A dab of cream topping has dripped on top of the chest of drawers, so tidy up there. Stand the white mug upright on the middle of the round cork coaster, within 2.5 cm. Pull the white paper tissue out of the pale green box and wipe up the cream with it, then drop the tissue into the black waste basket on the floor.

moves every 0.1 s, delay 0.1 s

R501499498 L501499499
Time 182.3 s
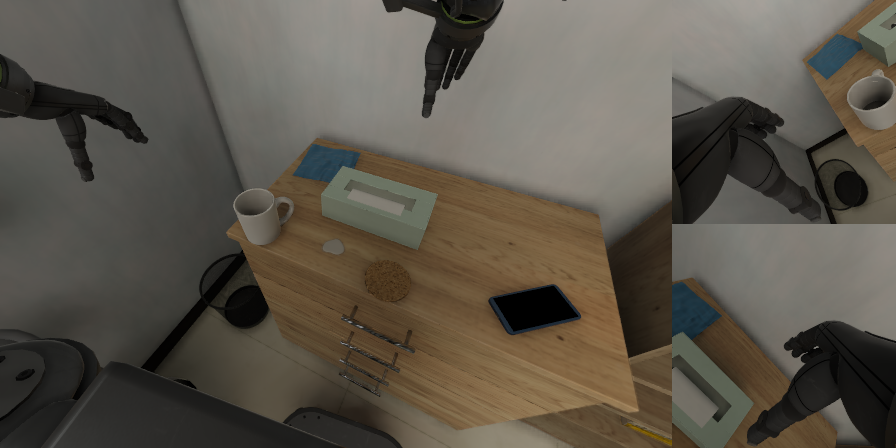C549 R536547355500600500529500596081t513490603i518589604m503590605r489590602l476588586e577501272 L417560337500600500471500404081t513510603i518411604m503410605r489410602l476412586e376536251

L501500499
L502503501500500498500e499505504
L505508504499499494500e498513509
L511515509497499490500e496523516
L519521514495499486500e497528526
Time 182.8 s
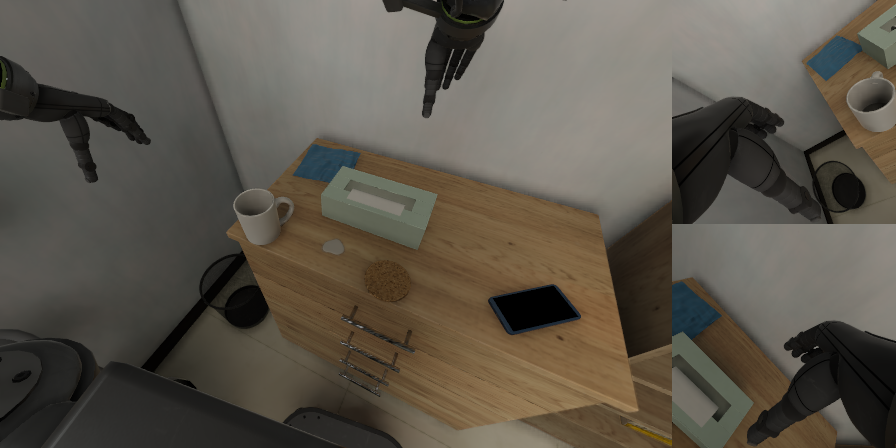C549 R536547355500600500529500596081t513490603i518589604m503590605r489590602l476588586e577501272 L418562338503600499471500404081t513510603i518411604m503410605r489410602l476412586e376537251

L528525519494500484500e498533534
L539526523493501484500e501532543
R501500499 L549525526492503486500e506528552
Re499502501 L556521527491504490500e512520558
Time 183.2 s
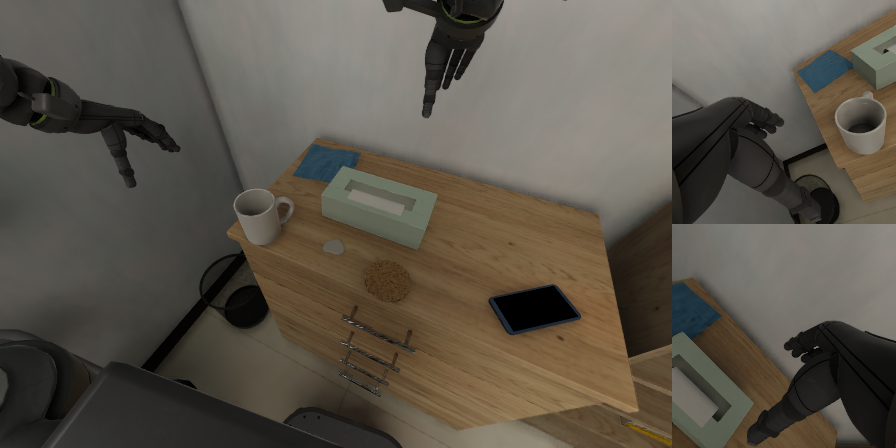C549 R536547355500600500529500596081t513490603i518589604m503590605r489590602l476588586e577501272 L426570343520598493471499404081t513510603i518411604m503410605r489410602l476412586e375546260

L559516526492504494500
L557509524493504499500e520498557
Re500499502 L550504520495503503500e521486550
L541500517496502506500e521479542
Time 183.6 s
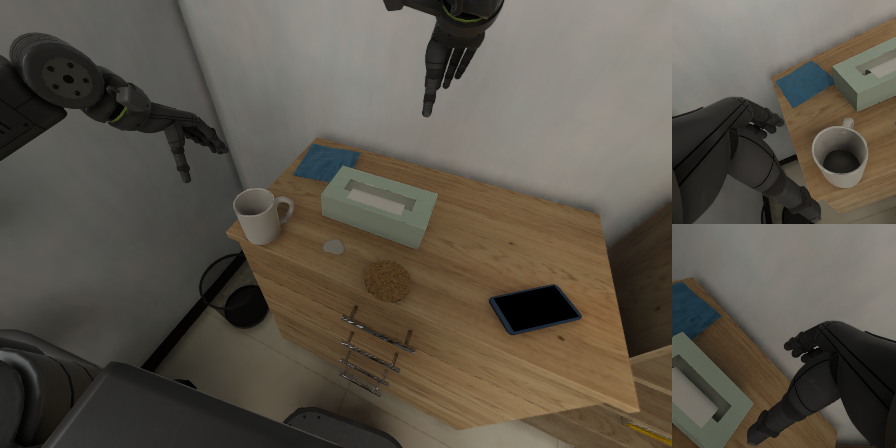C549 R536547355500600500529500596081t513490603i518589604m503590605r489590602l476588586e577501272 L444575351525595483467492406081t513510603i518411604m503410605r489410602l476412586e379551277

L530497514498500508500e518475532
L520495512500498508500e516474524
L511495508501498507500e511478514
Le507486508
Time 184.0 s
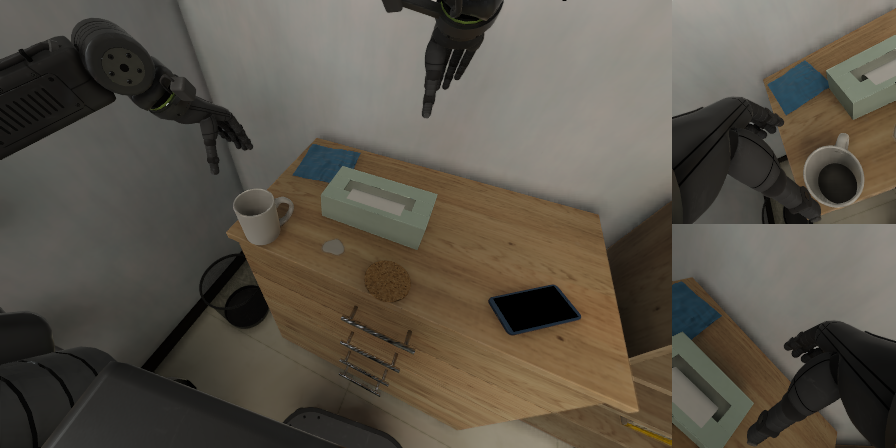C549 R536547355500600500529500596081t513490603i518589604m503590605r489590602l476588586e577501272 L453574356518596480467487406081t513510603i518411604m503410605r489410602l476412586e385545289

hold
L501499500
hold
hold
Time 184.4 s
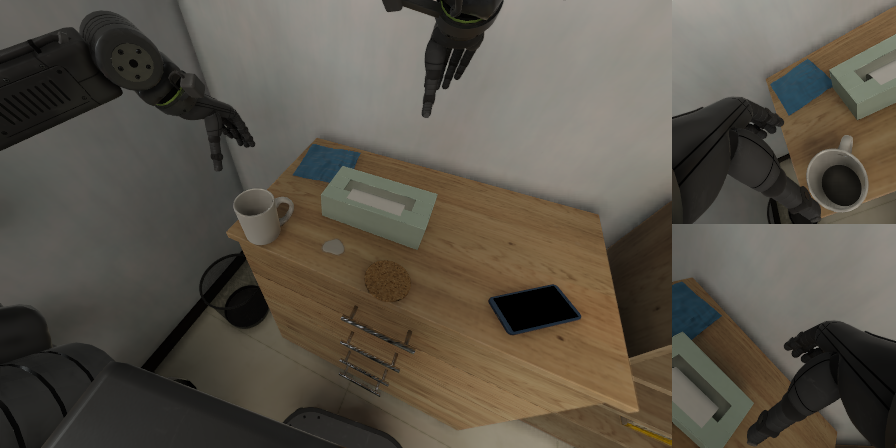C549 R536547355500600500529500596081t513490603i518589604m503590605r489590602l476588586e577501272 L453574357516597481468487406081t513510603i518411604m503410605r489410602l476412586e386541290

hold
hold
hold
L501499498
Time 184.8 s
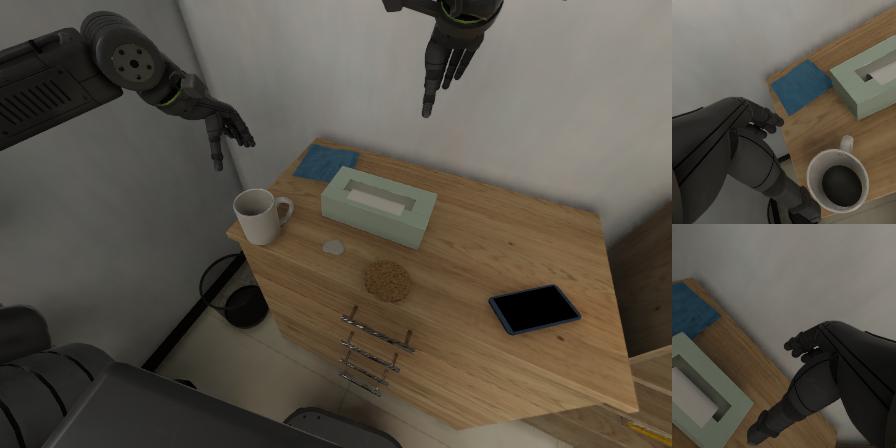C549 R536547355500600500529500596081t513490603i518589604m503590605r489590602l476588586e577501272 L453574357516597481468487406081t513510603i518411604m503410605r489410602l476412586e386541290

L501498497
hold
hold
hold
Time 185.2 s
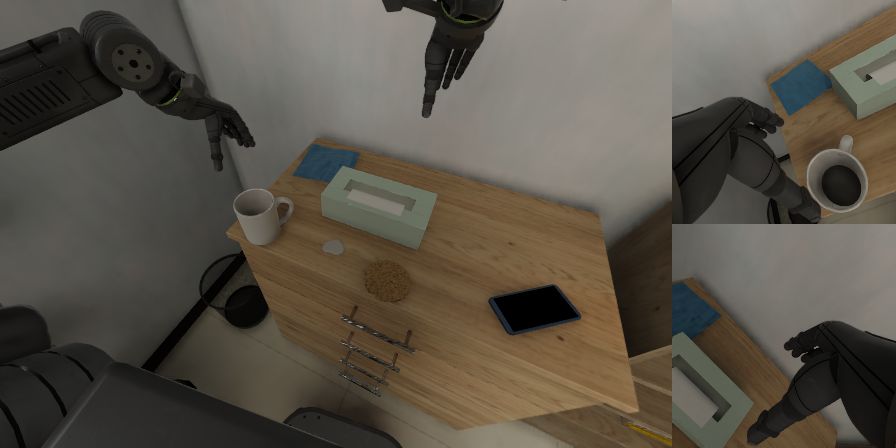C549 R536547355500600500529500596081t513490603i518589604m503590605r489590602l476588586e577501272 L453574357516597481468487406081t513510603i518411604m503410605r489410602l476412586e386541290

L501499498
hold
hold
L504505500t500495501i500505501m500506500r500506500l500504502
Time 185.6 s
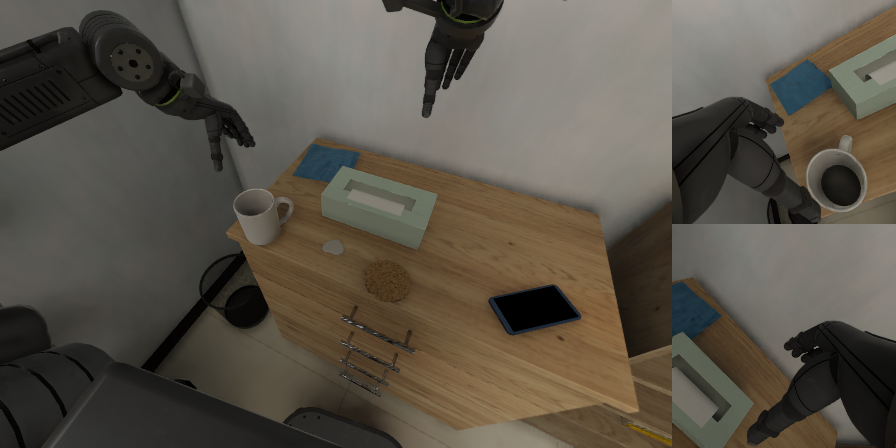C549 R536547355500600500529500596081t513490603i518589604m503590605r489590602l476588586e577501272 L454574356516597481468487406081t513510603i518411604m503410605r489410602l476412586e386541290

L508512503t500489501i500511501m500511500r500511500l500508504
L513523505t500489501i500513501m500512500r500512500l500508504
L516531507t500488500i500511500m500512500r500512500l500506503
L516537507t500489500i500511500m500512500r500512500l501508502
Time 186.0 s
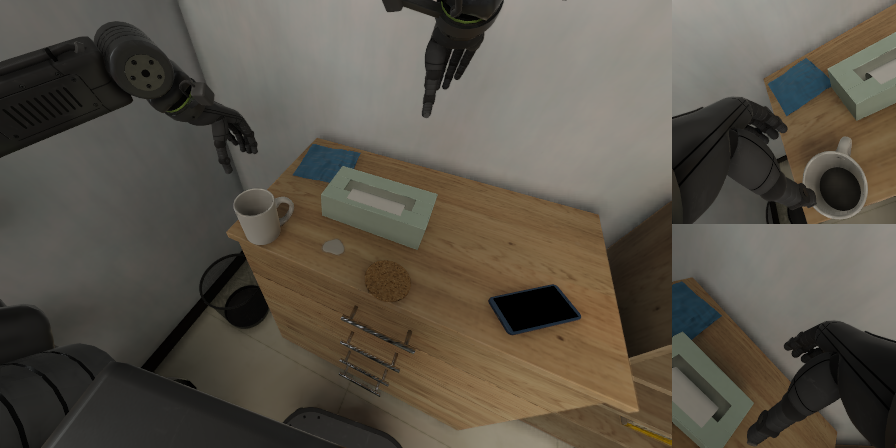C549 R536547355500600500529500596081t513490603i518589604m503590605r489590602l476588586e577501272 L456578358516597481468487406064t513499605i518423606m503422605r490422602l476420590e387541291

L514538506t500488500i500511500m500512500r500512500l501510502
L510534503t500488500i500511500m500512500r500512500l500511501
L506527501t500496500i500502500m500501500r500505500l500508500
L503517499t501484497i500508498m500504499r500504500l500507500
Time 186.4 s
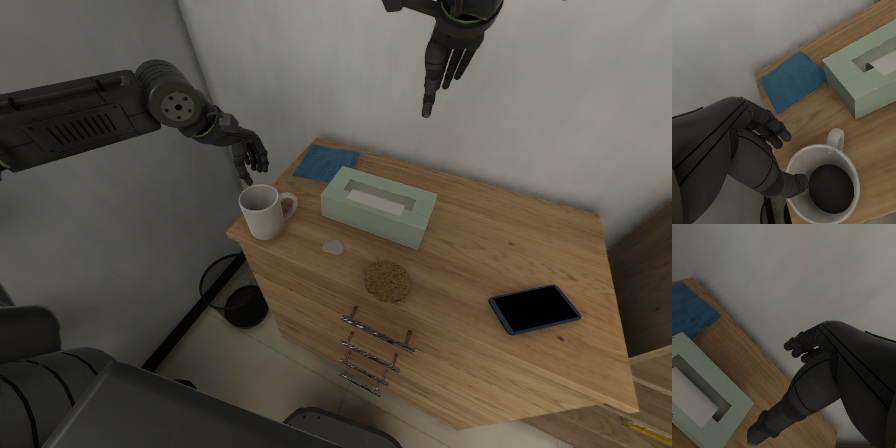C549 R536547355500600500529500596081t513490603i518589604m503590605r489590602l476588586e577501272 L460589360516597481468486406036t513485605i518437606m503437605r490437602l477432592e389542295

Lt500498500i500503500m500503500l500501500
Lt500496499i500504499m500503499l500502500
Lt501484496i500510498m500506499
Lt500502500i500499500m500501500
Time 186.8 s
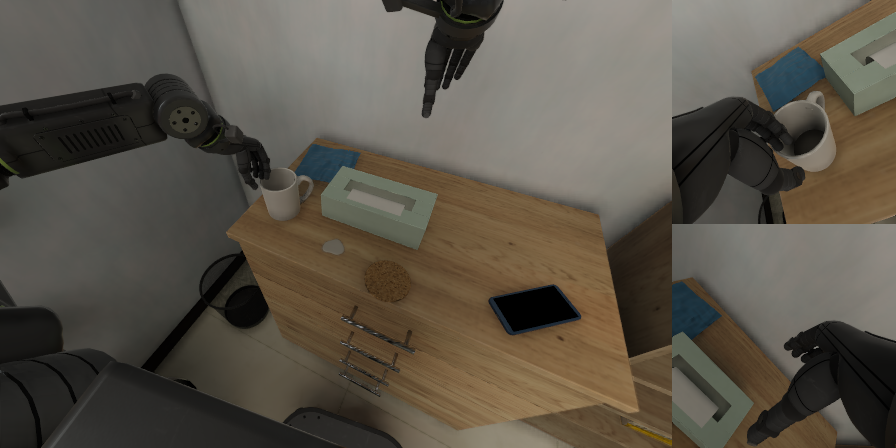C549 R536547355500600500529500596081t513490603i518589604m503590605r489590602l476588586e577501272 L460592360516597481468487406026t513479604i518441605m503439605r490439602l477436592e389543295

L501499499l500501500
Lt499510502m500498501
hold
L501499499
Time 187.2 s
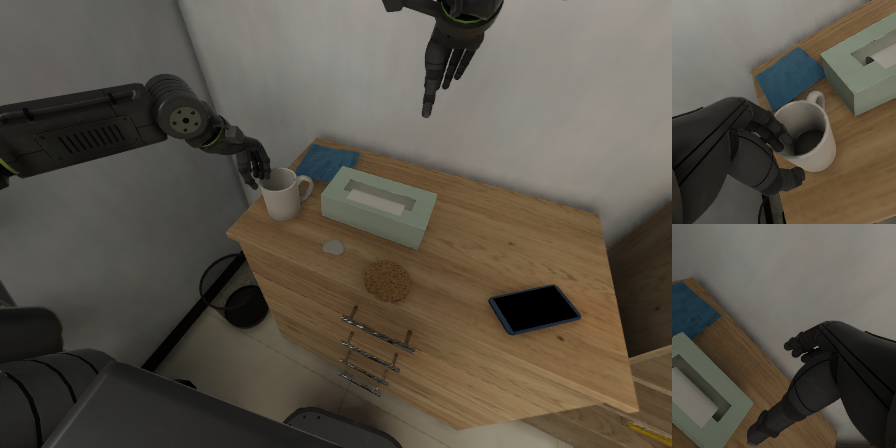C549 R536547355500600500529500596081t513490603i518589604m503590605r489590602l476588586e577501272 L460592360516597481468487406028t513480604i518440605m503440605r490439602l477438592e389543295

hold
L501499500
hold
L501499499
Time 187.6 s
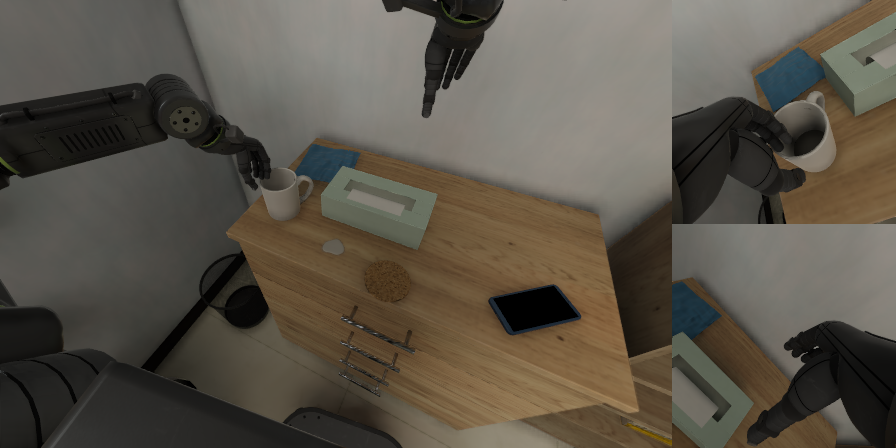C549 R536547355500600500529500596081t513490603i518589604m503590605r489590602l476588586e577501272 L460592360516597481468487406029t513481604i518440605m503440605r490439602l477438592e390543296

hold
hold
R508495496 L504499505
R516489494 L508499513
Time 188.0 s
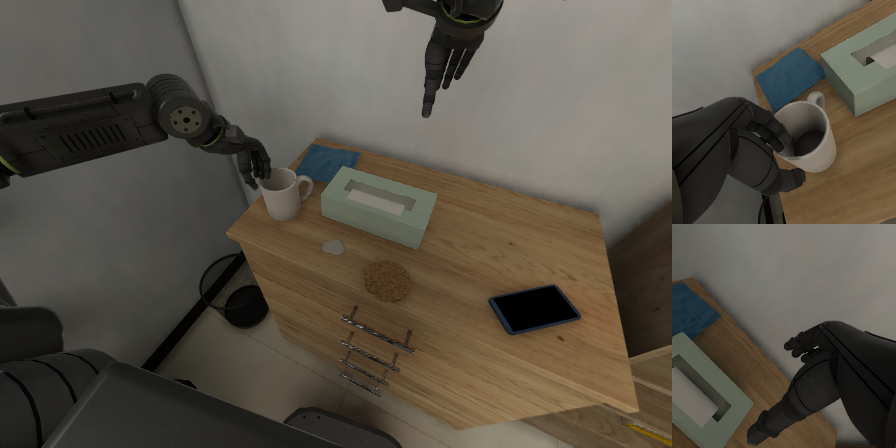C549 R536547355500600500529500596081t513490603i518589604m503590605r489590602l476588586e577501272 L460592360516597481468487406029t513481604i518440605m503440605r490439602l477438592e390543296

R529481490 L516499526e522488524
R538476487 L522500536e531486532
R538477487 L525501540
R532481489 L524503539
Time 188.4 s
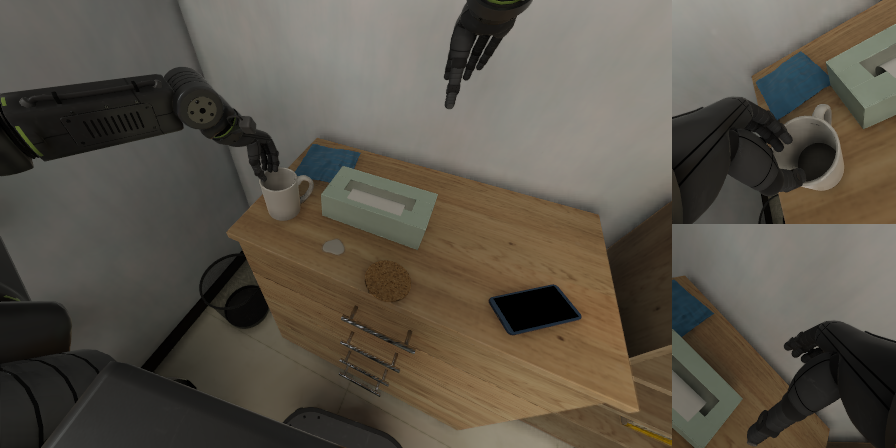C549 R544542353500600500529500596081t513490603i518589604m503590605r489590602l476588586e582501269 L465592368516597480468486406029t513481604i518440605m503440605r490439602l477438592e395540301

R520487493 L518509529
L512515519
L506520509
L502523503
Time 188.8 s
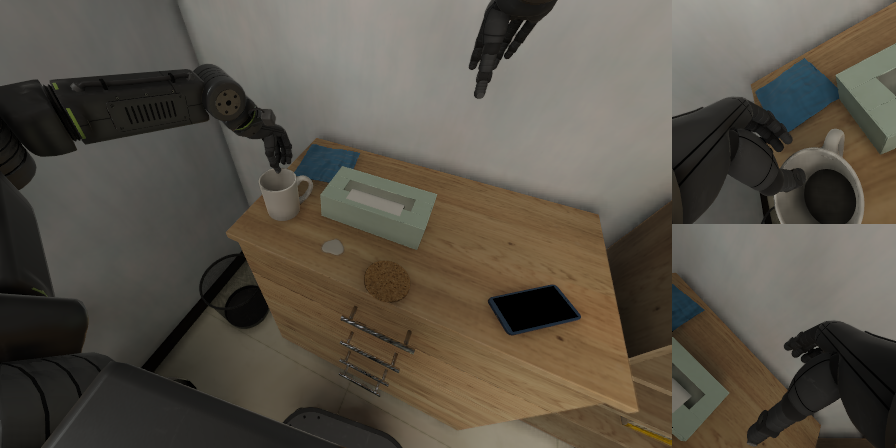C549 R550538351500600500529500596081t513490603i518589604m503590605r489590602l476588586e586500265 L470595377516597480468486406029t513481604i518440605m503440605r490439602l477438592e403539309

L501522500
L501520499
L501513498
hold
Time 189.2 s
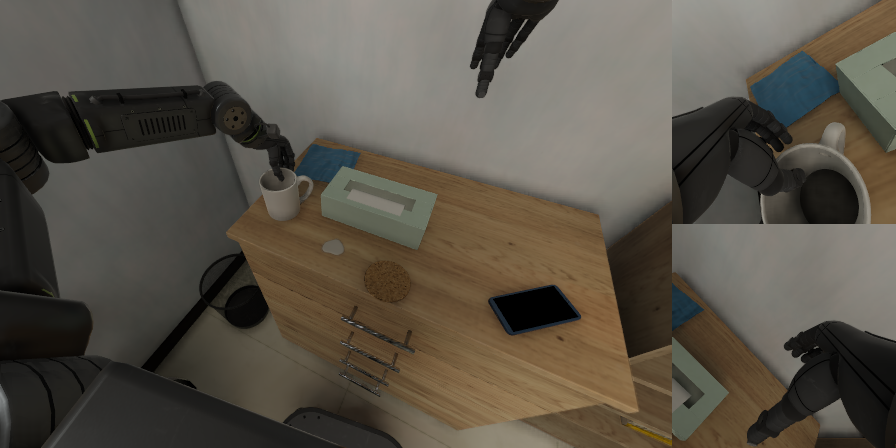C549 R550538351500600500529500596081t513490603i518589604m503590605r489590602l476588586e586500265 L470602378516597481468486406029t513481604i518440605m503440605r490439602l477438592e404541311

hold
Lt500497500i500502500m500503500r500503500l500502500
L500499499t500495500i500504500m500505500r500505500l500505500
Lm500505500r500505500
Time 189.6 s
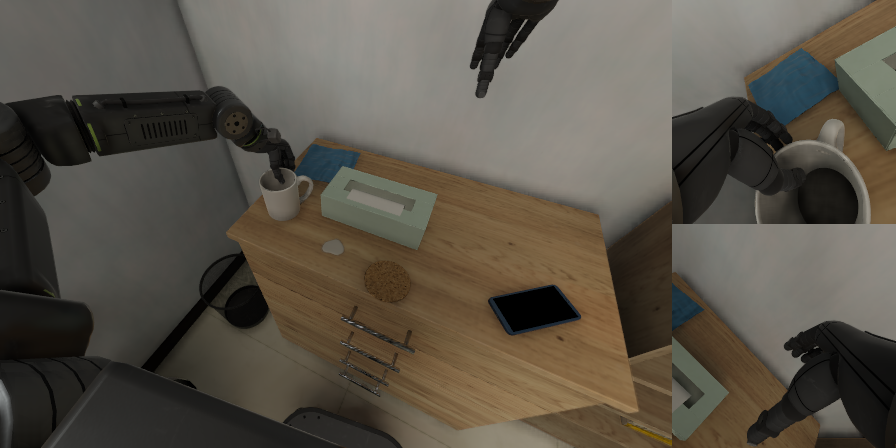C549 R550538351500600500529500596081t513490603i518589604m503590605r489590602l476588586e586500265 L470604378516597481468487406026t513480604i518441605m503441605r490441602l477439592e404542311

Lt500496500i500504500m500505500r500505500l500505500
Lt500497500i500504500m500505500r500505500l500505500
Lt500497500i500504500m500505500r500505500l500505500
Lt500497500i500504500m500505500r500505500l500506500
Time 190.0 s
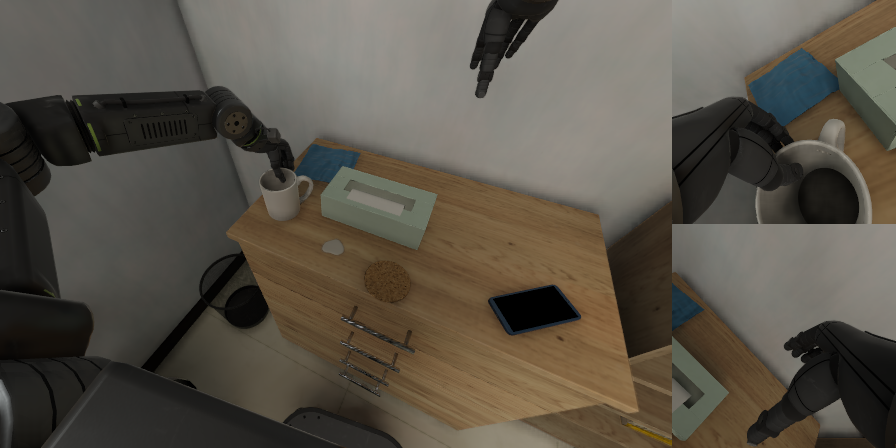C549 R550538351500600500529500596081t513490603i518589604m503590605r489590602l476588586e586500265 L470604378516597481468487406016t513475604i518446605m503448605r490447602l477445592e404542311

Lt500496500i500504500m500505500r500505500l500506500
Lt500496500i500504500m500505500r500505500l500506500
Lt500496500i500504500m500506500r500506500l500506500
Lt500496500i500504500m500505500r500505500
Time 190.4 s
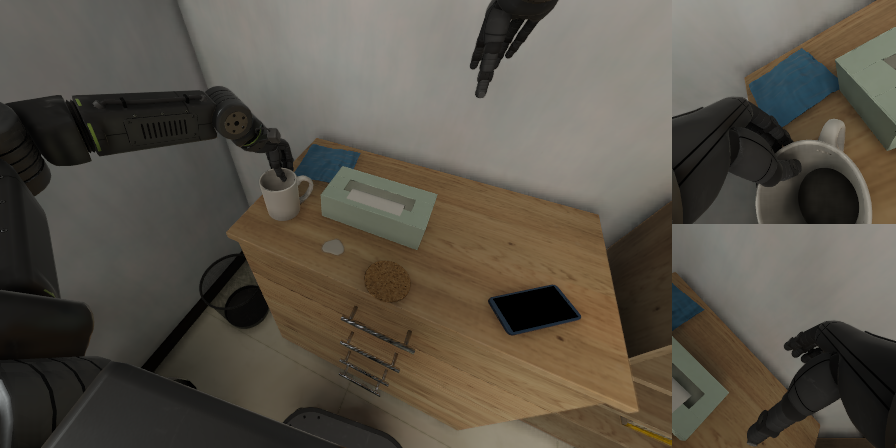C549 R550538351500600500529500596081t513490603i518589604m503590605r489590602l476588586e586500265 L470604378516597481468487406006t513471604i518451605m503454606r490453602l476453592e404542311

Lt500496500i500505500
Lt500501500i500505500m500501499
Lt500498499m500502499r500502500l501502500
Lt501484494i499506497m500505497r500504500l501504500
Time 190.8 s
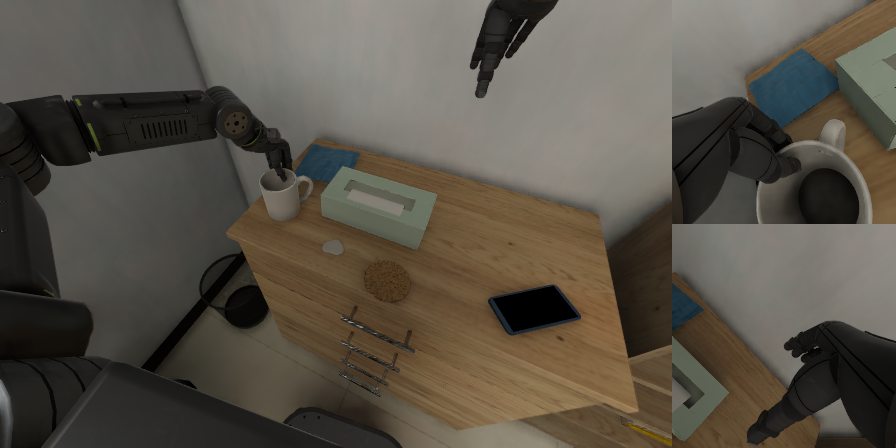C549 R550538351500600500529500596081t513490603i518589604m503590605r489590602l476588586e586500265 L470604378516597481468487406002t513470605i518455606m503457606r490457602l476456592e404542311

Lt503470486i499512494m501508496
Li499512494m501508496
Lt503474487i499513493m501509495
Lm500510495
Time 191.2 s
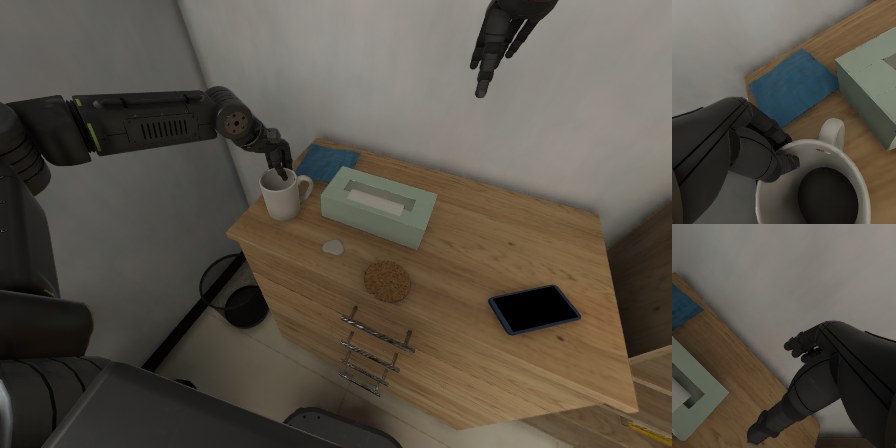C549 R550538351500600500529500596081t513490603i518589604m503590605r489590602l476588586e586500265 L470604378516597481468487406000t513467604i517455605m504457606r489461602l477460592e404542311

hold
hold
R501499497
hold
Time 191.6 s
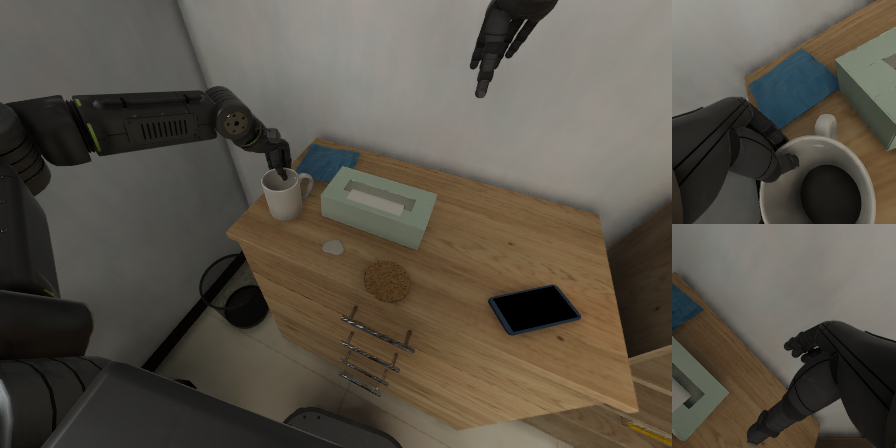C549 R550538351500600500529500596081t513490603i518589604m503590605r489590602l476588586e586500265 L470604378516597481468487406000t513466604i515455605m501458605r490461602l477460592e404542311

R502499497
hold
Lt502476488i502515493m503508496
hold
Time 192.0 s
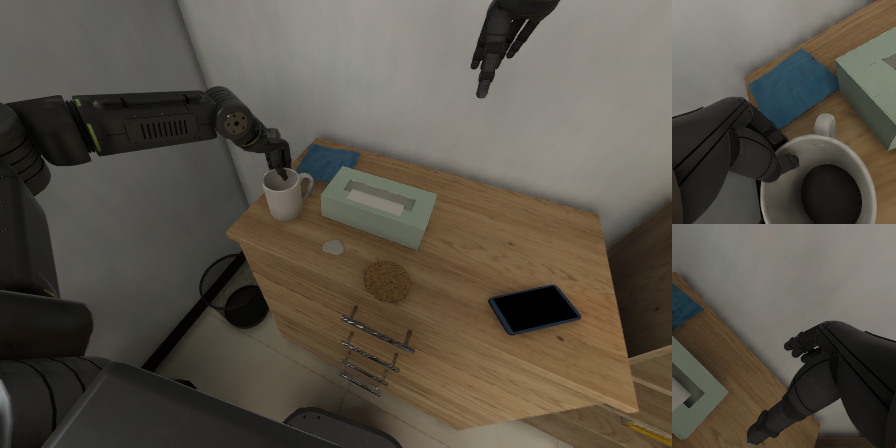C549 R551538350500600500529500596081t513490603i518589604m503590605r489590602l476588586e587500264 L470604378516597481468487406000t513466604i515455605m502458605r490461602l477460592e404542311

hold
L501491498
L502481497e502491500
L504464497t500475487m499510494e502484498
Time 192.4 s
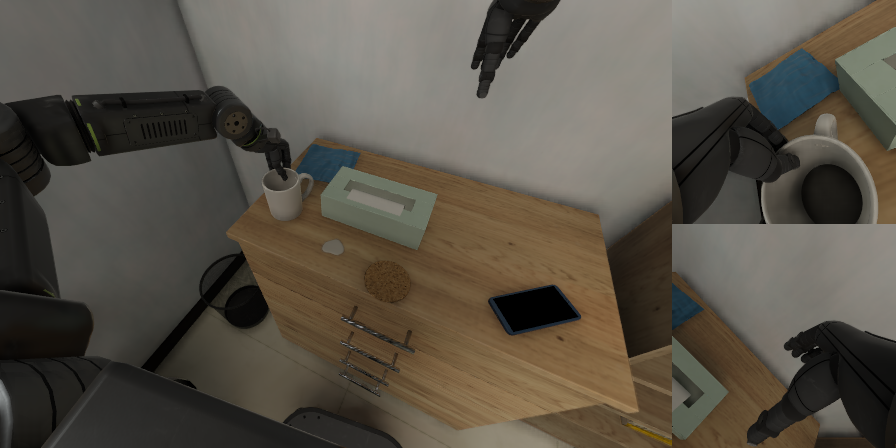C549 R551538350500600500529500596081t513490603i518589604m503590605r489590602l476588586e587500264 L470603378516597481468487406000t513467604i514455604m505457606r490461602l477460592e404542311

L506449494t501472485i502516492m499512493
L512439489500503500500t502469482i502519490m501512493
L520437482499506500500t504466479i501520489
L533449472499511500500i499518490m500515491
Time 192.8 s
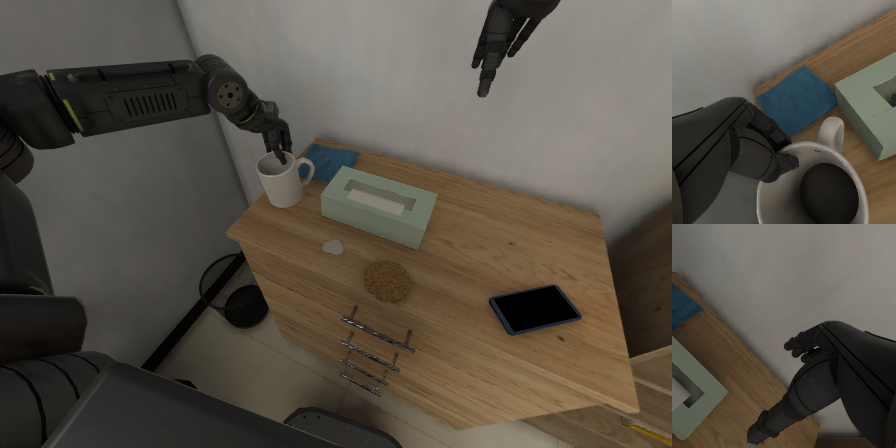C549 R551538350500600500529500596081t513490603i518589604m503590605r489590602l476588586e587500264 L472589376516597481467487406000t512467604i517456604m504456606r489461603l477460592e404537309

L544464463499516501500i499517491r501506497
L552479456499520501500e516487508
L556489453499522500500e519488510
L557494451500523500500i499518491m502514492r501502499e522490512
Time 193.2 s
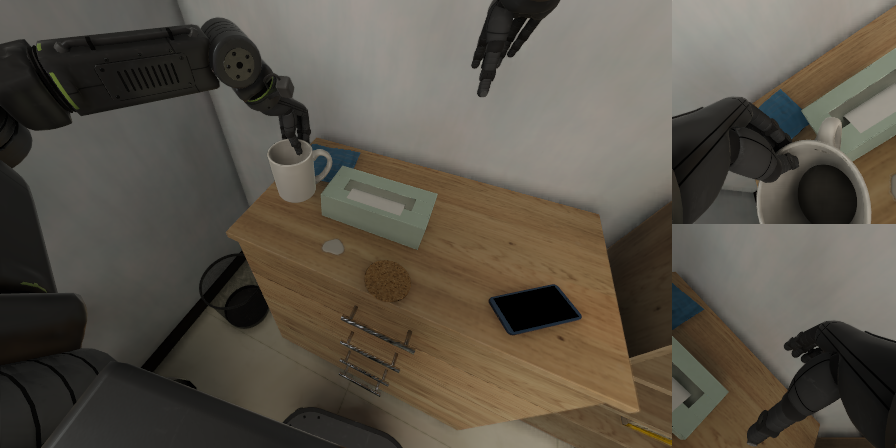C549 R551538350500600500529500596081t513490603i518589604m503590605r489590602l476588586e587500264 L484578366512597478453486413000t513466604i517456604m503457606r489463602l477460592e406532310

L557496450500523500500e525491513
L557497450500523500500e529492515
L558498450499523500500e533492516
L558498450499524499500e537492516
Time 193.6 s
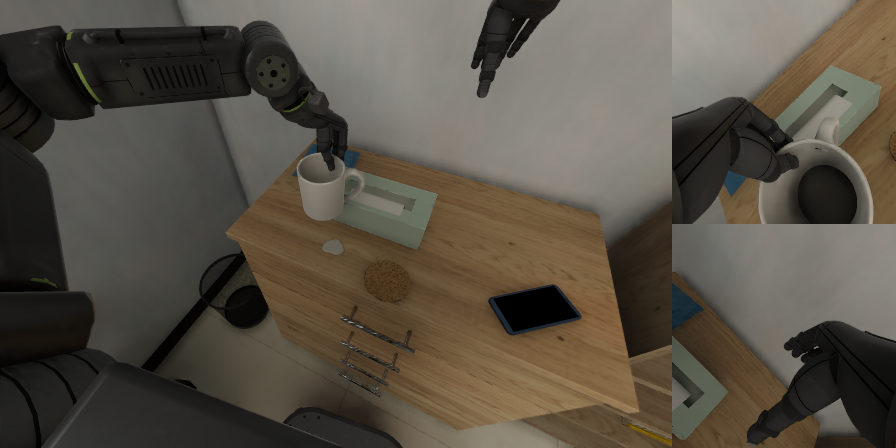C549 R551538350500600500529500596081t513490603i518589604m503590605r489590602l476588586e586500264 L501577351506597477434486426000t513466604i517455605m502457606r490463602l477460592e413529313

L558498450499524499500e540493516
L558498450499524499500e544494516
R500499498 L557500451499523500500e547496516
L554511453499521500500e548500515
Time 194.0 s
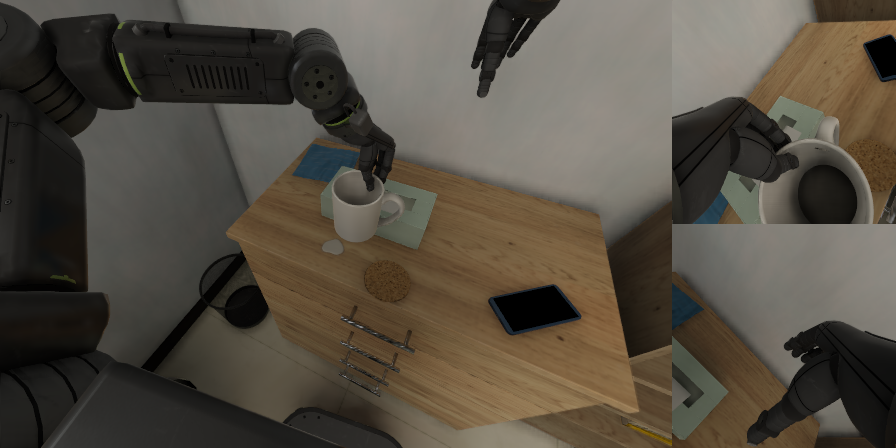C549 R551538350500600500529500596081t513490603i518589604m503590605r489590602l476588586e586500264 L518577337500597476418486445000t513466604i517455605m502457606r490463602l477460592e424526318

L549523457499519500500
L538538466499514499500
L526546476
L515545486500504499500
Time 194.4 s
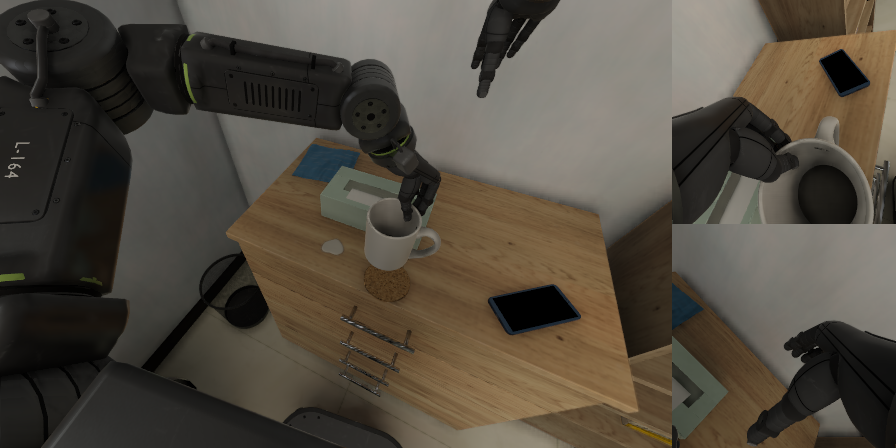C549 R550538350500600500529500596081t513490603i518589604m503590605r489590602l476588586e586500264 L532584325495597475409486461000t513466604i517455605m502457606r490463602l477460592e437527322

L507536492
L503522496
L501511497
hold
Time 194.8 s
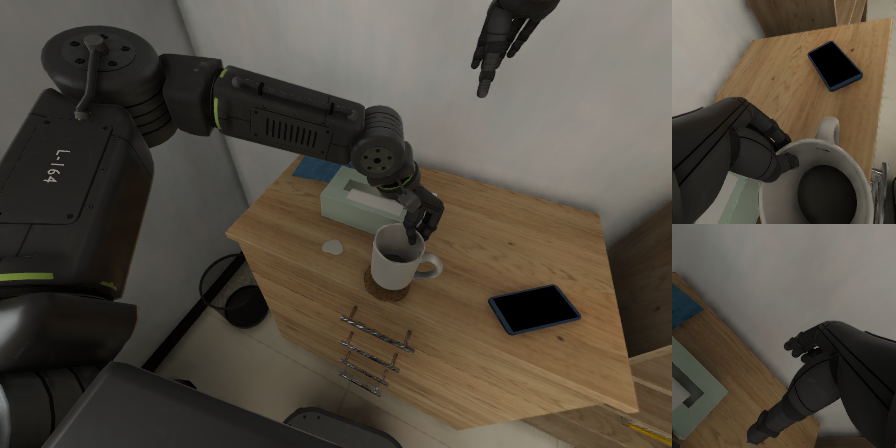C549 R550538350500600500529500596081t513490603i518589604m503590605r489590602l476588586e586500264 L535595322496597476408487464000t513466604i517455605m502457606r490463602l477460592e442532324

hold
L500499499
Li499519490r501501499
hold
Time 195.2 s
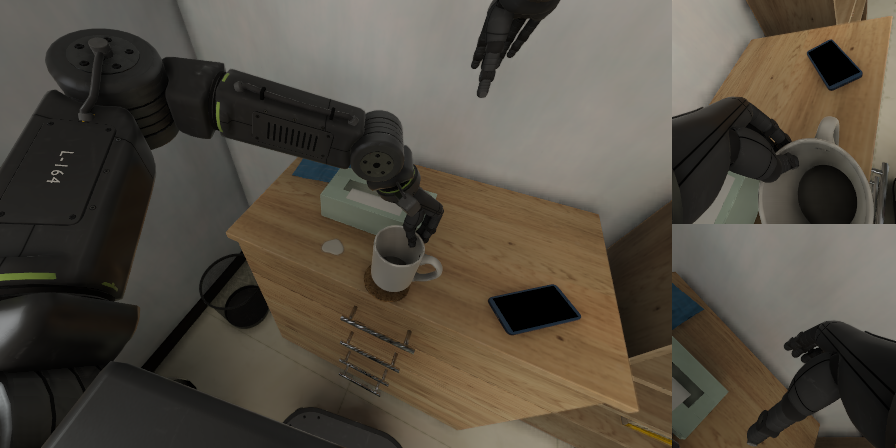C549 R550538350500600500529500596081t513490603i518589604m503590605r489590602l476588586e586500264 L535596322496597476408487464000t513466604i517455605m502457606r490463602l477460592e442533324

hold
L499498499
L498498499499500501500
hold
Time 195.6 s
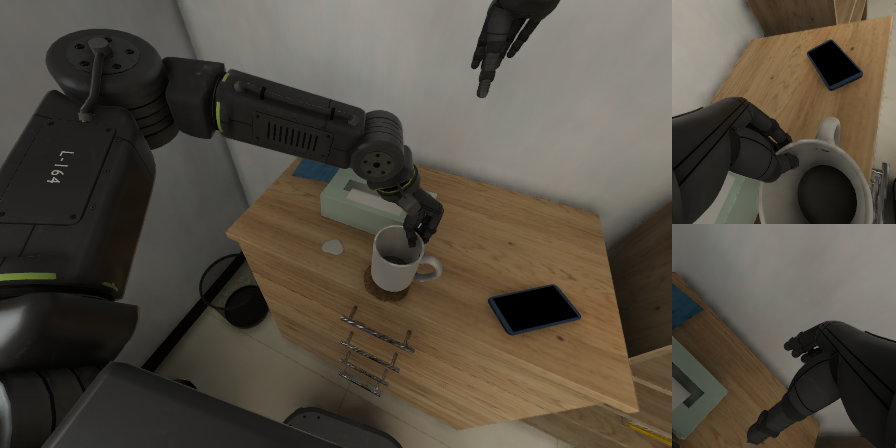C549 R550538350500600500529500596081t513490603i518589604m503590605r489590602l476588586e586500264 L535596322496597476408487464000t513466604i518455605m502457606r490463601l477460592e442533324

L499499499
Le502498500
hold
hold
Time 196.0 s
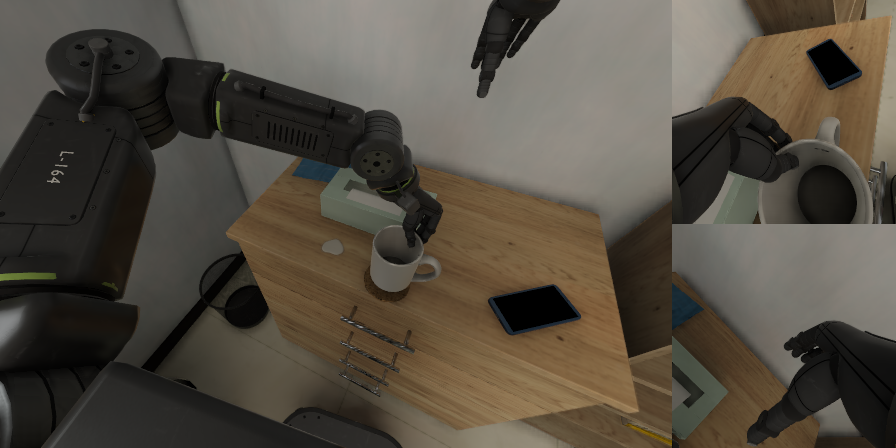C549 R550538350500600500529500596081t513490603i518589604m503590605r489590602l476588586e586500264 L535596322495597475408486464000t513466604i518455605m502457606r490463601l477460592e442533324

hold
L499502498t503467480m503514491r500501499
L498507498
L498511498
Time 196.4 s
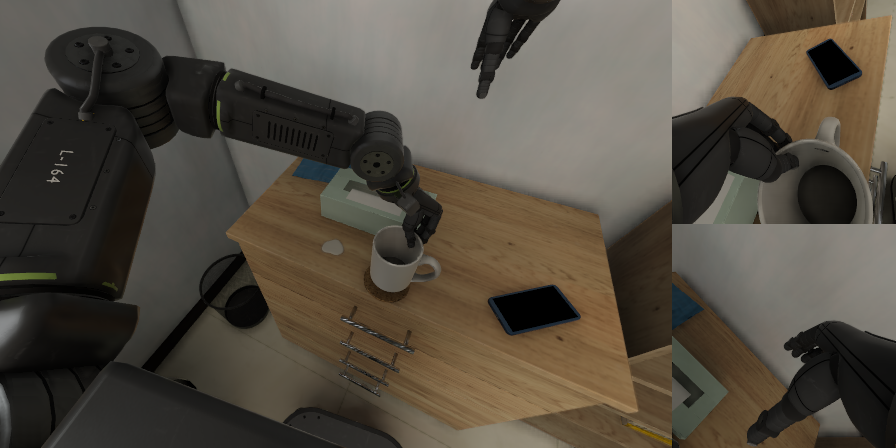C549 R550538350500600500529500596081t513490603i518589604m503590605r489590602l476588586e586500264 L535596322495597475408486464000t513466604i518456605m502457605r490463601l477460592e442533324

L497513499
L497512499
L498512498501500500500t502474486i499514493m502511494r500501500
L498508498t500490497i500505498m501504498r500501500
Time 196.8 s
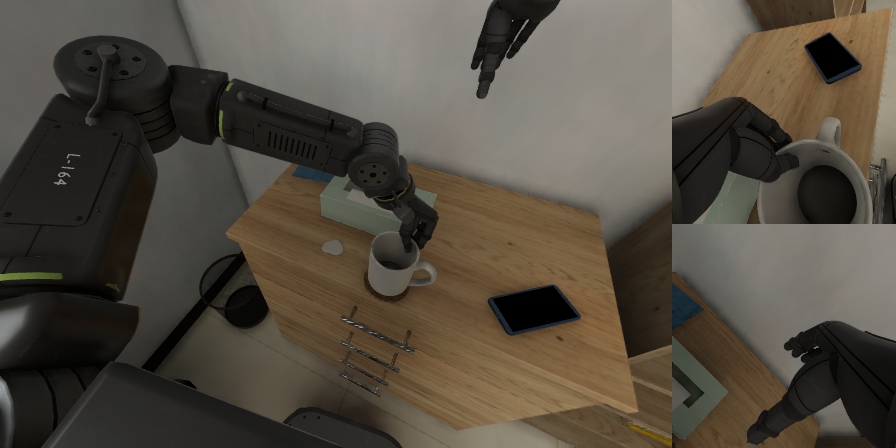C549 R550538350500600500529500596081t513490603i518589604m503590605r489590602l476588586e586500264 L534601322495597475408486464000t513466604i518456605m502457605r490463601l477460592e442535325

L499505498t500501500i501500500m499500500r500499500
L499501499500500500500t500501500i502499500m499499500r500498500l500498500
Lt500501500i501498500m500498500r500497500l500497500
Lt500501500i500498500m500497500r500497500l500497500
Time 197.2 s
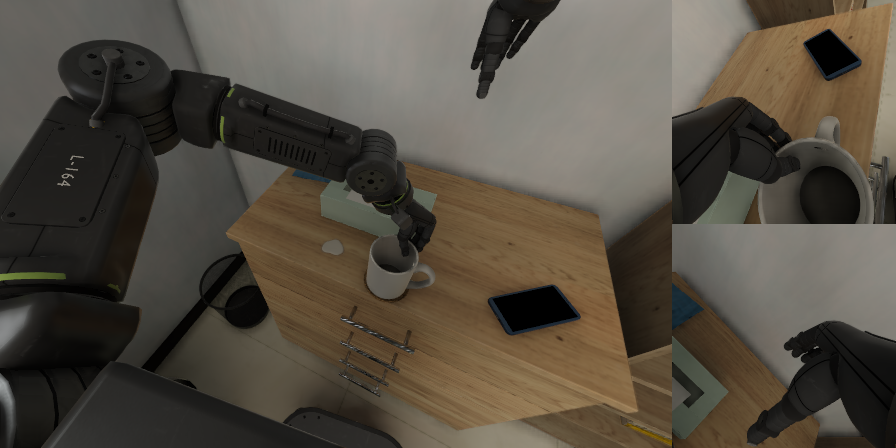C549 R550538350500600500529500596081t513490603i518589604m503590605r489590602l476588586e586500264 L534602322495597476408486464001t513469604i518454605m502456606r490462601l477459592e442536325

L500500499t500505500i500495500m500492500r500493500l500494500
Lt500510499i500490500m500488499r500484501l499486500
Lt500508500i500492500r500486501
Lm501495500r500490501l500492500
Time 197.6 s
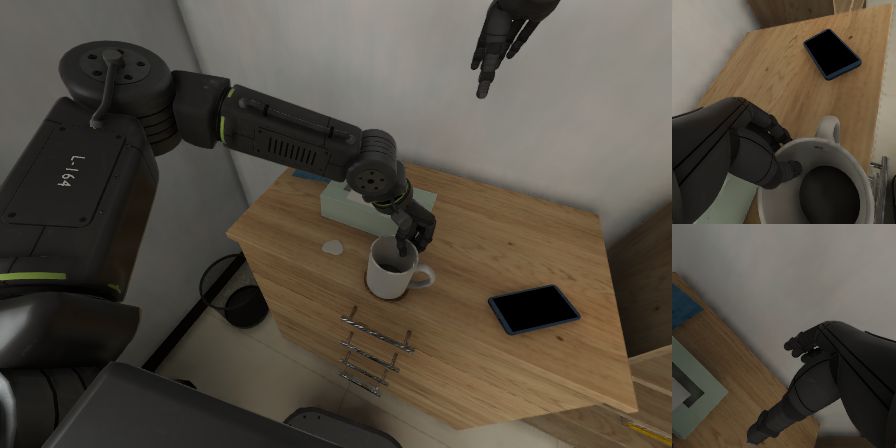C549 R550538350500600500529500596081t513490603i518589604m503590605r489590602l476588586e586500264 L534602322495597475408486464016t513475604i518446605m502446605r490450602l477449592e442536325

Ll501495500
Lr500498500
Ll500498500
hold
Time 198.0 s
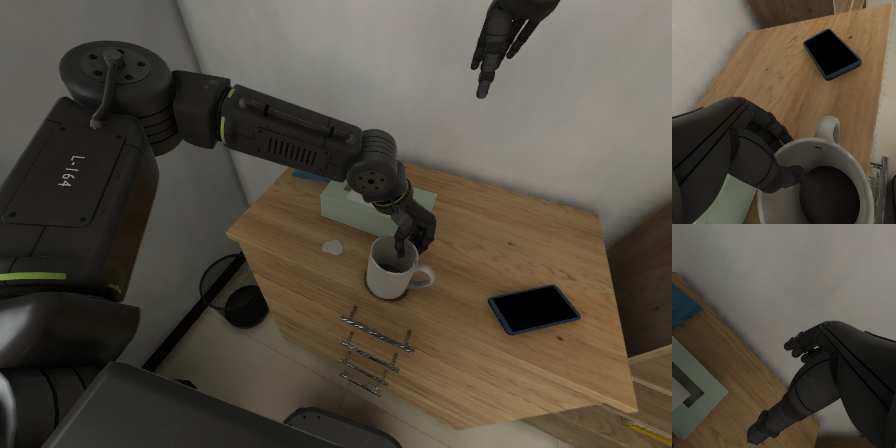C549 R550538350500600500529500596081t513490603i518589604m503590605r489590602l476588586e586500264 L534602322495597475408486464022t513478604i518444605m503443605r490443602l477442592e442536325

hold
L499491499t500505500i500494500m500494500r500494500l500494500
L499481499t500511500i500489500m500489500r500490500l500489500
L499466500500501500500r500490500e496484495
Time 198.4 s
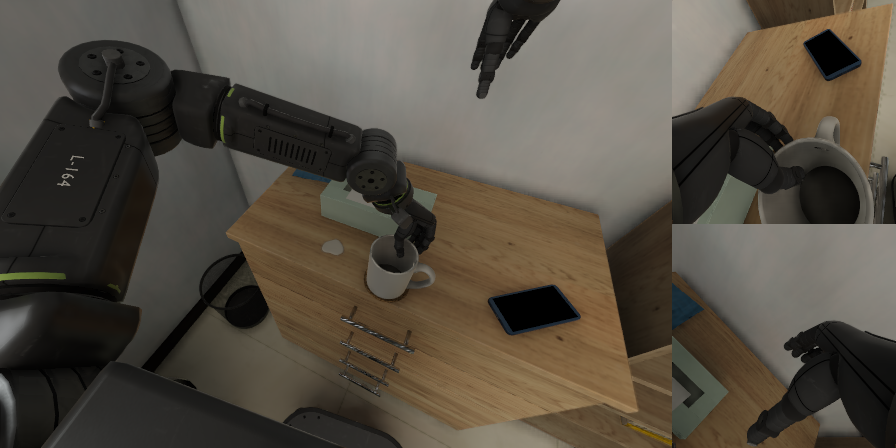C549 R550538350500600500529500596081t513490603i518589604m503590605r489590602l476588586e586500264 L534602322495597475408486464028t513481604i518440605m503440605r490440602l477438592e442536325

L499456502501503500500
L496457508502509498500
L494466515504514497500
L491478521505519496500
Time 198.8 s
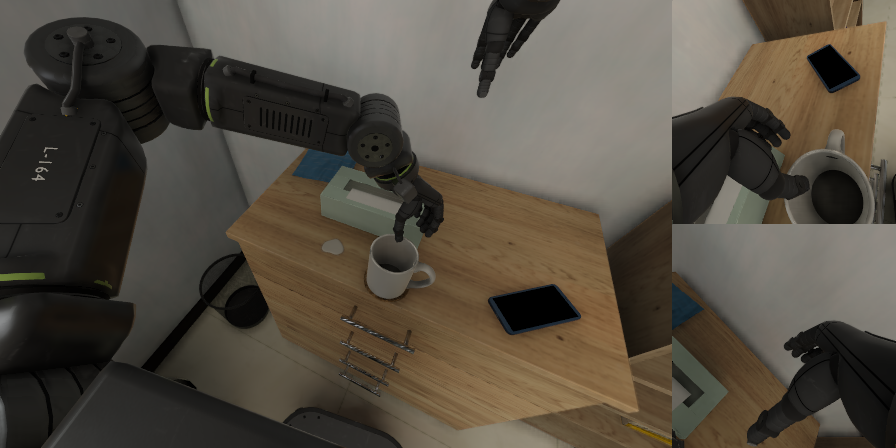C549 R550538350500600500529500596081t513490603i518589604m503590605r489590602l476588586e586500265 L533589324495597477406487468044t513489604i518433605m503433605r490432602l477431592e440531324

L490488524505521496500
L489494525505523496500
L489497525506523496500
L489498525506523496500
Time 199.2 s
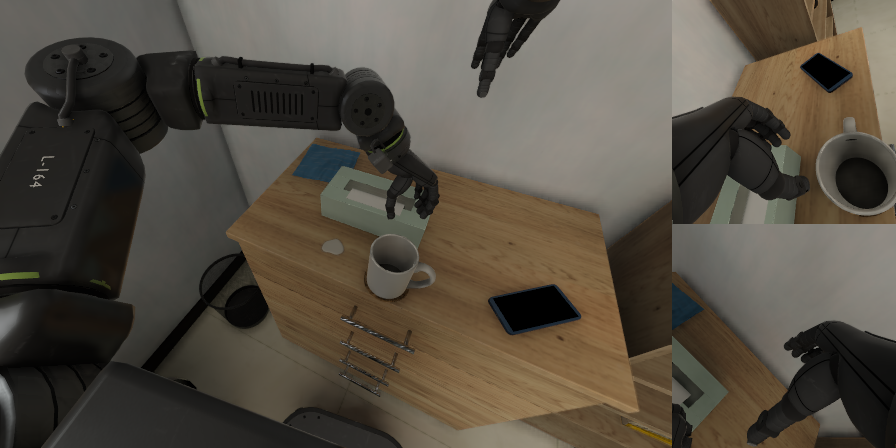C549 R550538350500600500529500596081t513490603i518589604m503590605r489590602l476588586e586500264 L531585331495598483401493488044t513489604i518433605m503432605r490432602l477431592e437535324

L489498525506523496500
L489499526506523496500
L489501527506523496500e504515503
L488506529506523496500e506515503
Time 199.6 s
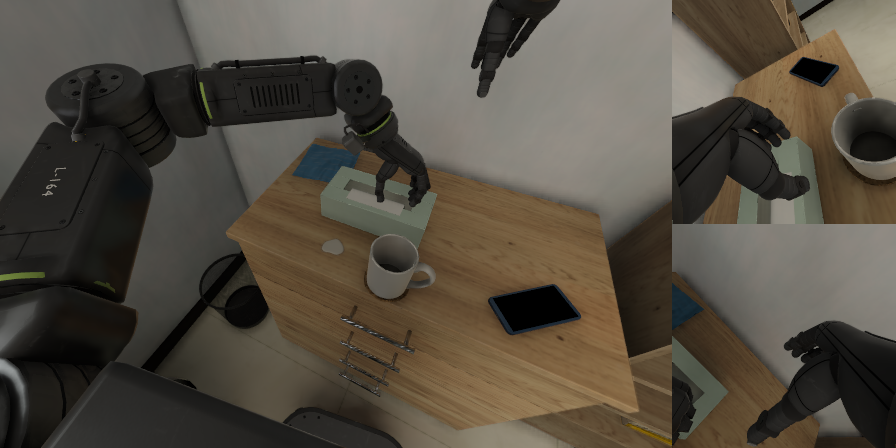C549 R550538350500600500529500596081t513490603i518589604m503590605r489590602l476588586e586500264 L527585339496599490401497512044t513489604i518433605m503432605r490432602l477431592e436541325

L488512531506523496500
L487523532506521496500
L487531532505518497500
L488532527504513498500
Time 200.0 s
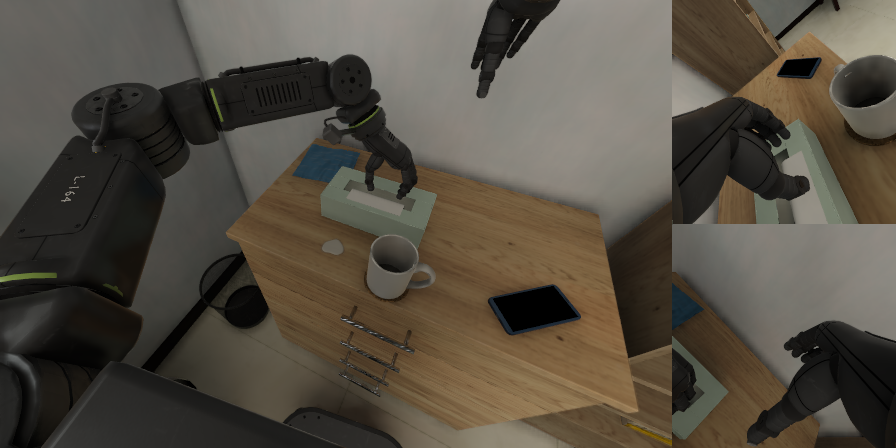C549 R550538350500600500529500596081t513490603i518589604m503590605r489590602l476588586e586500264 L524589349498600497406500534044t513489604i518433605m503432605r490432602l477431592e438546326

L491527520503508499500
L495517512502505499500
hold
L499503501
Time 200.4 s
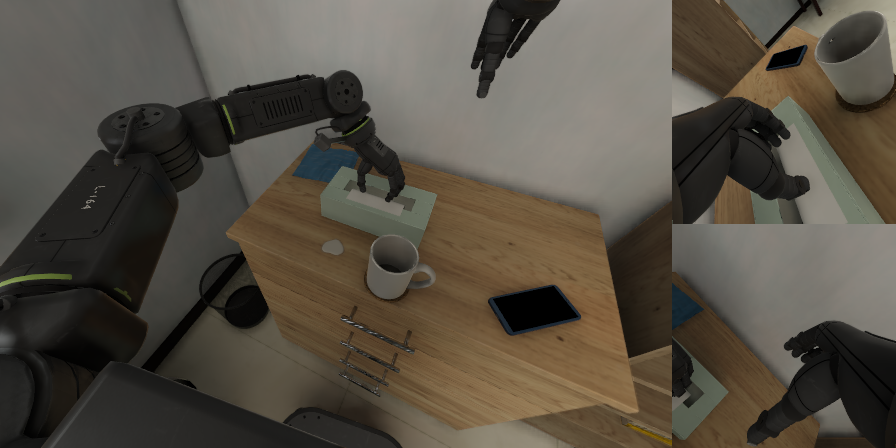C549 R550538350500600500529500596081t513490603i518589604m503590605r489590602l476588586e586500264 L521597356500600499410500543044t513489604i518433605m503432605r490432602l477431592e440552327

hold
hold
L499504499
L499507499
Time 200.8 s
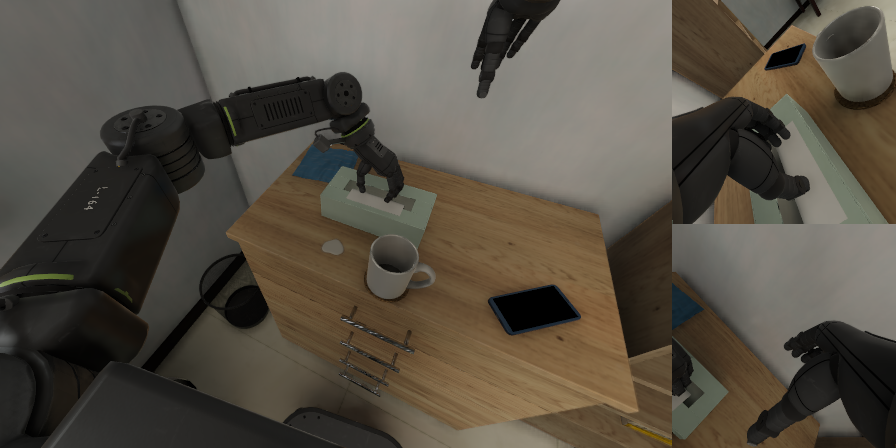C549 R550538350500600500529500596081t513490603i518589604m503590605r489590602l476588586e586500264 L521598356500600500410500544044t513489604i518433605m503432605r490432602l477431592e441553327

L499511499
L499512499
L499513499
L500512499500499500500
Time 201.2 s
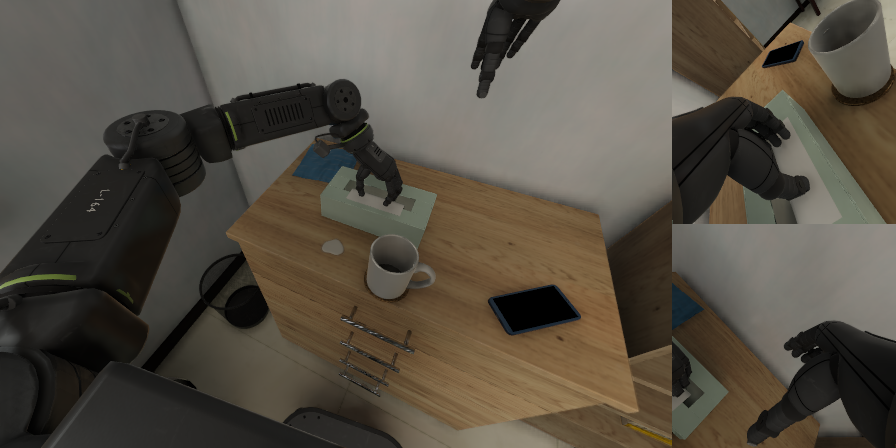C549 R550538350500600500529500596081t513490603i518589604m503590605r489590602l476588586e586500264 L521601356500600500410500544044t513489604i518433605m503432605r490432602l477431592e440554327

L500508499
hold
hold
Lt500499500
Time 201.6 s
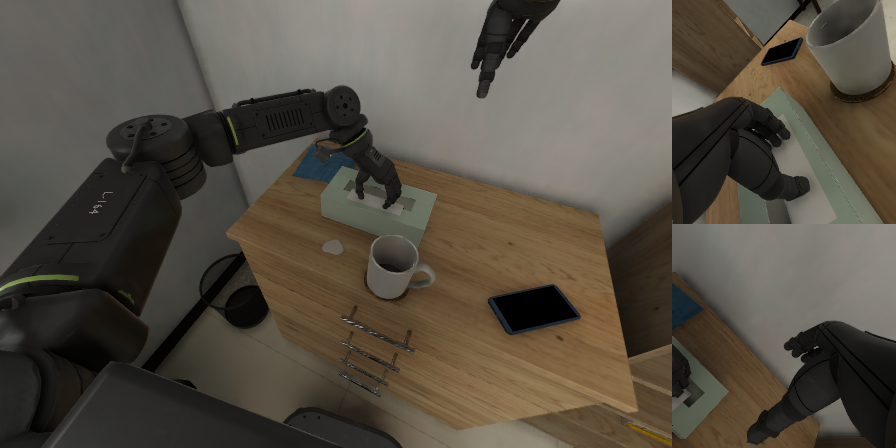C549 R550538350500600500529500596081t513490603i518589604m503590605r489590602l476588586e586500265 L521603356500600500410500543044t512490604i518433605m503433605r490432602l477431592e440556327

hold
hold
Lt500494500i500505500m500505500r500505500l500504500
hold
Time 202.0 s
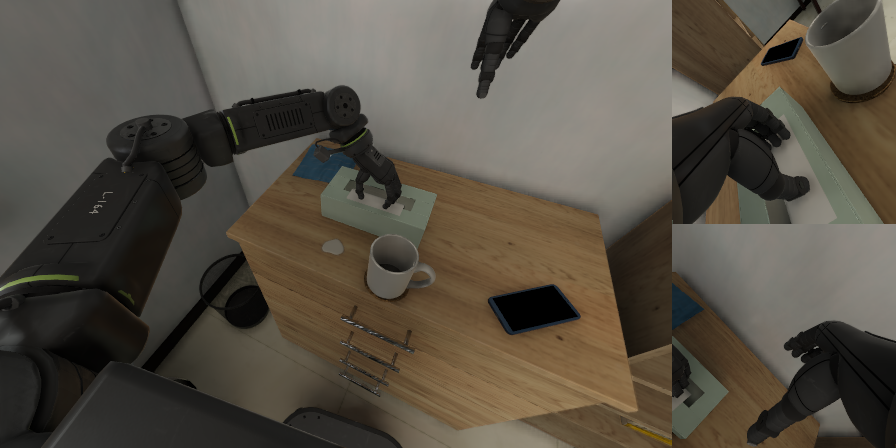C549 R551538351500600500529500596081t513490603i518589604m503590605r489590602l476588586e586500265 L521603356500600500410500543044t512490604i518433605m503433605r490432602l477431592e441556327

Lr500505500
Li500505500m500504500r500505500l500504500
Lt500495500m500504500r500505500
Li500505500m500504500r500505500l500504500
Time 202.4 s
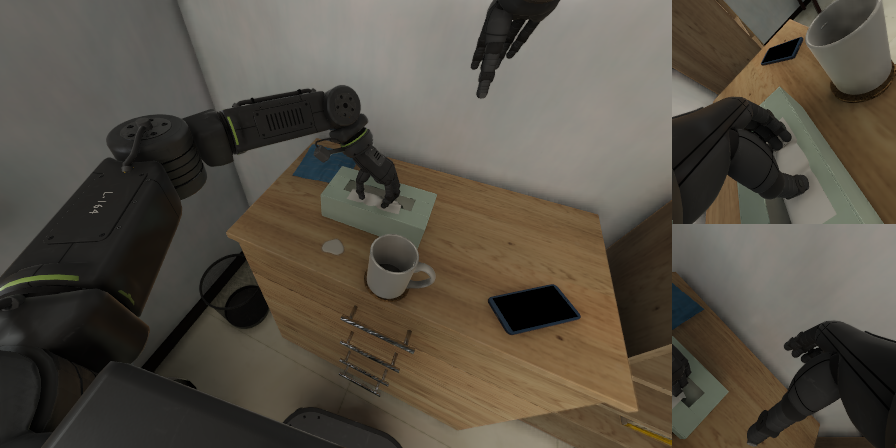C549 R551538351500600500529500596081t513490603i518589604m503590605r489590602l476588586e586500265 L521603356500600500410500543037t512488605i518437605m503438605r490439602l477436592e441556327

Lt500495500i500505500m500504500r500505500l500504500
Lt500494500i500505500m500504500r500505500l500504500
Li500505500m500504500r500505500l500505500
Lt500494500i500506500m500504500r500505500l500505500
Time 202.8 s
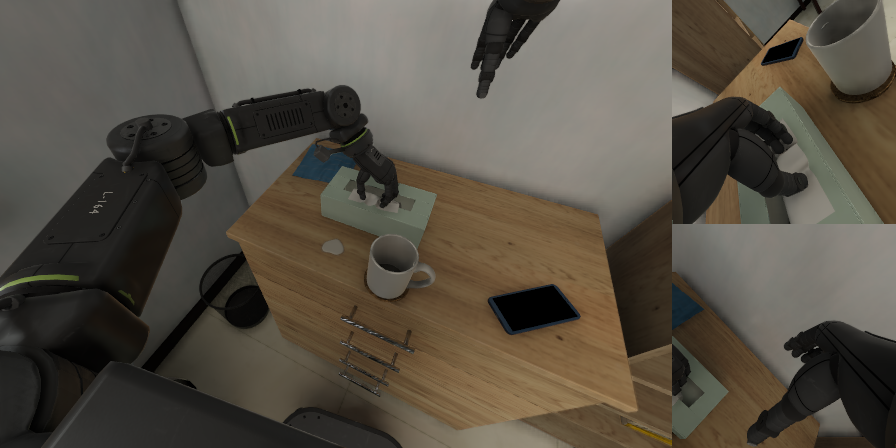C549 R551538351500600500529500596081t513490603i518589604m503590605r489590602l476588586e586500265 L521603356500600500410500543031t512486605i518440605m503443605r490445602l477441592e441556327

Lt500493500i500506500m500504501r500505500l500506500
Lt500493500i500506500m500505501r500505500l500506500
Lt500492500i500507500m500505500l500505500
Lt500492499i500507499m500505499
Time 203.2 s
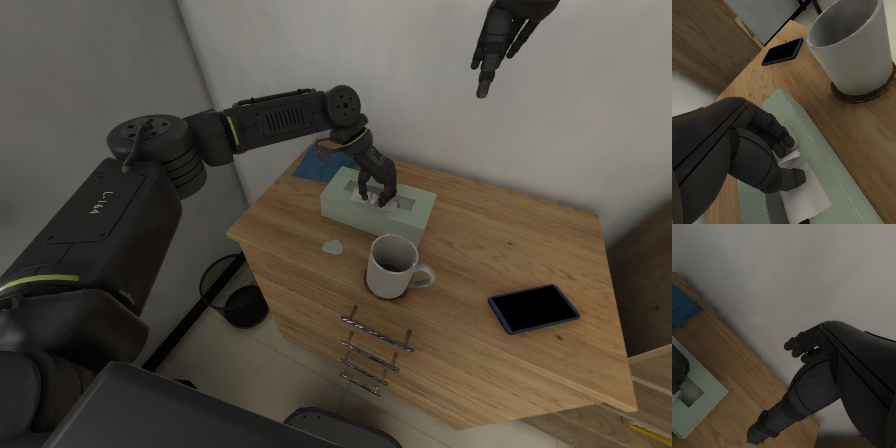C549 R551538351500600500529500596081t513490603i518589604m503590605r489590602l476588586e586500265 L521603356500600500410500543022t512481605i518445606m503449606r490451602l476448592e441556327

Lt501491499i500507499
Lt501492499m500502500
hold
Lt500493499
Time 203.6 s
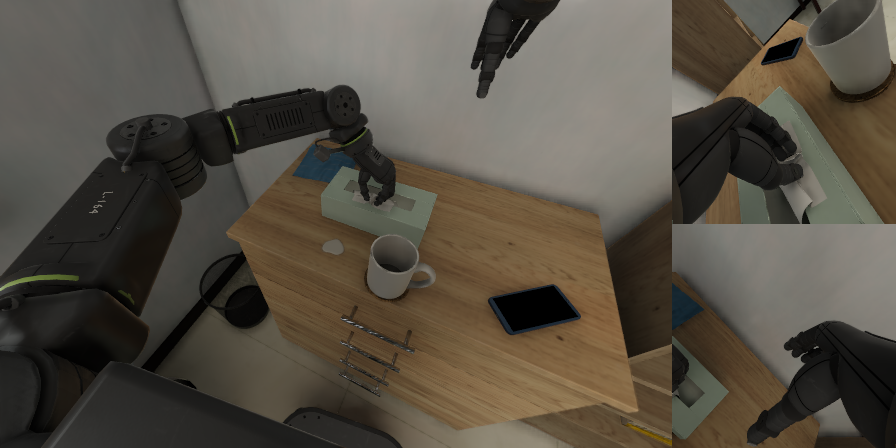C549 R551538351500600500529500596081t513490603i518589604m503590605r489590602l476588586e587500265 L521603357500600500410500543011t512476605i518452605m503453605r490453602l476450592e441556327

L501504498t501490498i500503499m500502499r500504500l501504500
Lt503476491i499511496m500506497r500506500l501506500
Lt505466483i499516492m501509495
Lt504474486i499513494m501507497l500504499
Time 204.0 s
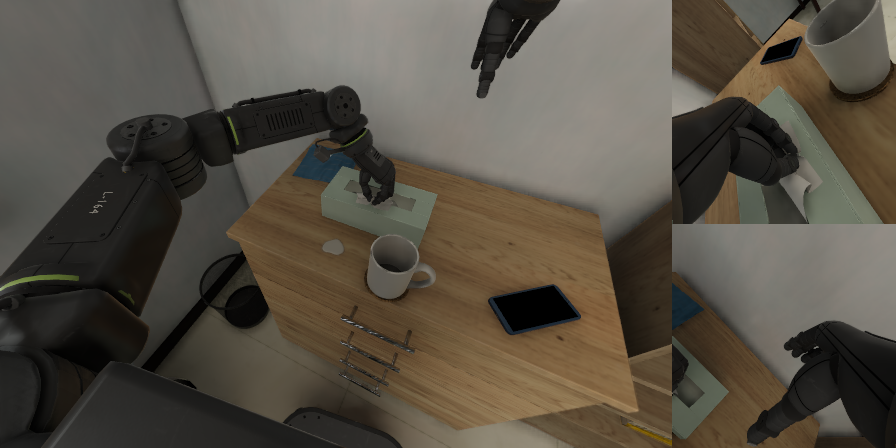C549 R551538350500600500529500596081t513490603i518589604m503590605r489590602l476588586e587500265 L521603356500600500410500543000t512467603i517456604m503456604r490457603l477455592e441556327

Lt504479490i500511496m500504499
Lt503486494i502508497m500502499r500501500l500501500
Lt503486495i501508498m500503500r500502500l500501500
Lt501494498i500504499m500501500
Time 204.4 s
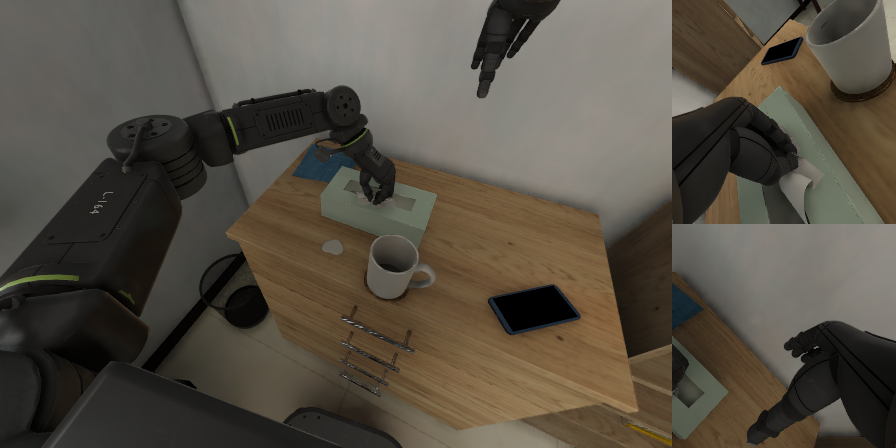C549 R551538350500600500529500596081t513490603i518589604m503590605r489590602l476588586e586500264 L521603356500600500410500543000t512467603i517456604m503457604r490459602l477457592e441556327

Lt500503501i500499501m500499501
Lt501502501r500501500l500501500
Lt501501501
Ll500501500
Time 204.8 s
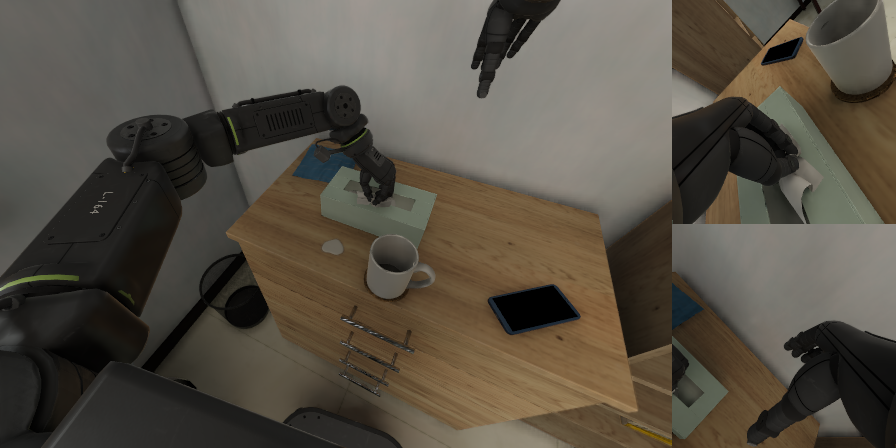C549 R551538350500600500529500596081t513490603i518589604m503590605r489590602l476588586e586500265 L521603356500600500410500543000t512468604i517457605m504457604r490461602l477459592e440556327

L499499499e501497500
L499491499e502492501
L499478498500498500500
L499464498500495499500
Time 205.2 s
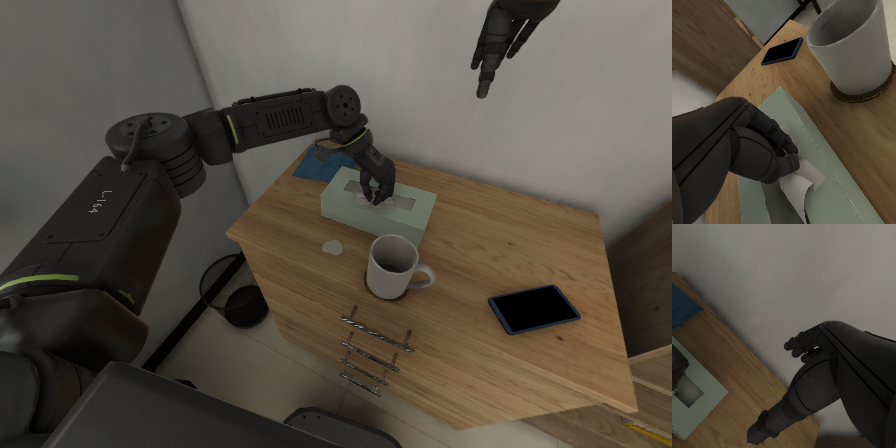C549 R550538350500600500529500596081t513490603i518589604m503590605r489590602l476588586e586500264 L521602356500600500410500543000t513468604i517456605m504456605r490461602l477459591e440555327

L498457496499490499500
L497455496498484498500
L496458495496480497500
L495461496496478497500e480479494
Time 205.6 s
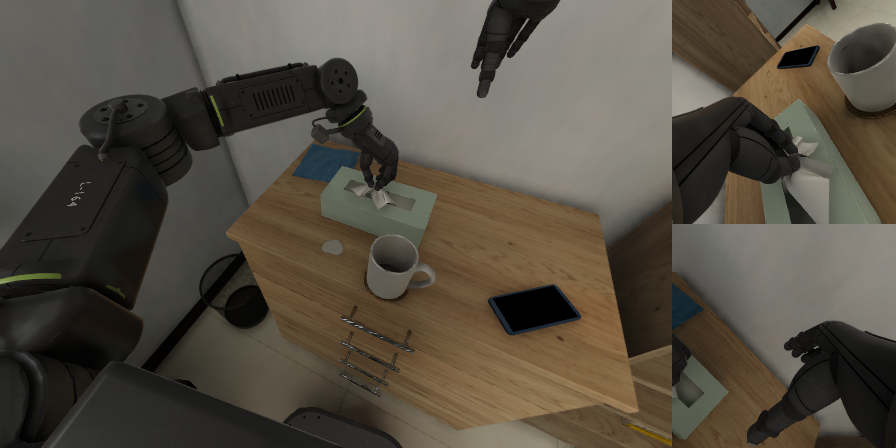C549 R550538350500600500529500596081t513490603i518589604m503590605r489590602l476588586e586500264 L520590356501600499406501533000t513469604i517456605m504456605r490461602l477459591e437549326

L494465494496477496500
L493469493496476496500
L491476490496476496500
L488484487496476497500
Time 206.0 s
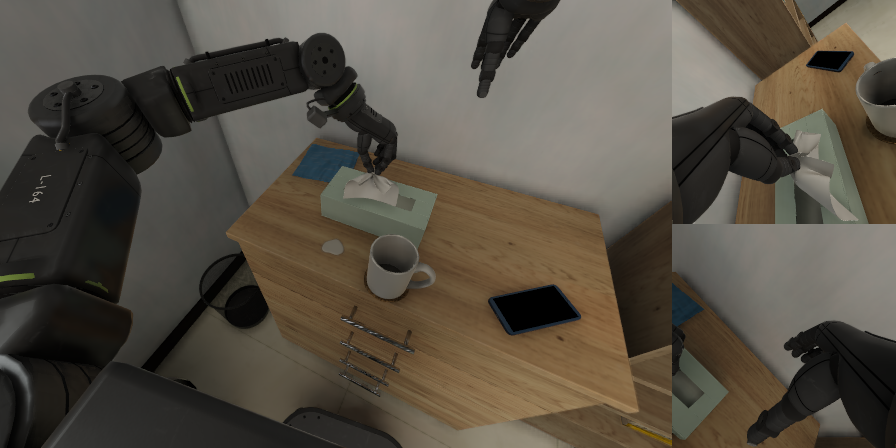C549 R550538350500600500529500596081t513490603i518589604m503590605r489590602l476588586e586500264 L519580354506600496401506509000t513469604i517456605m504456605r490461602l477459591e430543324

L485491485496476497500
L483497483496476497500
L482502482496476497500
L481505481496476497500e469492483
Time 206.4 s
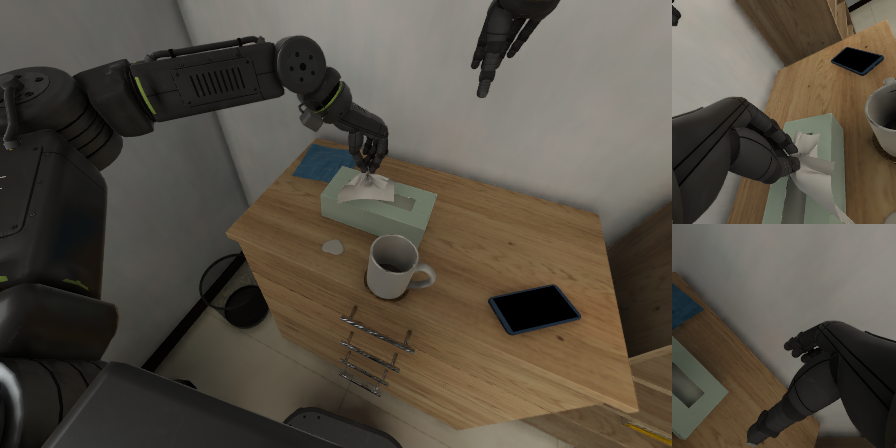C549 R550538350500600500529500596081t513490603i518589604m503590605r489590602l476588586e586500264 L514577350510599494402509483000t513469604i517456605m504456605r490461602l477459591e421540320

L481506480496476496500e470492482
L480507480496476496500
L481507479496476496500
L481507479496476497500
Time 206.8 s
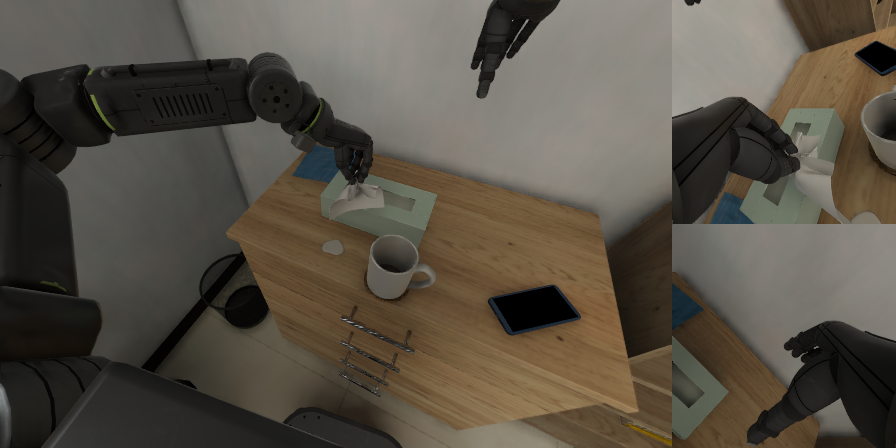C549 R551538350500600500529500596081t513490603i518589604m503590605r489590602l476588586e587500264 L509579345516599493410511459000t513469604i517456605m504456605r490461602l477459591e411538315

L481512479495476497500
L482519480495477497500
L484530483496480497500
L488543487497485498500
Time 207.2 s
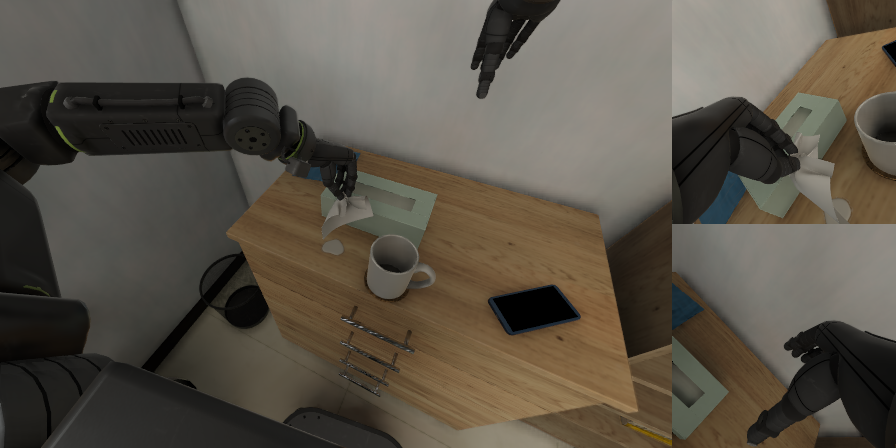C549 R551538350500600500529500596081t513490603i518589604m503590605r489590602l476588586e587500265 L503583339520598493423512437000t513469604i517456605m504456605r490461602l477459591e404538310

L493546491498490498500
L497542494e499516502
L499530496
hold
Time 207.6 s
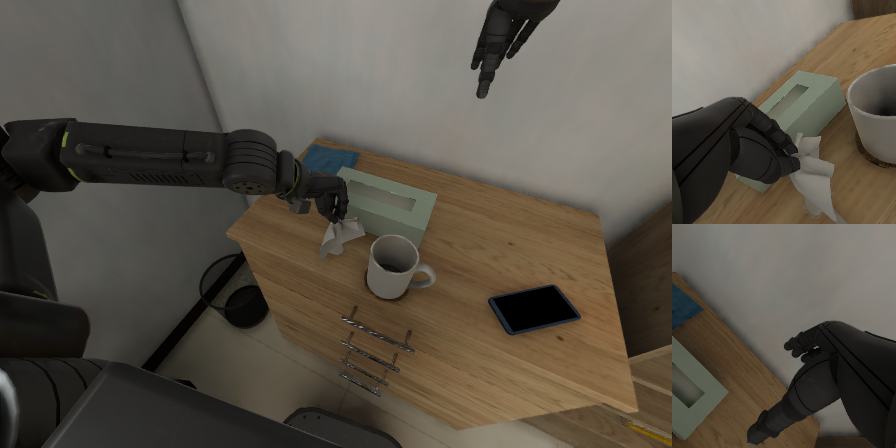C549 R551538351500600500529500596081t513490603i518589604m503590605r489590602l476588586e587500265 L501596337523597493431512429000t513469604i517456605m504456605r490461602l477459591e401544308

L500507498
hold
hold
hold
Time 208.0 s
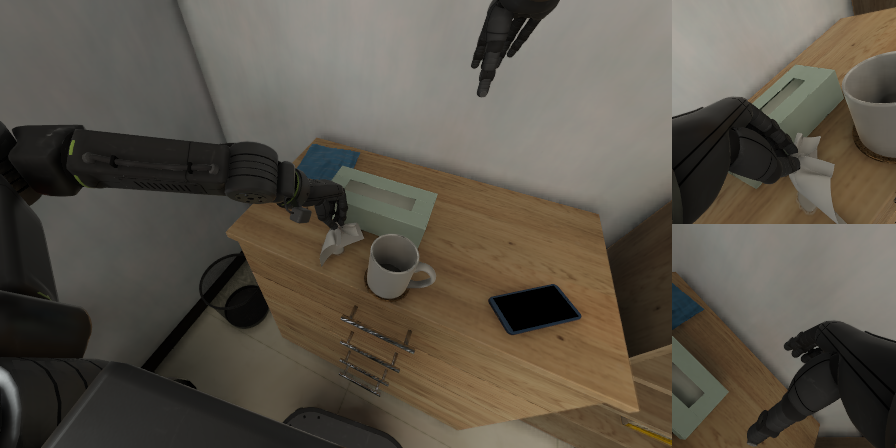C549 R551538350500600500529500596081t513490603i518589604m503590605r489590602l476588586e586500265 L501599336523597493431512429000t513469604i517456605m504456605r490461602l477459591e401545309

hold
hold
L501499499
hold
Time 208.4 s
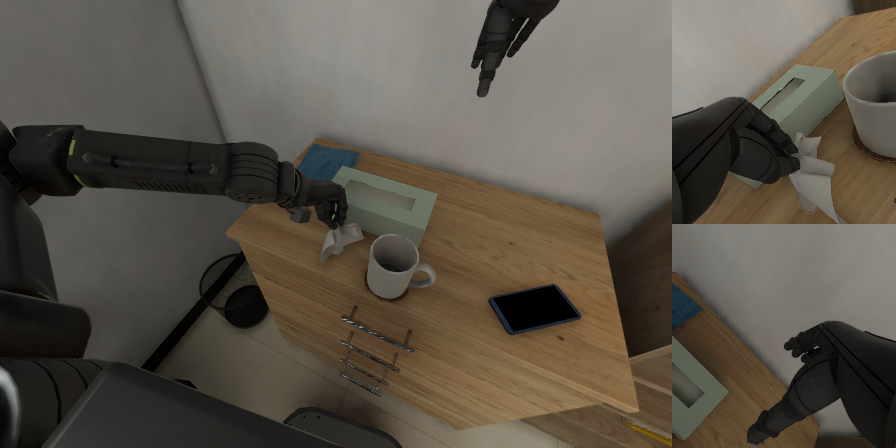C549 R551538350500600500529500596081t513490603i518589604m503590605r489590602l476588586e586500265 L501599336523597493431512429000t513469604i517456605m504456605r490461602l477459591e401545309

hold
L501508499
L500517498
L500533497
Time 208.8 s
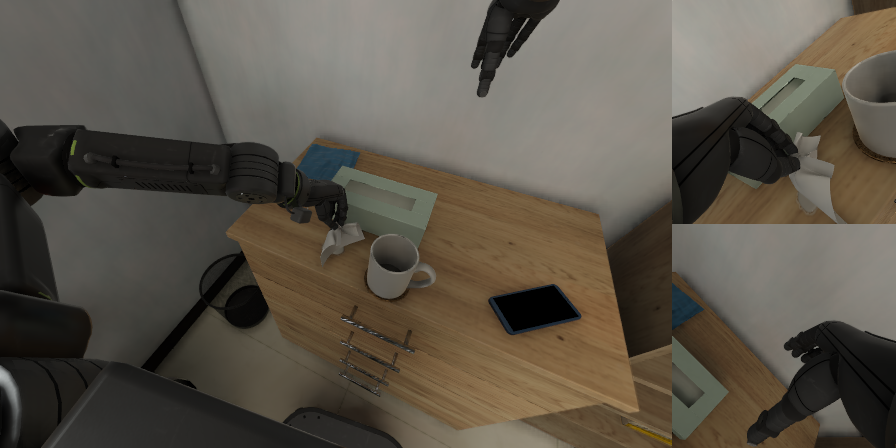C549 R551538350500600500529500596081t513490603i518589604m503590605r489590602l476588586e586500265 L501600336523597493431512429000t513469604i517456605m504456605r490461602l477459591e401545309

L499544496
L499546496
L499542497
L500533498501500500500
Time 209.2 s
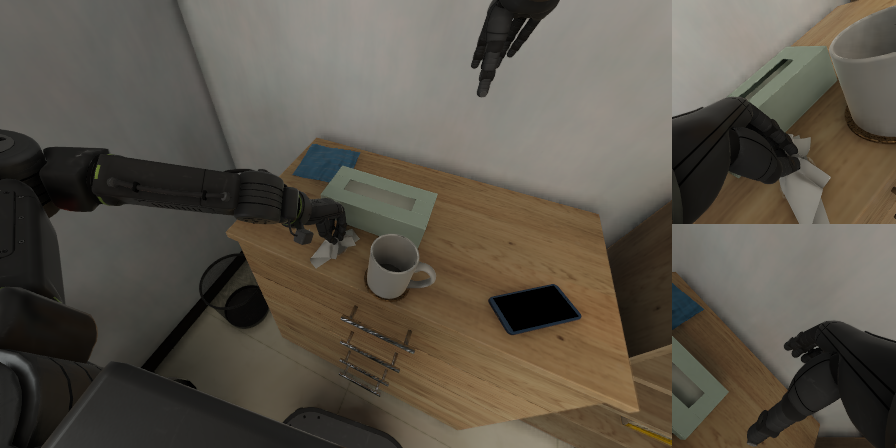C549 R551538350500600500529500596081t513490603i518589604m503590605r489590602l476588586e586500264 L500612336523597493431512429000t513469604i517456605m504456605r490461602l477459591e402551310

L501525498
L503515497
L504508497
L506503499
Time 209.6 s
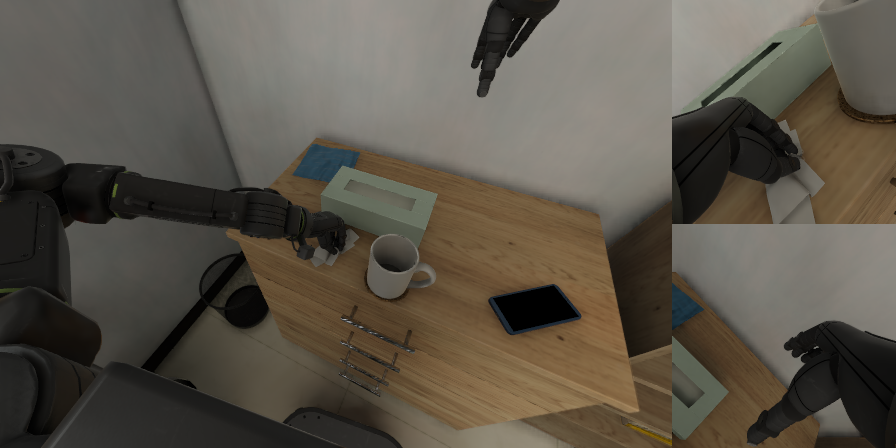C549 R551538350500600500529500596081t513490603i518589604m503590605r489590602l476588586e586500264 L501620336523597494431512429000t513469604i517456605m504456605r490461602l477459591e403556311

L508501501e509498507
L507501505
L505501509
L499501511
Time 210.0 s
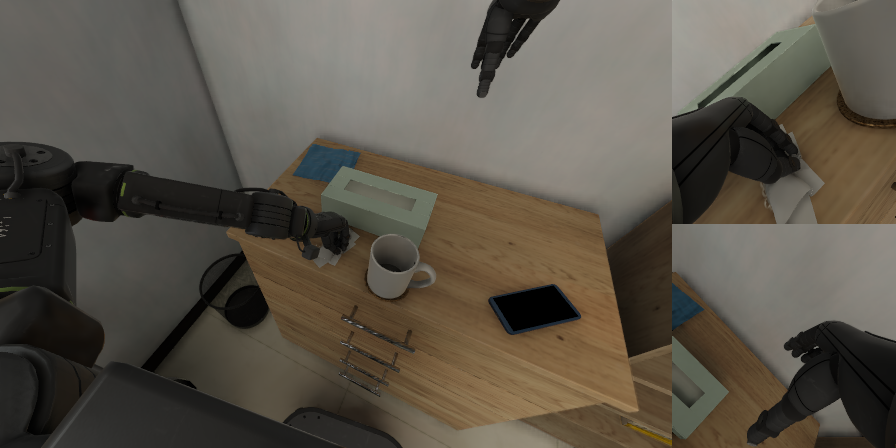C549 R551538351500600500529500596081t513490603i518589604m503590605r489590602l476588586e587500265 L503620336523597494431512429000t513469604i517456605m504457605r490463601l477459591e405556313

L493501510
L487501506
L484501500
L484501493
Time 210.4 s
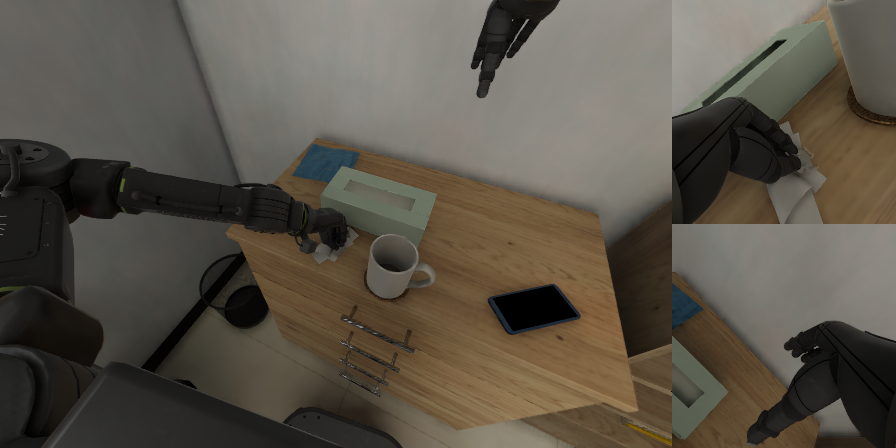C549 R551538351500600500529500596081t513490603i518589604m503590605r489590602l476588586e586500265 L501620339523597494431512429000t514468604i517456605m504456605r490463601l477459591e405555312

L488501485
L495501480
L504501479r500501500
L513501482
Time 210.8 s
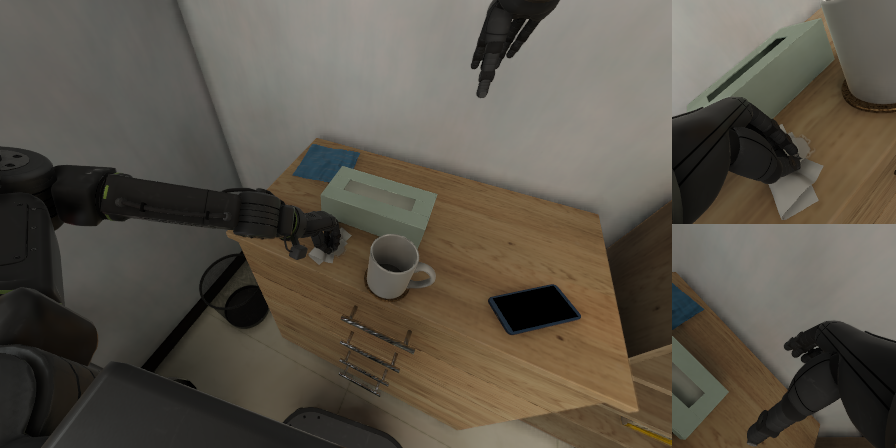C549 R551538351500600500529500596081t513490603i518589604m503590605r489590602l476588586e587500265 L498620336523597495431513429000t513468604i517456605m504456605r490460602l477459591e401556309

L521501489
L523501499
L522501510e524499517
L515501519
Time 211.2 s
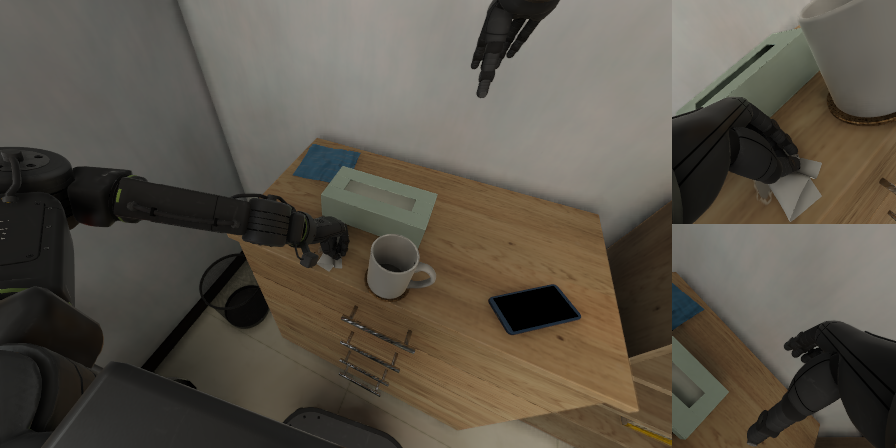C549 R551538351500600500529500596081t513490603i518589604m503590605r489590602l476588586e587500265 L503620333523597494431512429000t513469604i517456605m504457605r490463601l477459591e404557312

L506501524
L493501524
L483501519
L475501510
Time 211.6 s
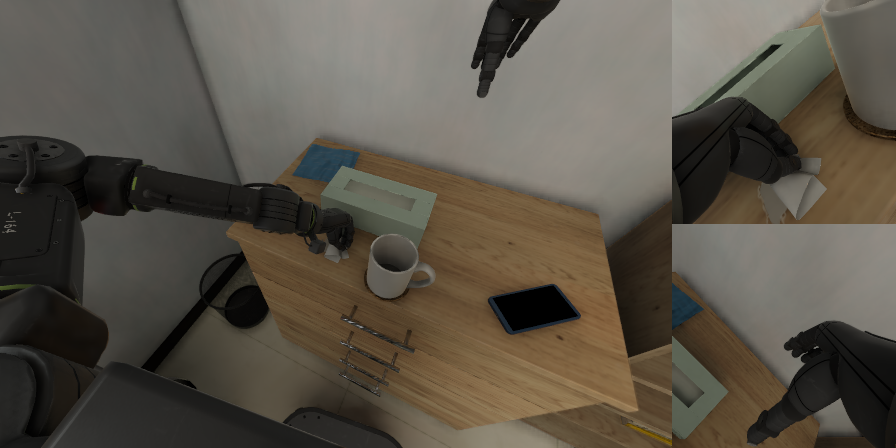C549 R551538351500600500529500596081t513490603i518589604m503590605r489590602l476588586e586500265 L504620340523597494431512429000t514469604i517456605m504457604r490464601l477459591e408556315

L472501499
L475501486
L481501476
L494501470
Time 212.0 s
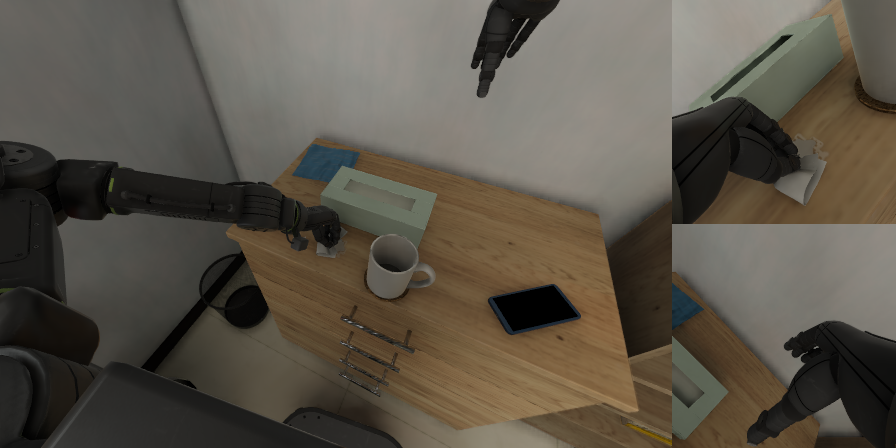C549 R551538351500600500529500596081t513490603i518589604m503590605r489590602l476588586e586500265 L497620340523597494431513429000t513468604i517456605m504456605r490461602l477459591e402555310

L505501469
L509501476
L508501485
hold
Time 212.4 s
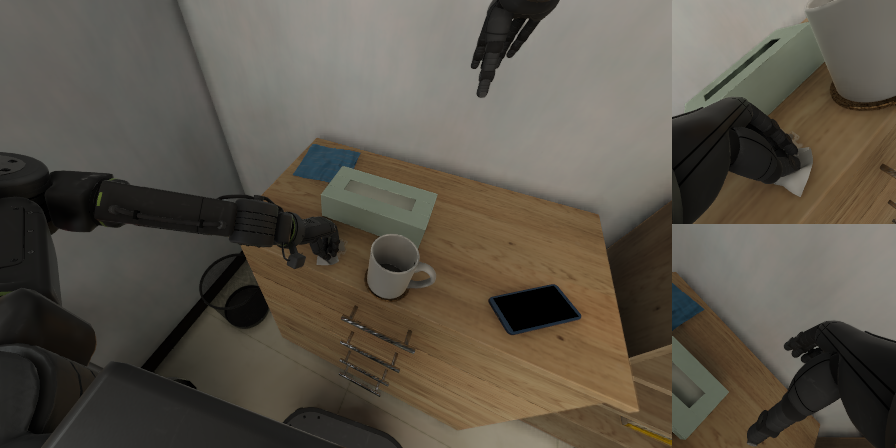C549 R551538351500600500529500596081t513490603i518589604m503590605r489590602l476588586e587500265 L497620332523597495431513429000t513468604i517456605m504456605r490462602l477459591e400557308

hold
hold
hold
L494501507
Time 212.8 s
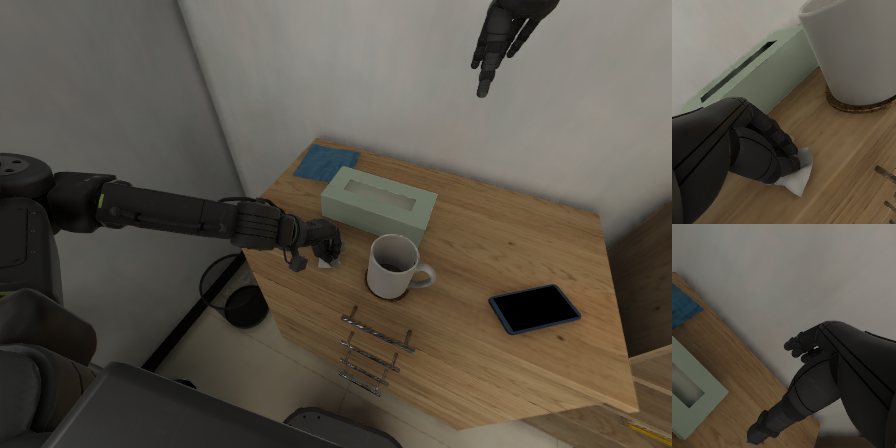C549 R551538351500600500529500596081t513490603i518589604m503590605r489590602l476588586e587500265 L498620331523597494431512429000t513468604i517456605m504456605r490462602l477459591e400557308

L489501516e496493497
L490501526e500489501
L497501531
L509501529
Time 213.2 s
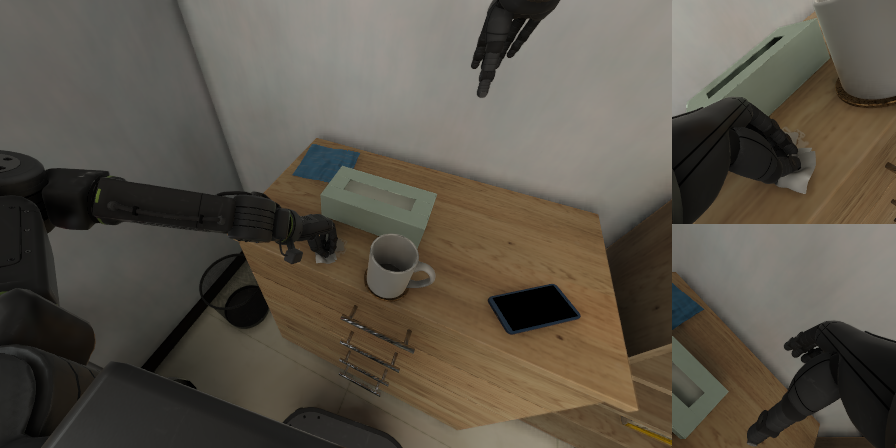C549 R551538351500600500529500596081t513490603i518589604m503590605r489590602l476588586e586500265 L496620336523597494431512429000t514468604i517456605m504457604r490464601l477459591e399556308

L521501523
L528501510
L531501498
L527501484
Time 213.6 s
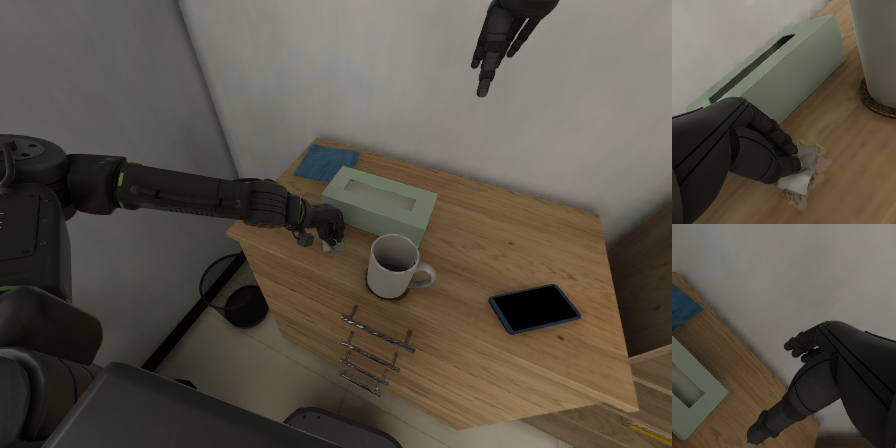C549 R551538351500600500529500596081t513490603i518589604m503590605r489590602l476588586e587500265 L501620342523597494431512429000t513469604i517456605m504457604r490464601l477459591e405554312

L519501474
L505501469
L492501469500500500500
L480501476
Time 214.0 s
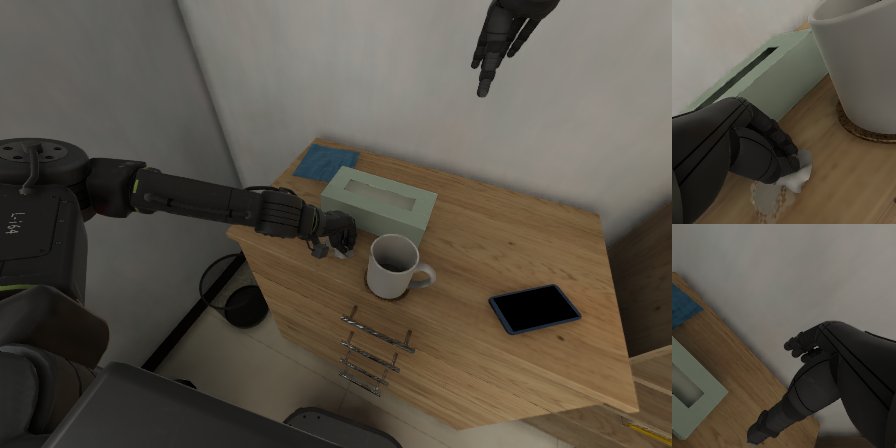C549 R551538350500600500529500596081t513490603i518589604m503590605r489590602l476588586e586500264 L506620336523597494431512429000t513468604i517456605m504456605r490462602l477459591e408556315

L473502486
L471502500
L474502513e484491487
L484502523
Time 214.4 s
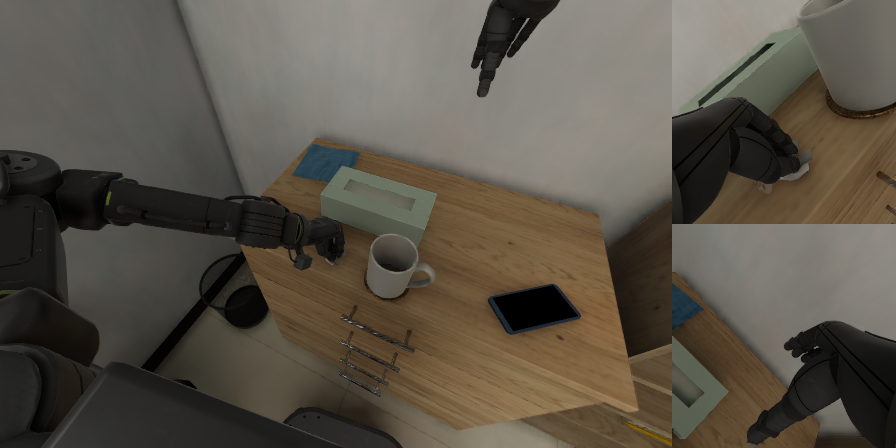C549 R551537351500600500529500596081t513490603i518589604m503590605r489590602l476588586e586500265 L499620332523597495431512429000t513468604i517456605m504456605r490462602l477459591e402557310

L495501528
L508501526
L519501521
L525501509
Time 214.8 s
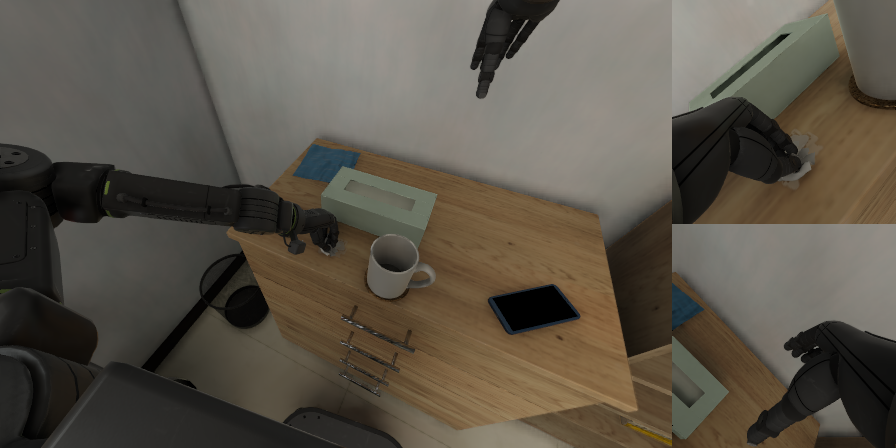C549 R551538351500600500529500596081t513490603i518589604m503590605r489590602l476588586e587500265 L497620340523597494431512429000t514469604i517456605m504457604r490464601l477459591e401555310

L527501498
L523501486
L516501477
L504501474
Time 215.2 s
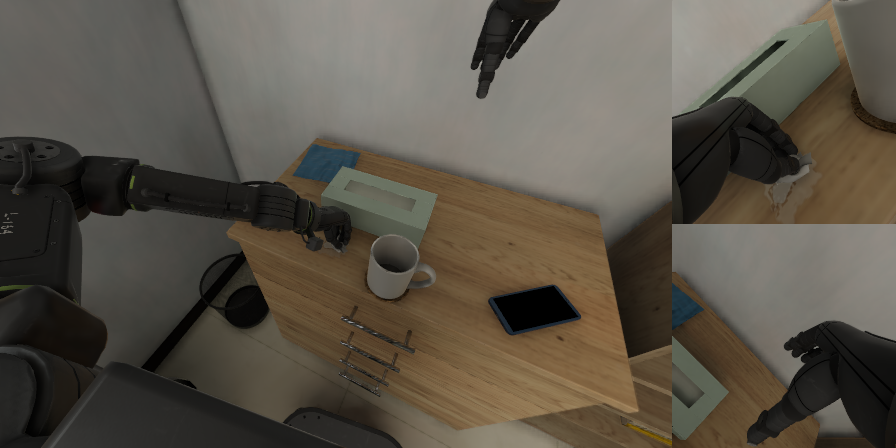C549 R551538351500600500529500596081t513490603i518589604m503590605r489590602l476588586e587500265 L504620340523597494431512429000t512468604i517456605m504457605r490463601l477459591e407556314

L494501474
L484501481
L478502489
L477502500e483494487
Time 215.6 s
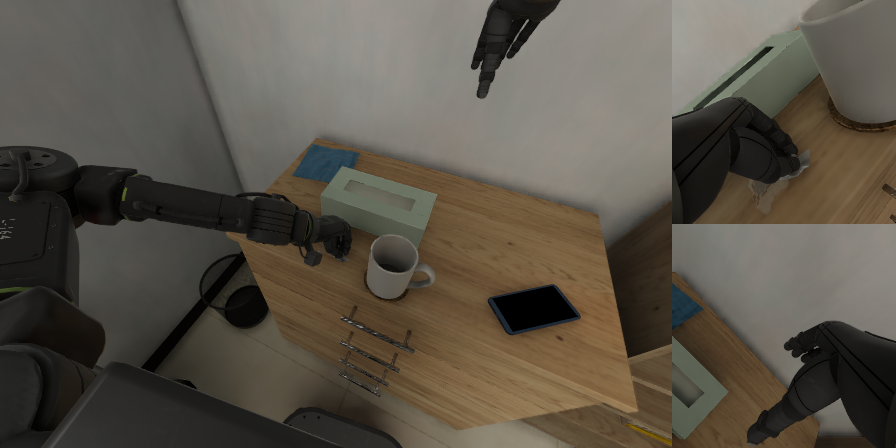C549 R551538350500600500529500596081t513490603i518589604m503590605r489590602l476588586e586500265 L503620333523597495431512429000t513468604i517456605m504456605r490461602l477459591e405558312

L480502510
L487502518
L496501521
L506501519
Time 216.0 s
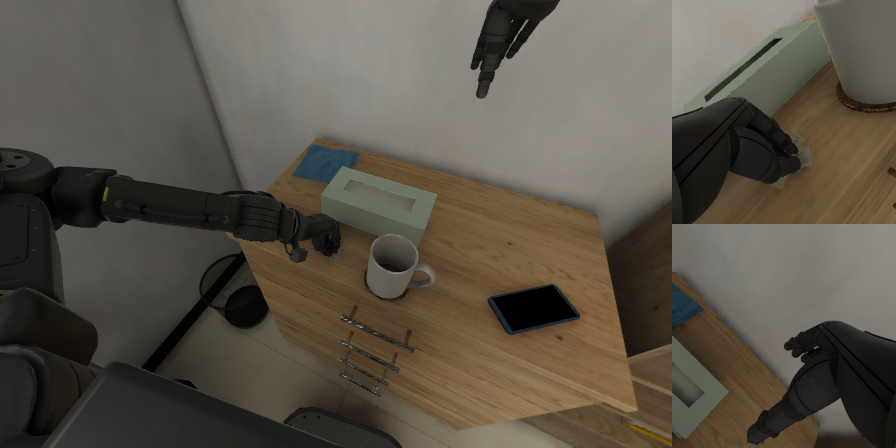C549 R551538351500600500529500596081t513490603i518589604m503590605r489590602l476588586e587500265 L497620336523597494431512429000t514468604i517456605m504457604r490463601l477459591e401556309

L514501515
L519501507
L520501498
L516501489
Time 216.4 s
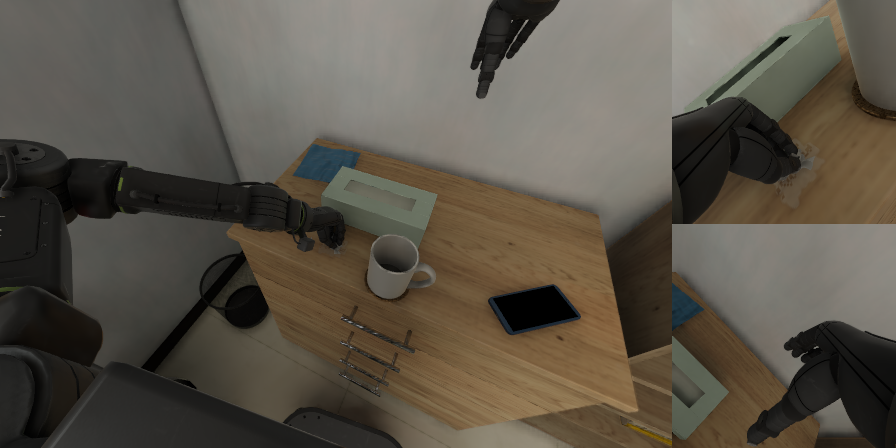C549 R551538351500600500529500596081t513490603i518589604m503590605r489590602l476588586e587500265 L501620340523597494431512429000t513469604i517456605m504457604r490464601l477459591e405555312

L511501483
L503501481
L496501481
L489501486
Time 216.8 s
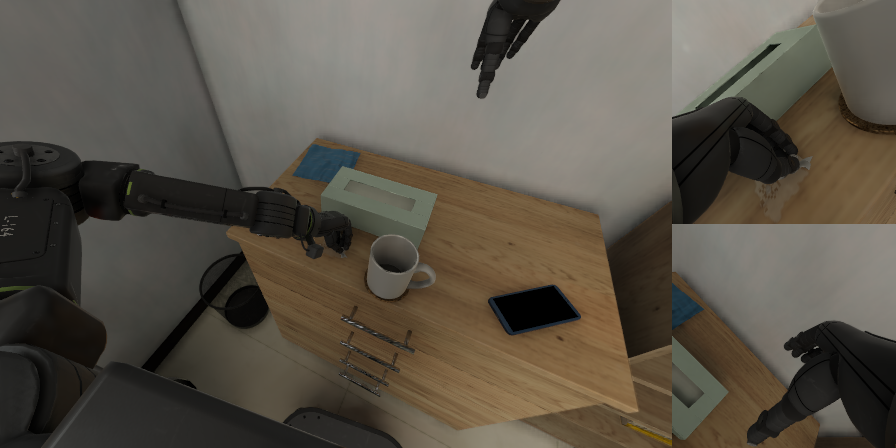C549 R551538350500600500529500596081t513490603i518589604m503590605r489590602l476588586e586500265 L504620336523597494431512429000t512468604i517456605m504456605r490462602l477459591e406557313

L485502492
L484502500
L486502506
L491502511
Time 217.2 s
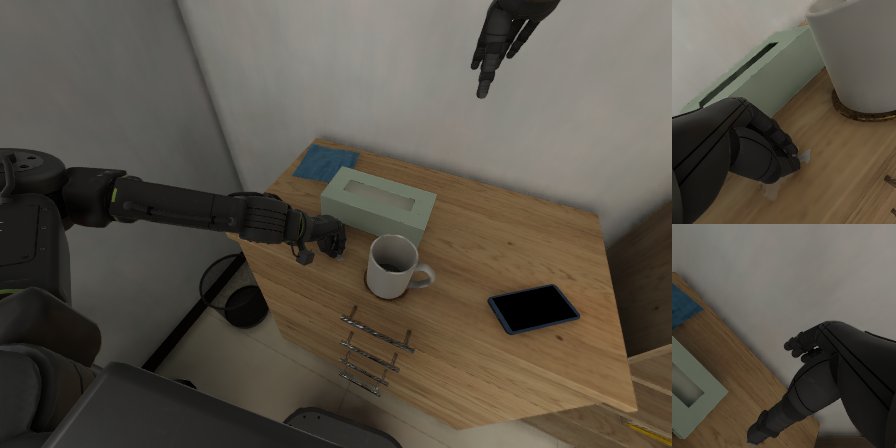C549 R551538351500600500529500596081t513490603i518589604m503590605r489590602l476588586e586500265 L500620334523597495431512429000t513468604i517456605m504456605r490462602l477459591e403557311

L497501514e503494503
L504501513
L509501509
L512501504
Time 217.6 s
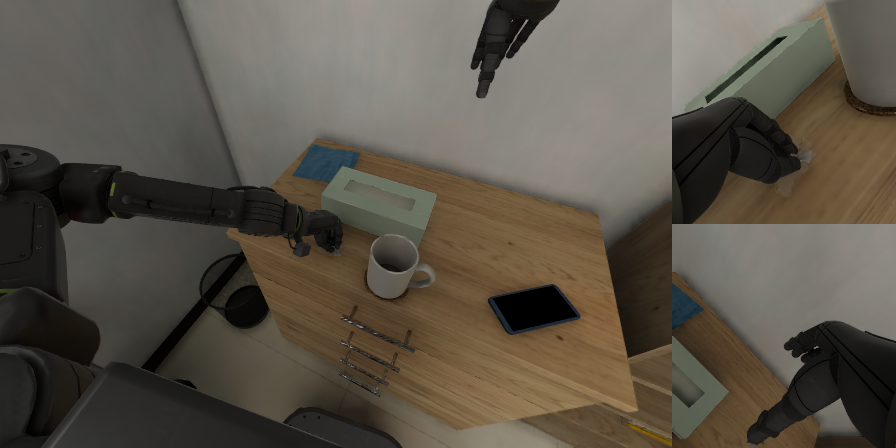C549 R551538351500600500529500596081t513490603i518589604m503590605r489590602l476588586e587500265 L499620338523597494431512429000t513469604i517456605m504457604r490464601l477459591e403556311

L513501498
L511501493
L507501489
L502501488
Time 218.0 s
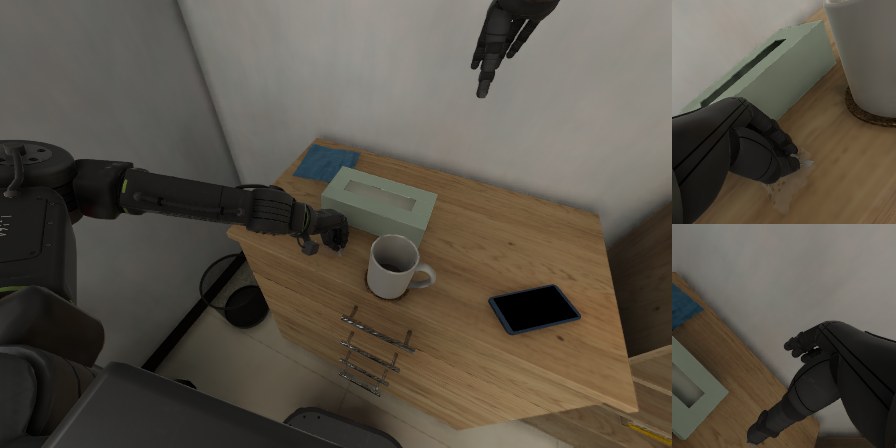C549 R551538351500600500529500596081t513490603i518589604m503590605r489590602l476588586e587500265 L502620338523597494431512429000t512468604i517456605m504457604r490464601l477459591e406556313

L498501488
L494501491
L492500494
L491495497
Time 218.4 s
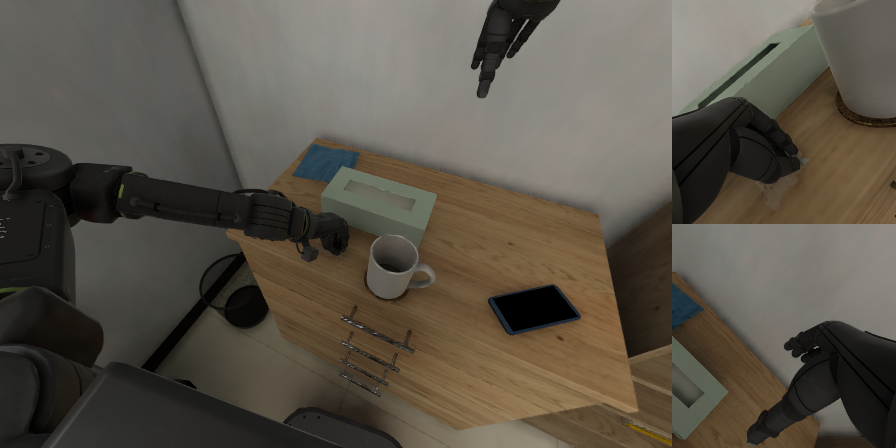C549 R551538350500600500529500596081t513490603i518589604m503590605r489590602l476588586e586500265 L502620335523597495431512429000t513468604i517456605m504456605r490461602l477459591e405557312

L492487499
L491474502
L489462504
Re500501501 L480455508e481474483
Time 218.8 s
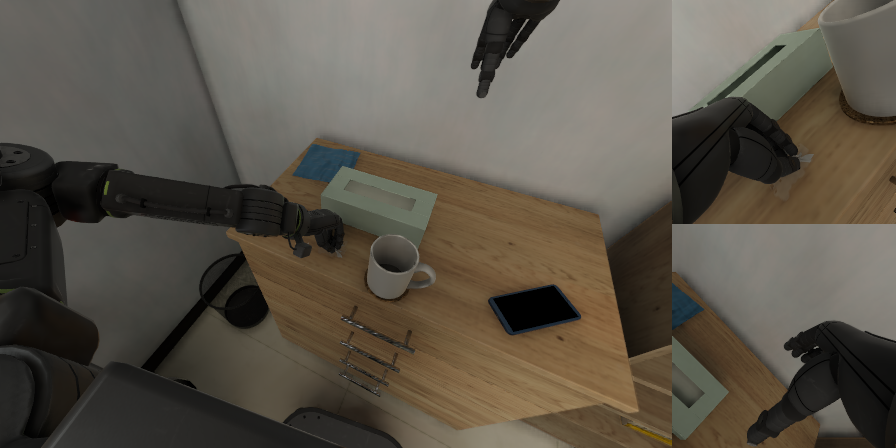C549 R551538350500600500529500596081t513490603i518589604m503590605r489590602l476588586e587500264 L499616335523597494431512429000t513469604i517456605m504456605r490461602l477459591e402555310

L470455512i500497500m500497500r500491500l500492500e475477475
L462462515l500491501e474482471
L460471515r500493500l500493500
L466480513
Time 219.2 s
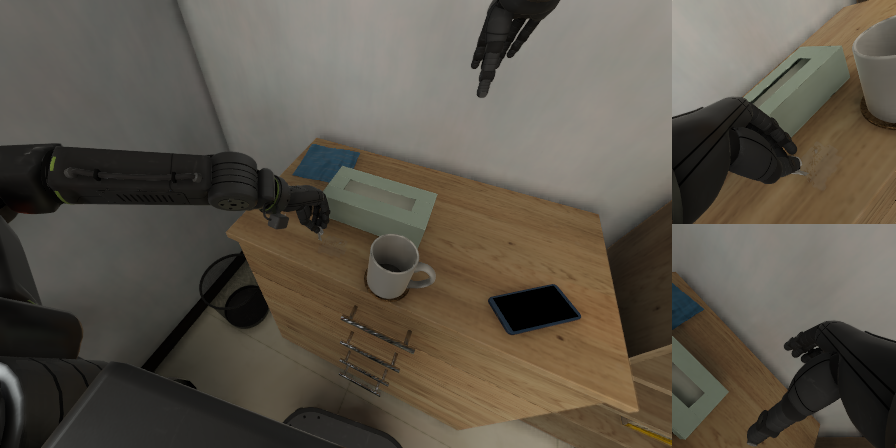C549 R551538350500600500529500596081t513490603i518589604m503590605r489590602l476588586e587500265 L490603339523597494431512429003t513469604i517453605m504454605r490454602l477452592e395548303

L474487510r500499500
L485492506
hold
hold
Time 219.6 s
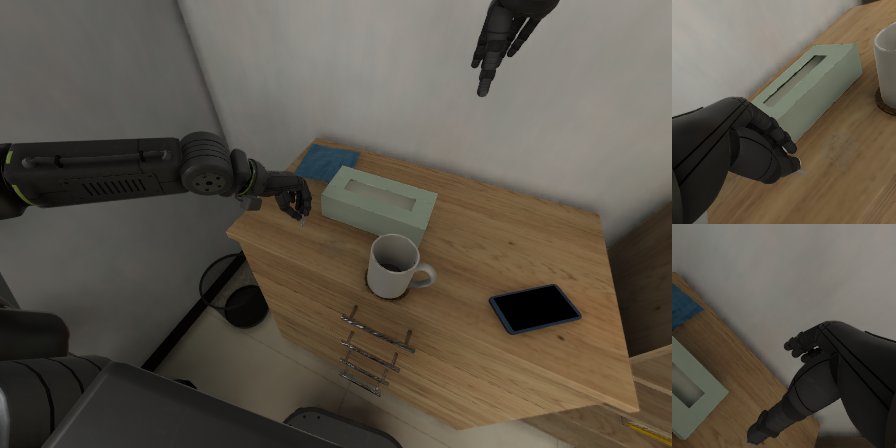C549 R551537351500600500529500596081t513490603i518589604m503590605r489590602l476588586e587500265 L482599343523597494431512429003t513469604i517453605m504453605r490452602l477451592e390547296

hold
hold
hold
hold
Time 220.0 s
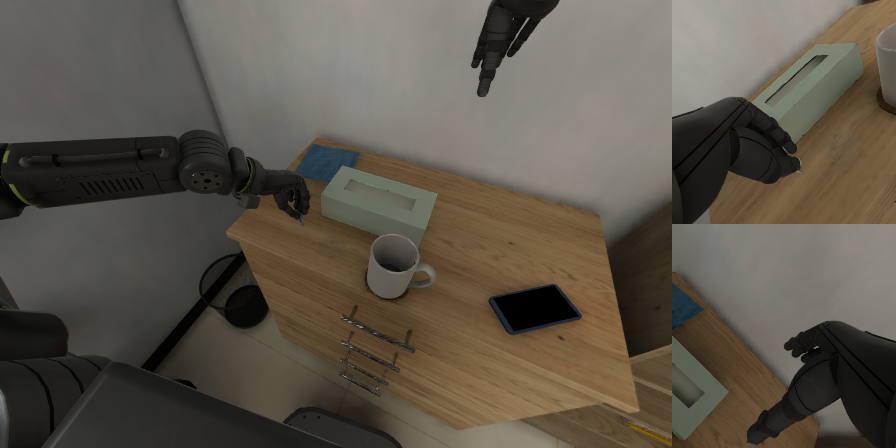C549 R551537351500600500529500596081t513490603i518589604m503590605r489590602l476588586e587500265 L482599343523597494431512429003t513469604i517453605m504453605r490452602l477451592e389547296

hold
hold
hold
hold
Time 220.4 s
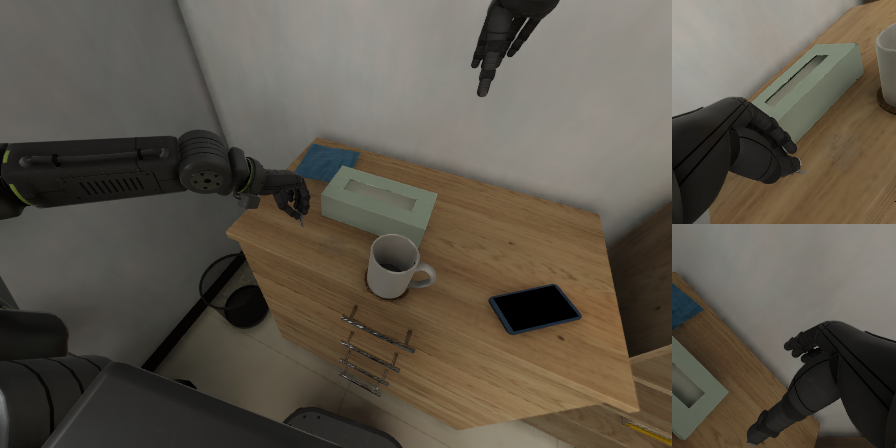C549 R551537351500600500529500596081t513490603i518589604m503590605r489590602l476588586e587500265 L482599343523597494431512429003t513469604i517453605m504453605r490452602l477451592e389547296

hold
hold
hold
hold
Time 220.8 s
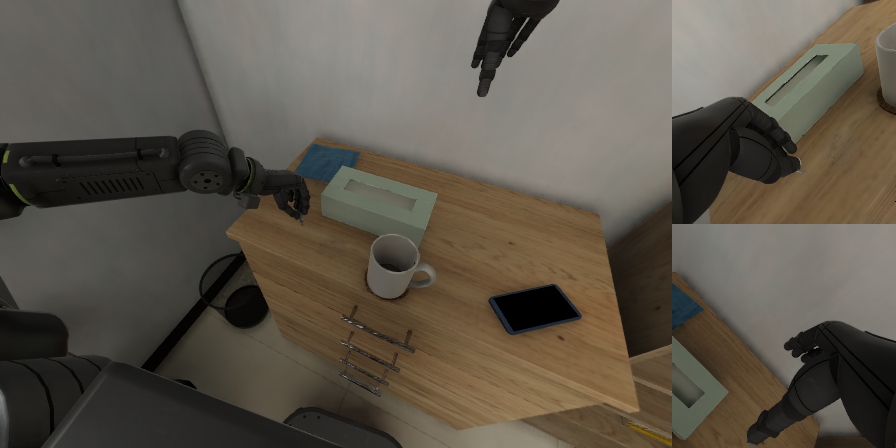C549 R551537351500600500529500596081t513490603i518589604m503590605r489590602l476588586e587500265 L482599343523597494431512429003t513469604i517453605m504453605r490452602l477451592e389547296

hold
hold
hold
hold
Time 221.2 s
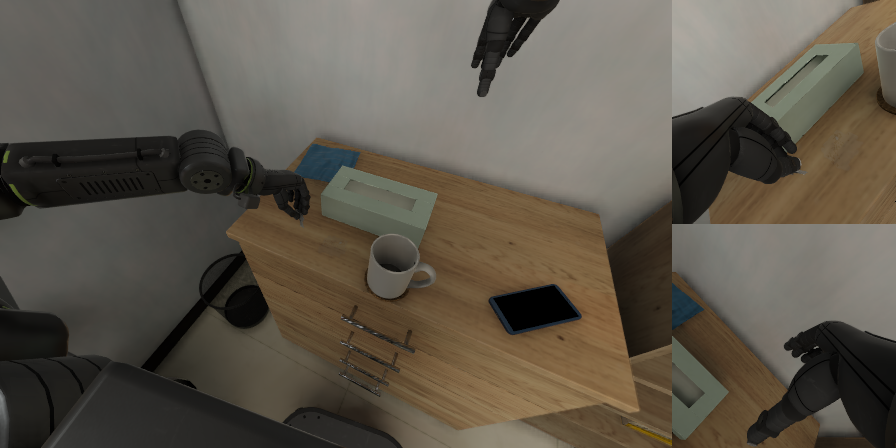C549 R551537351500600500529500596081t513490603i518589604m503590605r489590602l476588586e587500265 L482599343523597494431512429003t513469604i517453605m504453605r490452602l477451592e389547296

hold
hold
L507502497
L515504496
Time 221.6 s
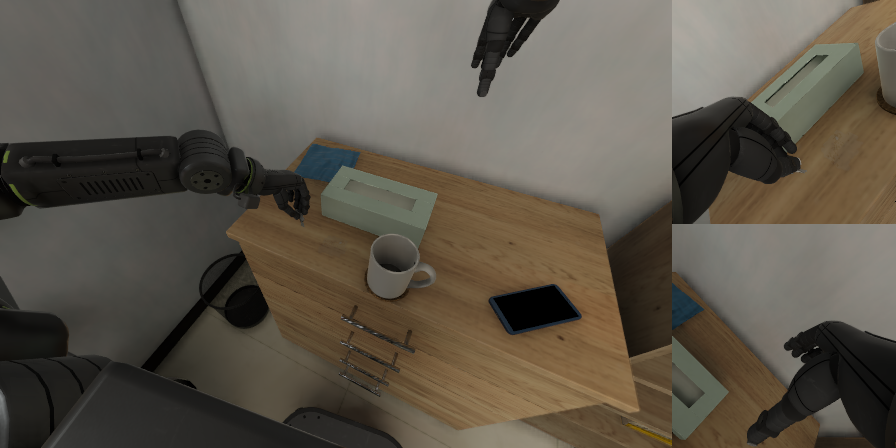C549 R551537351500600500529500596081t513490603i518589604m503590605r489590602l476588586e587500265 L482599343523597494431512429003t513469604i517453605m504453605r490452602l477451592e389547296

L528508493
L540511492
L549515490
L553521489
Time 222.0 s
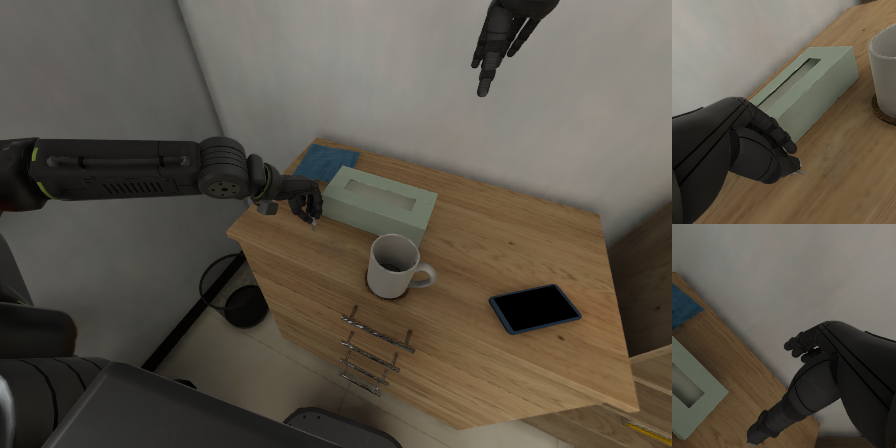C549 R551537351500600500529500596081t513490603i518589604m503590605r489590602l476588586e587500265 L490601342523597494431512429003t513469604i517453605m504453605r490452602l477451592e393547301

L545530490
L533538492e532517527
L519539494
L509535496
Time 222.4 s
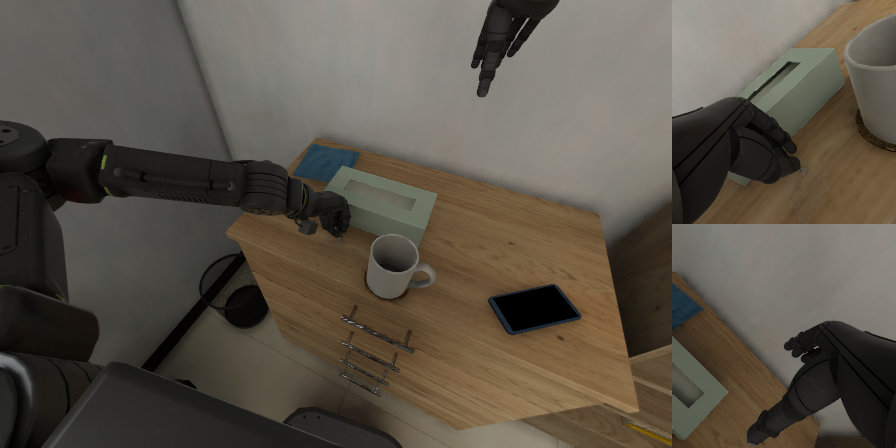C549 R550538350500600500529500596081t513490603i518589604m503590605r489590602l476588586e586500264 L503611339522597494431511429003t513469604i517453605m504453605r490452602l477451592e404549312

L503528497
L501521498
L502513498
L504506499
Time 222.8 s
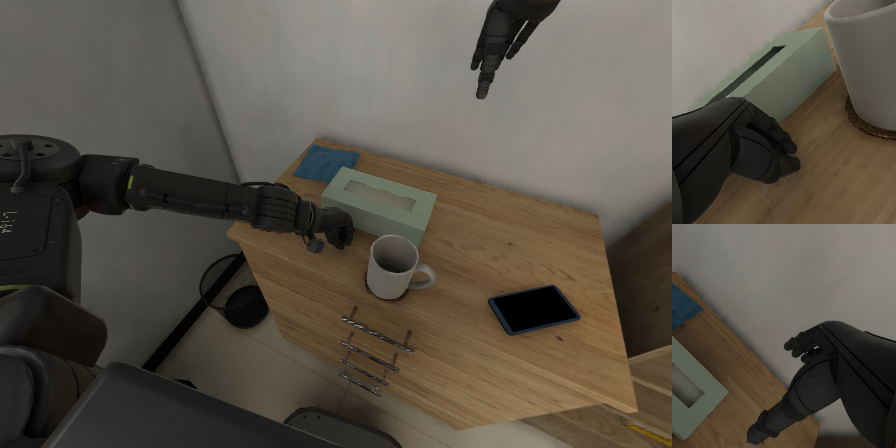C549 R551538350500600500529500596081t513490603i518589604m503590605r489590602l476588586e587500265 L504620338523597494431512429003t513469604i517453605m504453605r490452602l477451592e407555314

L505502500
L506501503
L504501505
L500501507
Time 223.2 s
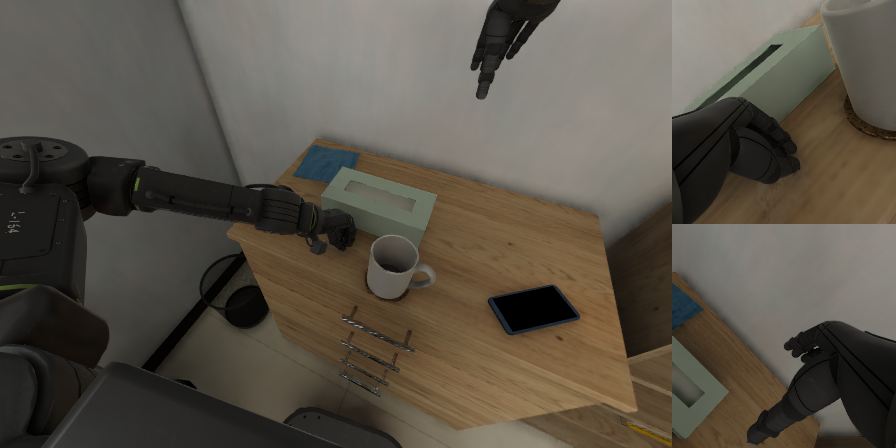C549 R551538351500600500529500596081t513490603i518589604m503590605r489590602l476588586e587500265 L506621339523597494431512429003t513469604i517453605m504453605r490453602l477451592e409556315

L495501506
L491501504t499499500
L490501499t498500500
L491501493m500499501
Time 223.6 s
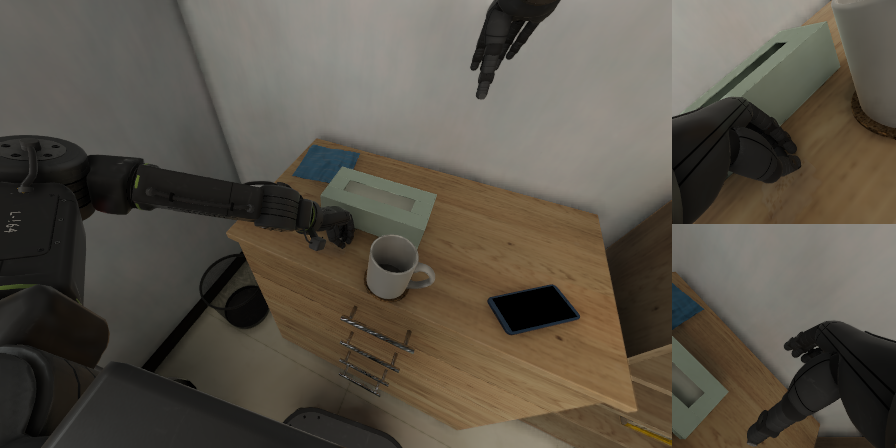C549 R551538351500600500529500596081t513490603i518589604m503590605r489590602l476588586e586500265 L504621341523597494431512429002t514468604i517453605m504453605r490453602l477451592e408556315

L495501488t498501500
L500501486
L507501488
L513501493
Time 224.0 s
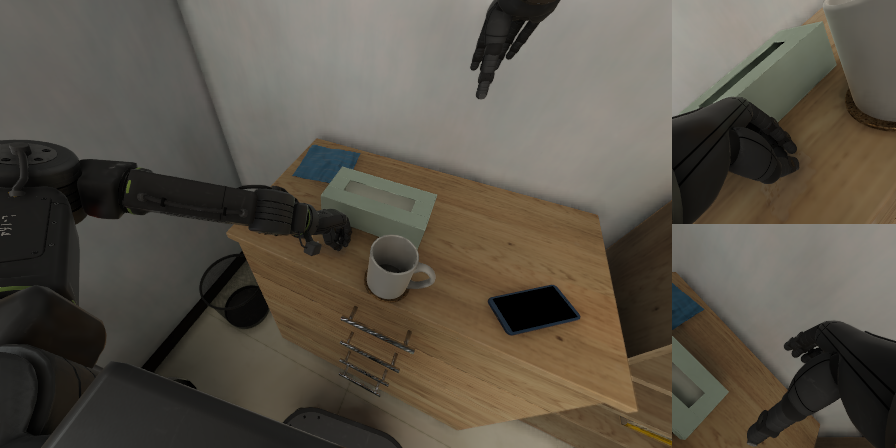C549 R551538351500600500529500596081t513490603i518589604m503590605r489590602l476588586e587500265 L503621338523597494431512429003t512468604i517453605m504453605r490452602l477451592e406556313

L514501501t501501501
L512501508m499499501
L505501512
L498501514
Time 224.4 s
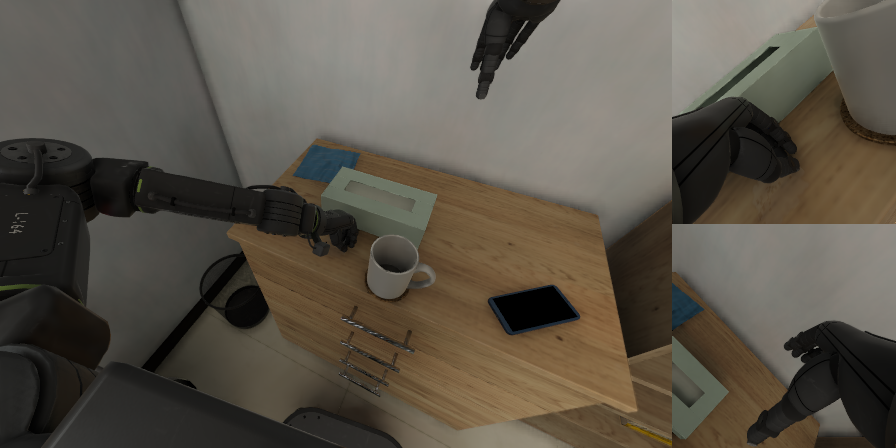C549 R551538351500600500529500596081t513490603i518589604m503590605r489590602l476588586e587500265 L507621339523597494431512429004t512469605i517453605m503453605r490452602l477451592e409557315

L491502510e496494498
L486502505m500499500
L485501497m501499500
L487501490
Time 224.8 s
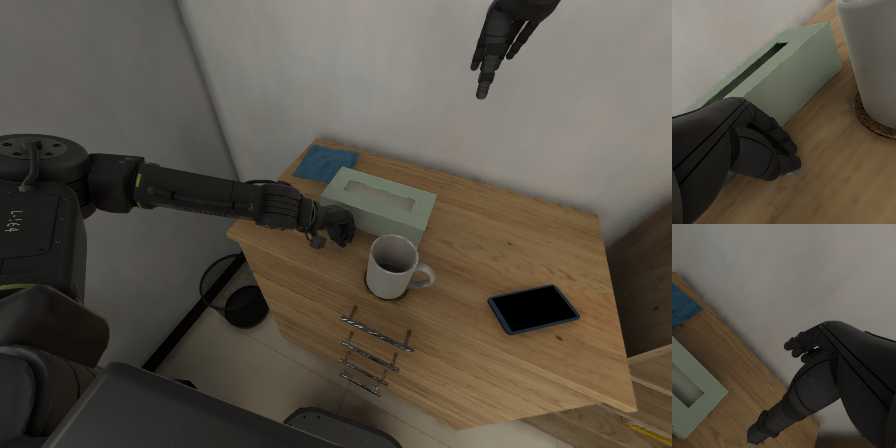C549 R551538351500600500529500596081t513490603i518589604m503590605r489590602l476588586e586500265 L504621342523597494431512429002t514467605i517453605m503453605r490452602l477451592e409555315

L494501485t498502500
L500501485
L501501492t499503500
L499501501m500500501
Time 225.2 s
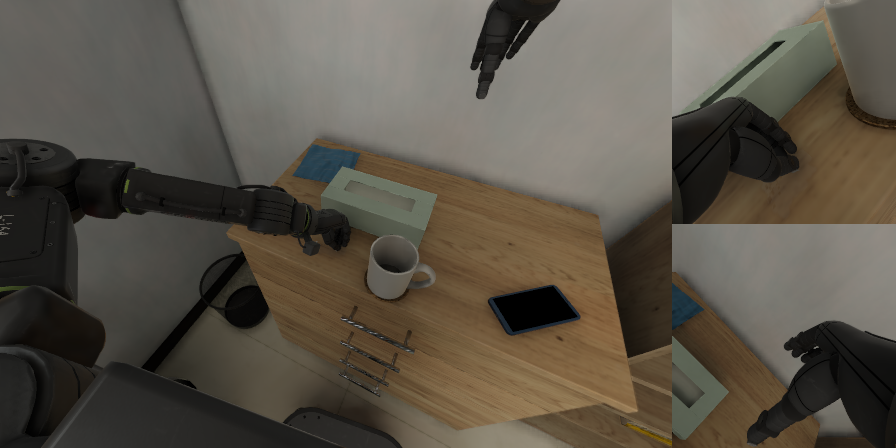C549 R551538351500600500529500596081t513490603i518589604m503590605r489590602l476588586e587500265 L503621338523597494431512429002t512467604i517453605m504452605r490452602l477451592e406556313

L500501508
L503501511t500503500
L508501510m499498501
L511501506t499501500
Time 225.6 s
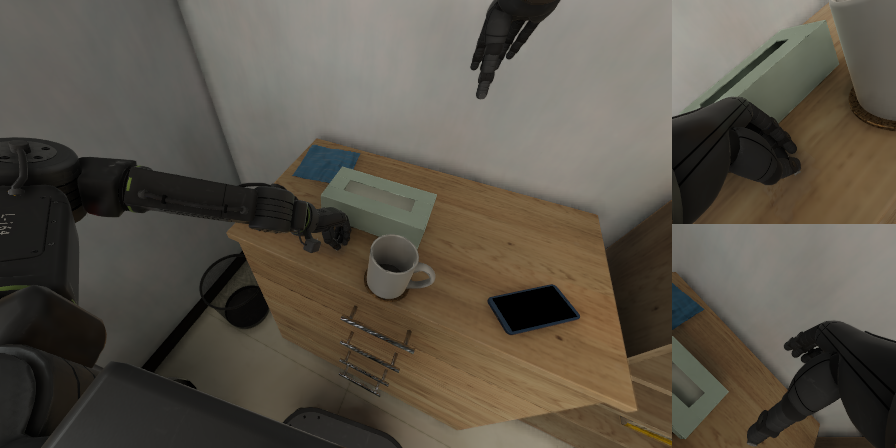C549 R551538351500600500529500596081t513490603i518589604m503590605r489590602l476588586e587500265 L503621340523597494431512429004t513470604i517453605m504454605r490452602l477451592e406556314

L512501499
L510501493
L506501489t500499501
L500501488t501499501m500497501
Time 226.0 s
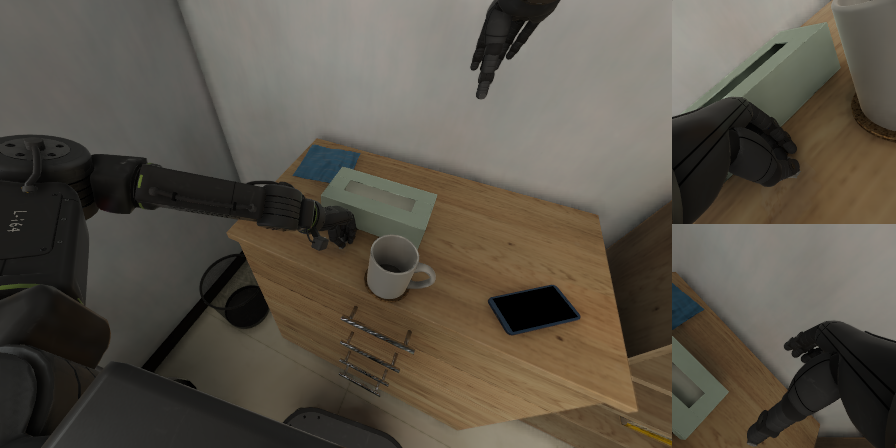C549 R551538351500600500529500596081t513490603i518589604m503590605r489590602l476588586e587500265 L506621340523597494431512429004t511470604i517453605m503454605r490452602l477451592e409556315

L495501490t501499500m500499501r500502500l500501500
L491500493t502494498i500504499m500503499r500507500l500506500
L491495496t502490496i500506498m501506498
L492487499t500501501i500499501m500501500r500498500l501498500
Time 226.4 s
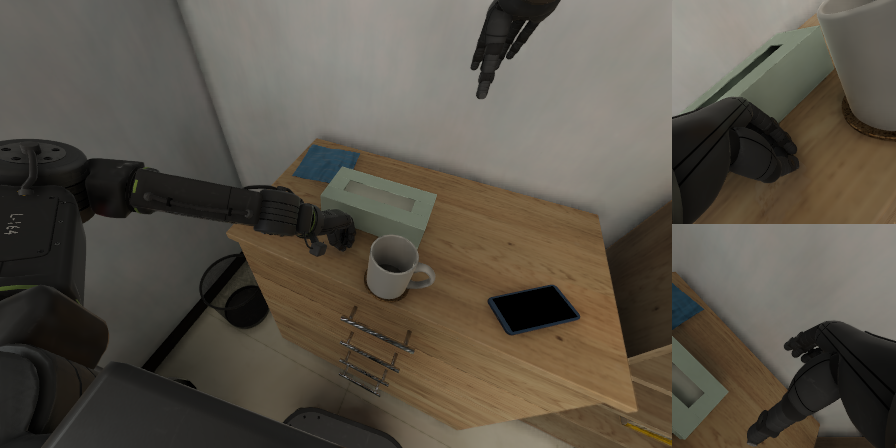C549 R551538350500600500529500596081t513490603i518589604m503590605r489590602l476588586e587500265 L505621338523597494431512429000t513465603i517455605m503453605r490456603l476454592e408557314

Re499502502 L492474501i500498501r500494500l500496500e492481495
L489462503r500495500l500496500
L480455507t500502500m500499500l500498500
L469455512
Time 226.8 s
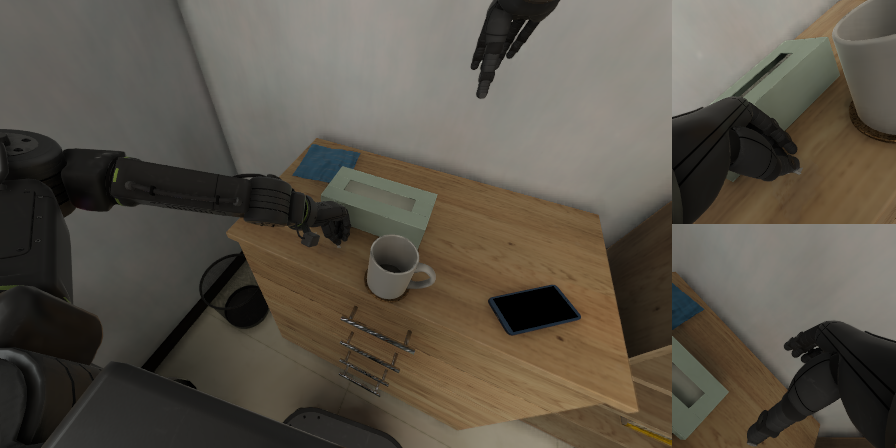C549 R550538350500600500529500596081t513490603i518589604m503590605r489590602l476588586e587500265 L502613339523597494431512429002t512468605i518453605m503453605r490452602l476452592e405552312

L462463515
L460471516
L466480514
L474487510
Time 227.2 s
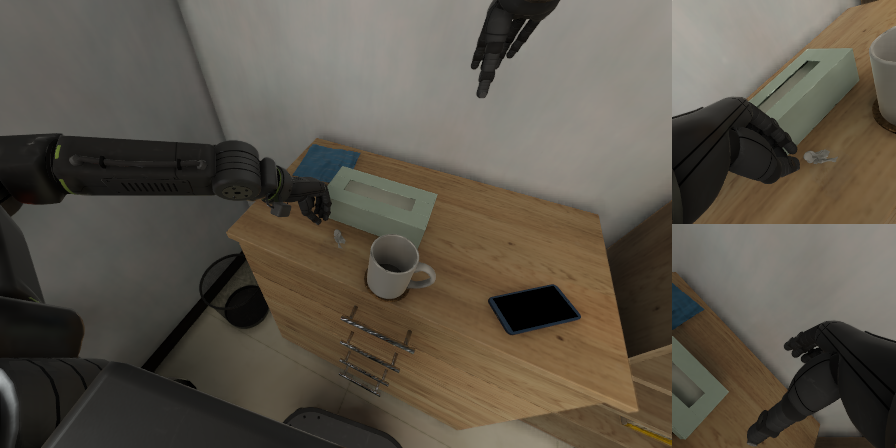C549 R551538350500600500529500596081t513490603i518589604m503590605r489590602l476588586e587500265 L491602343523597494431512429003t512468604i518453605m503453605r490452602l477451592e397546305

L485492506
hold
hold
hold
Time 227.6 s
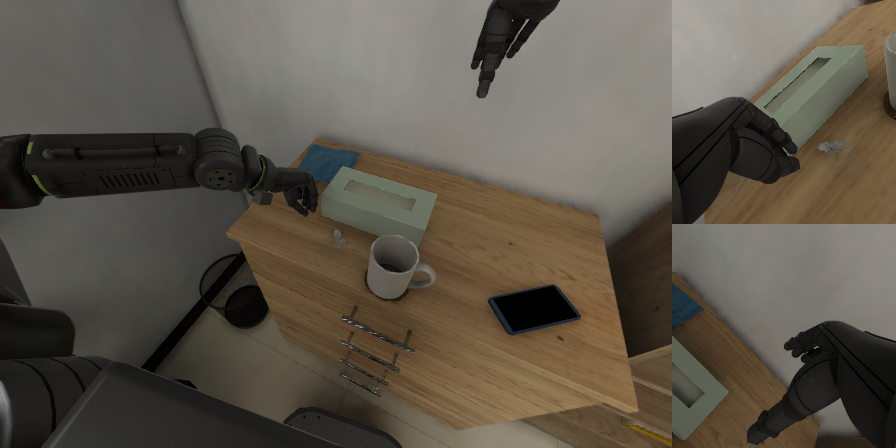C549 R551538351500600500529500596081t513490603i518589604m503590605r489590602l476588586e587500265 L486600346523597494431512429003t512468604i518453605m503453605r490452602l477451592e393546300

hold
L504503498500496502500t500503500i500497500m500497500r500497500l500497500
L510506497499491503500t500508500i500491500m500491500r500492500l500493500
L516510496499484505500t500510500i500490500m500490500l500491500
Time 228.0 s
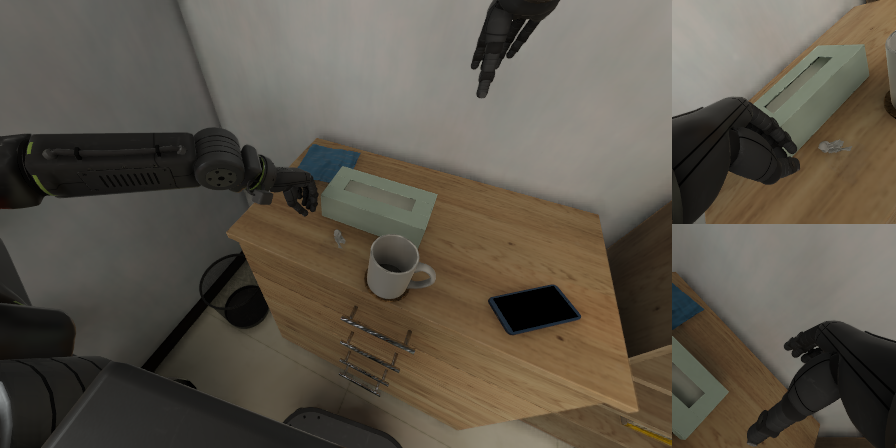C549 R551538351500600500529500596081t513490603i518589604m503590605r489590602l476588586e587500265 L486600346522597494432511428006t512470604i518452605m503451605r490451602l477449592e393546300

L521512495499480505500r500493500l500493500e526495525
L523513495499477506500
L524513495500476506500
L525513495500476506500
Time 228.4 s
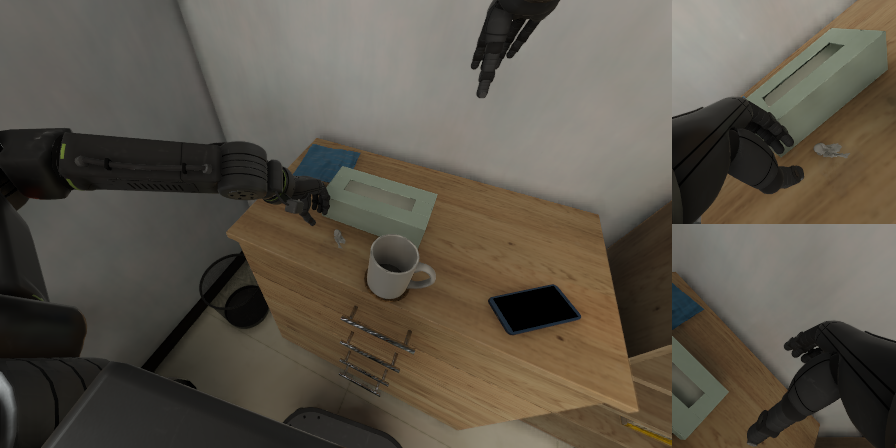C549 R551538351500600500529500596081t513490603i518589604m503590605r489590602l476588586e587500265 L491604345517598496447506415023t512478604i518443605m503443605r490443602l477441592e399545306

L525516495500477505500
L524522497500479505500
L522529499500483504500
L517531500
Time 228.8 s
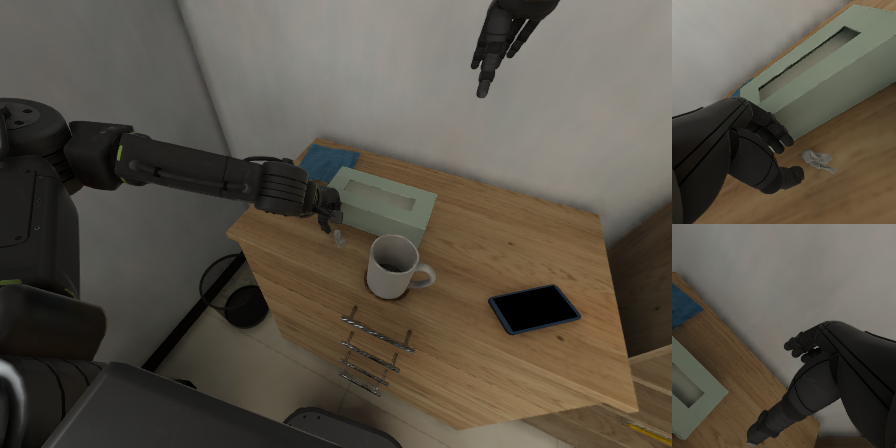C549 R551538350500600500529500596081t513490603i518589604m503590605r489590602l476588586e587500265 L498609344512599499468503405024t512479604i518443605m503442605r490442602l477441592e411545316

L511530500500494501500
L506525500e514512507
L502520499
L501513499
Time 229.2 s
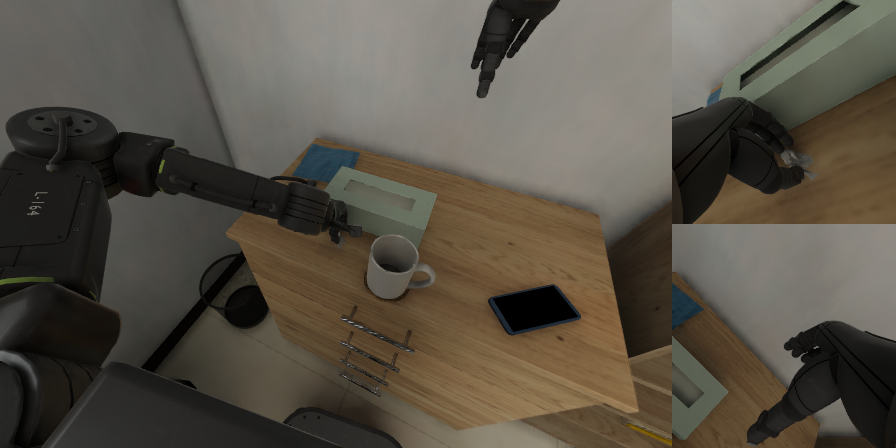C549 R550538350500600500529500596081t513490603i518589604m503590605r489590602l476588586e586500264 L502618344510599500475502403024t512479604i518443605m503442605r490442602l477441592e419550320

hold
hold
hold
Lt500497500i500503500m500501501r500503500l500503500
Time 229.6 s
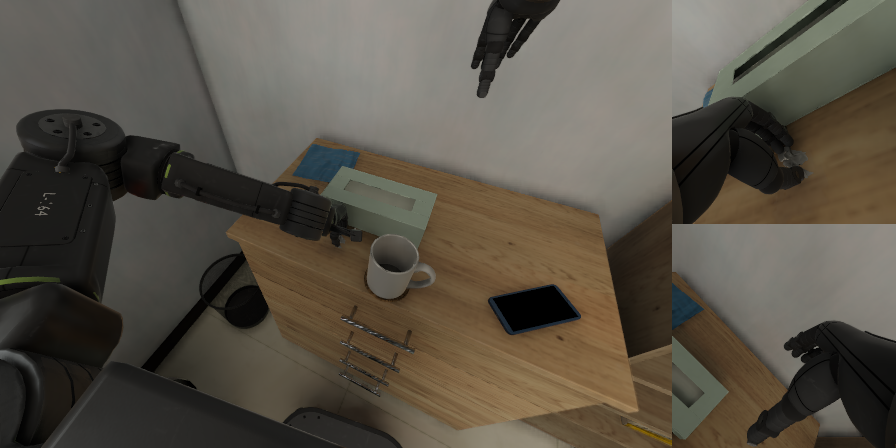C549 R551538350500600500529500596081t513490603i518589604m503590605r489590602l476588586e587500265 L502620344511599500475503403023t512479604i518443605m503443605r490442602l477441592e420551321

Lt500495500i500505500m500504501r500506500l500505500
Li500505500l500505500
Lt500496500i500506500m500505500r500506500l500505500
Lt500496500i500506500m500499500r500505500l501505500
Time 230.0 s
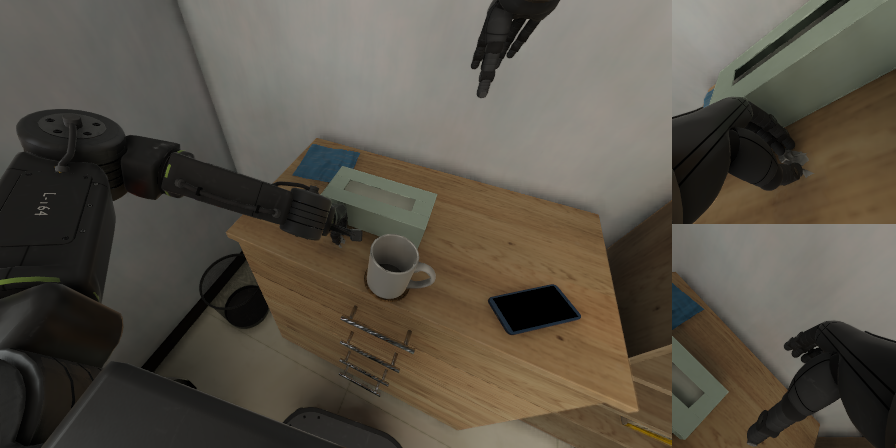C549 R551538350500600500529500596081t513490603i518589604m503590605r489590602l476588586e587500265 L502620345511599501475503403016t512475604i518448605m503445605r490448602l476446592e420551321

Lt500496500m500499500
Lt500496500l500503500
Lt501493498i500504498m500502500r500503500l500503500
Lt502480491i499512495m500507498r500503500l500503500
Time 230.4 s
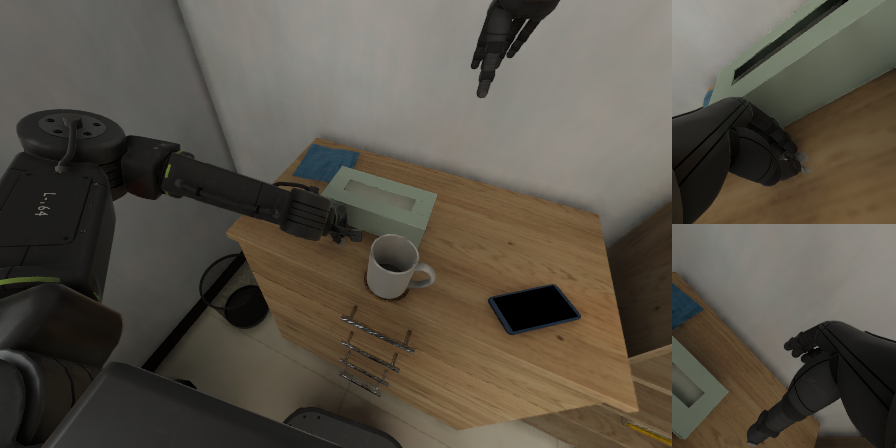C549 R551538350500600500529500596081t513490603i518589604m503590605r489590602l476588586e587500265 L502620344511599500475503403009t513470604i518453605m503445605r490452602l477451592e420551321

Lt504469482i499518491m501511496l500503500
Lt505472482i499517491m501510496
Lt506477485m500506498r500501500
hold
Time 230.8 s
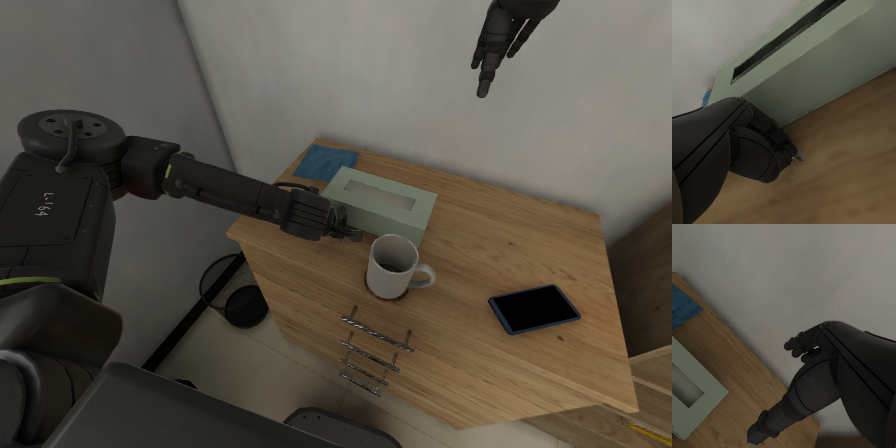C549 R551538350500600500529500596081t513490603i518589604m503590605r489590602l476588586e587500265 L502621344511599500475503403000t511457599i517456604m504452603r489455602l477454592e420551321

Lt506481488i499517492r500502500l500501500
Lt505484492i499515494m501504499
Lt505487493i499513494l500501500
Lt505489495i499511495r500502500l500502500
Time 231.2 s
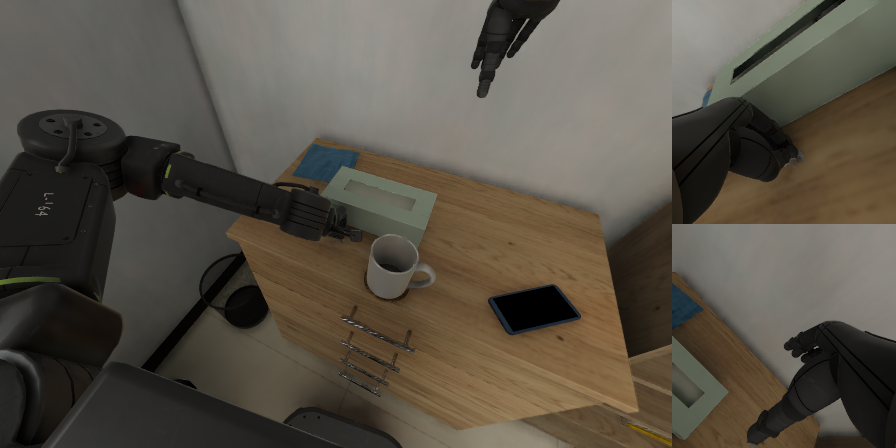C549 R551538350500600500529500596081t513490603i518589604m503590605r489590602l476588586e586500265 L502621344511599500475503403000t510457599i517458604m504453603r489456602l477455592e420551321

Lt504493498i499509497m500502501
Lt504498500i500506498m500500501
Lt504500501i502505499r500501500l500501500
Lt504501501r500502500l500502500
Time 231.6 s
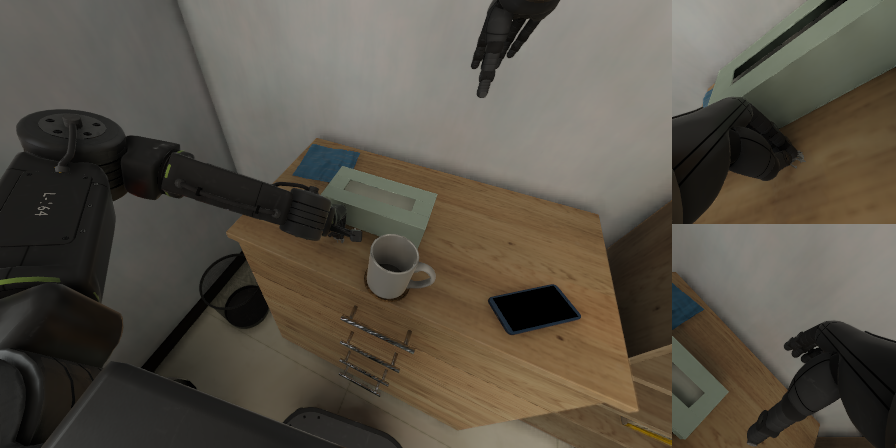C549 R551538350500600500529500596081t513490603i518589604m503590605r489590602l476588586e587500265 L502620344511599500475503403000t510459601i516458605m504453604r489458602l476456592e420551321

Lt503502501i500504499m500499500
Lt503503501i500503499m500499501
Lt503503501i500502499
hold
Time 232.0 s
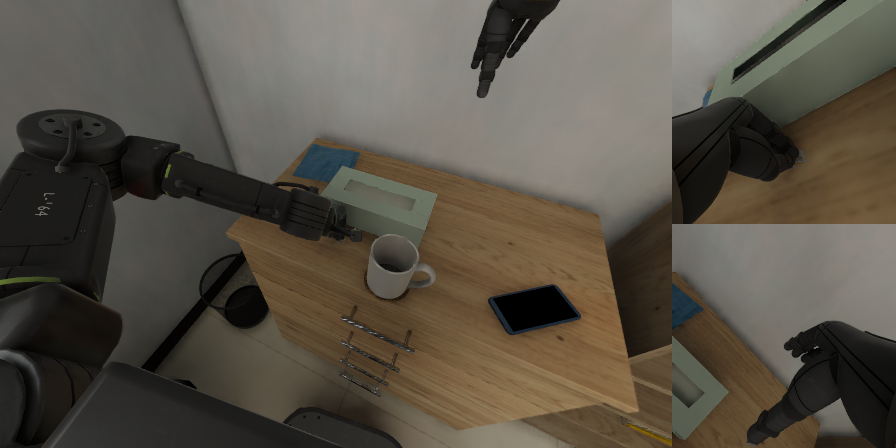C549 R551538350500600500529500596081t513490603i518589604m503590605r489590602l476588586e587500265 L502621344511599500475503403000t510463603i518458605m504453604r489460602l476458592e420551321

Lt502502501i500501500m500498501
L498501496t502502501
L494501492t502503501i499501500
L494501488
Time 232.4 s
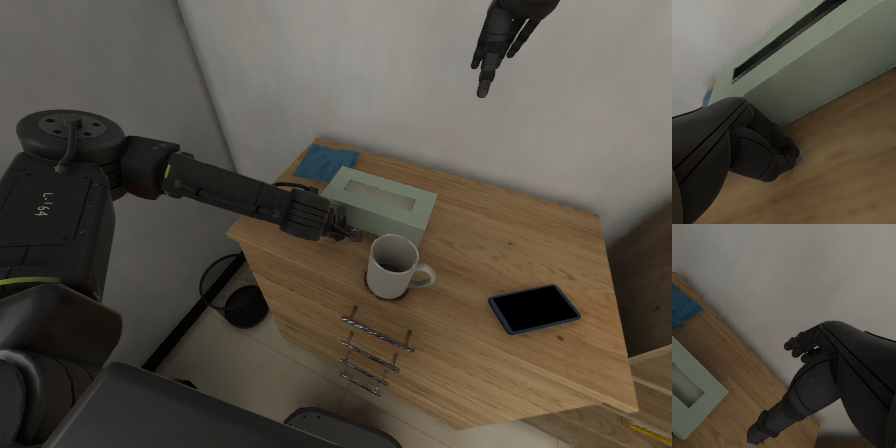C549 R551538350500600500529500596081t513490603i518589604m503590605r489590602l476588586e586500265 L502620344511599500475503403000t511464603i518458605m504452604r489460602l476458592e420551321

L497501484
L503502485
L509502487t502501501
L513502494
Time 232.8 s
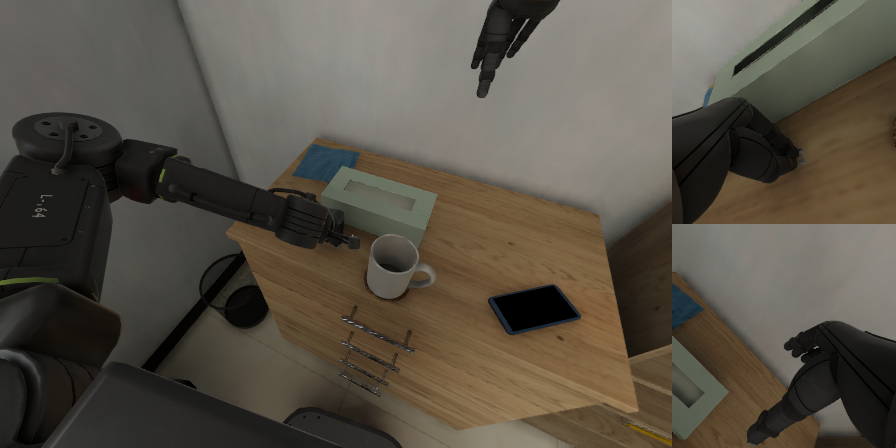C549 R551538350500600500529500596081t513490603i518589604m503590605r489590602l476588586e587500265 L501620340511599500475503403000t511466603i517458605m504451604r489460602l476458592e419552320

L514501501
L511501507
L505501511
L498501511
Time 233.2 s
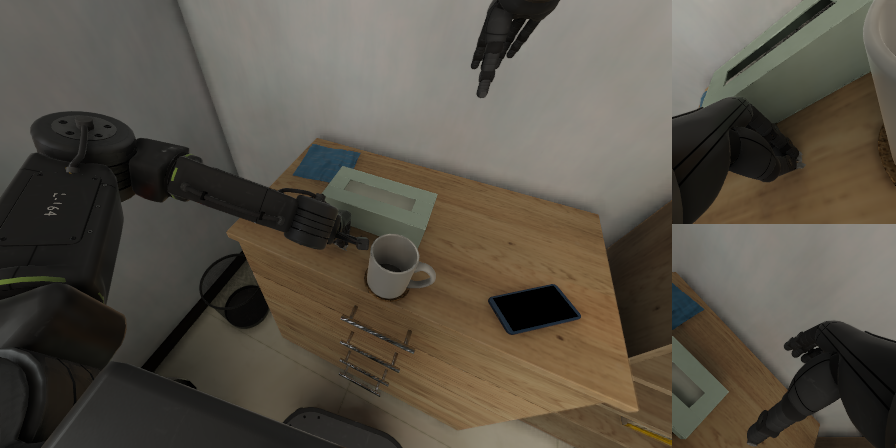C549 R551538351500600500529500596081t513490603i518589604m503590605r489590602l476588586e587500265 L505620341510599500475502403000t509467604i517458605m504451605r489460602l476458592e422552322

L492502509t503498500e494497497
L489502504
L488502498
L491502493m500501500r500501500
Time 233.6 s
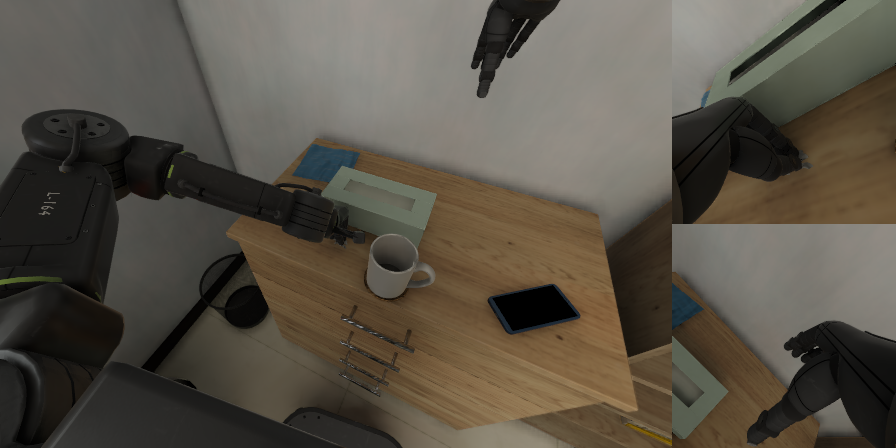C549 R551538351500600500529500596081t513490603i518589604m503590605r489590602l476588586e586500265 L503620343511599500475502403001t514468605i517458605m504451605r489460602l476458592e421552322

L496502489
L501502489
L506502491
L509502495l501501500
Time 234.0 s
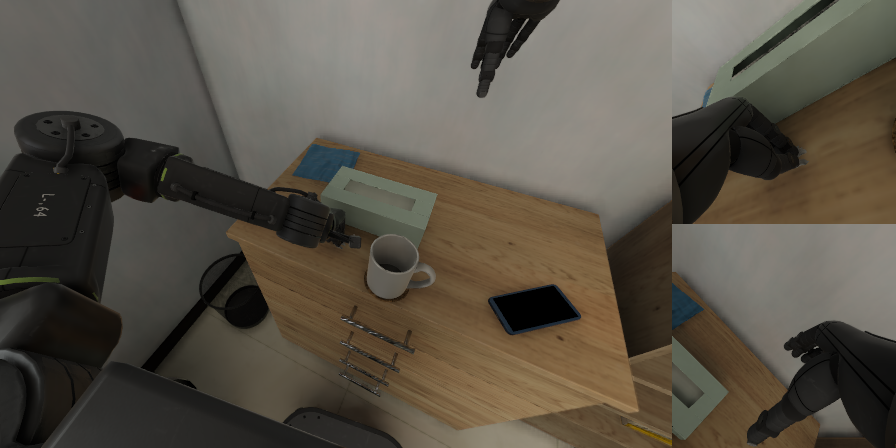C549 R550538351500600500529500596081t513490603i518589604m503590605r489590602l476588586e587500265 L502620341511599500475503403000t513465604i517457606m504452605r489461602l476458592e419552321

L510501500
L508501504
L504501507
L499502508
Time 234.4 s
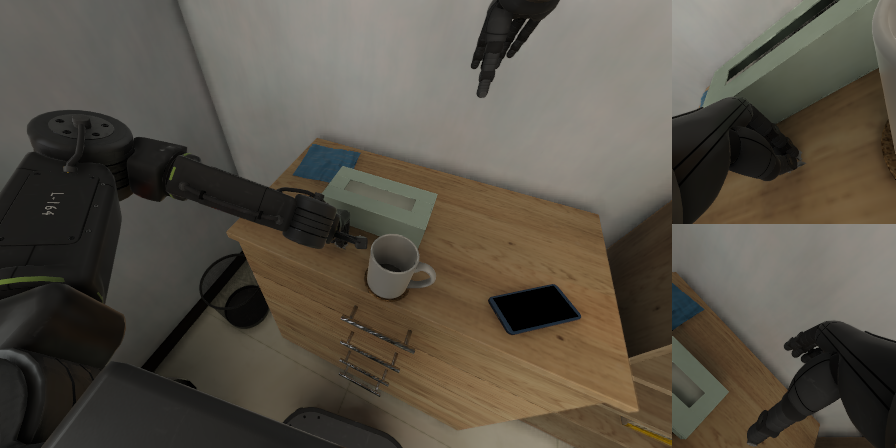C549 R551538351500600500529500596081t513490603i518589604m503590605r489590602l476588586e587500265 L504620341510599500475502403000t510467604i517458606m504452605r489461602l477459592e422552322

L495502506
L493498504
L494492503
L493480503
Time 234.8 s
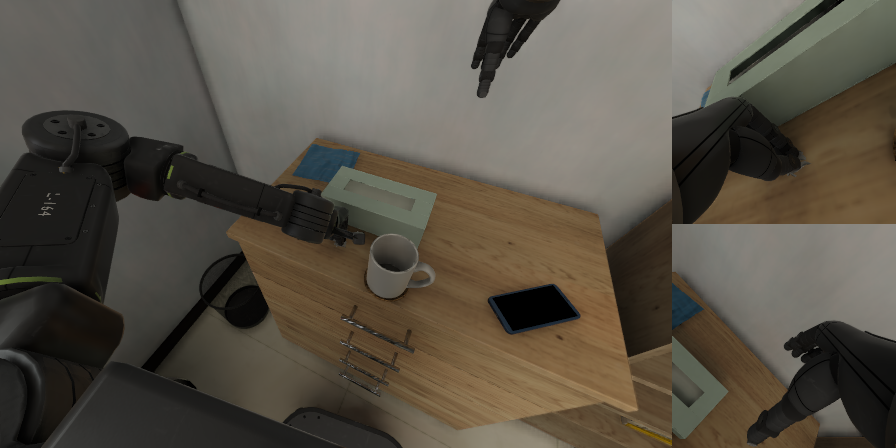C549 R551538351500600500529500596081t513490603i518589604m503590605r489590602l476588586e586500265 L503620343511599500475502403000t513468605i517458605m504452605r489461602l477459592e421552322

L491466503e487480493
L483457504e479475488
L473454506
L464459508
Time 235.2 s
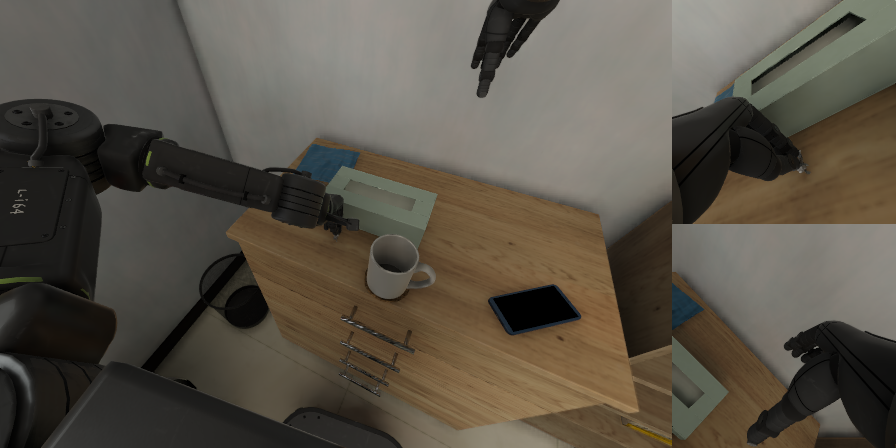C549 R550538350500600500529500596081t513490603i518589604m503590605r489590602l476588586e586500265 L499611344511599500475503403000t512467605i517458605m504452605r489461602l477459592e417548319

L458467509
L461477508
L469484506
L480491504
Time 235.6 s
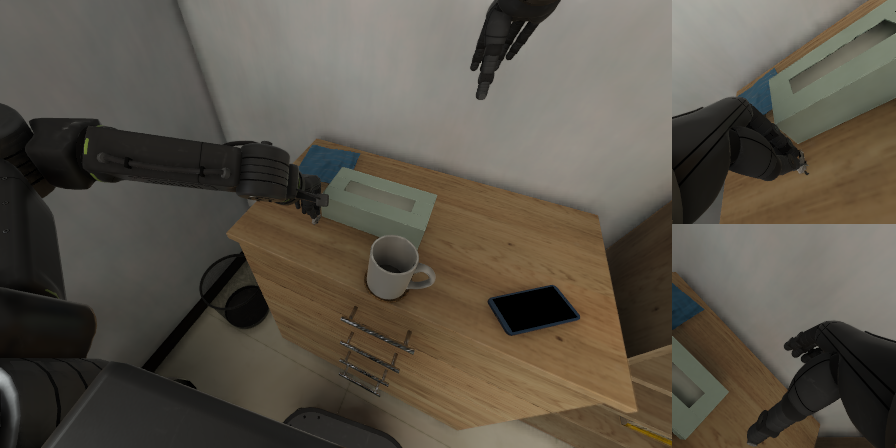C549 R551538350500600500529500596081t513490603i518589604m503590605r489590602l476588586e587500265 L488602347511599500475503403000t512467605i517458605m504452605r489461602l477459592e405544311

L489495501
hold
hold
hold
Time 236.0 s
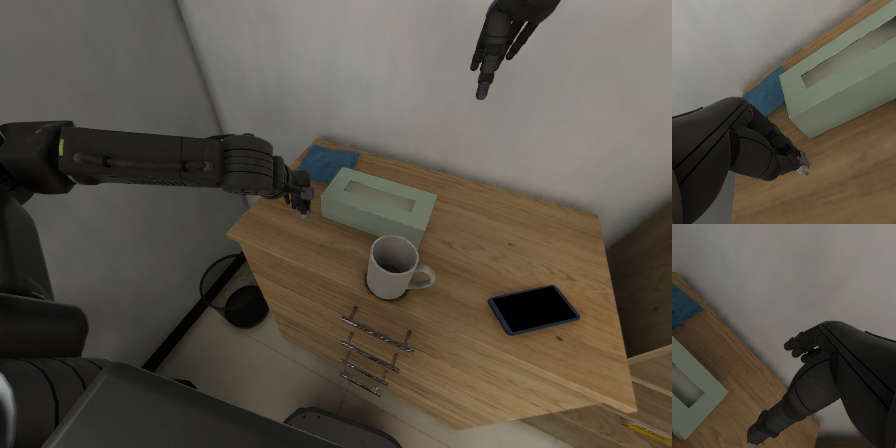C549 R551538351500600500529500596081t513490603i518589604m503590605r489590602l476588586e587500265 L484600348511599500475503403000t512467605i517458605m504452605r489461602l477459592e400544308

hold
hold
hold
hold
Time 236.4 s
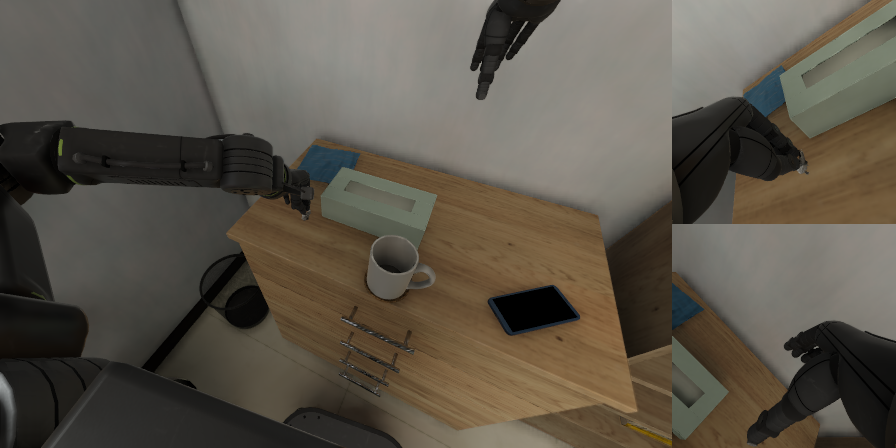C549 R551538350500600500529500596081t513490603i518589604m503590605r489590602l476588586e587500265 L484600348511599500475503403000t512467605i517458605m504452605r489461602l477459592e400544308

hold
hold
hold
hold
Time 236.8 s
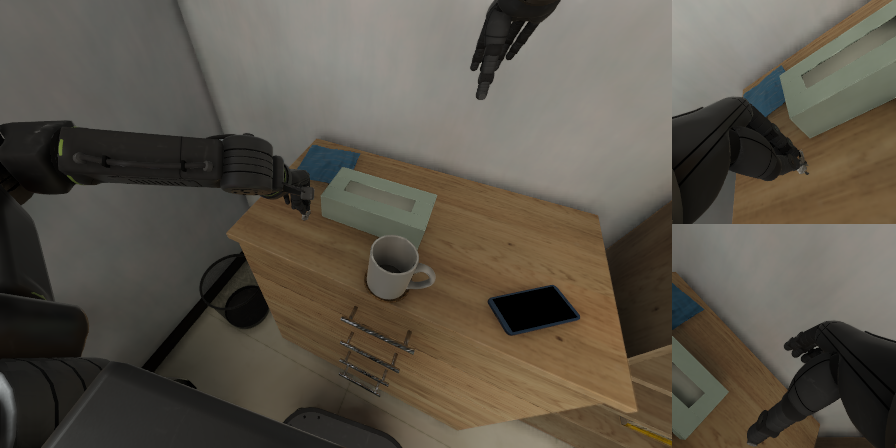C549 R551538350500600500529500596081t513490603i518589604m503590605r489590602l476588586e587500265 L484600348511599500475503403000t512467605i517458605m504452605r489461602l477459592e400544308

hold
hold
hold
hold
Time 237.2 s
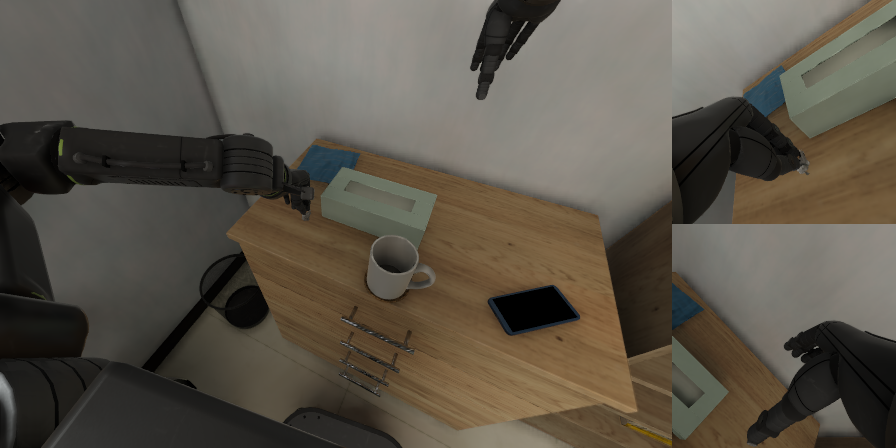C549 R551538350500600500529500596081t513490603i518589604m503590605r489590602l476588586e587500265 L484600348511599500475503403000t512467605i517458605m504452605r489461602l477459592e400544308

hold
hold
hold
L493500503
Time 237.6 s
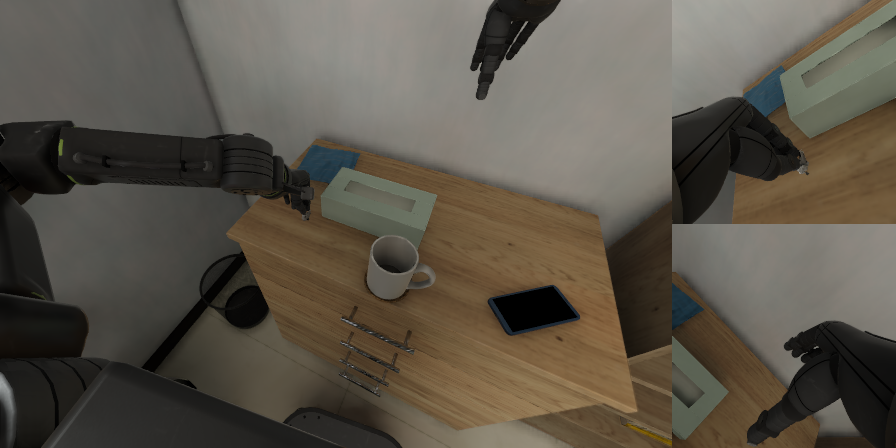C549 R551538350500600500529500596081t513490603i518589604m503590605r489590602l476588586e587500265 L484600348511599500475503403000t512467605i517458605m504452605r489461602l477459592e400544308

L483502507500499501500
L468504514500497501500
L454506520500495501500
L443507525500494501500
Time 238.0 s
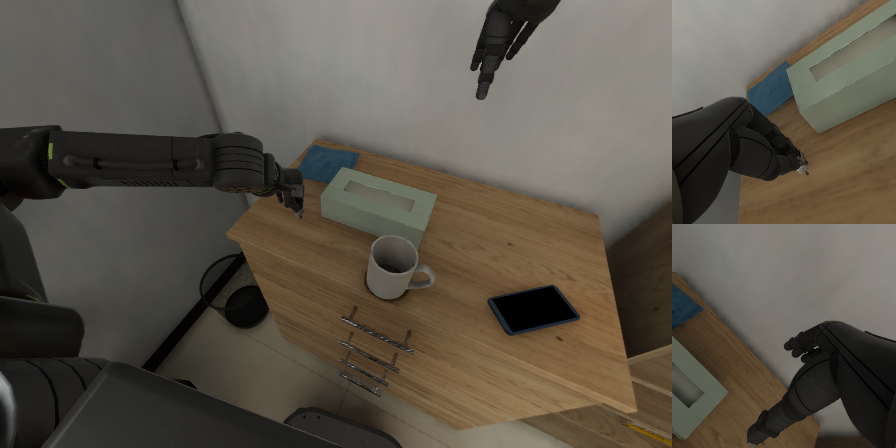C549 R551538350500600500529500596081t513490603i518589604m503590605r489590602l476588586e587500265 L478601350510599500476502403000t512467605i517458605m504452605r489461602l477459592e397545305

L436508527500494501500
L433509528500493502500
L432510529500493502500
L432509529500493502500
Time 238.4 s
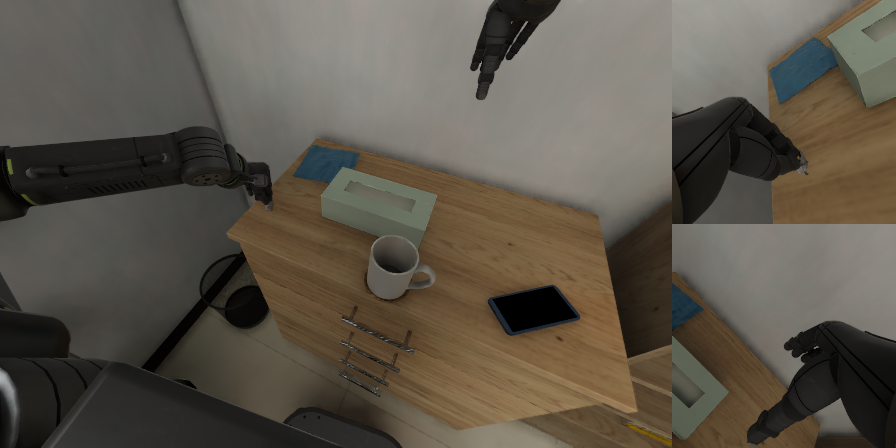C549 R551538350500600500529500596081t513490603i518589604m503590605r489590602l476588586e587500265 L460604359509600500483502402000t512467605i517458605m504452605r489461602l477459592e389549296

L432509530500493502500
L432509529500493502500
L432509529500493502500
L432510529501493502500
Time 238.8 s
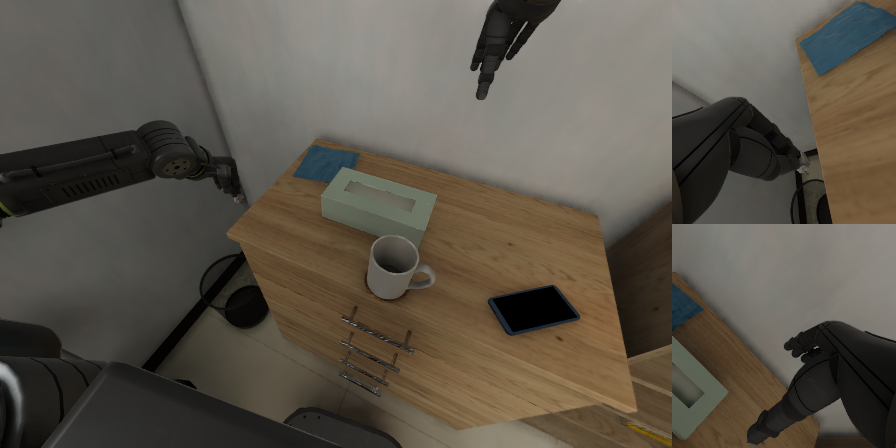C549 R551538351500600500529500596081t513490603i518589604m503590605r489590602l476588586e587500265 L439607368508600500490501401000t512467605i517458605m504452605r489461602l477459592e384551289

L432511529501493502500
L433516529501493502500
Re499502501 L435521528500493502500e505499509
L439529527500492503500
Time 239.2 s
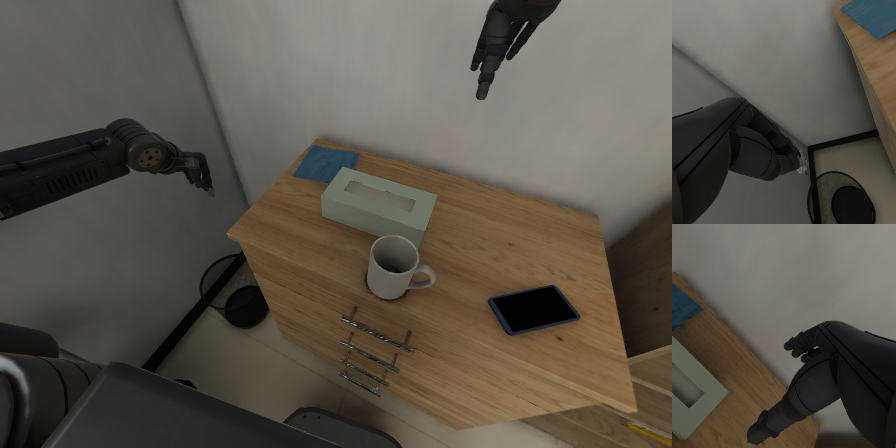C549 R551538351500600500529500596081t513490603i518589604m503590605r489590602l476588586e587500265 L418611378506600500497501400000t512467605i517458605m504452605r489461602l477459592e383553287

L443536525500491503500
L449546522500491503500
L456554519500491503500
L464561516501491503500
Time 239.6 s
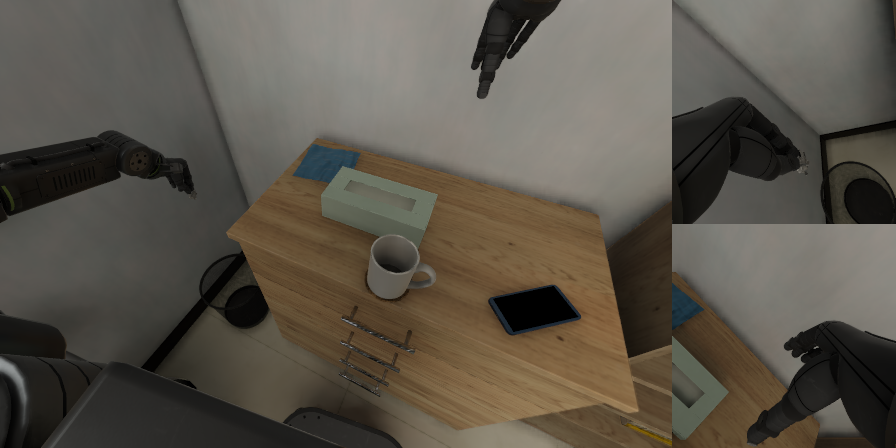C549 R551538351500600500529500596081t513490603i518589604m503590605r489590602l476588586e587500265 L401622385504600500505500400000t512467605i517458605m504452605r489461602l477459592e386553291

L472566512501491503500
L480570509501491503500
L485572506500492502500
L489571505500492502500
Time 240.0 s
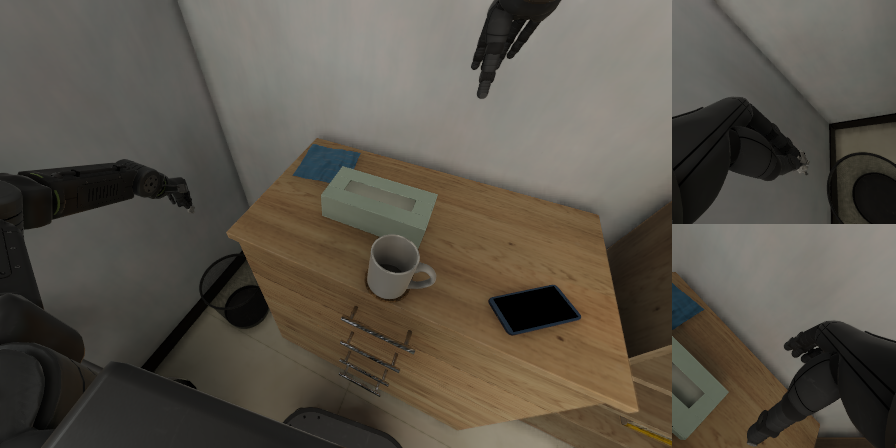C549 R551538350500600500529500596081t513490603i518589604m503590605r489590602l476588586e587500264 L392642389502600500514500401000t512467605i517458605m504452605r489461602l477459592e393559300

L492567504500493502500
L494555503501494502500
L497542500500495501500
L499526498
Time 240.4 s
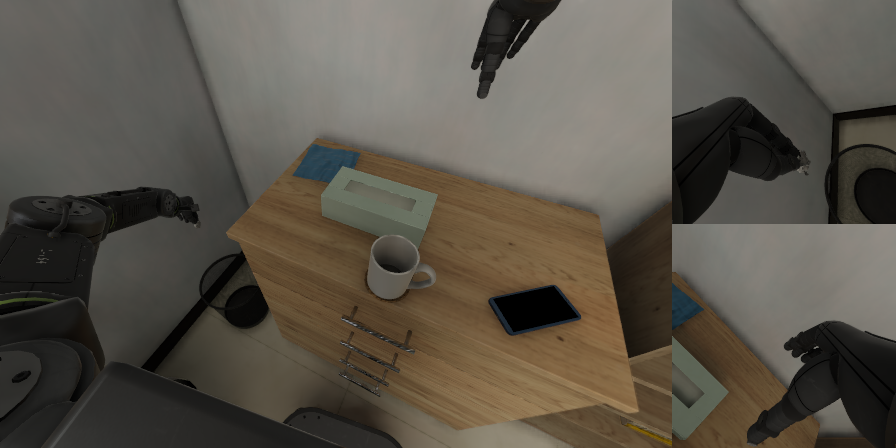C549 R551538350500600500529500596081t513490603i518589604m503590605r489590602l476588586e587500264 L388661391500600500521500402000t512467605i517458605m504452605r489461602l477459592e404574307

L501514497
Lt500500499i501499500m500499500r500497500l499497500
Lt500503500i501492502m500497501r500491500l499493500
Lt500505500i500491500r500486501l500488500
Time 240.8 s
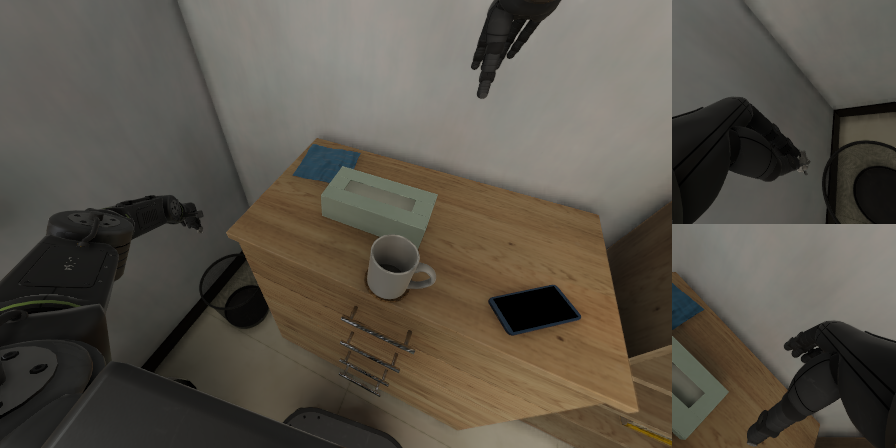C549 R551538350500600500529500596081t513490603i518589604m503590605r489590602l476588586e587500264 L388666391500600500523500403000t512468605i518458605m504452605r489459602l477458592e409581308

Li500492500m500497500r500491500l500490500
Li500495499
Lr500499499
hold
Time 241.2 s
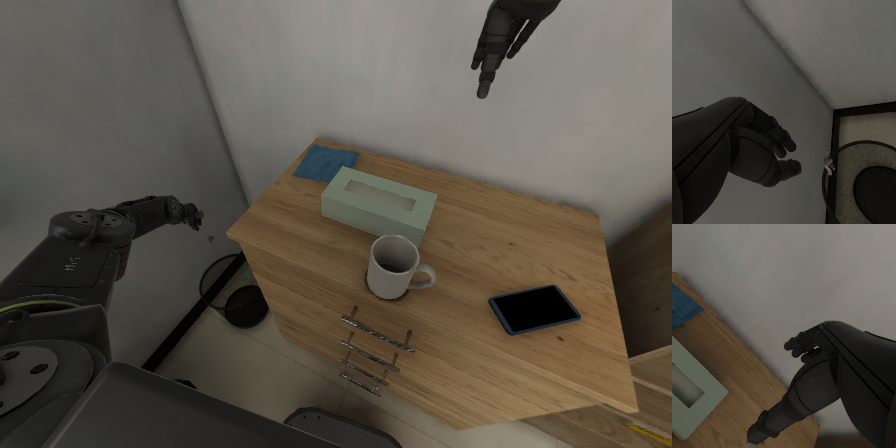C549 R551538350500600500529500596081t513490603i518589604m503590605r489590602l476588586e587500264 L388666391500600500523500403011t512472605i518449606m504448605r489449602l477447592e410582308

Lt500502500i500498500m500499500r500498500l500498500
Lt500505500i500495500m500496500r500495500l500495500
hold
hold
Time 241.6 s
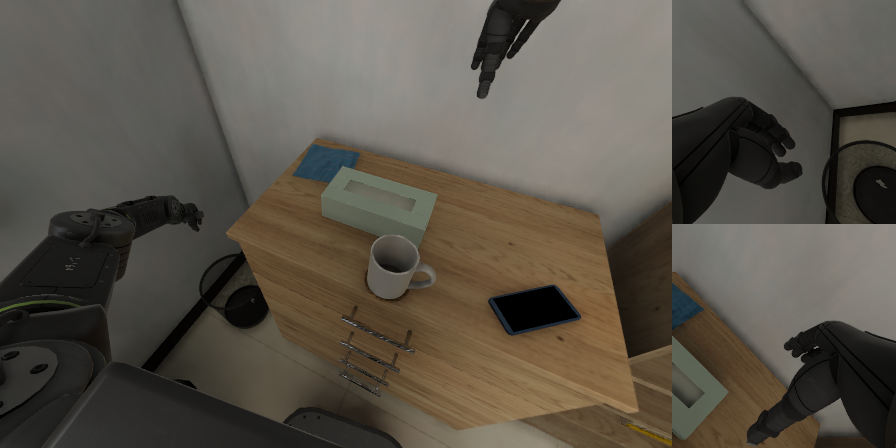C549 R551538350500600500529500596081t513490603i518589604m503590605r489590602l476588586e587500264 L388666391500600500523500403017t512475605i518446606m504446605r489445602l476444592e410582308

hold
hold
Lt500502500i500499500m500498500r500498500l500498500
Lt500506500i500495500m500494500r500495500l500495500
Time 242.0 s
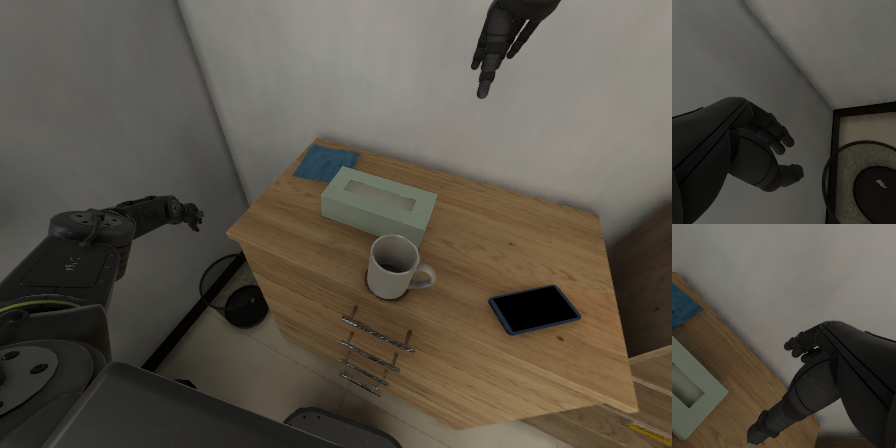C549 R551538350500600500529500596081t513490603i518589604m503590605r489590602l476588586e587500264 L388666391500600500523500403020t512477605i518444606m504444605r489443602l476442592e410582308

Lr500495500
hold
hold
hold
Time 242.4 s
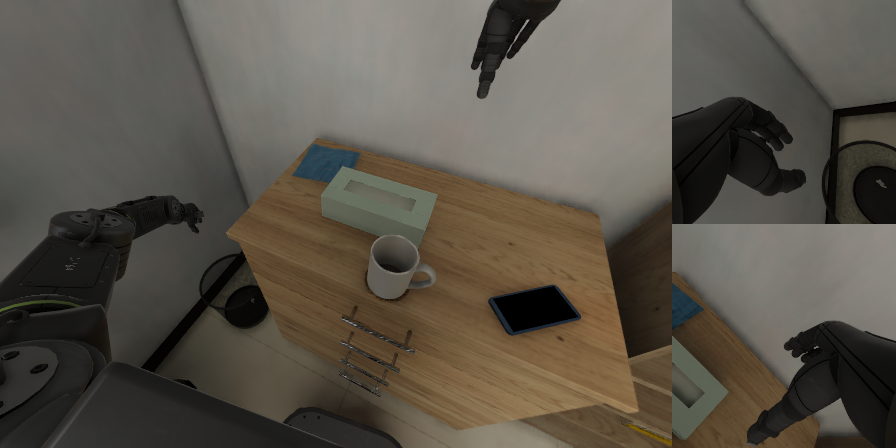C549 R551538350500600500529500596081t513490603i518589604m503590605r489590602l476588586e587500264 L388666391500600500523500403031t512482605i518439606m504439605r489438602l476437592e410582308

Lt501502500i500498500m500498500r500498500l500498500
Lt501506500i500494500m500494500r500494500l501494500
hold
Ll500496500
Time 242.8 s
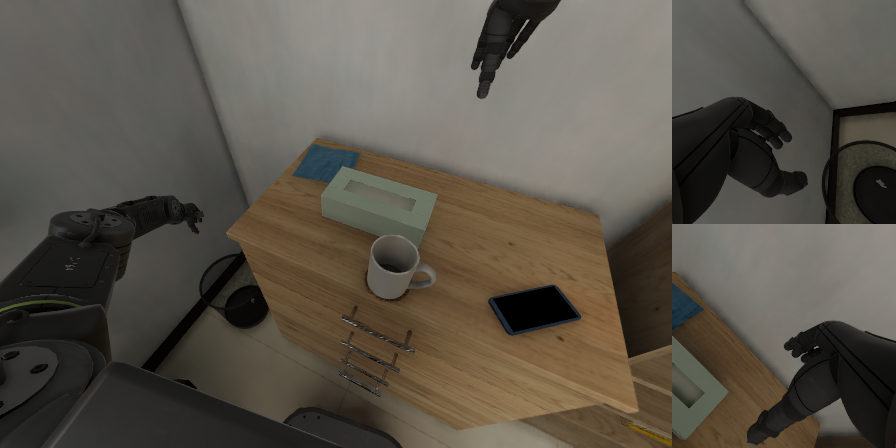C549 R551538350500600500529500596081t513490603i518589604m503590605r489590602l476588586e587500264 L388666391500600500523500403038t513486605i518435606m504435605r489434602l477433592e410582308

Lt500502500l500498500
hold
hold
hold
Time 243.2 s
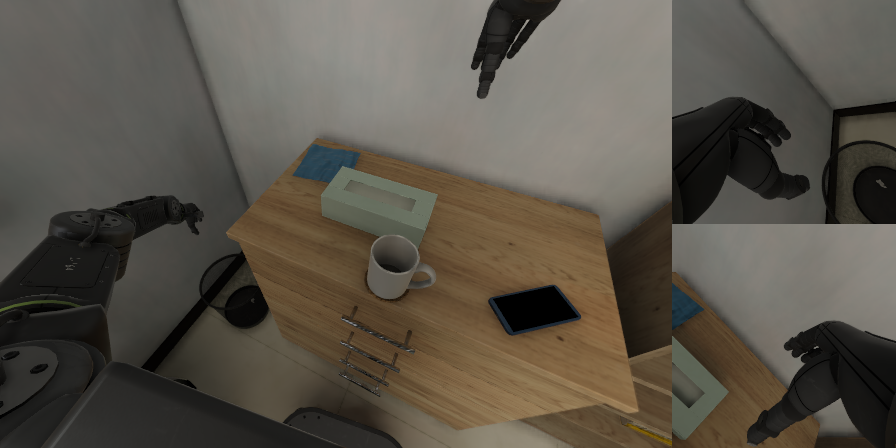C549 R551538350500600500529500596081t513490603i518589604m503590605r489590602l476588586e587500264 L388666391500600500523500403043t513489605i518433606m504433605r489432602l477430592e410582308

hold
hold
L501498498
hold
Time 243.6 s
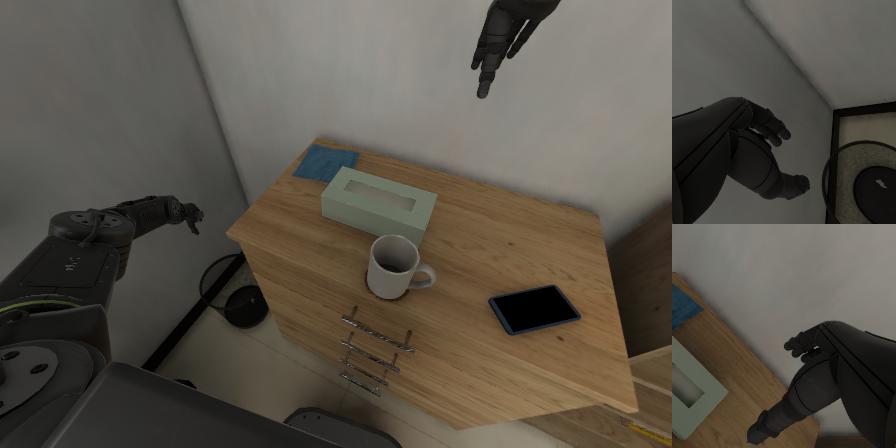C549 R551538350500600500529500596081t513490603i518589604m503590605r489590602l476588586e587500264 L388666391500600500523500403043t513489605i518433606m504433605r489432602l477430592e410582308

L501497498
hold
hold
hold
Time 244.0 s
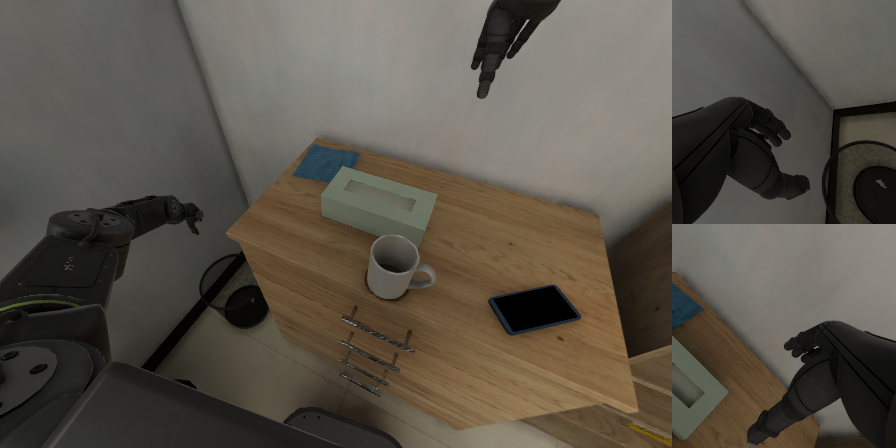C549 R551538350500600500529500596081t513490603i518589604m503590605r489590602l476588586e587500264 L388666391500600500523500403043t513489605i518433606m504433605r489432602l477430592e409581308

hold
L502491497t500505500i500494500m500495500r500495500l500495500
L504482496t500511500i500489500m500489500r500489500l500491498
L505468493t500515500i500485500m500485500r500485500l500488496
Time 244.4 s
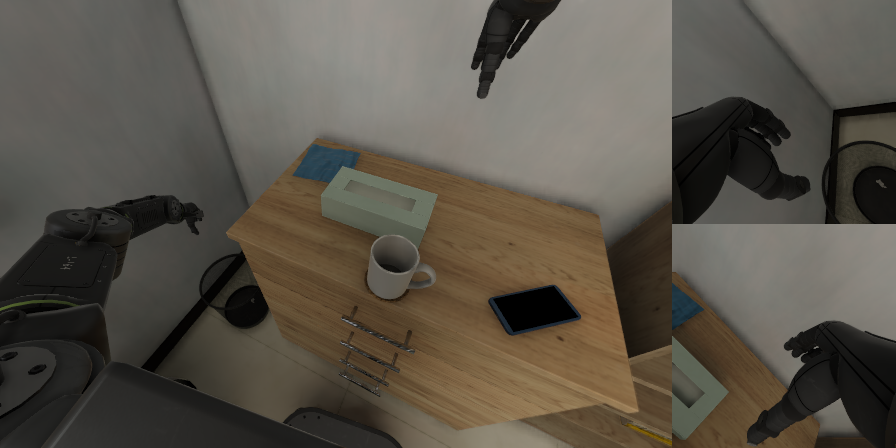C549 R551538350500600500529500596081t513490603i518589604m503590605r489590602l476588586e587500264 L388665391500600500523500403049t513491605i518430606m504430605r489429602l477426592e409581308

L508456489t500517498i500487499m500483500r500484500l501491496e467450489
L509445485i500491499r500490500l500493497e461450479
L510439484i500493499r500494500l499494497
L510437485r500497500l499495498
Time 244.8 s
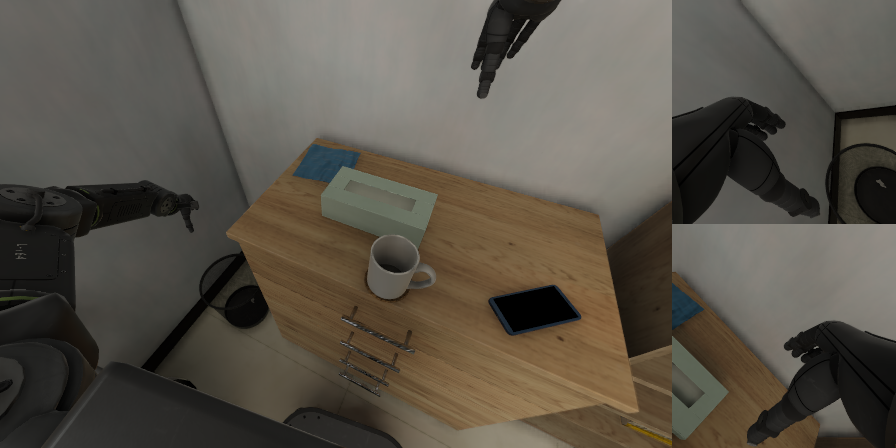C549 R551538350500600500529500596081t513490603i518589604m503590605r489590602l476588586e587500264 L390653389500600500523500403081t513509603i518413605m504411605r489412602l477416588e400567306

L510441487t500501500
L509452490
L507464492
L504478495
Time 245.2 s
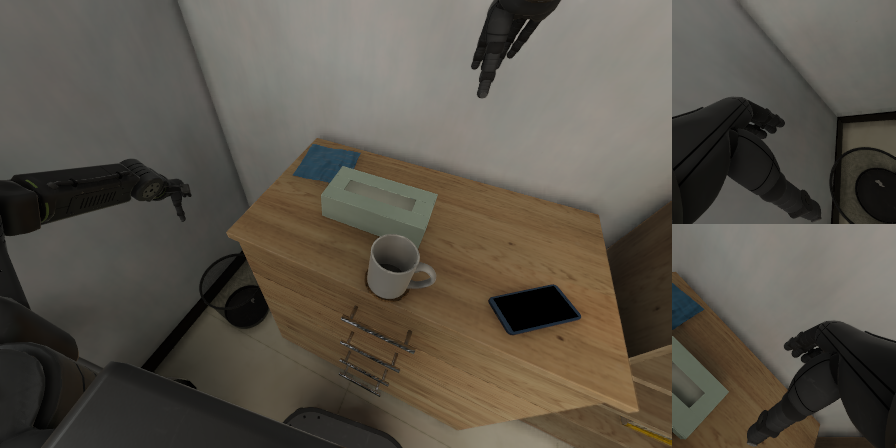C549 R551538350500600500529500596081t513490603i518589604m503590605r489590602l476588586e587500265 L393636386500600500523500403081t513511603i518412605m504411605r489410602l477414587e390558297

L502488497
hold
hold
hold
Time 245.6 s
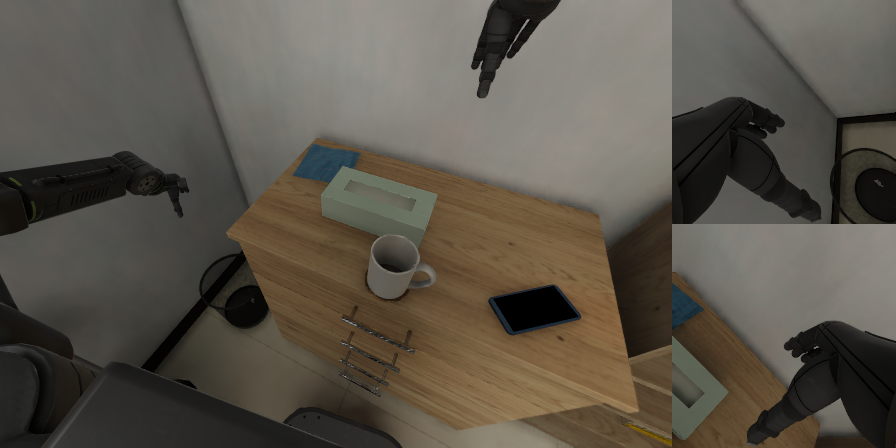C549 R551538351500600500529500596081t513490603i518589604m503590605r489590602l476588586e587500265 L393633385500600500523500403081t513511603i518412605m504411605r489410602l477413586e388556294

hold
hold
hold
hold
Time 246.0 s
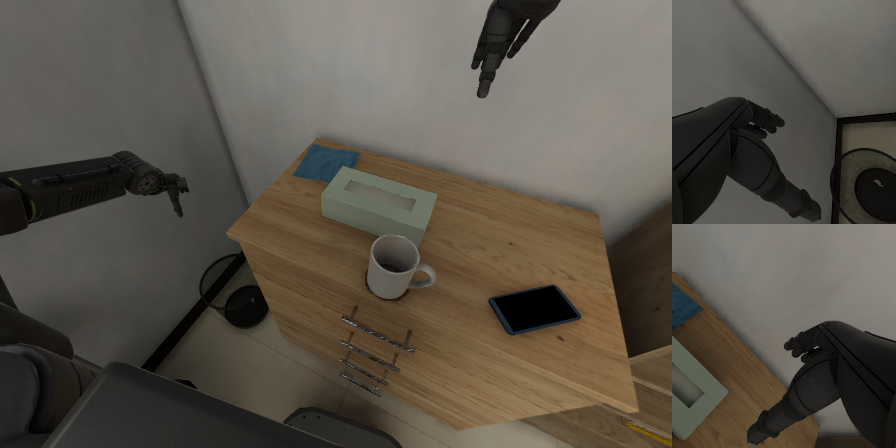C549 R551538350500600500529500596081t513490603i518589604m503590605r489590602l476588586e587500265 L393632385500600500523500403081t513511603i518412605m504411605r489410602l477413586e388556294

hold
hold
hold
hold
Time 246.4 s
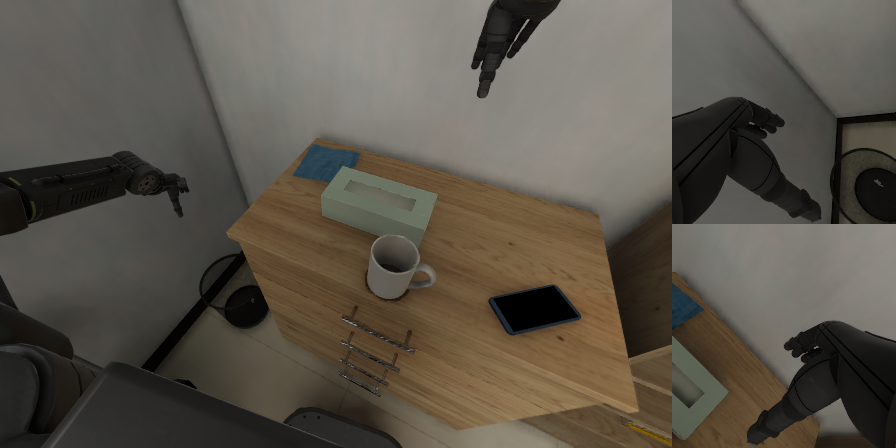C549 R551538350500600500529500596081t513490603i518589604m503590605r489590602l476588586e587500265 L393633385500600500523500403081t513511603i518412605m504411605r489410602l477413586e388556294

hold
hold
L500499499
hold
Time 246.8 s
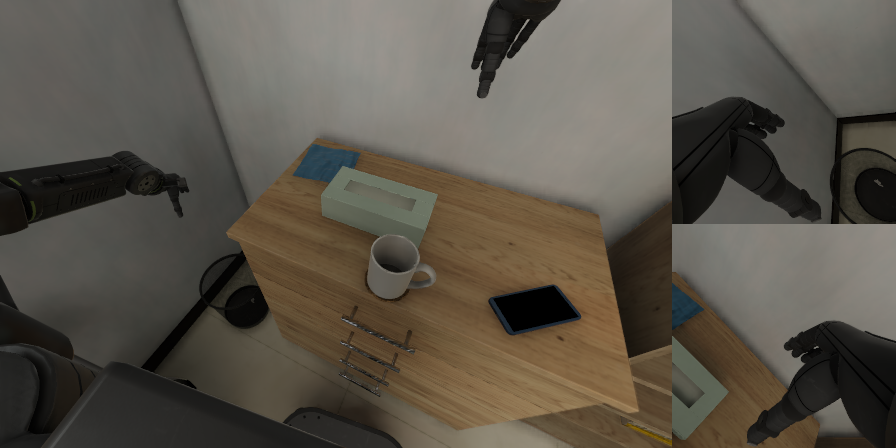C549 R551538350500600500529500596081t513490603i518589604m503590605r489590602l476588586e587500265 L393633385500600500523500403081t513511603i518412605m504411605r489410602l477413586e388556294

hold
L501499499
hold
hold
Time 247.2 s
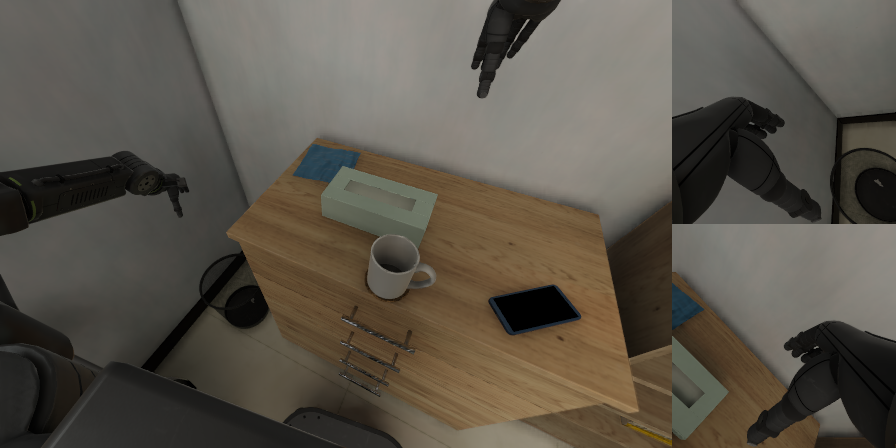C549 R551538350500600500529500596081t513490603i518589604m503590605r489590602l476588586e587500265 L393633385500600500523500403081t513511603i518412605m504411605r489410602l477413586e388556294

hold
hold
hold
hold
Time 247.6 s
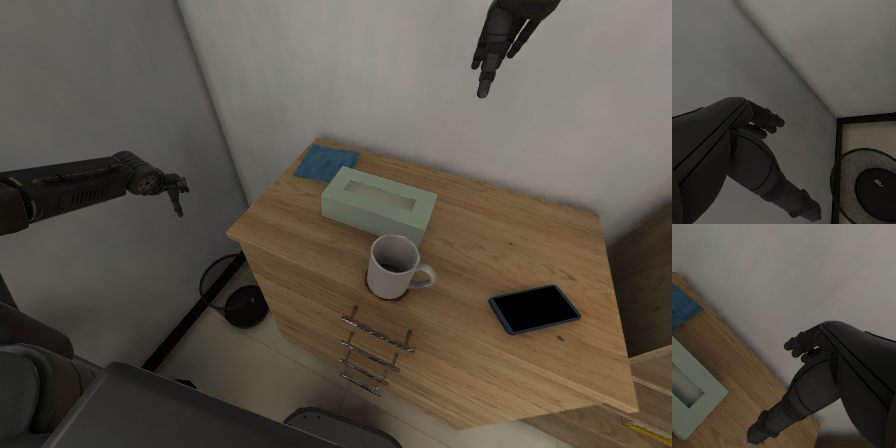C549 R551538350500600500529500596081t513490603i518589604m503590605r489590602l476588586e587500265 L393633385500600500523500403081t513511603i518412605m504411605r489410602l477413586e388556294

hold
hold
hold
hold
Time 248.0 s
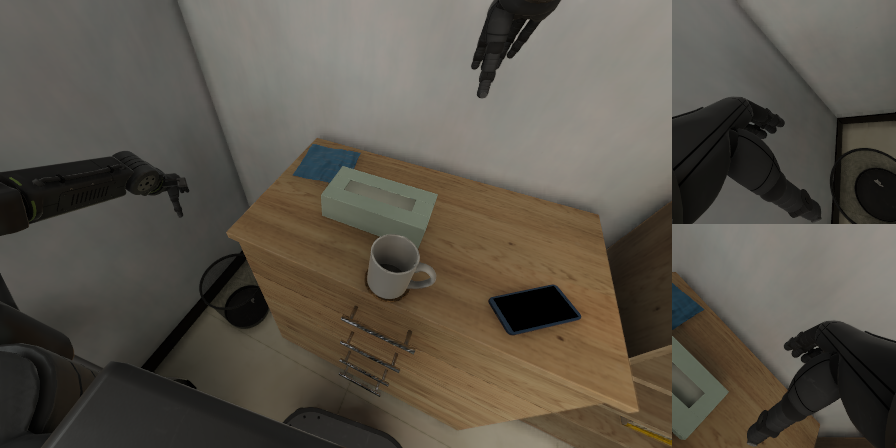C549 R551538350500600500529500596081t513490603i518589604m503590605r489590602l476588586e587500265 L393633385500600500523500403081t513511603i518412605m504411605r489410602l477413586e388556294

hold
hold
hold
hold
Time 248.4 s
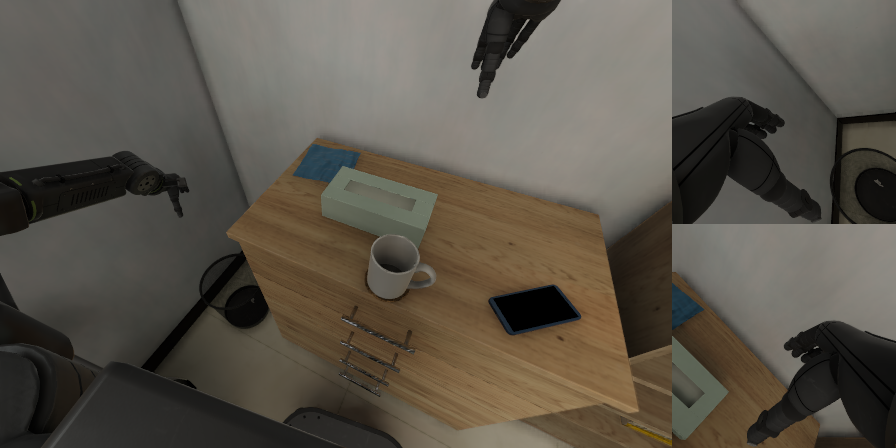C549 R551538350500600500529500596081t513490603i518589604m503590605r489590602l476588586e587500265 L393633385500600500523500403081t513511603i518412605m504411605r489410602l477413586e388556294

hold
hold
hold
hold
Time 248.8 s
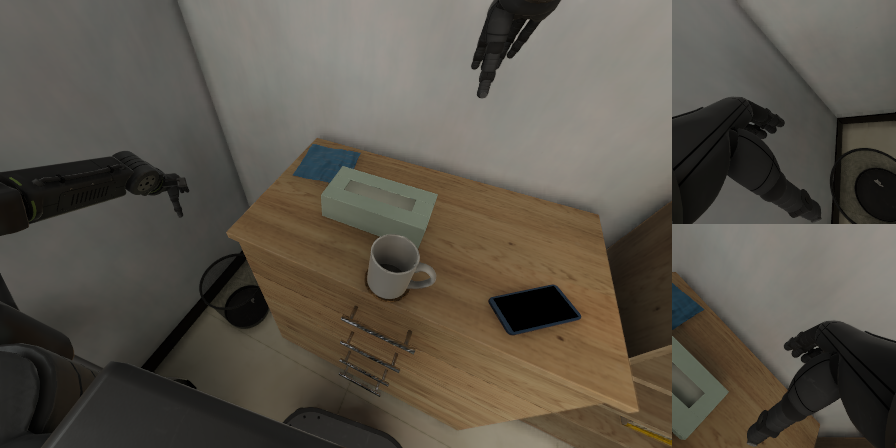C549 R551538350500600500529500596081t513490603i518589604m503590605r489590602l476588586e587500265 L393633385500600500523500403081t513511603i518412605m504411605r489410602l477413586e388556294

hold
hold
hold
hold
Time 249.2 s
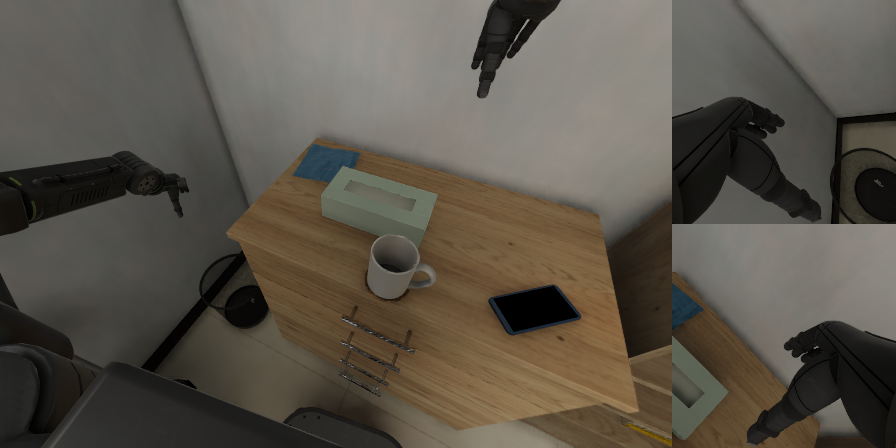C549 R551538350500600500529500596081t513490603i518589604m503590605r489590602l476588586e587500265 L393633385500600500523500403081t513511603i518412605m504411605r489410602l477413586e388556294

hold
hold
hold
hold
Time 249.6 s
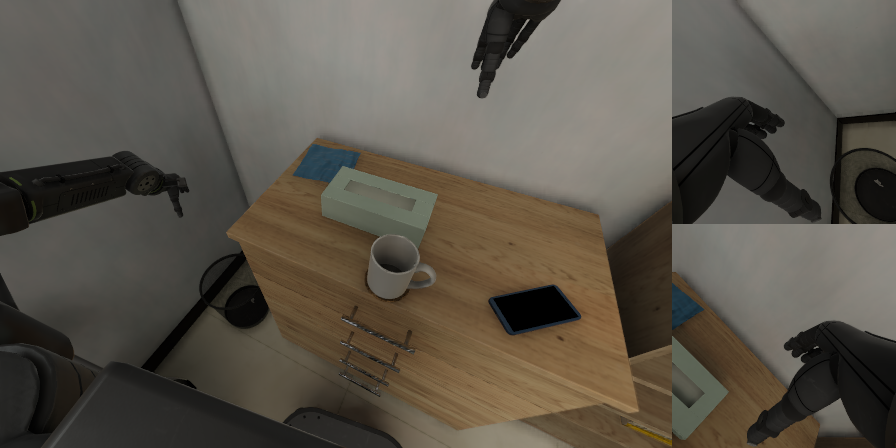C549 R551538350500600500529500596081t513490603i518589604m503590605r489590602l476588586e587500265 L393633385500600500523500403081t513511603i518412605m504411605r489410602l477413586e388556294

hold
hold
hold
hold
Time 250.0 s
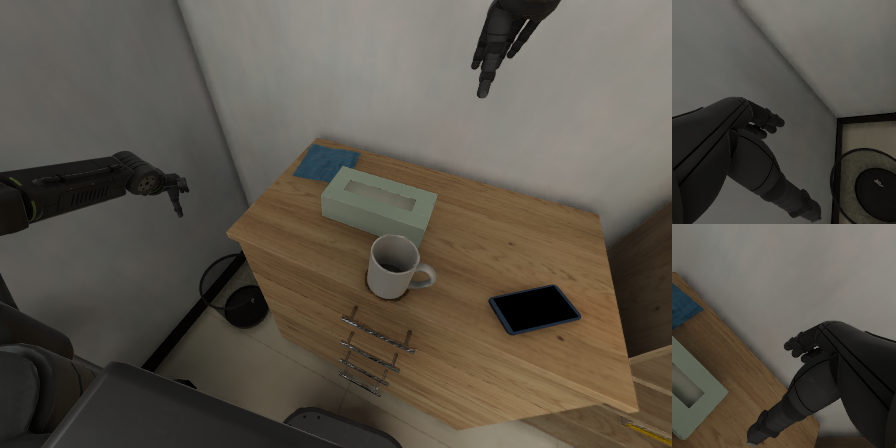C549 R551538350500600500529500596081t513490603i518589604m503590605r489590602l476588586e587500265 L393633385500600500523500403081t513511603i518412605m504411605r489410602l477413586e388556294

done
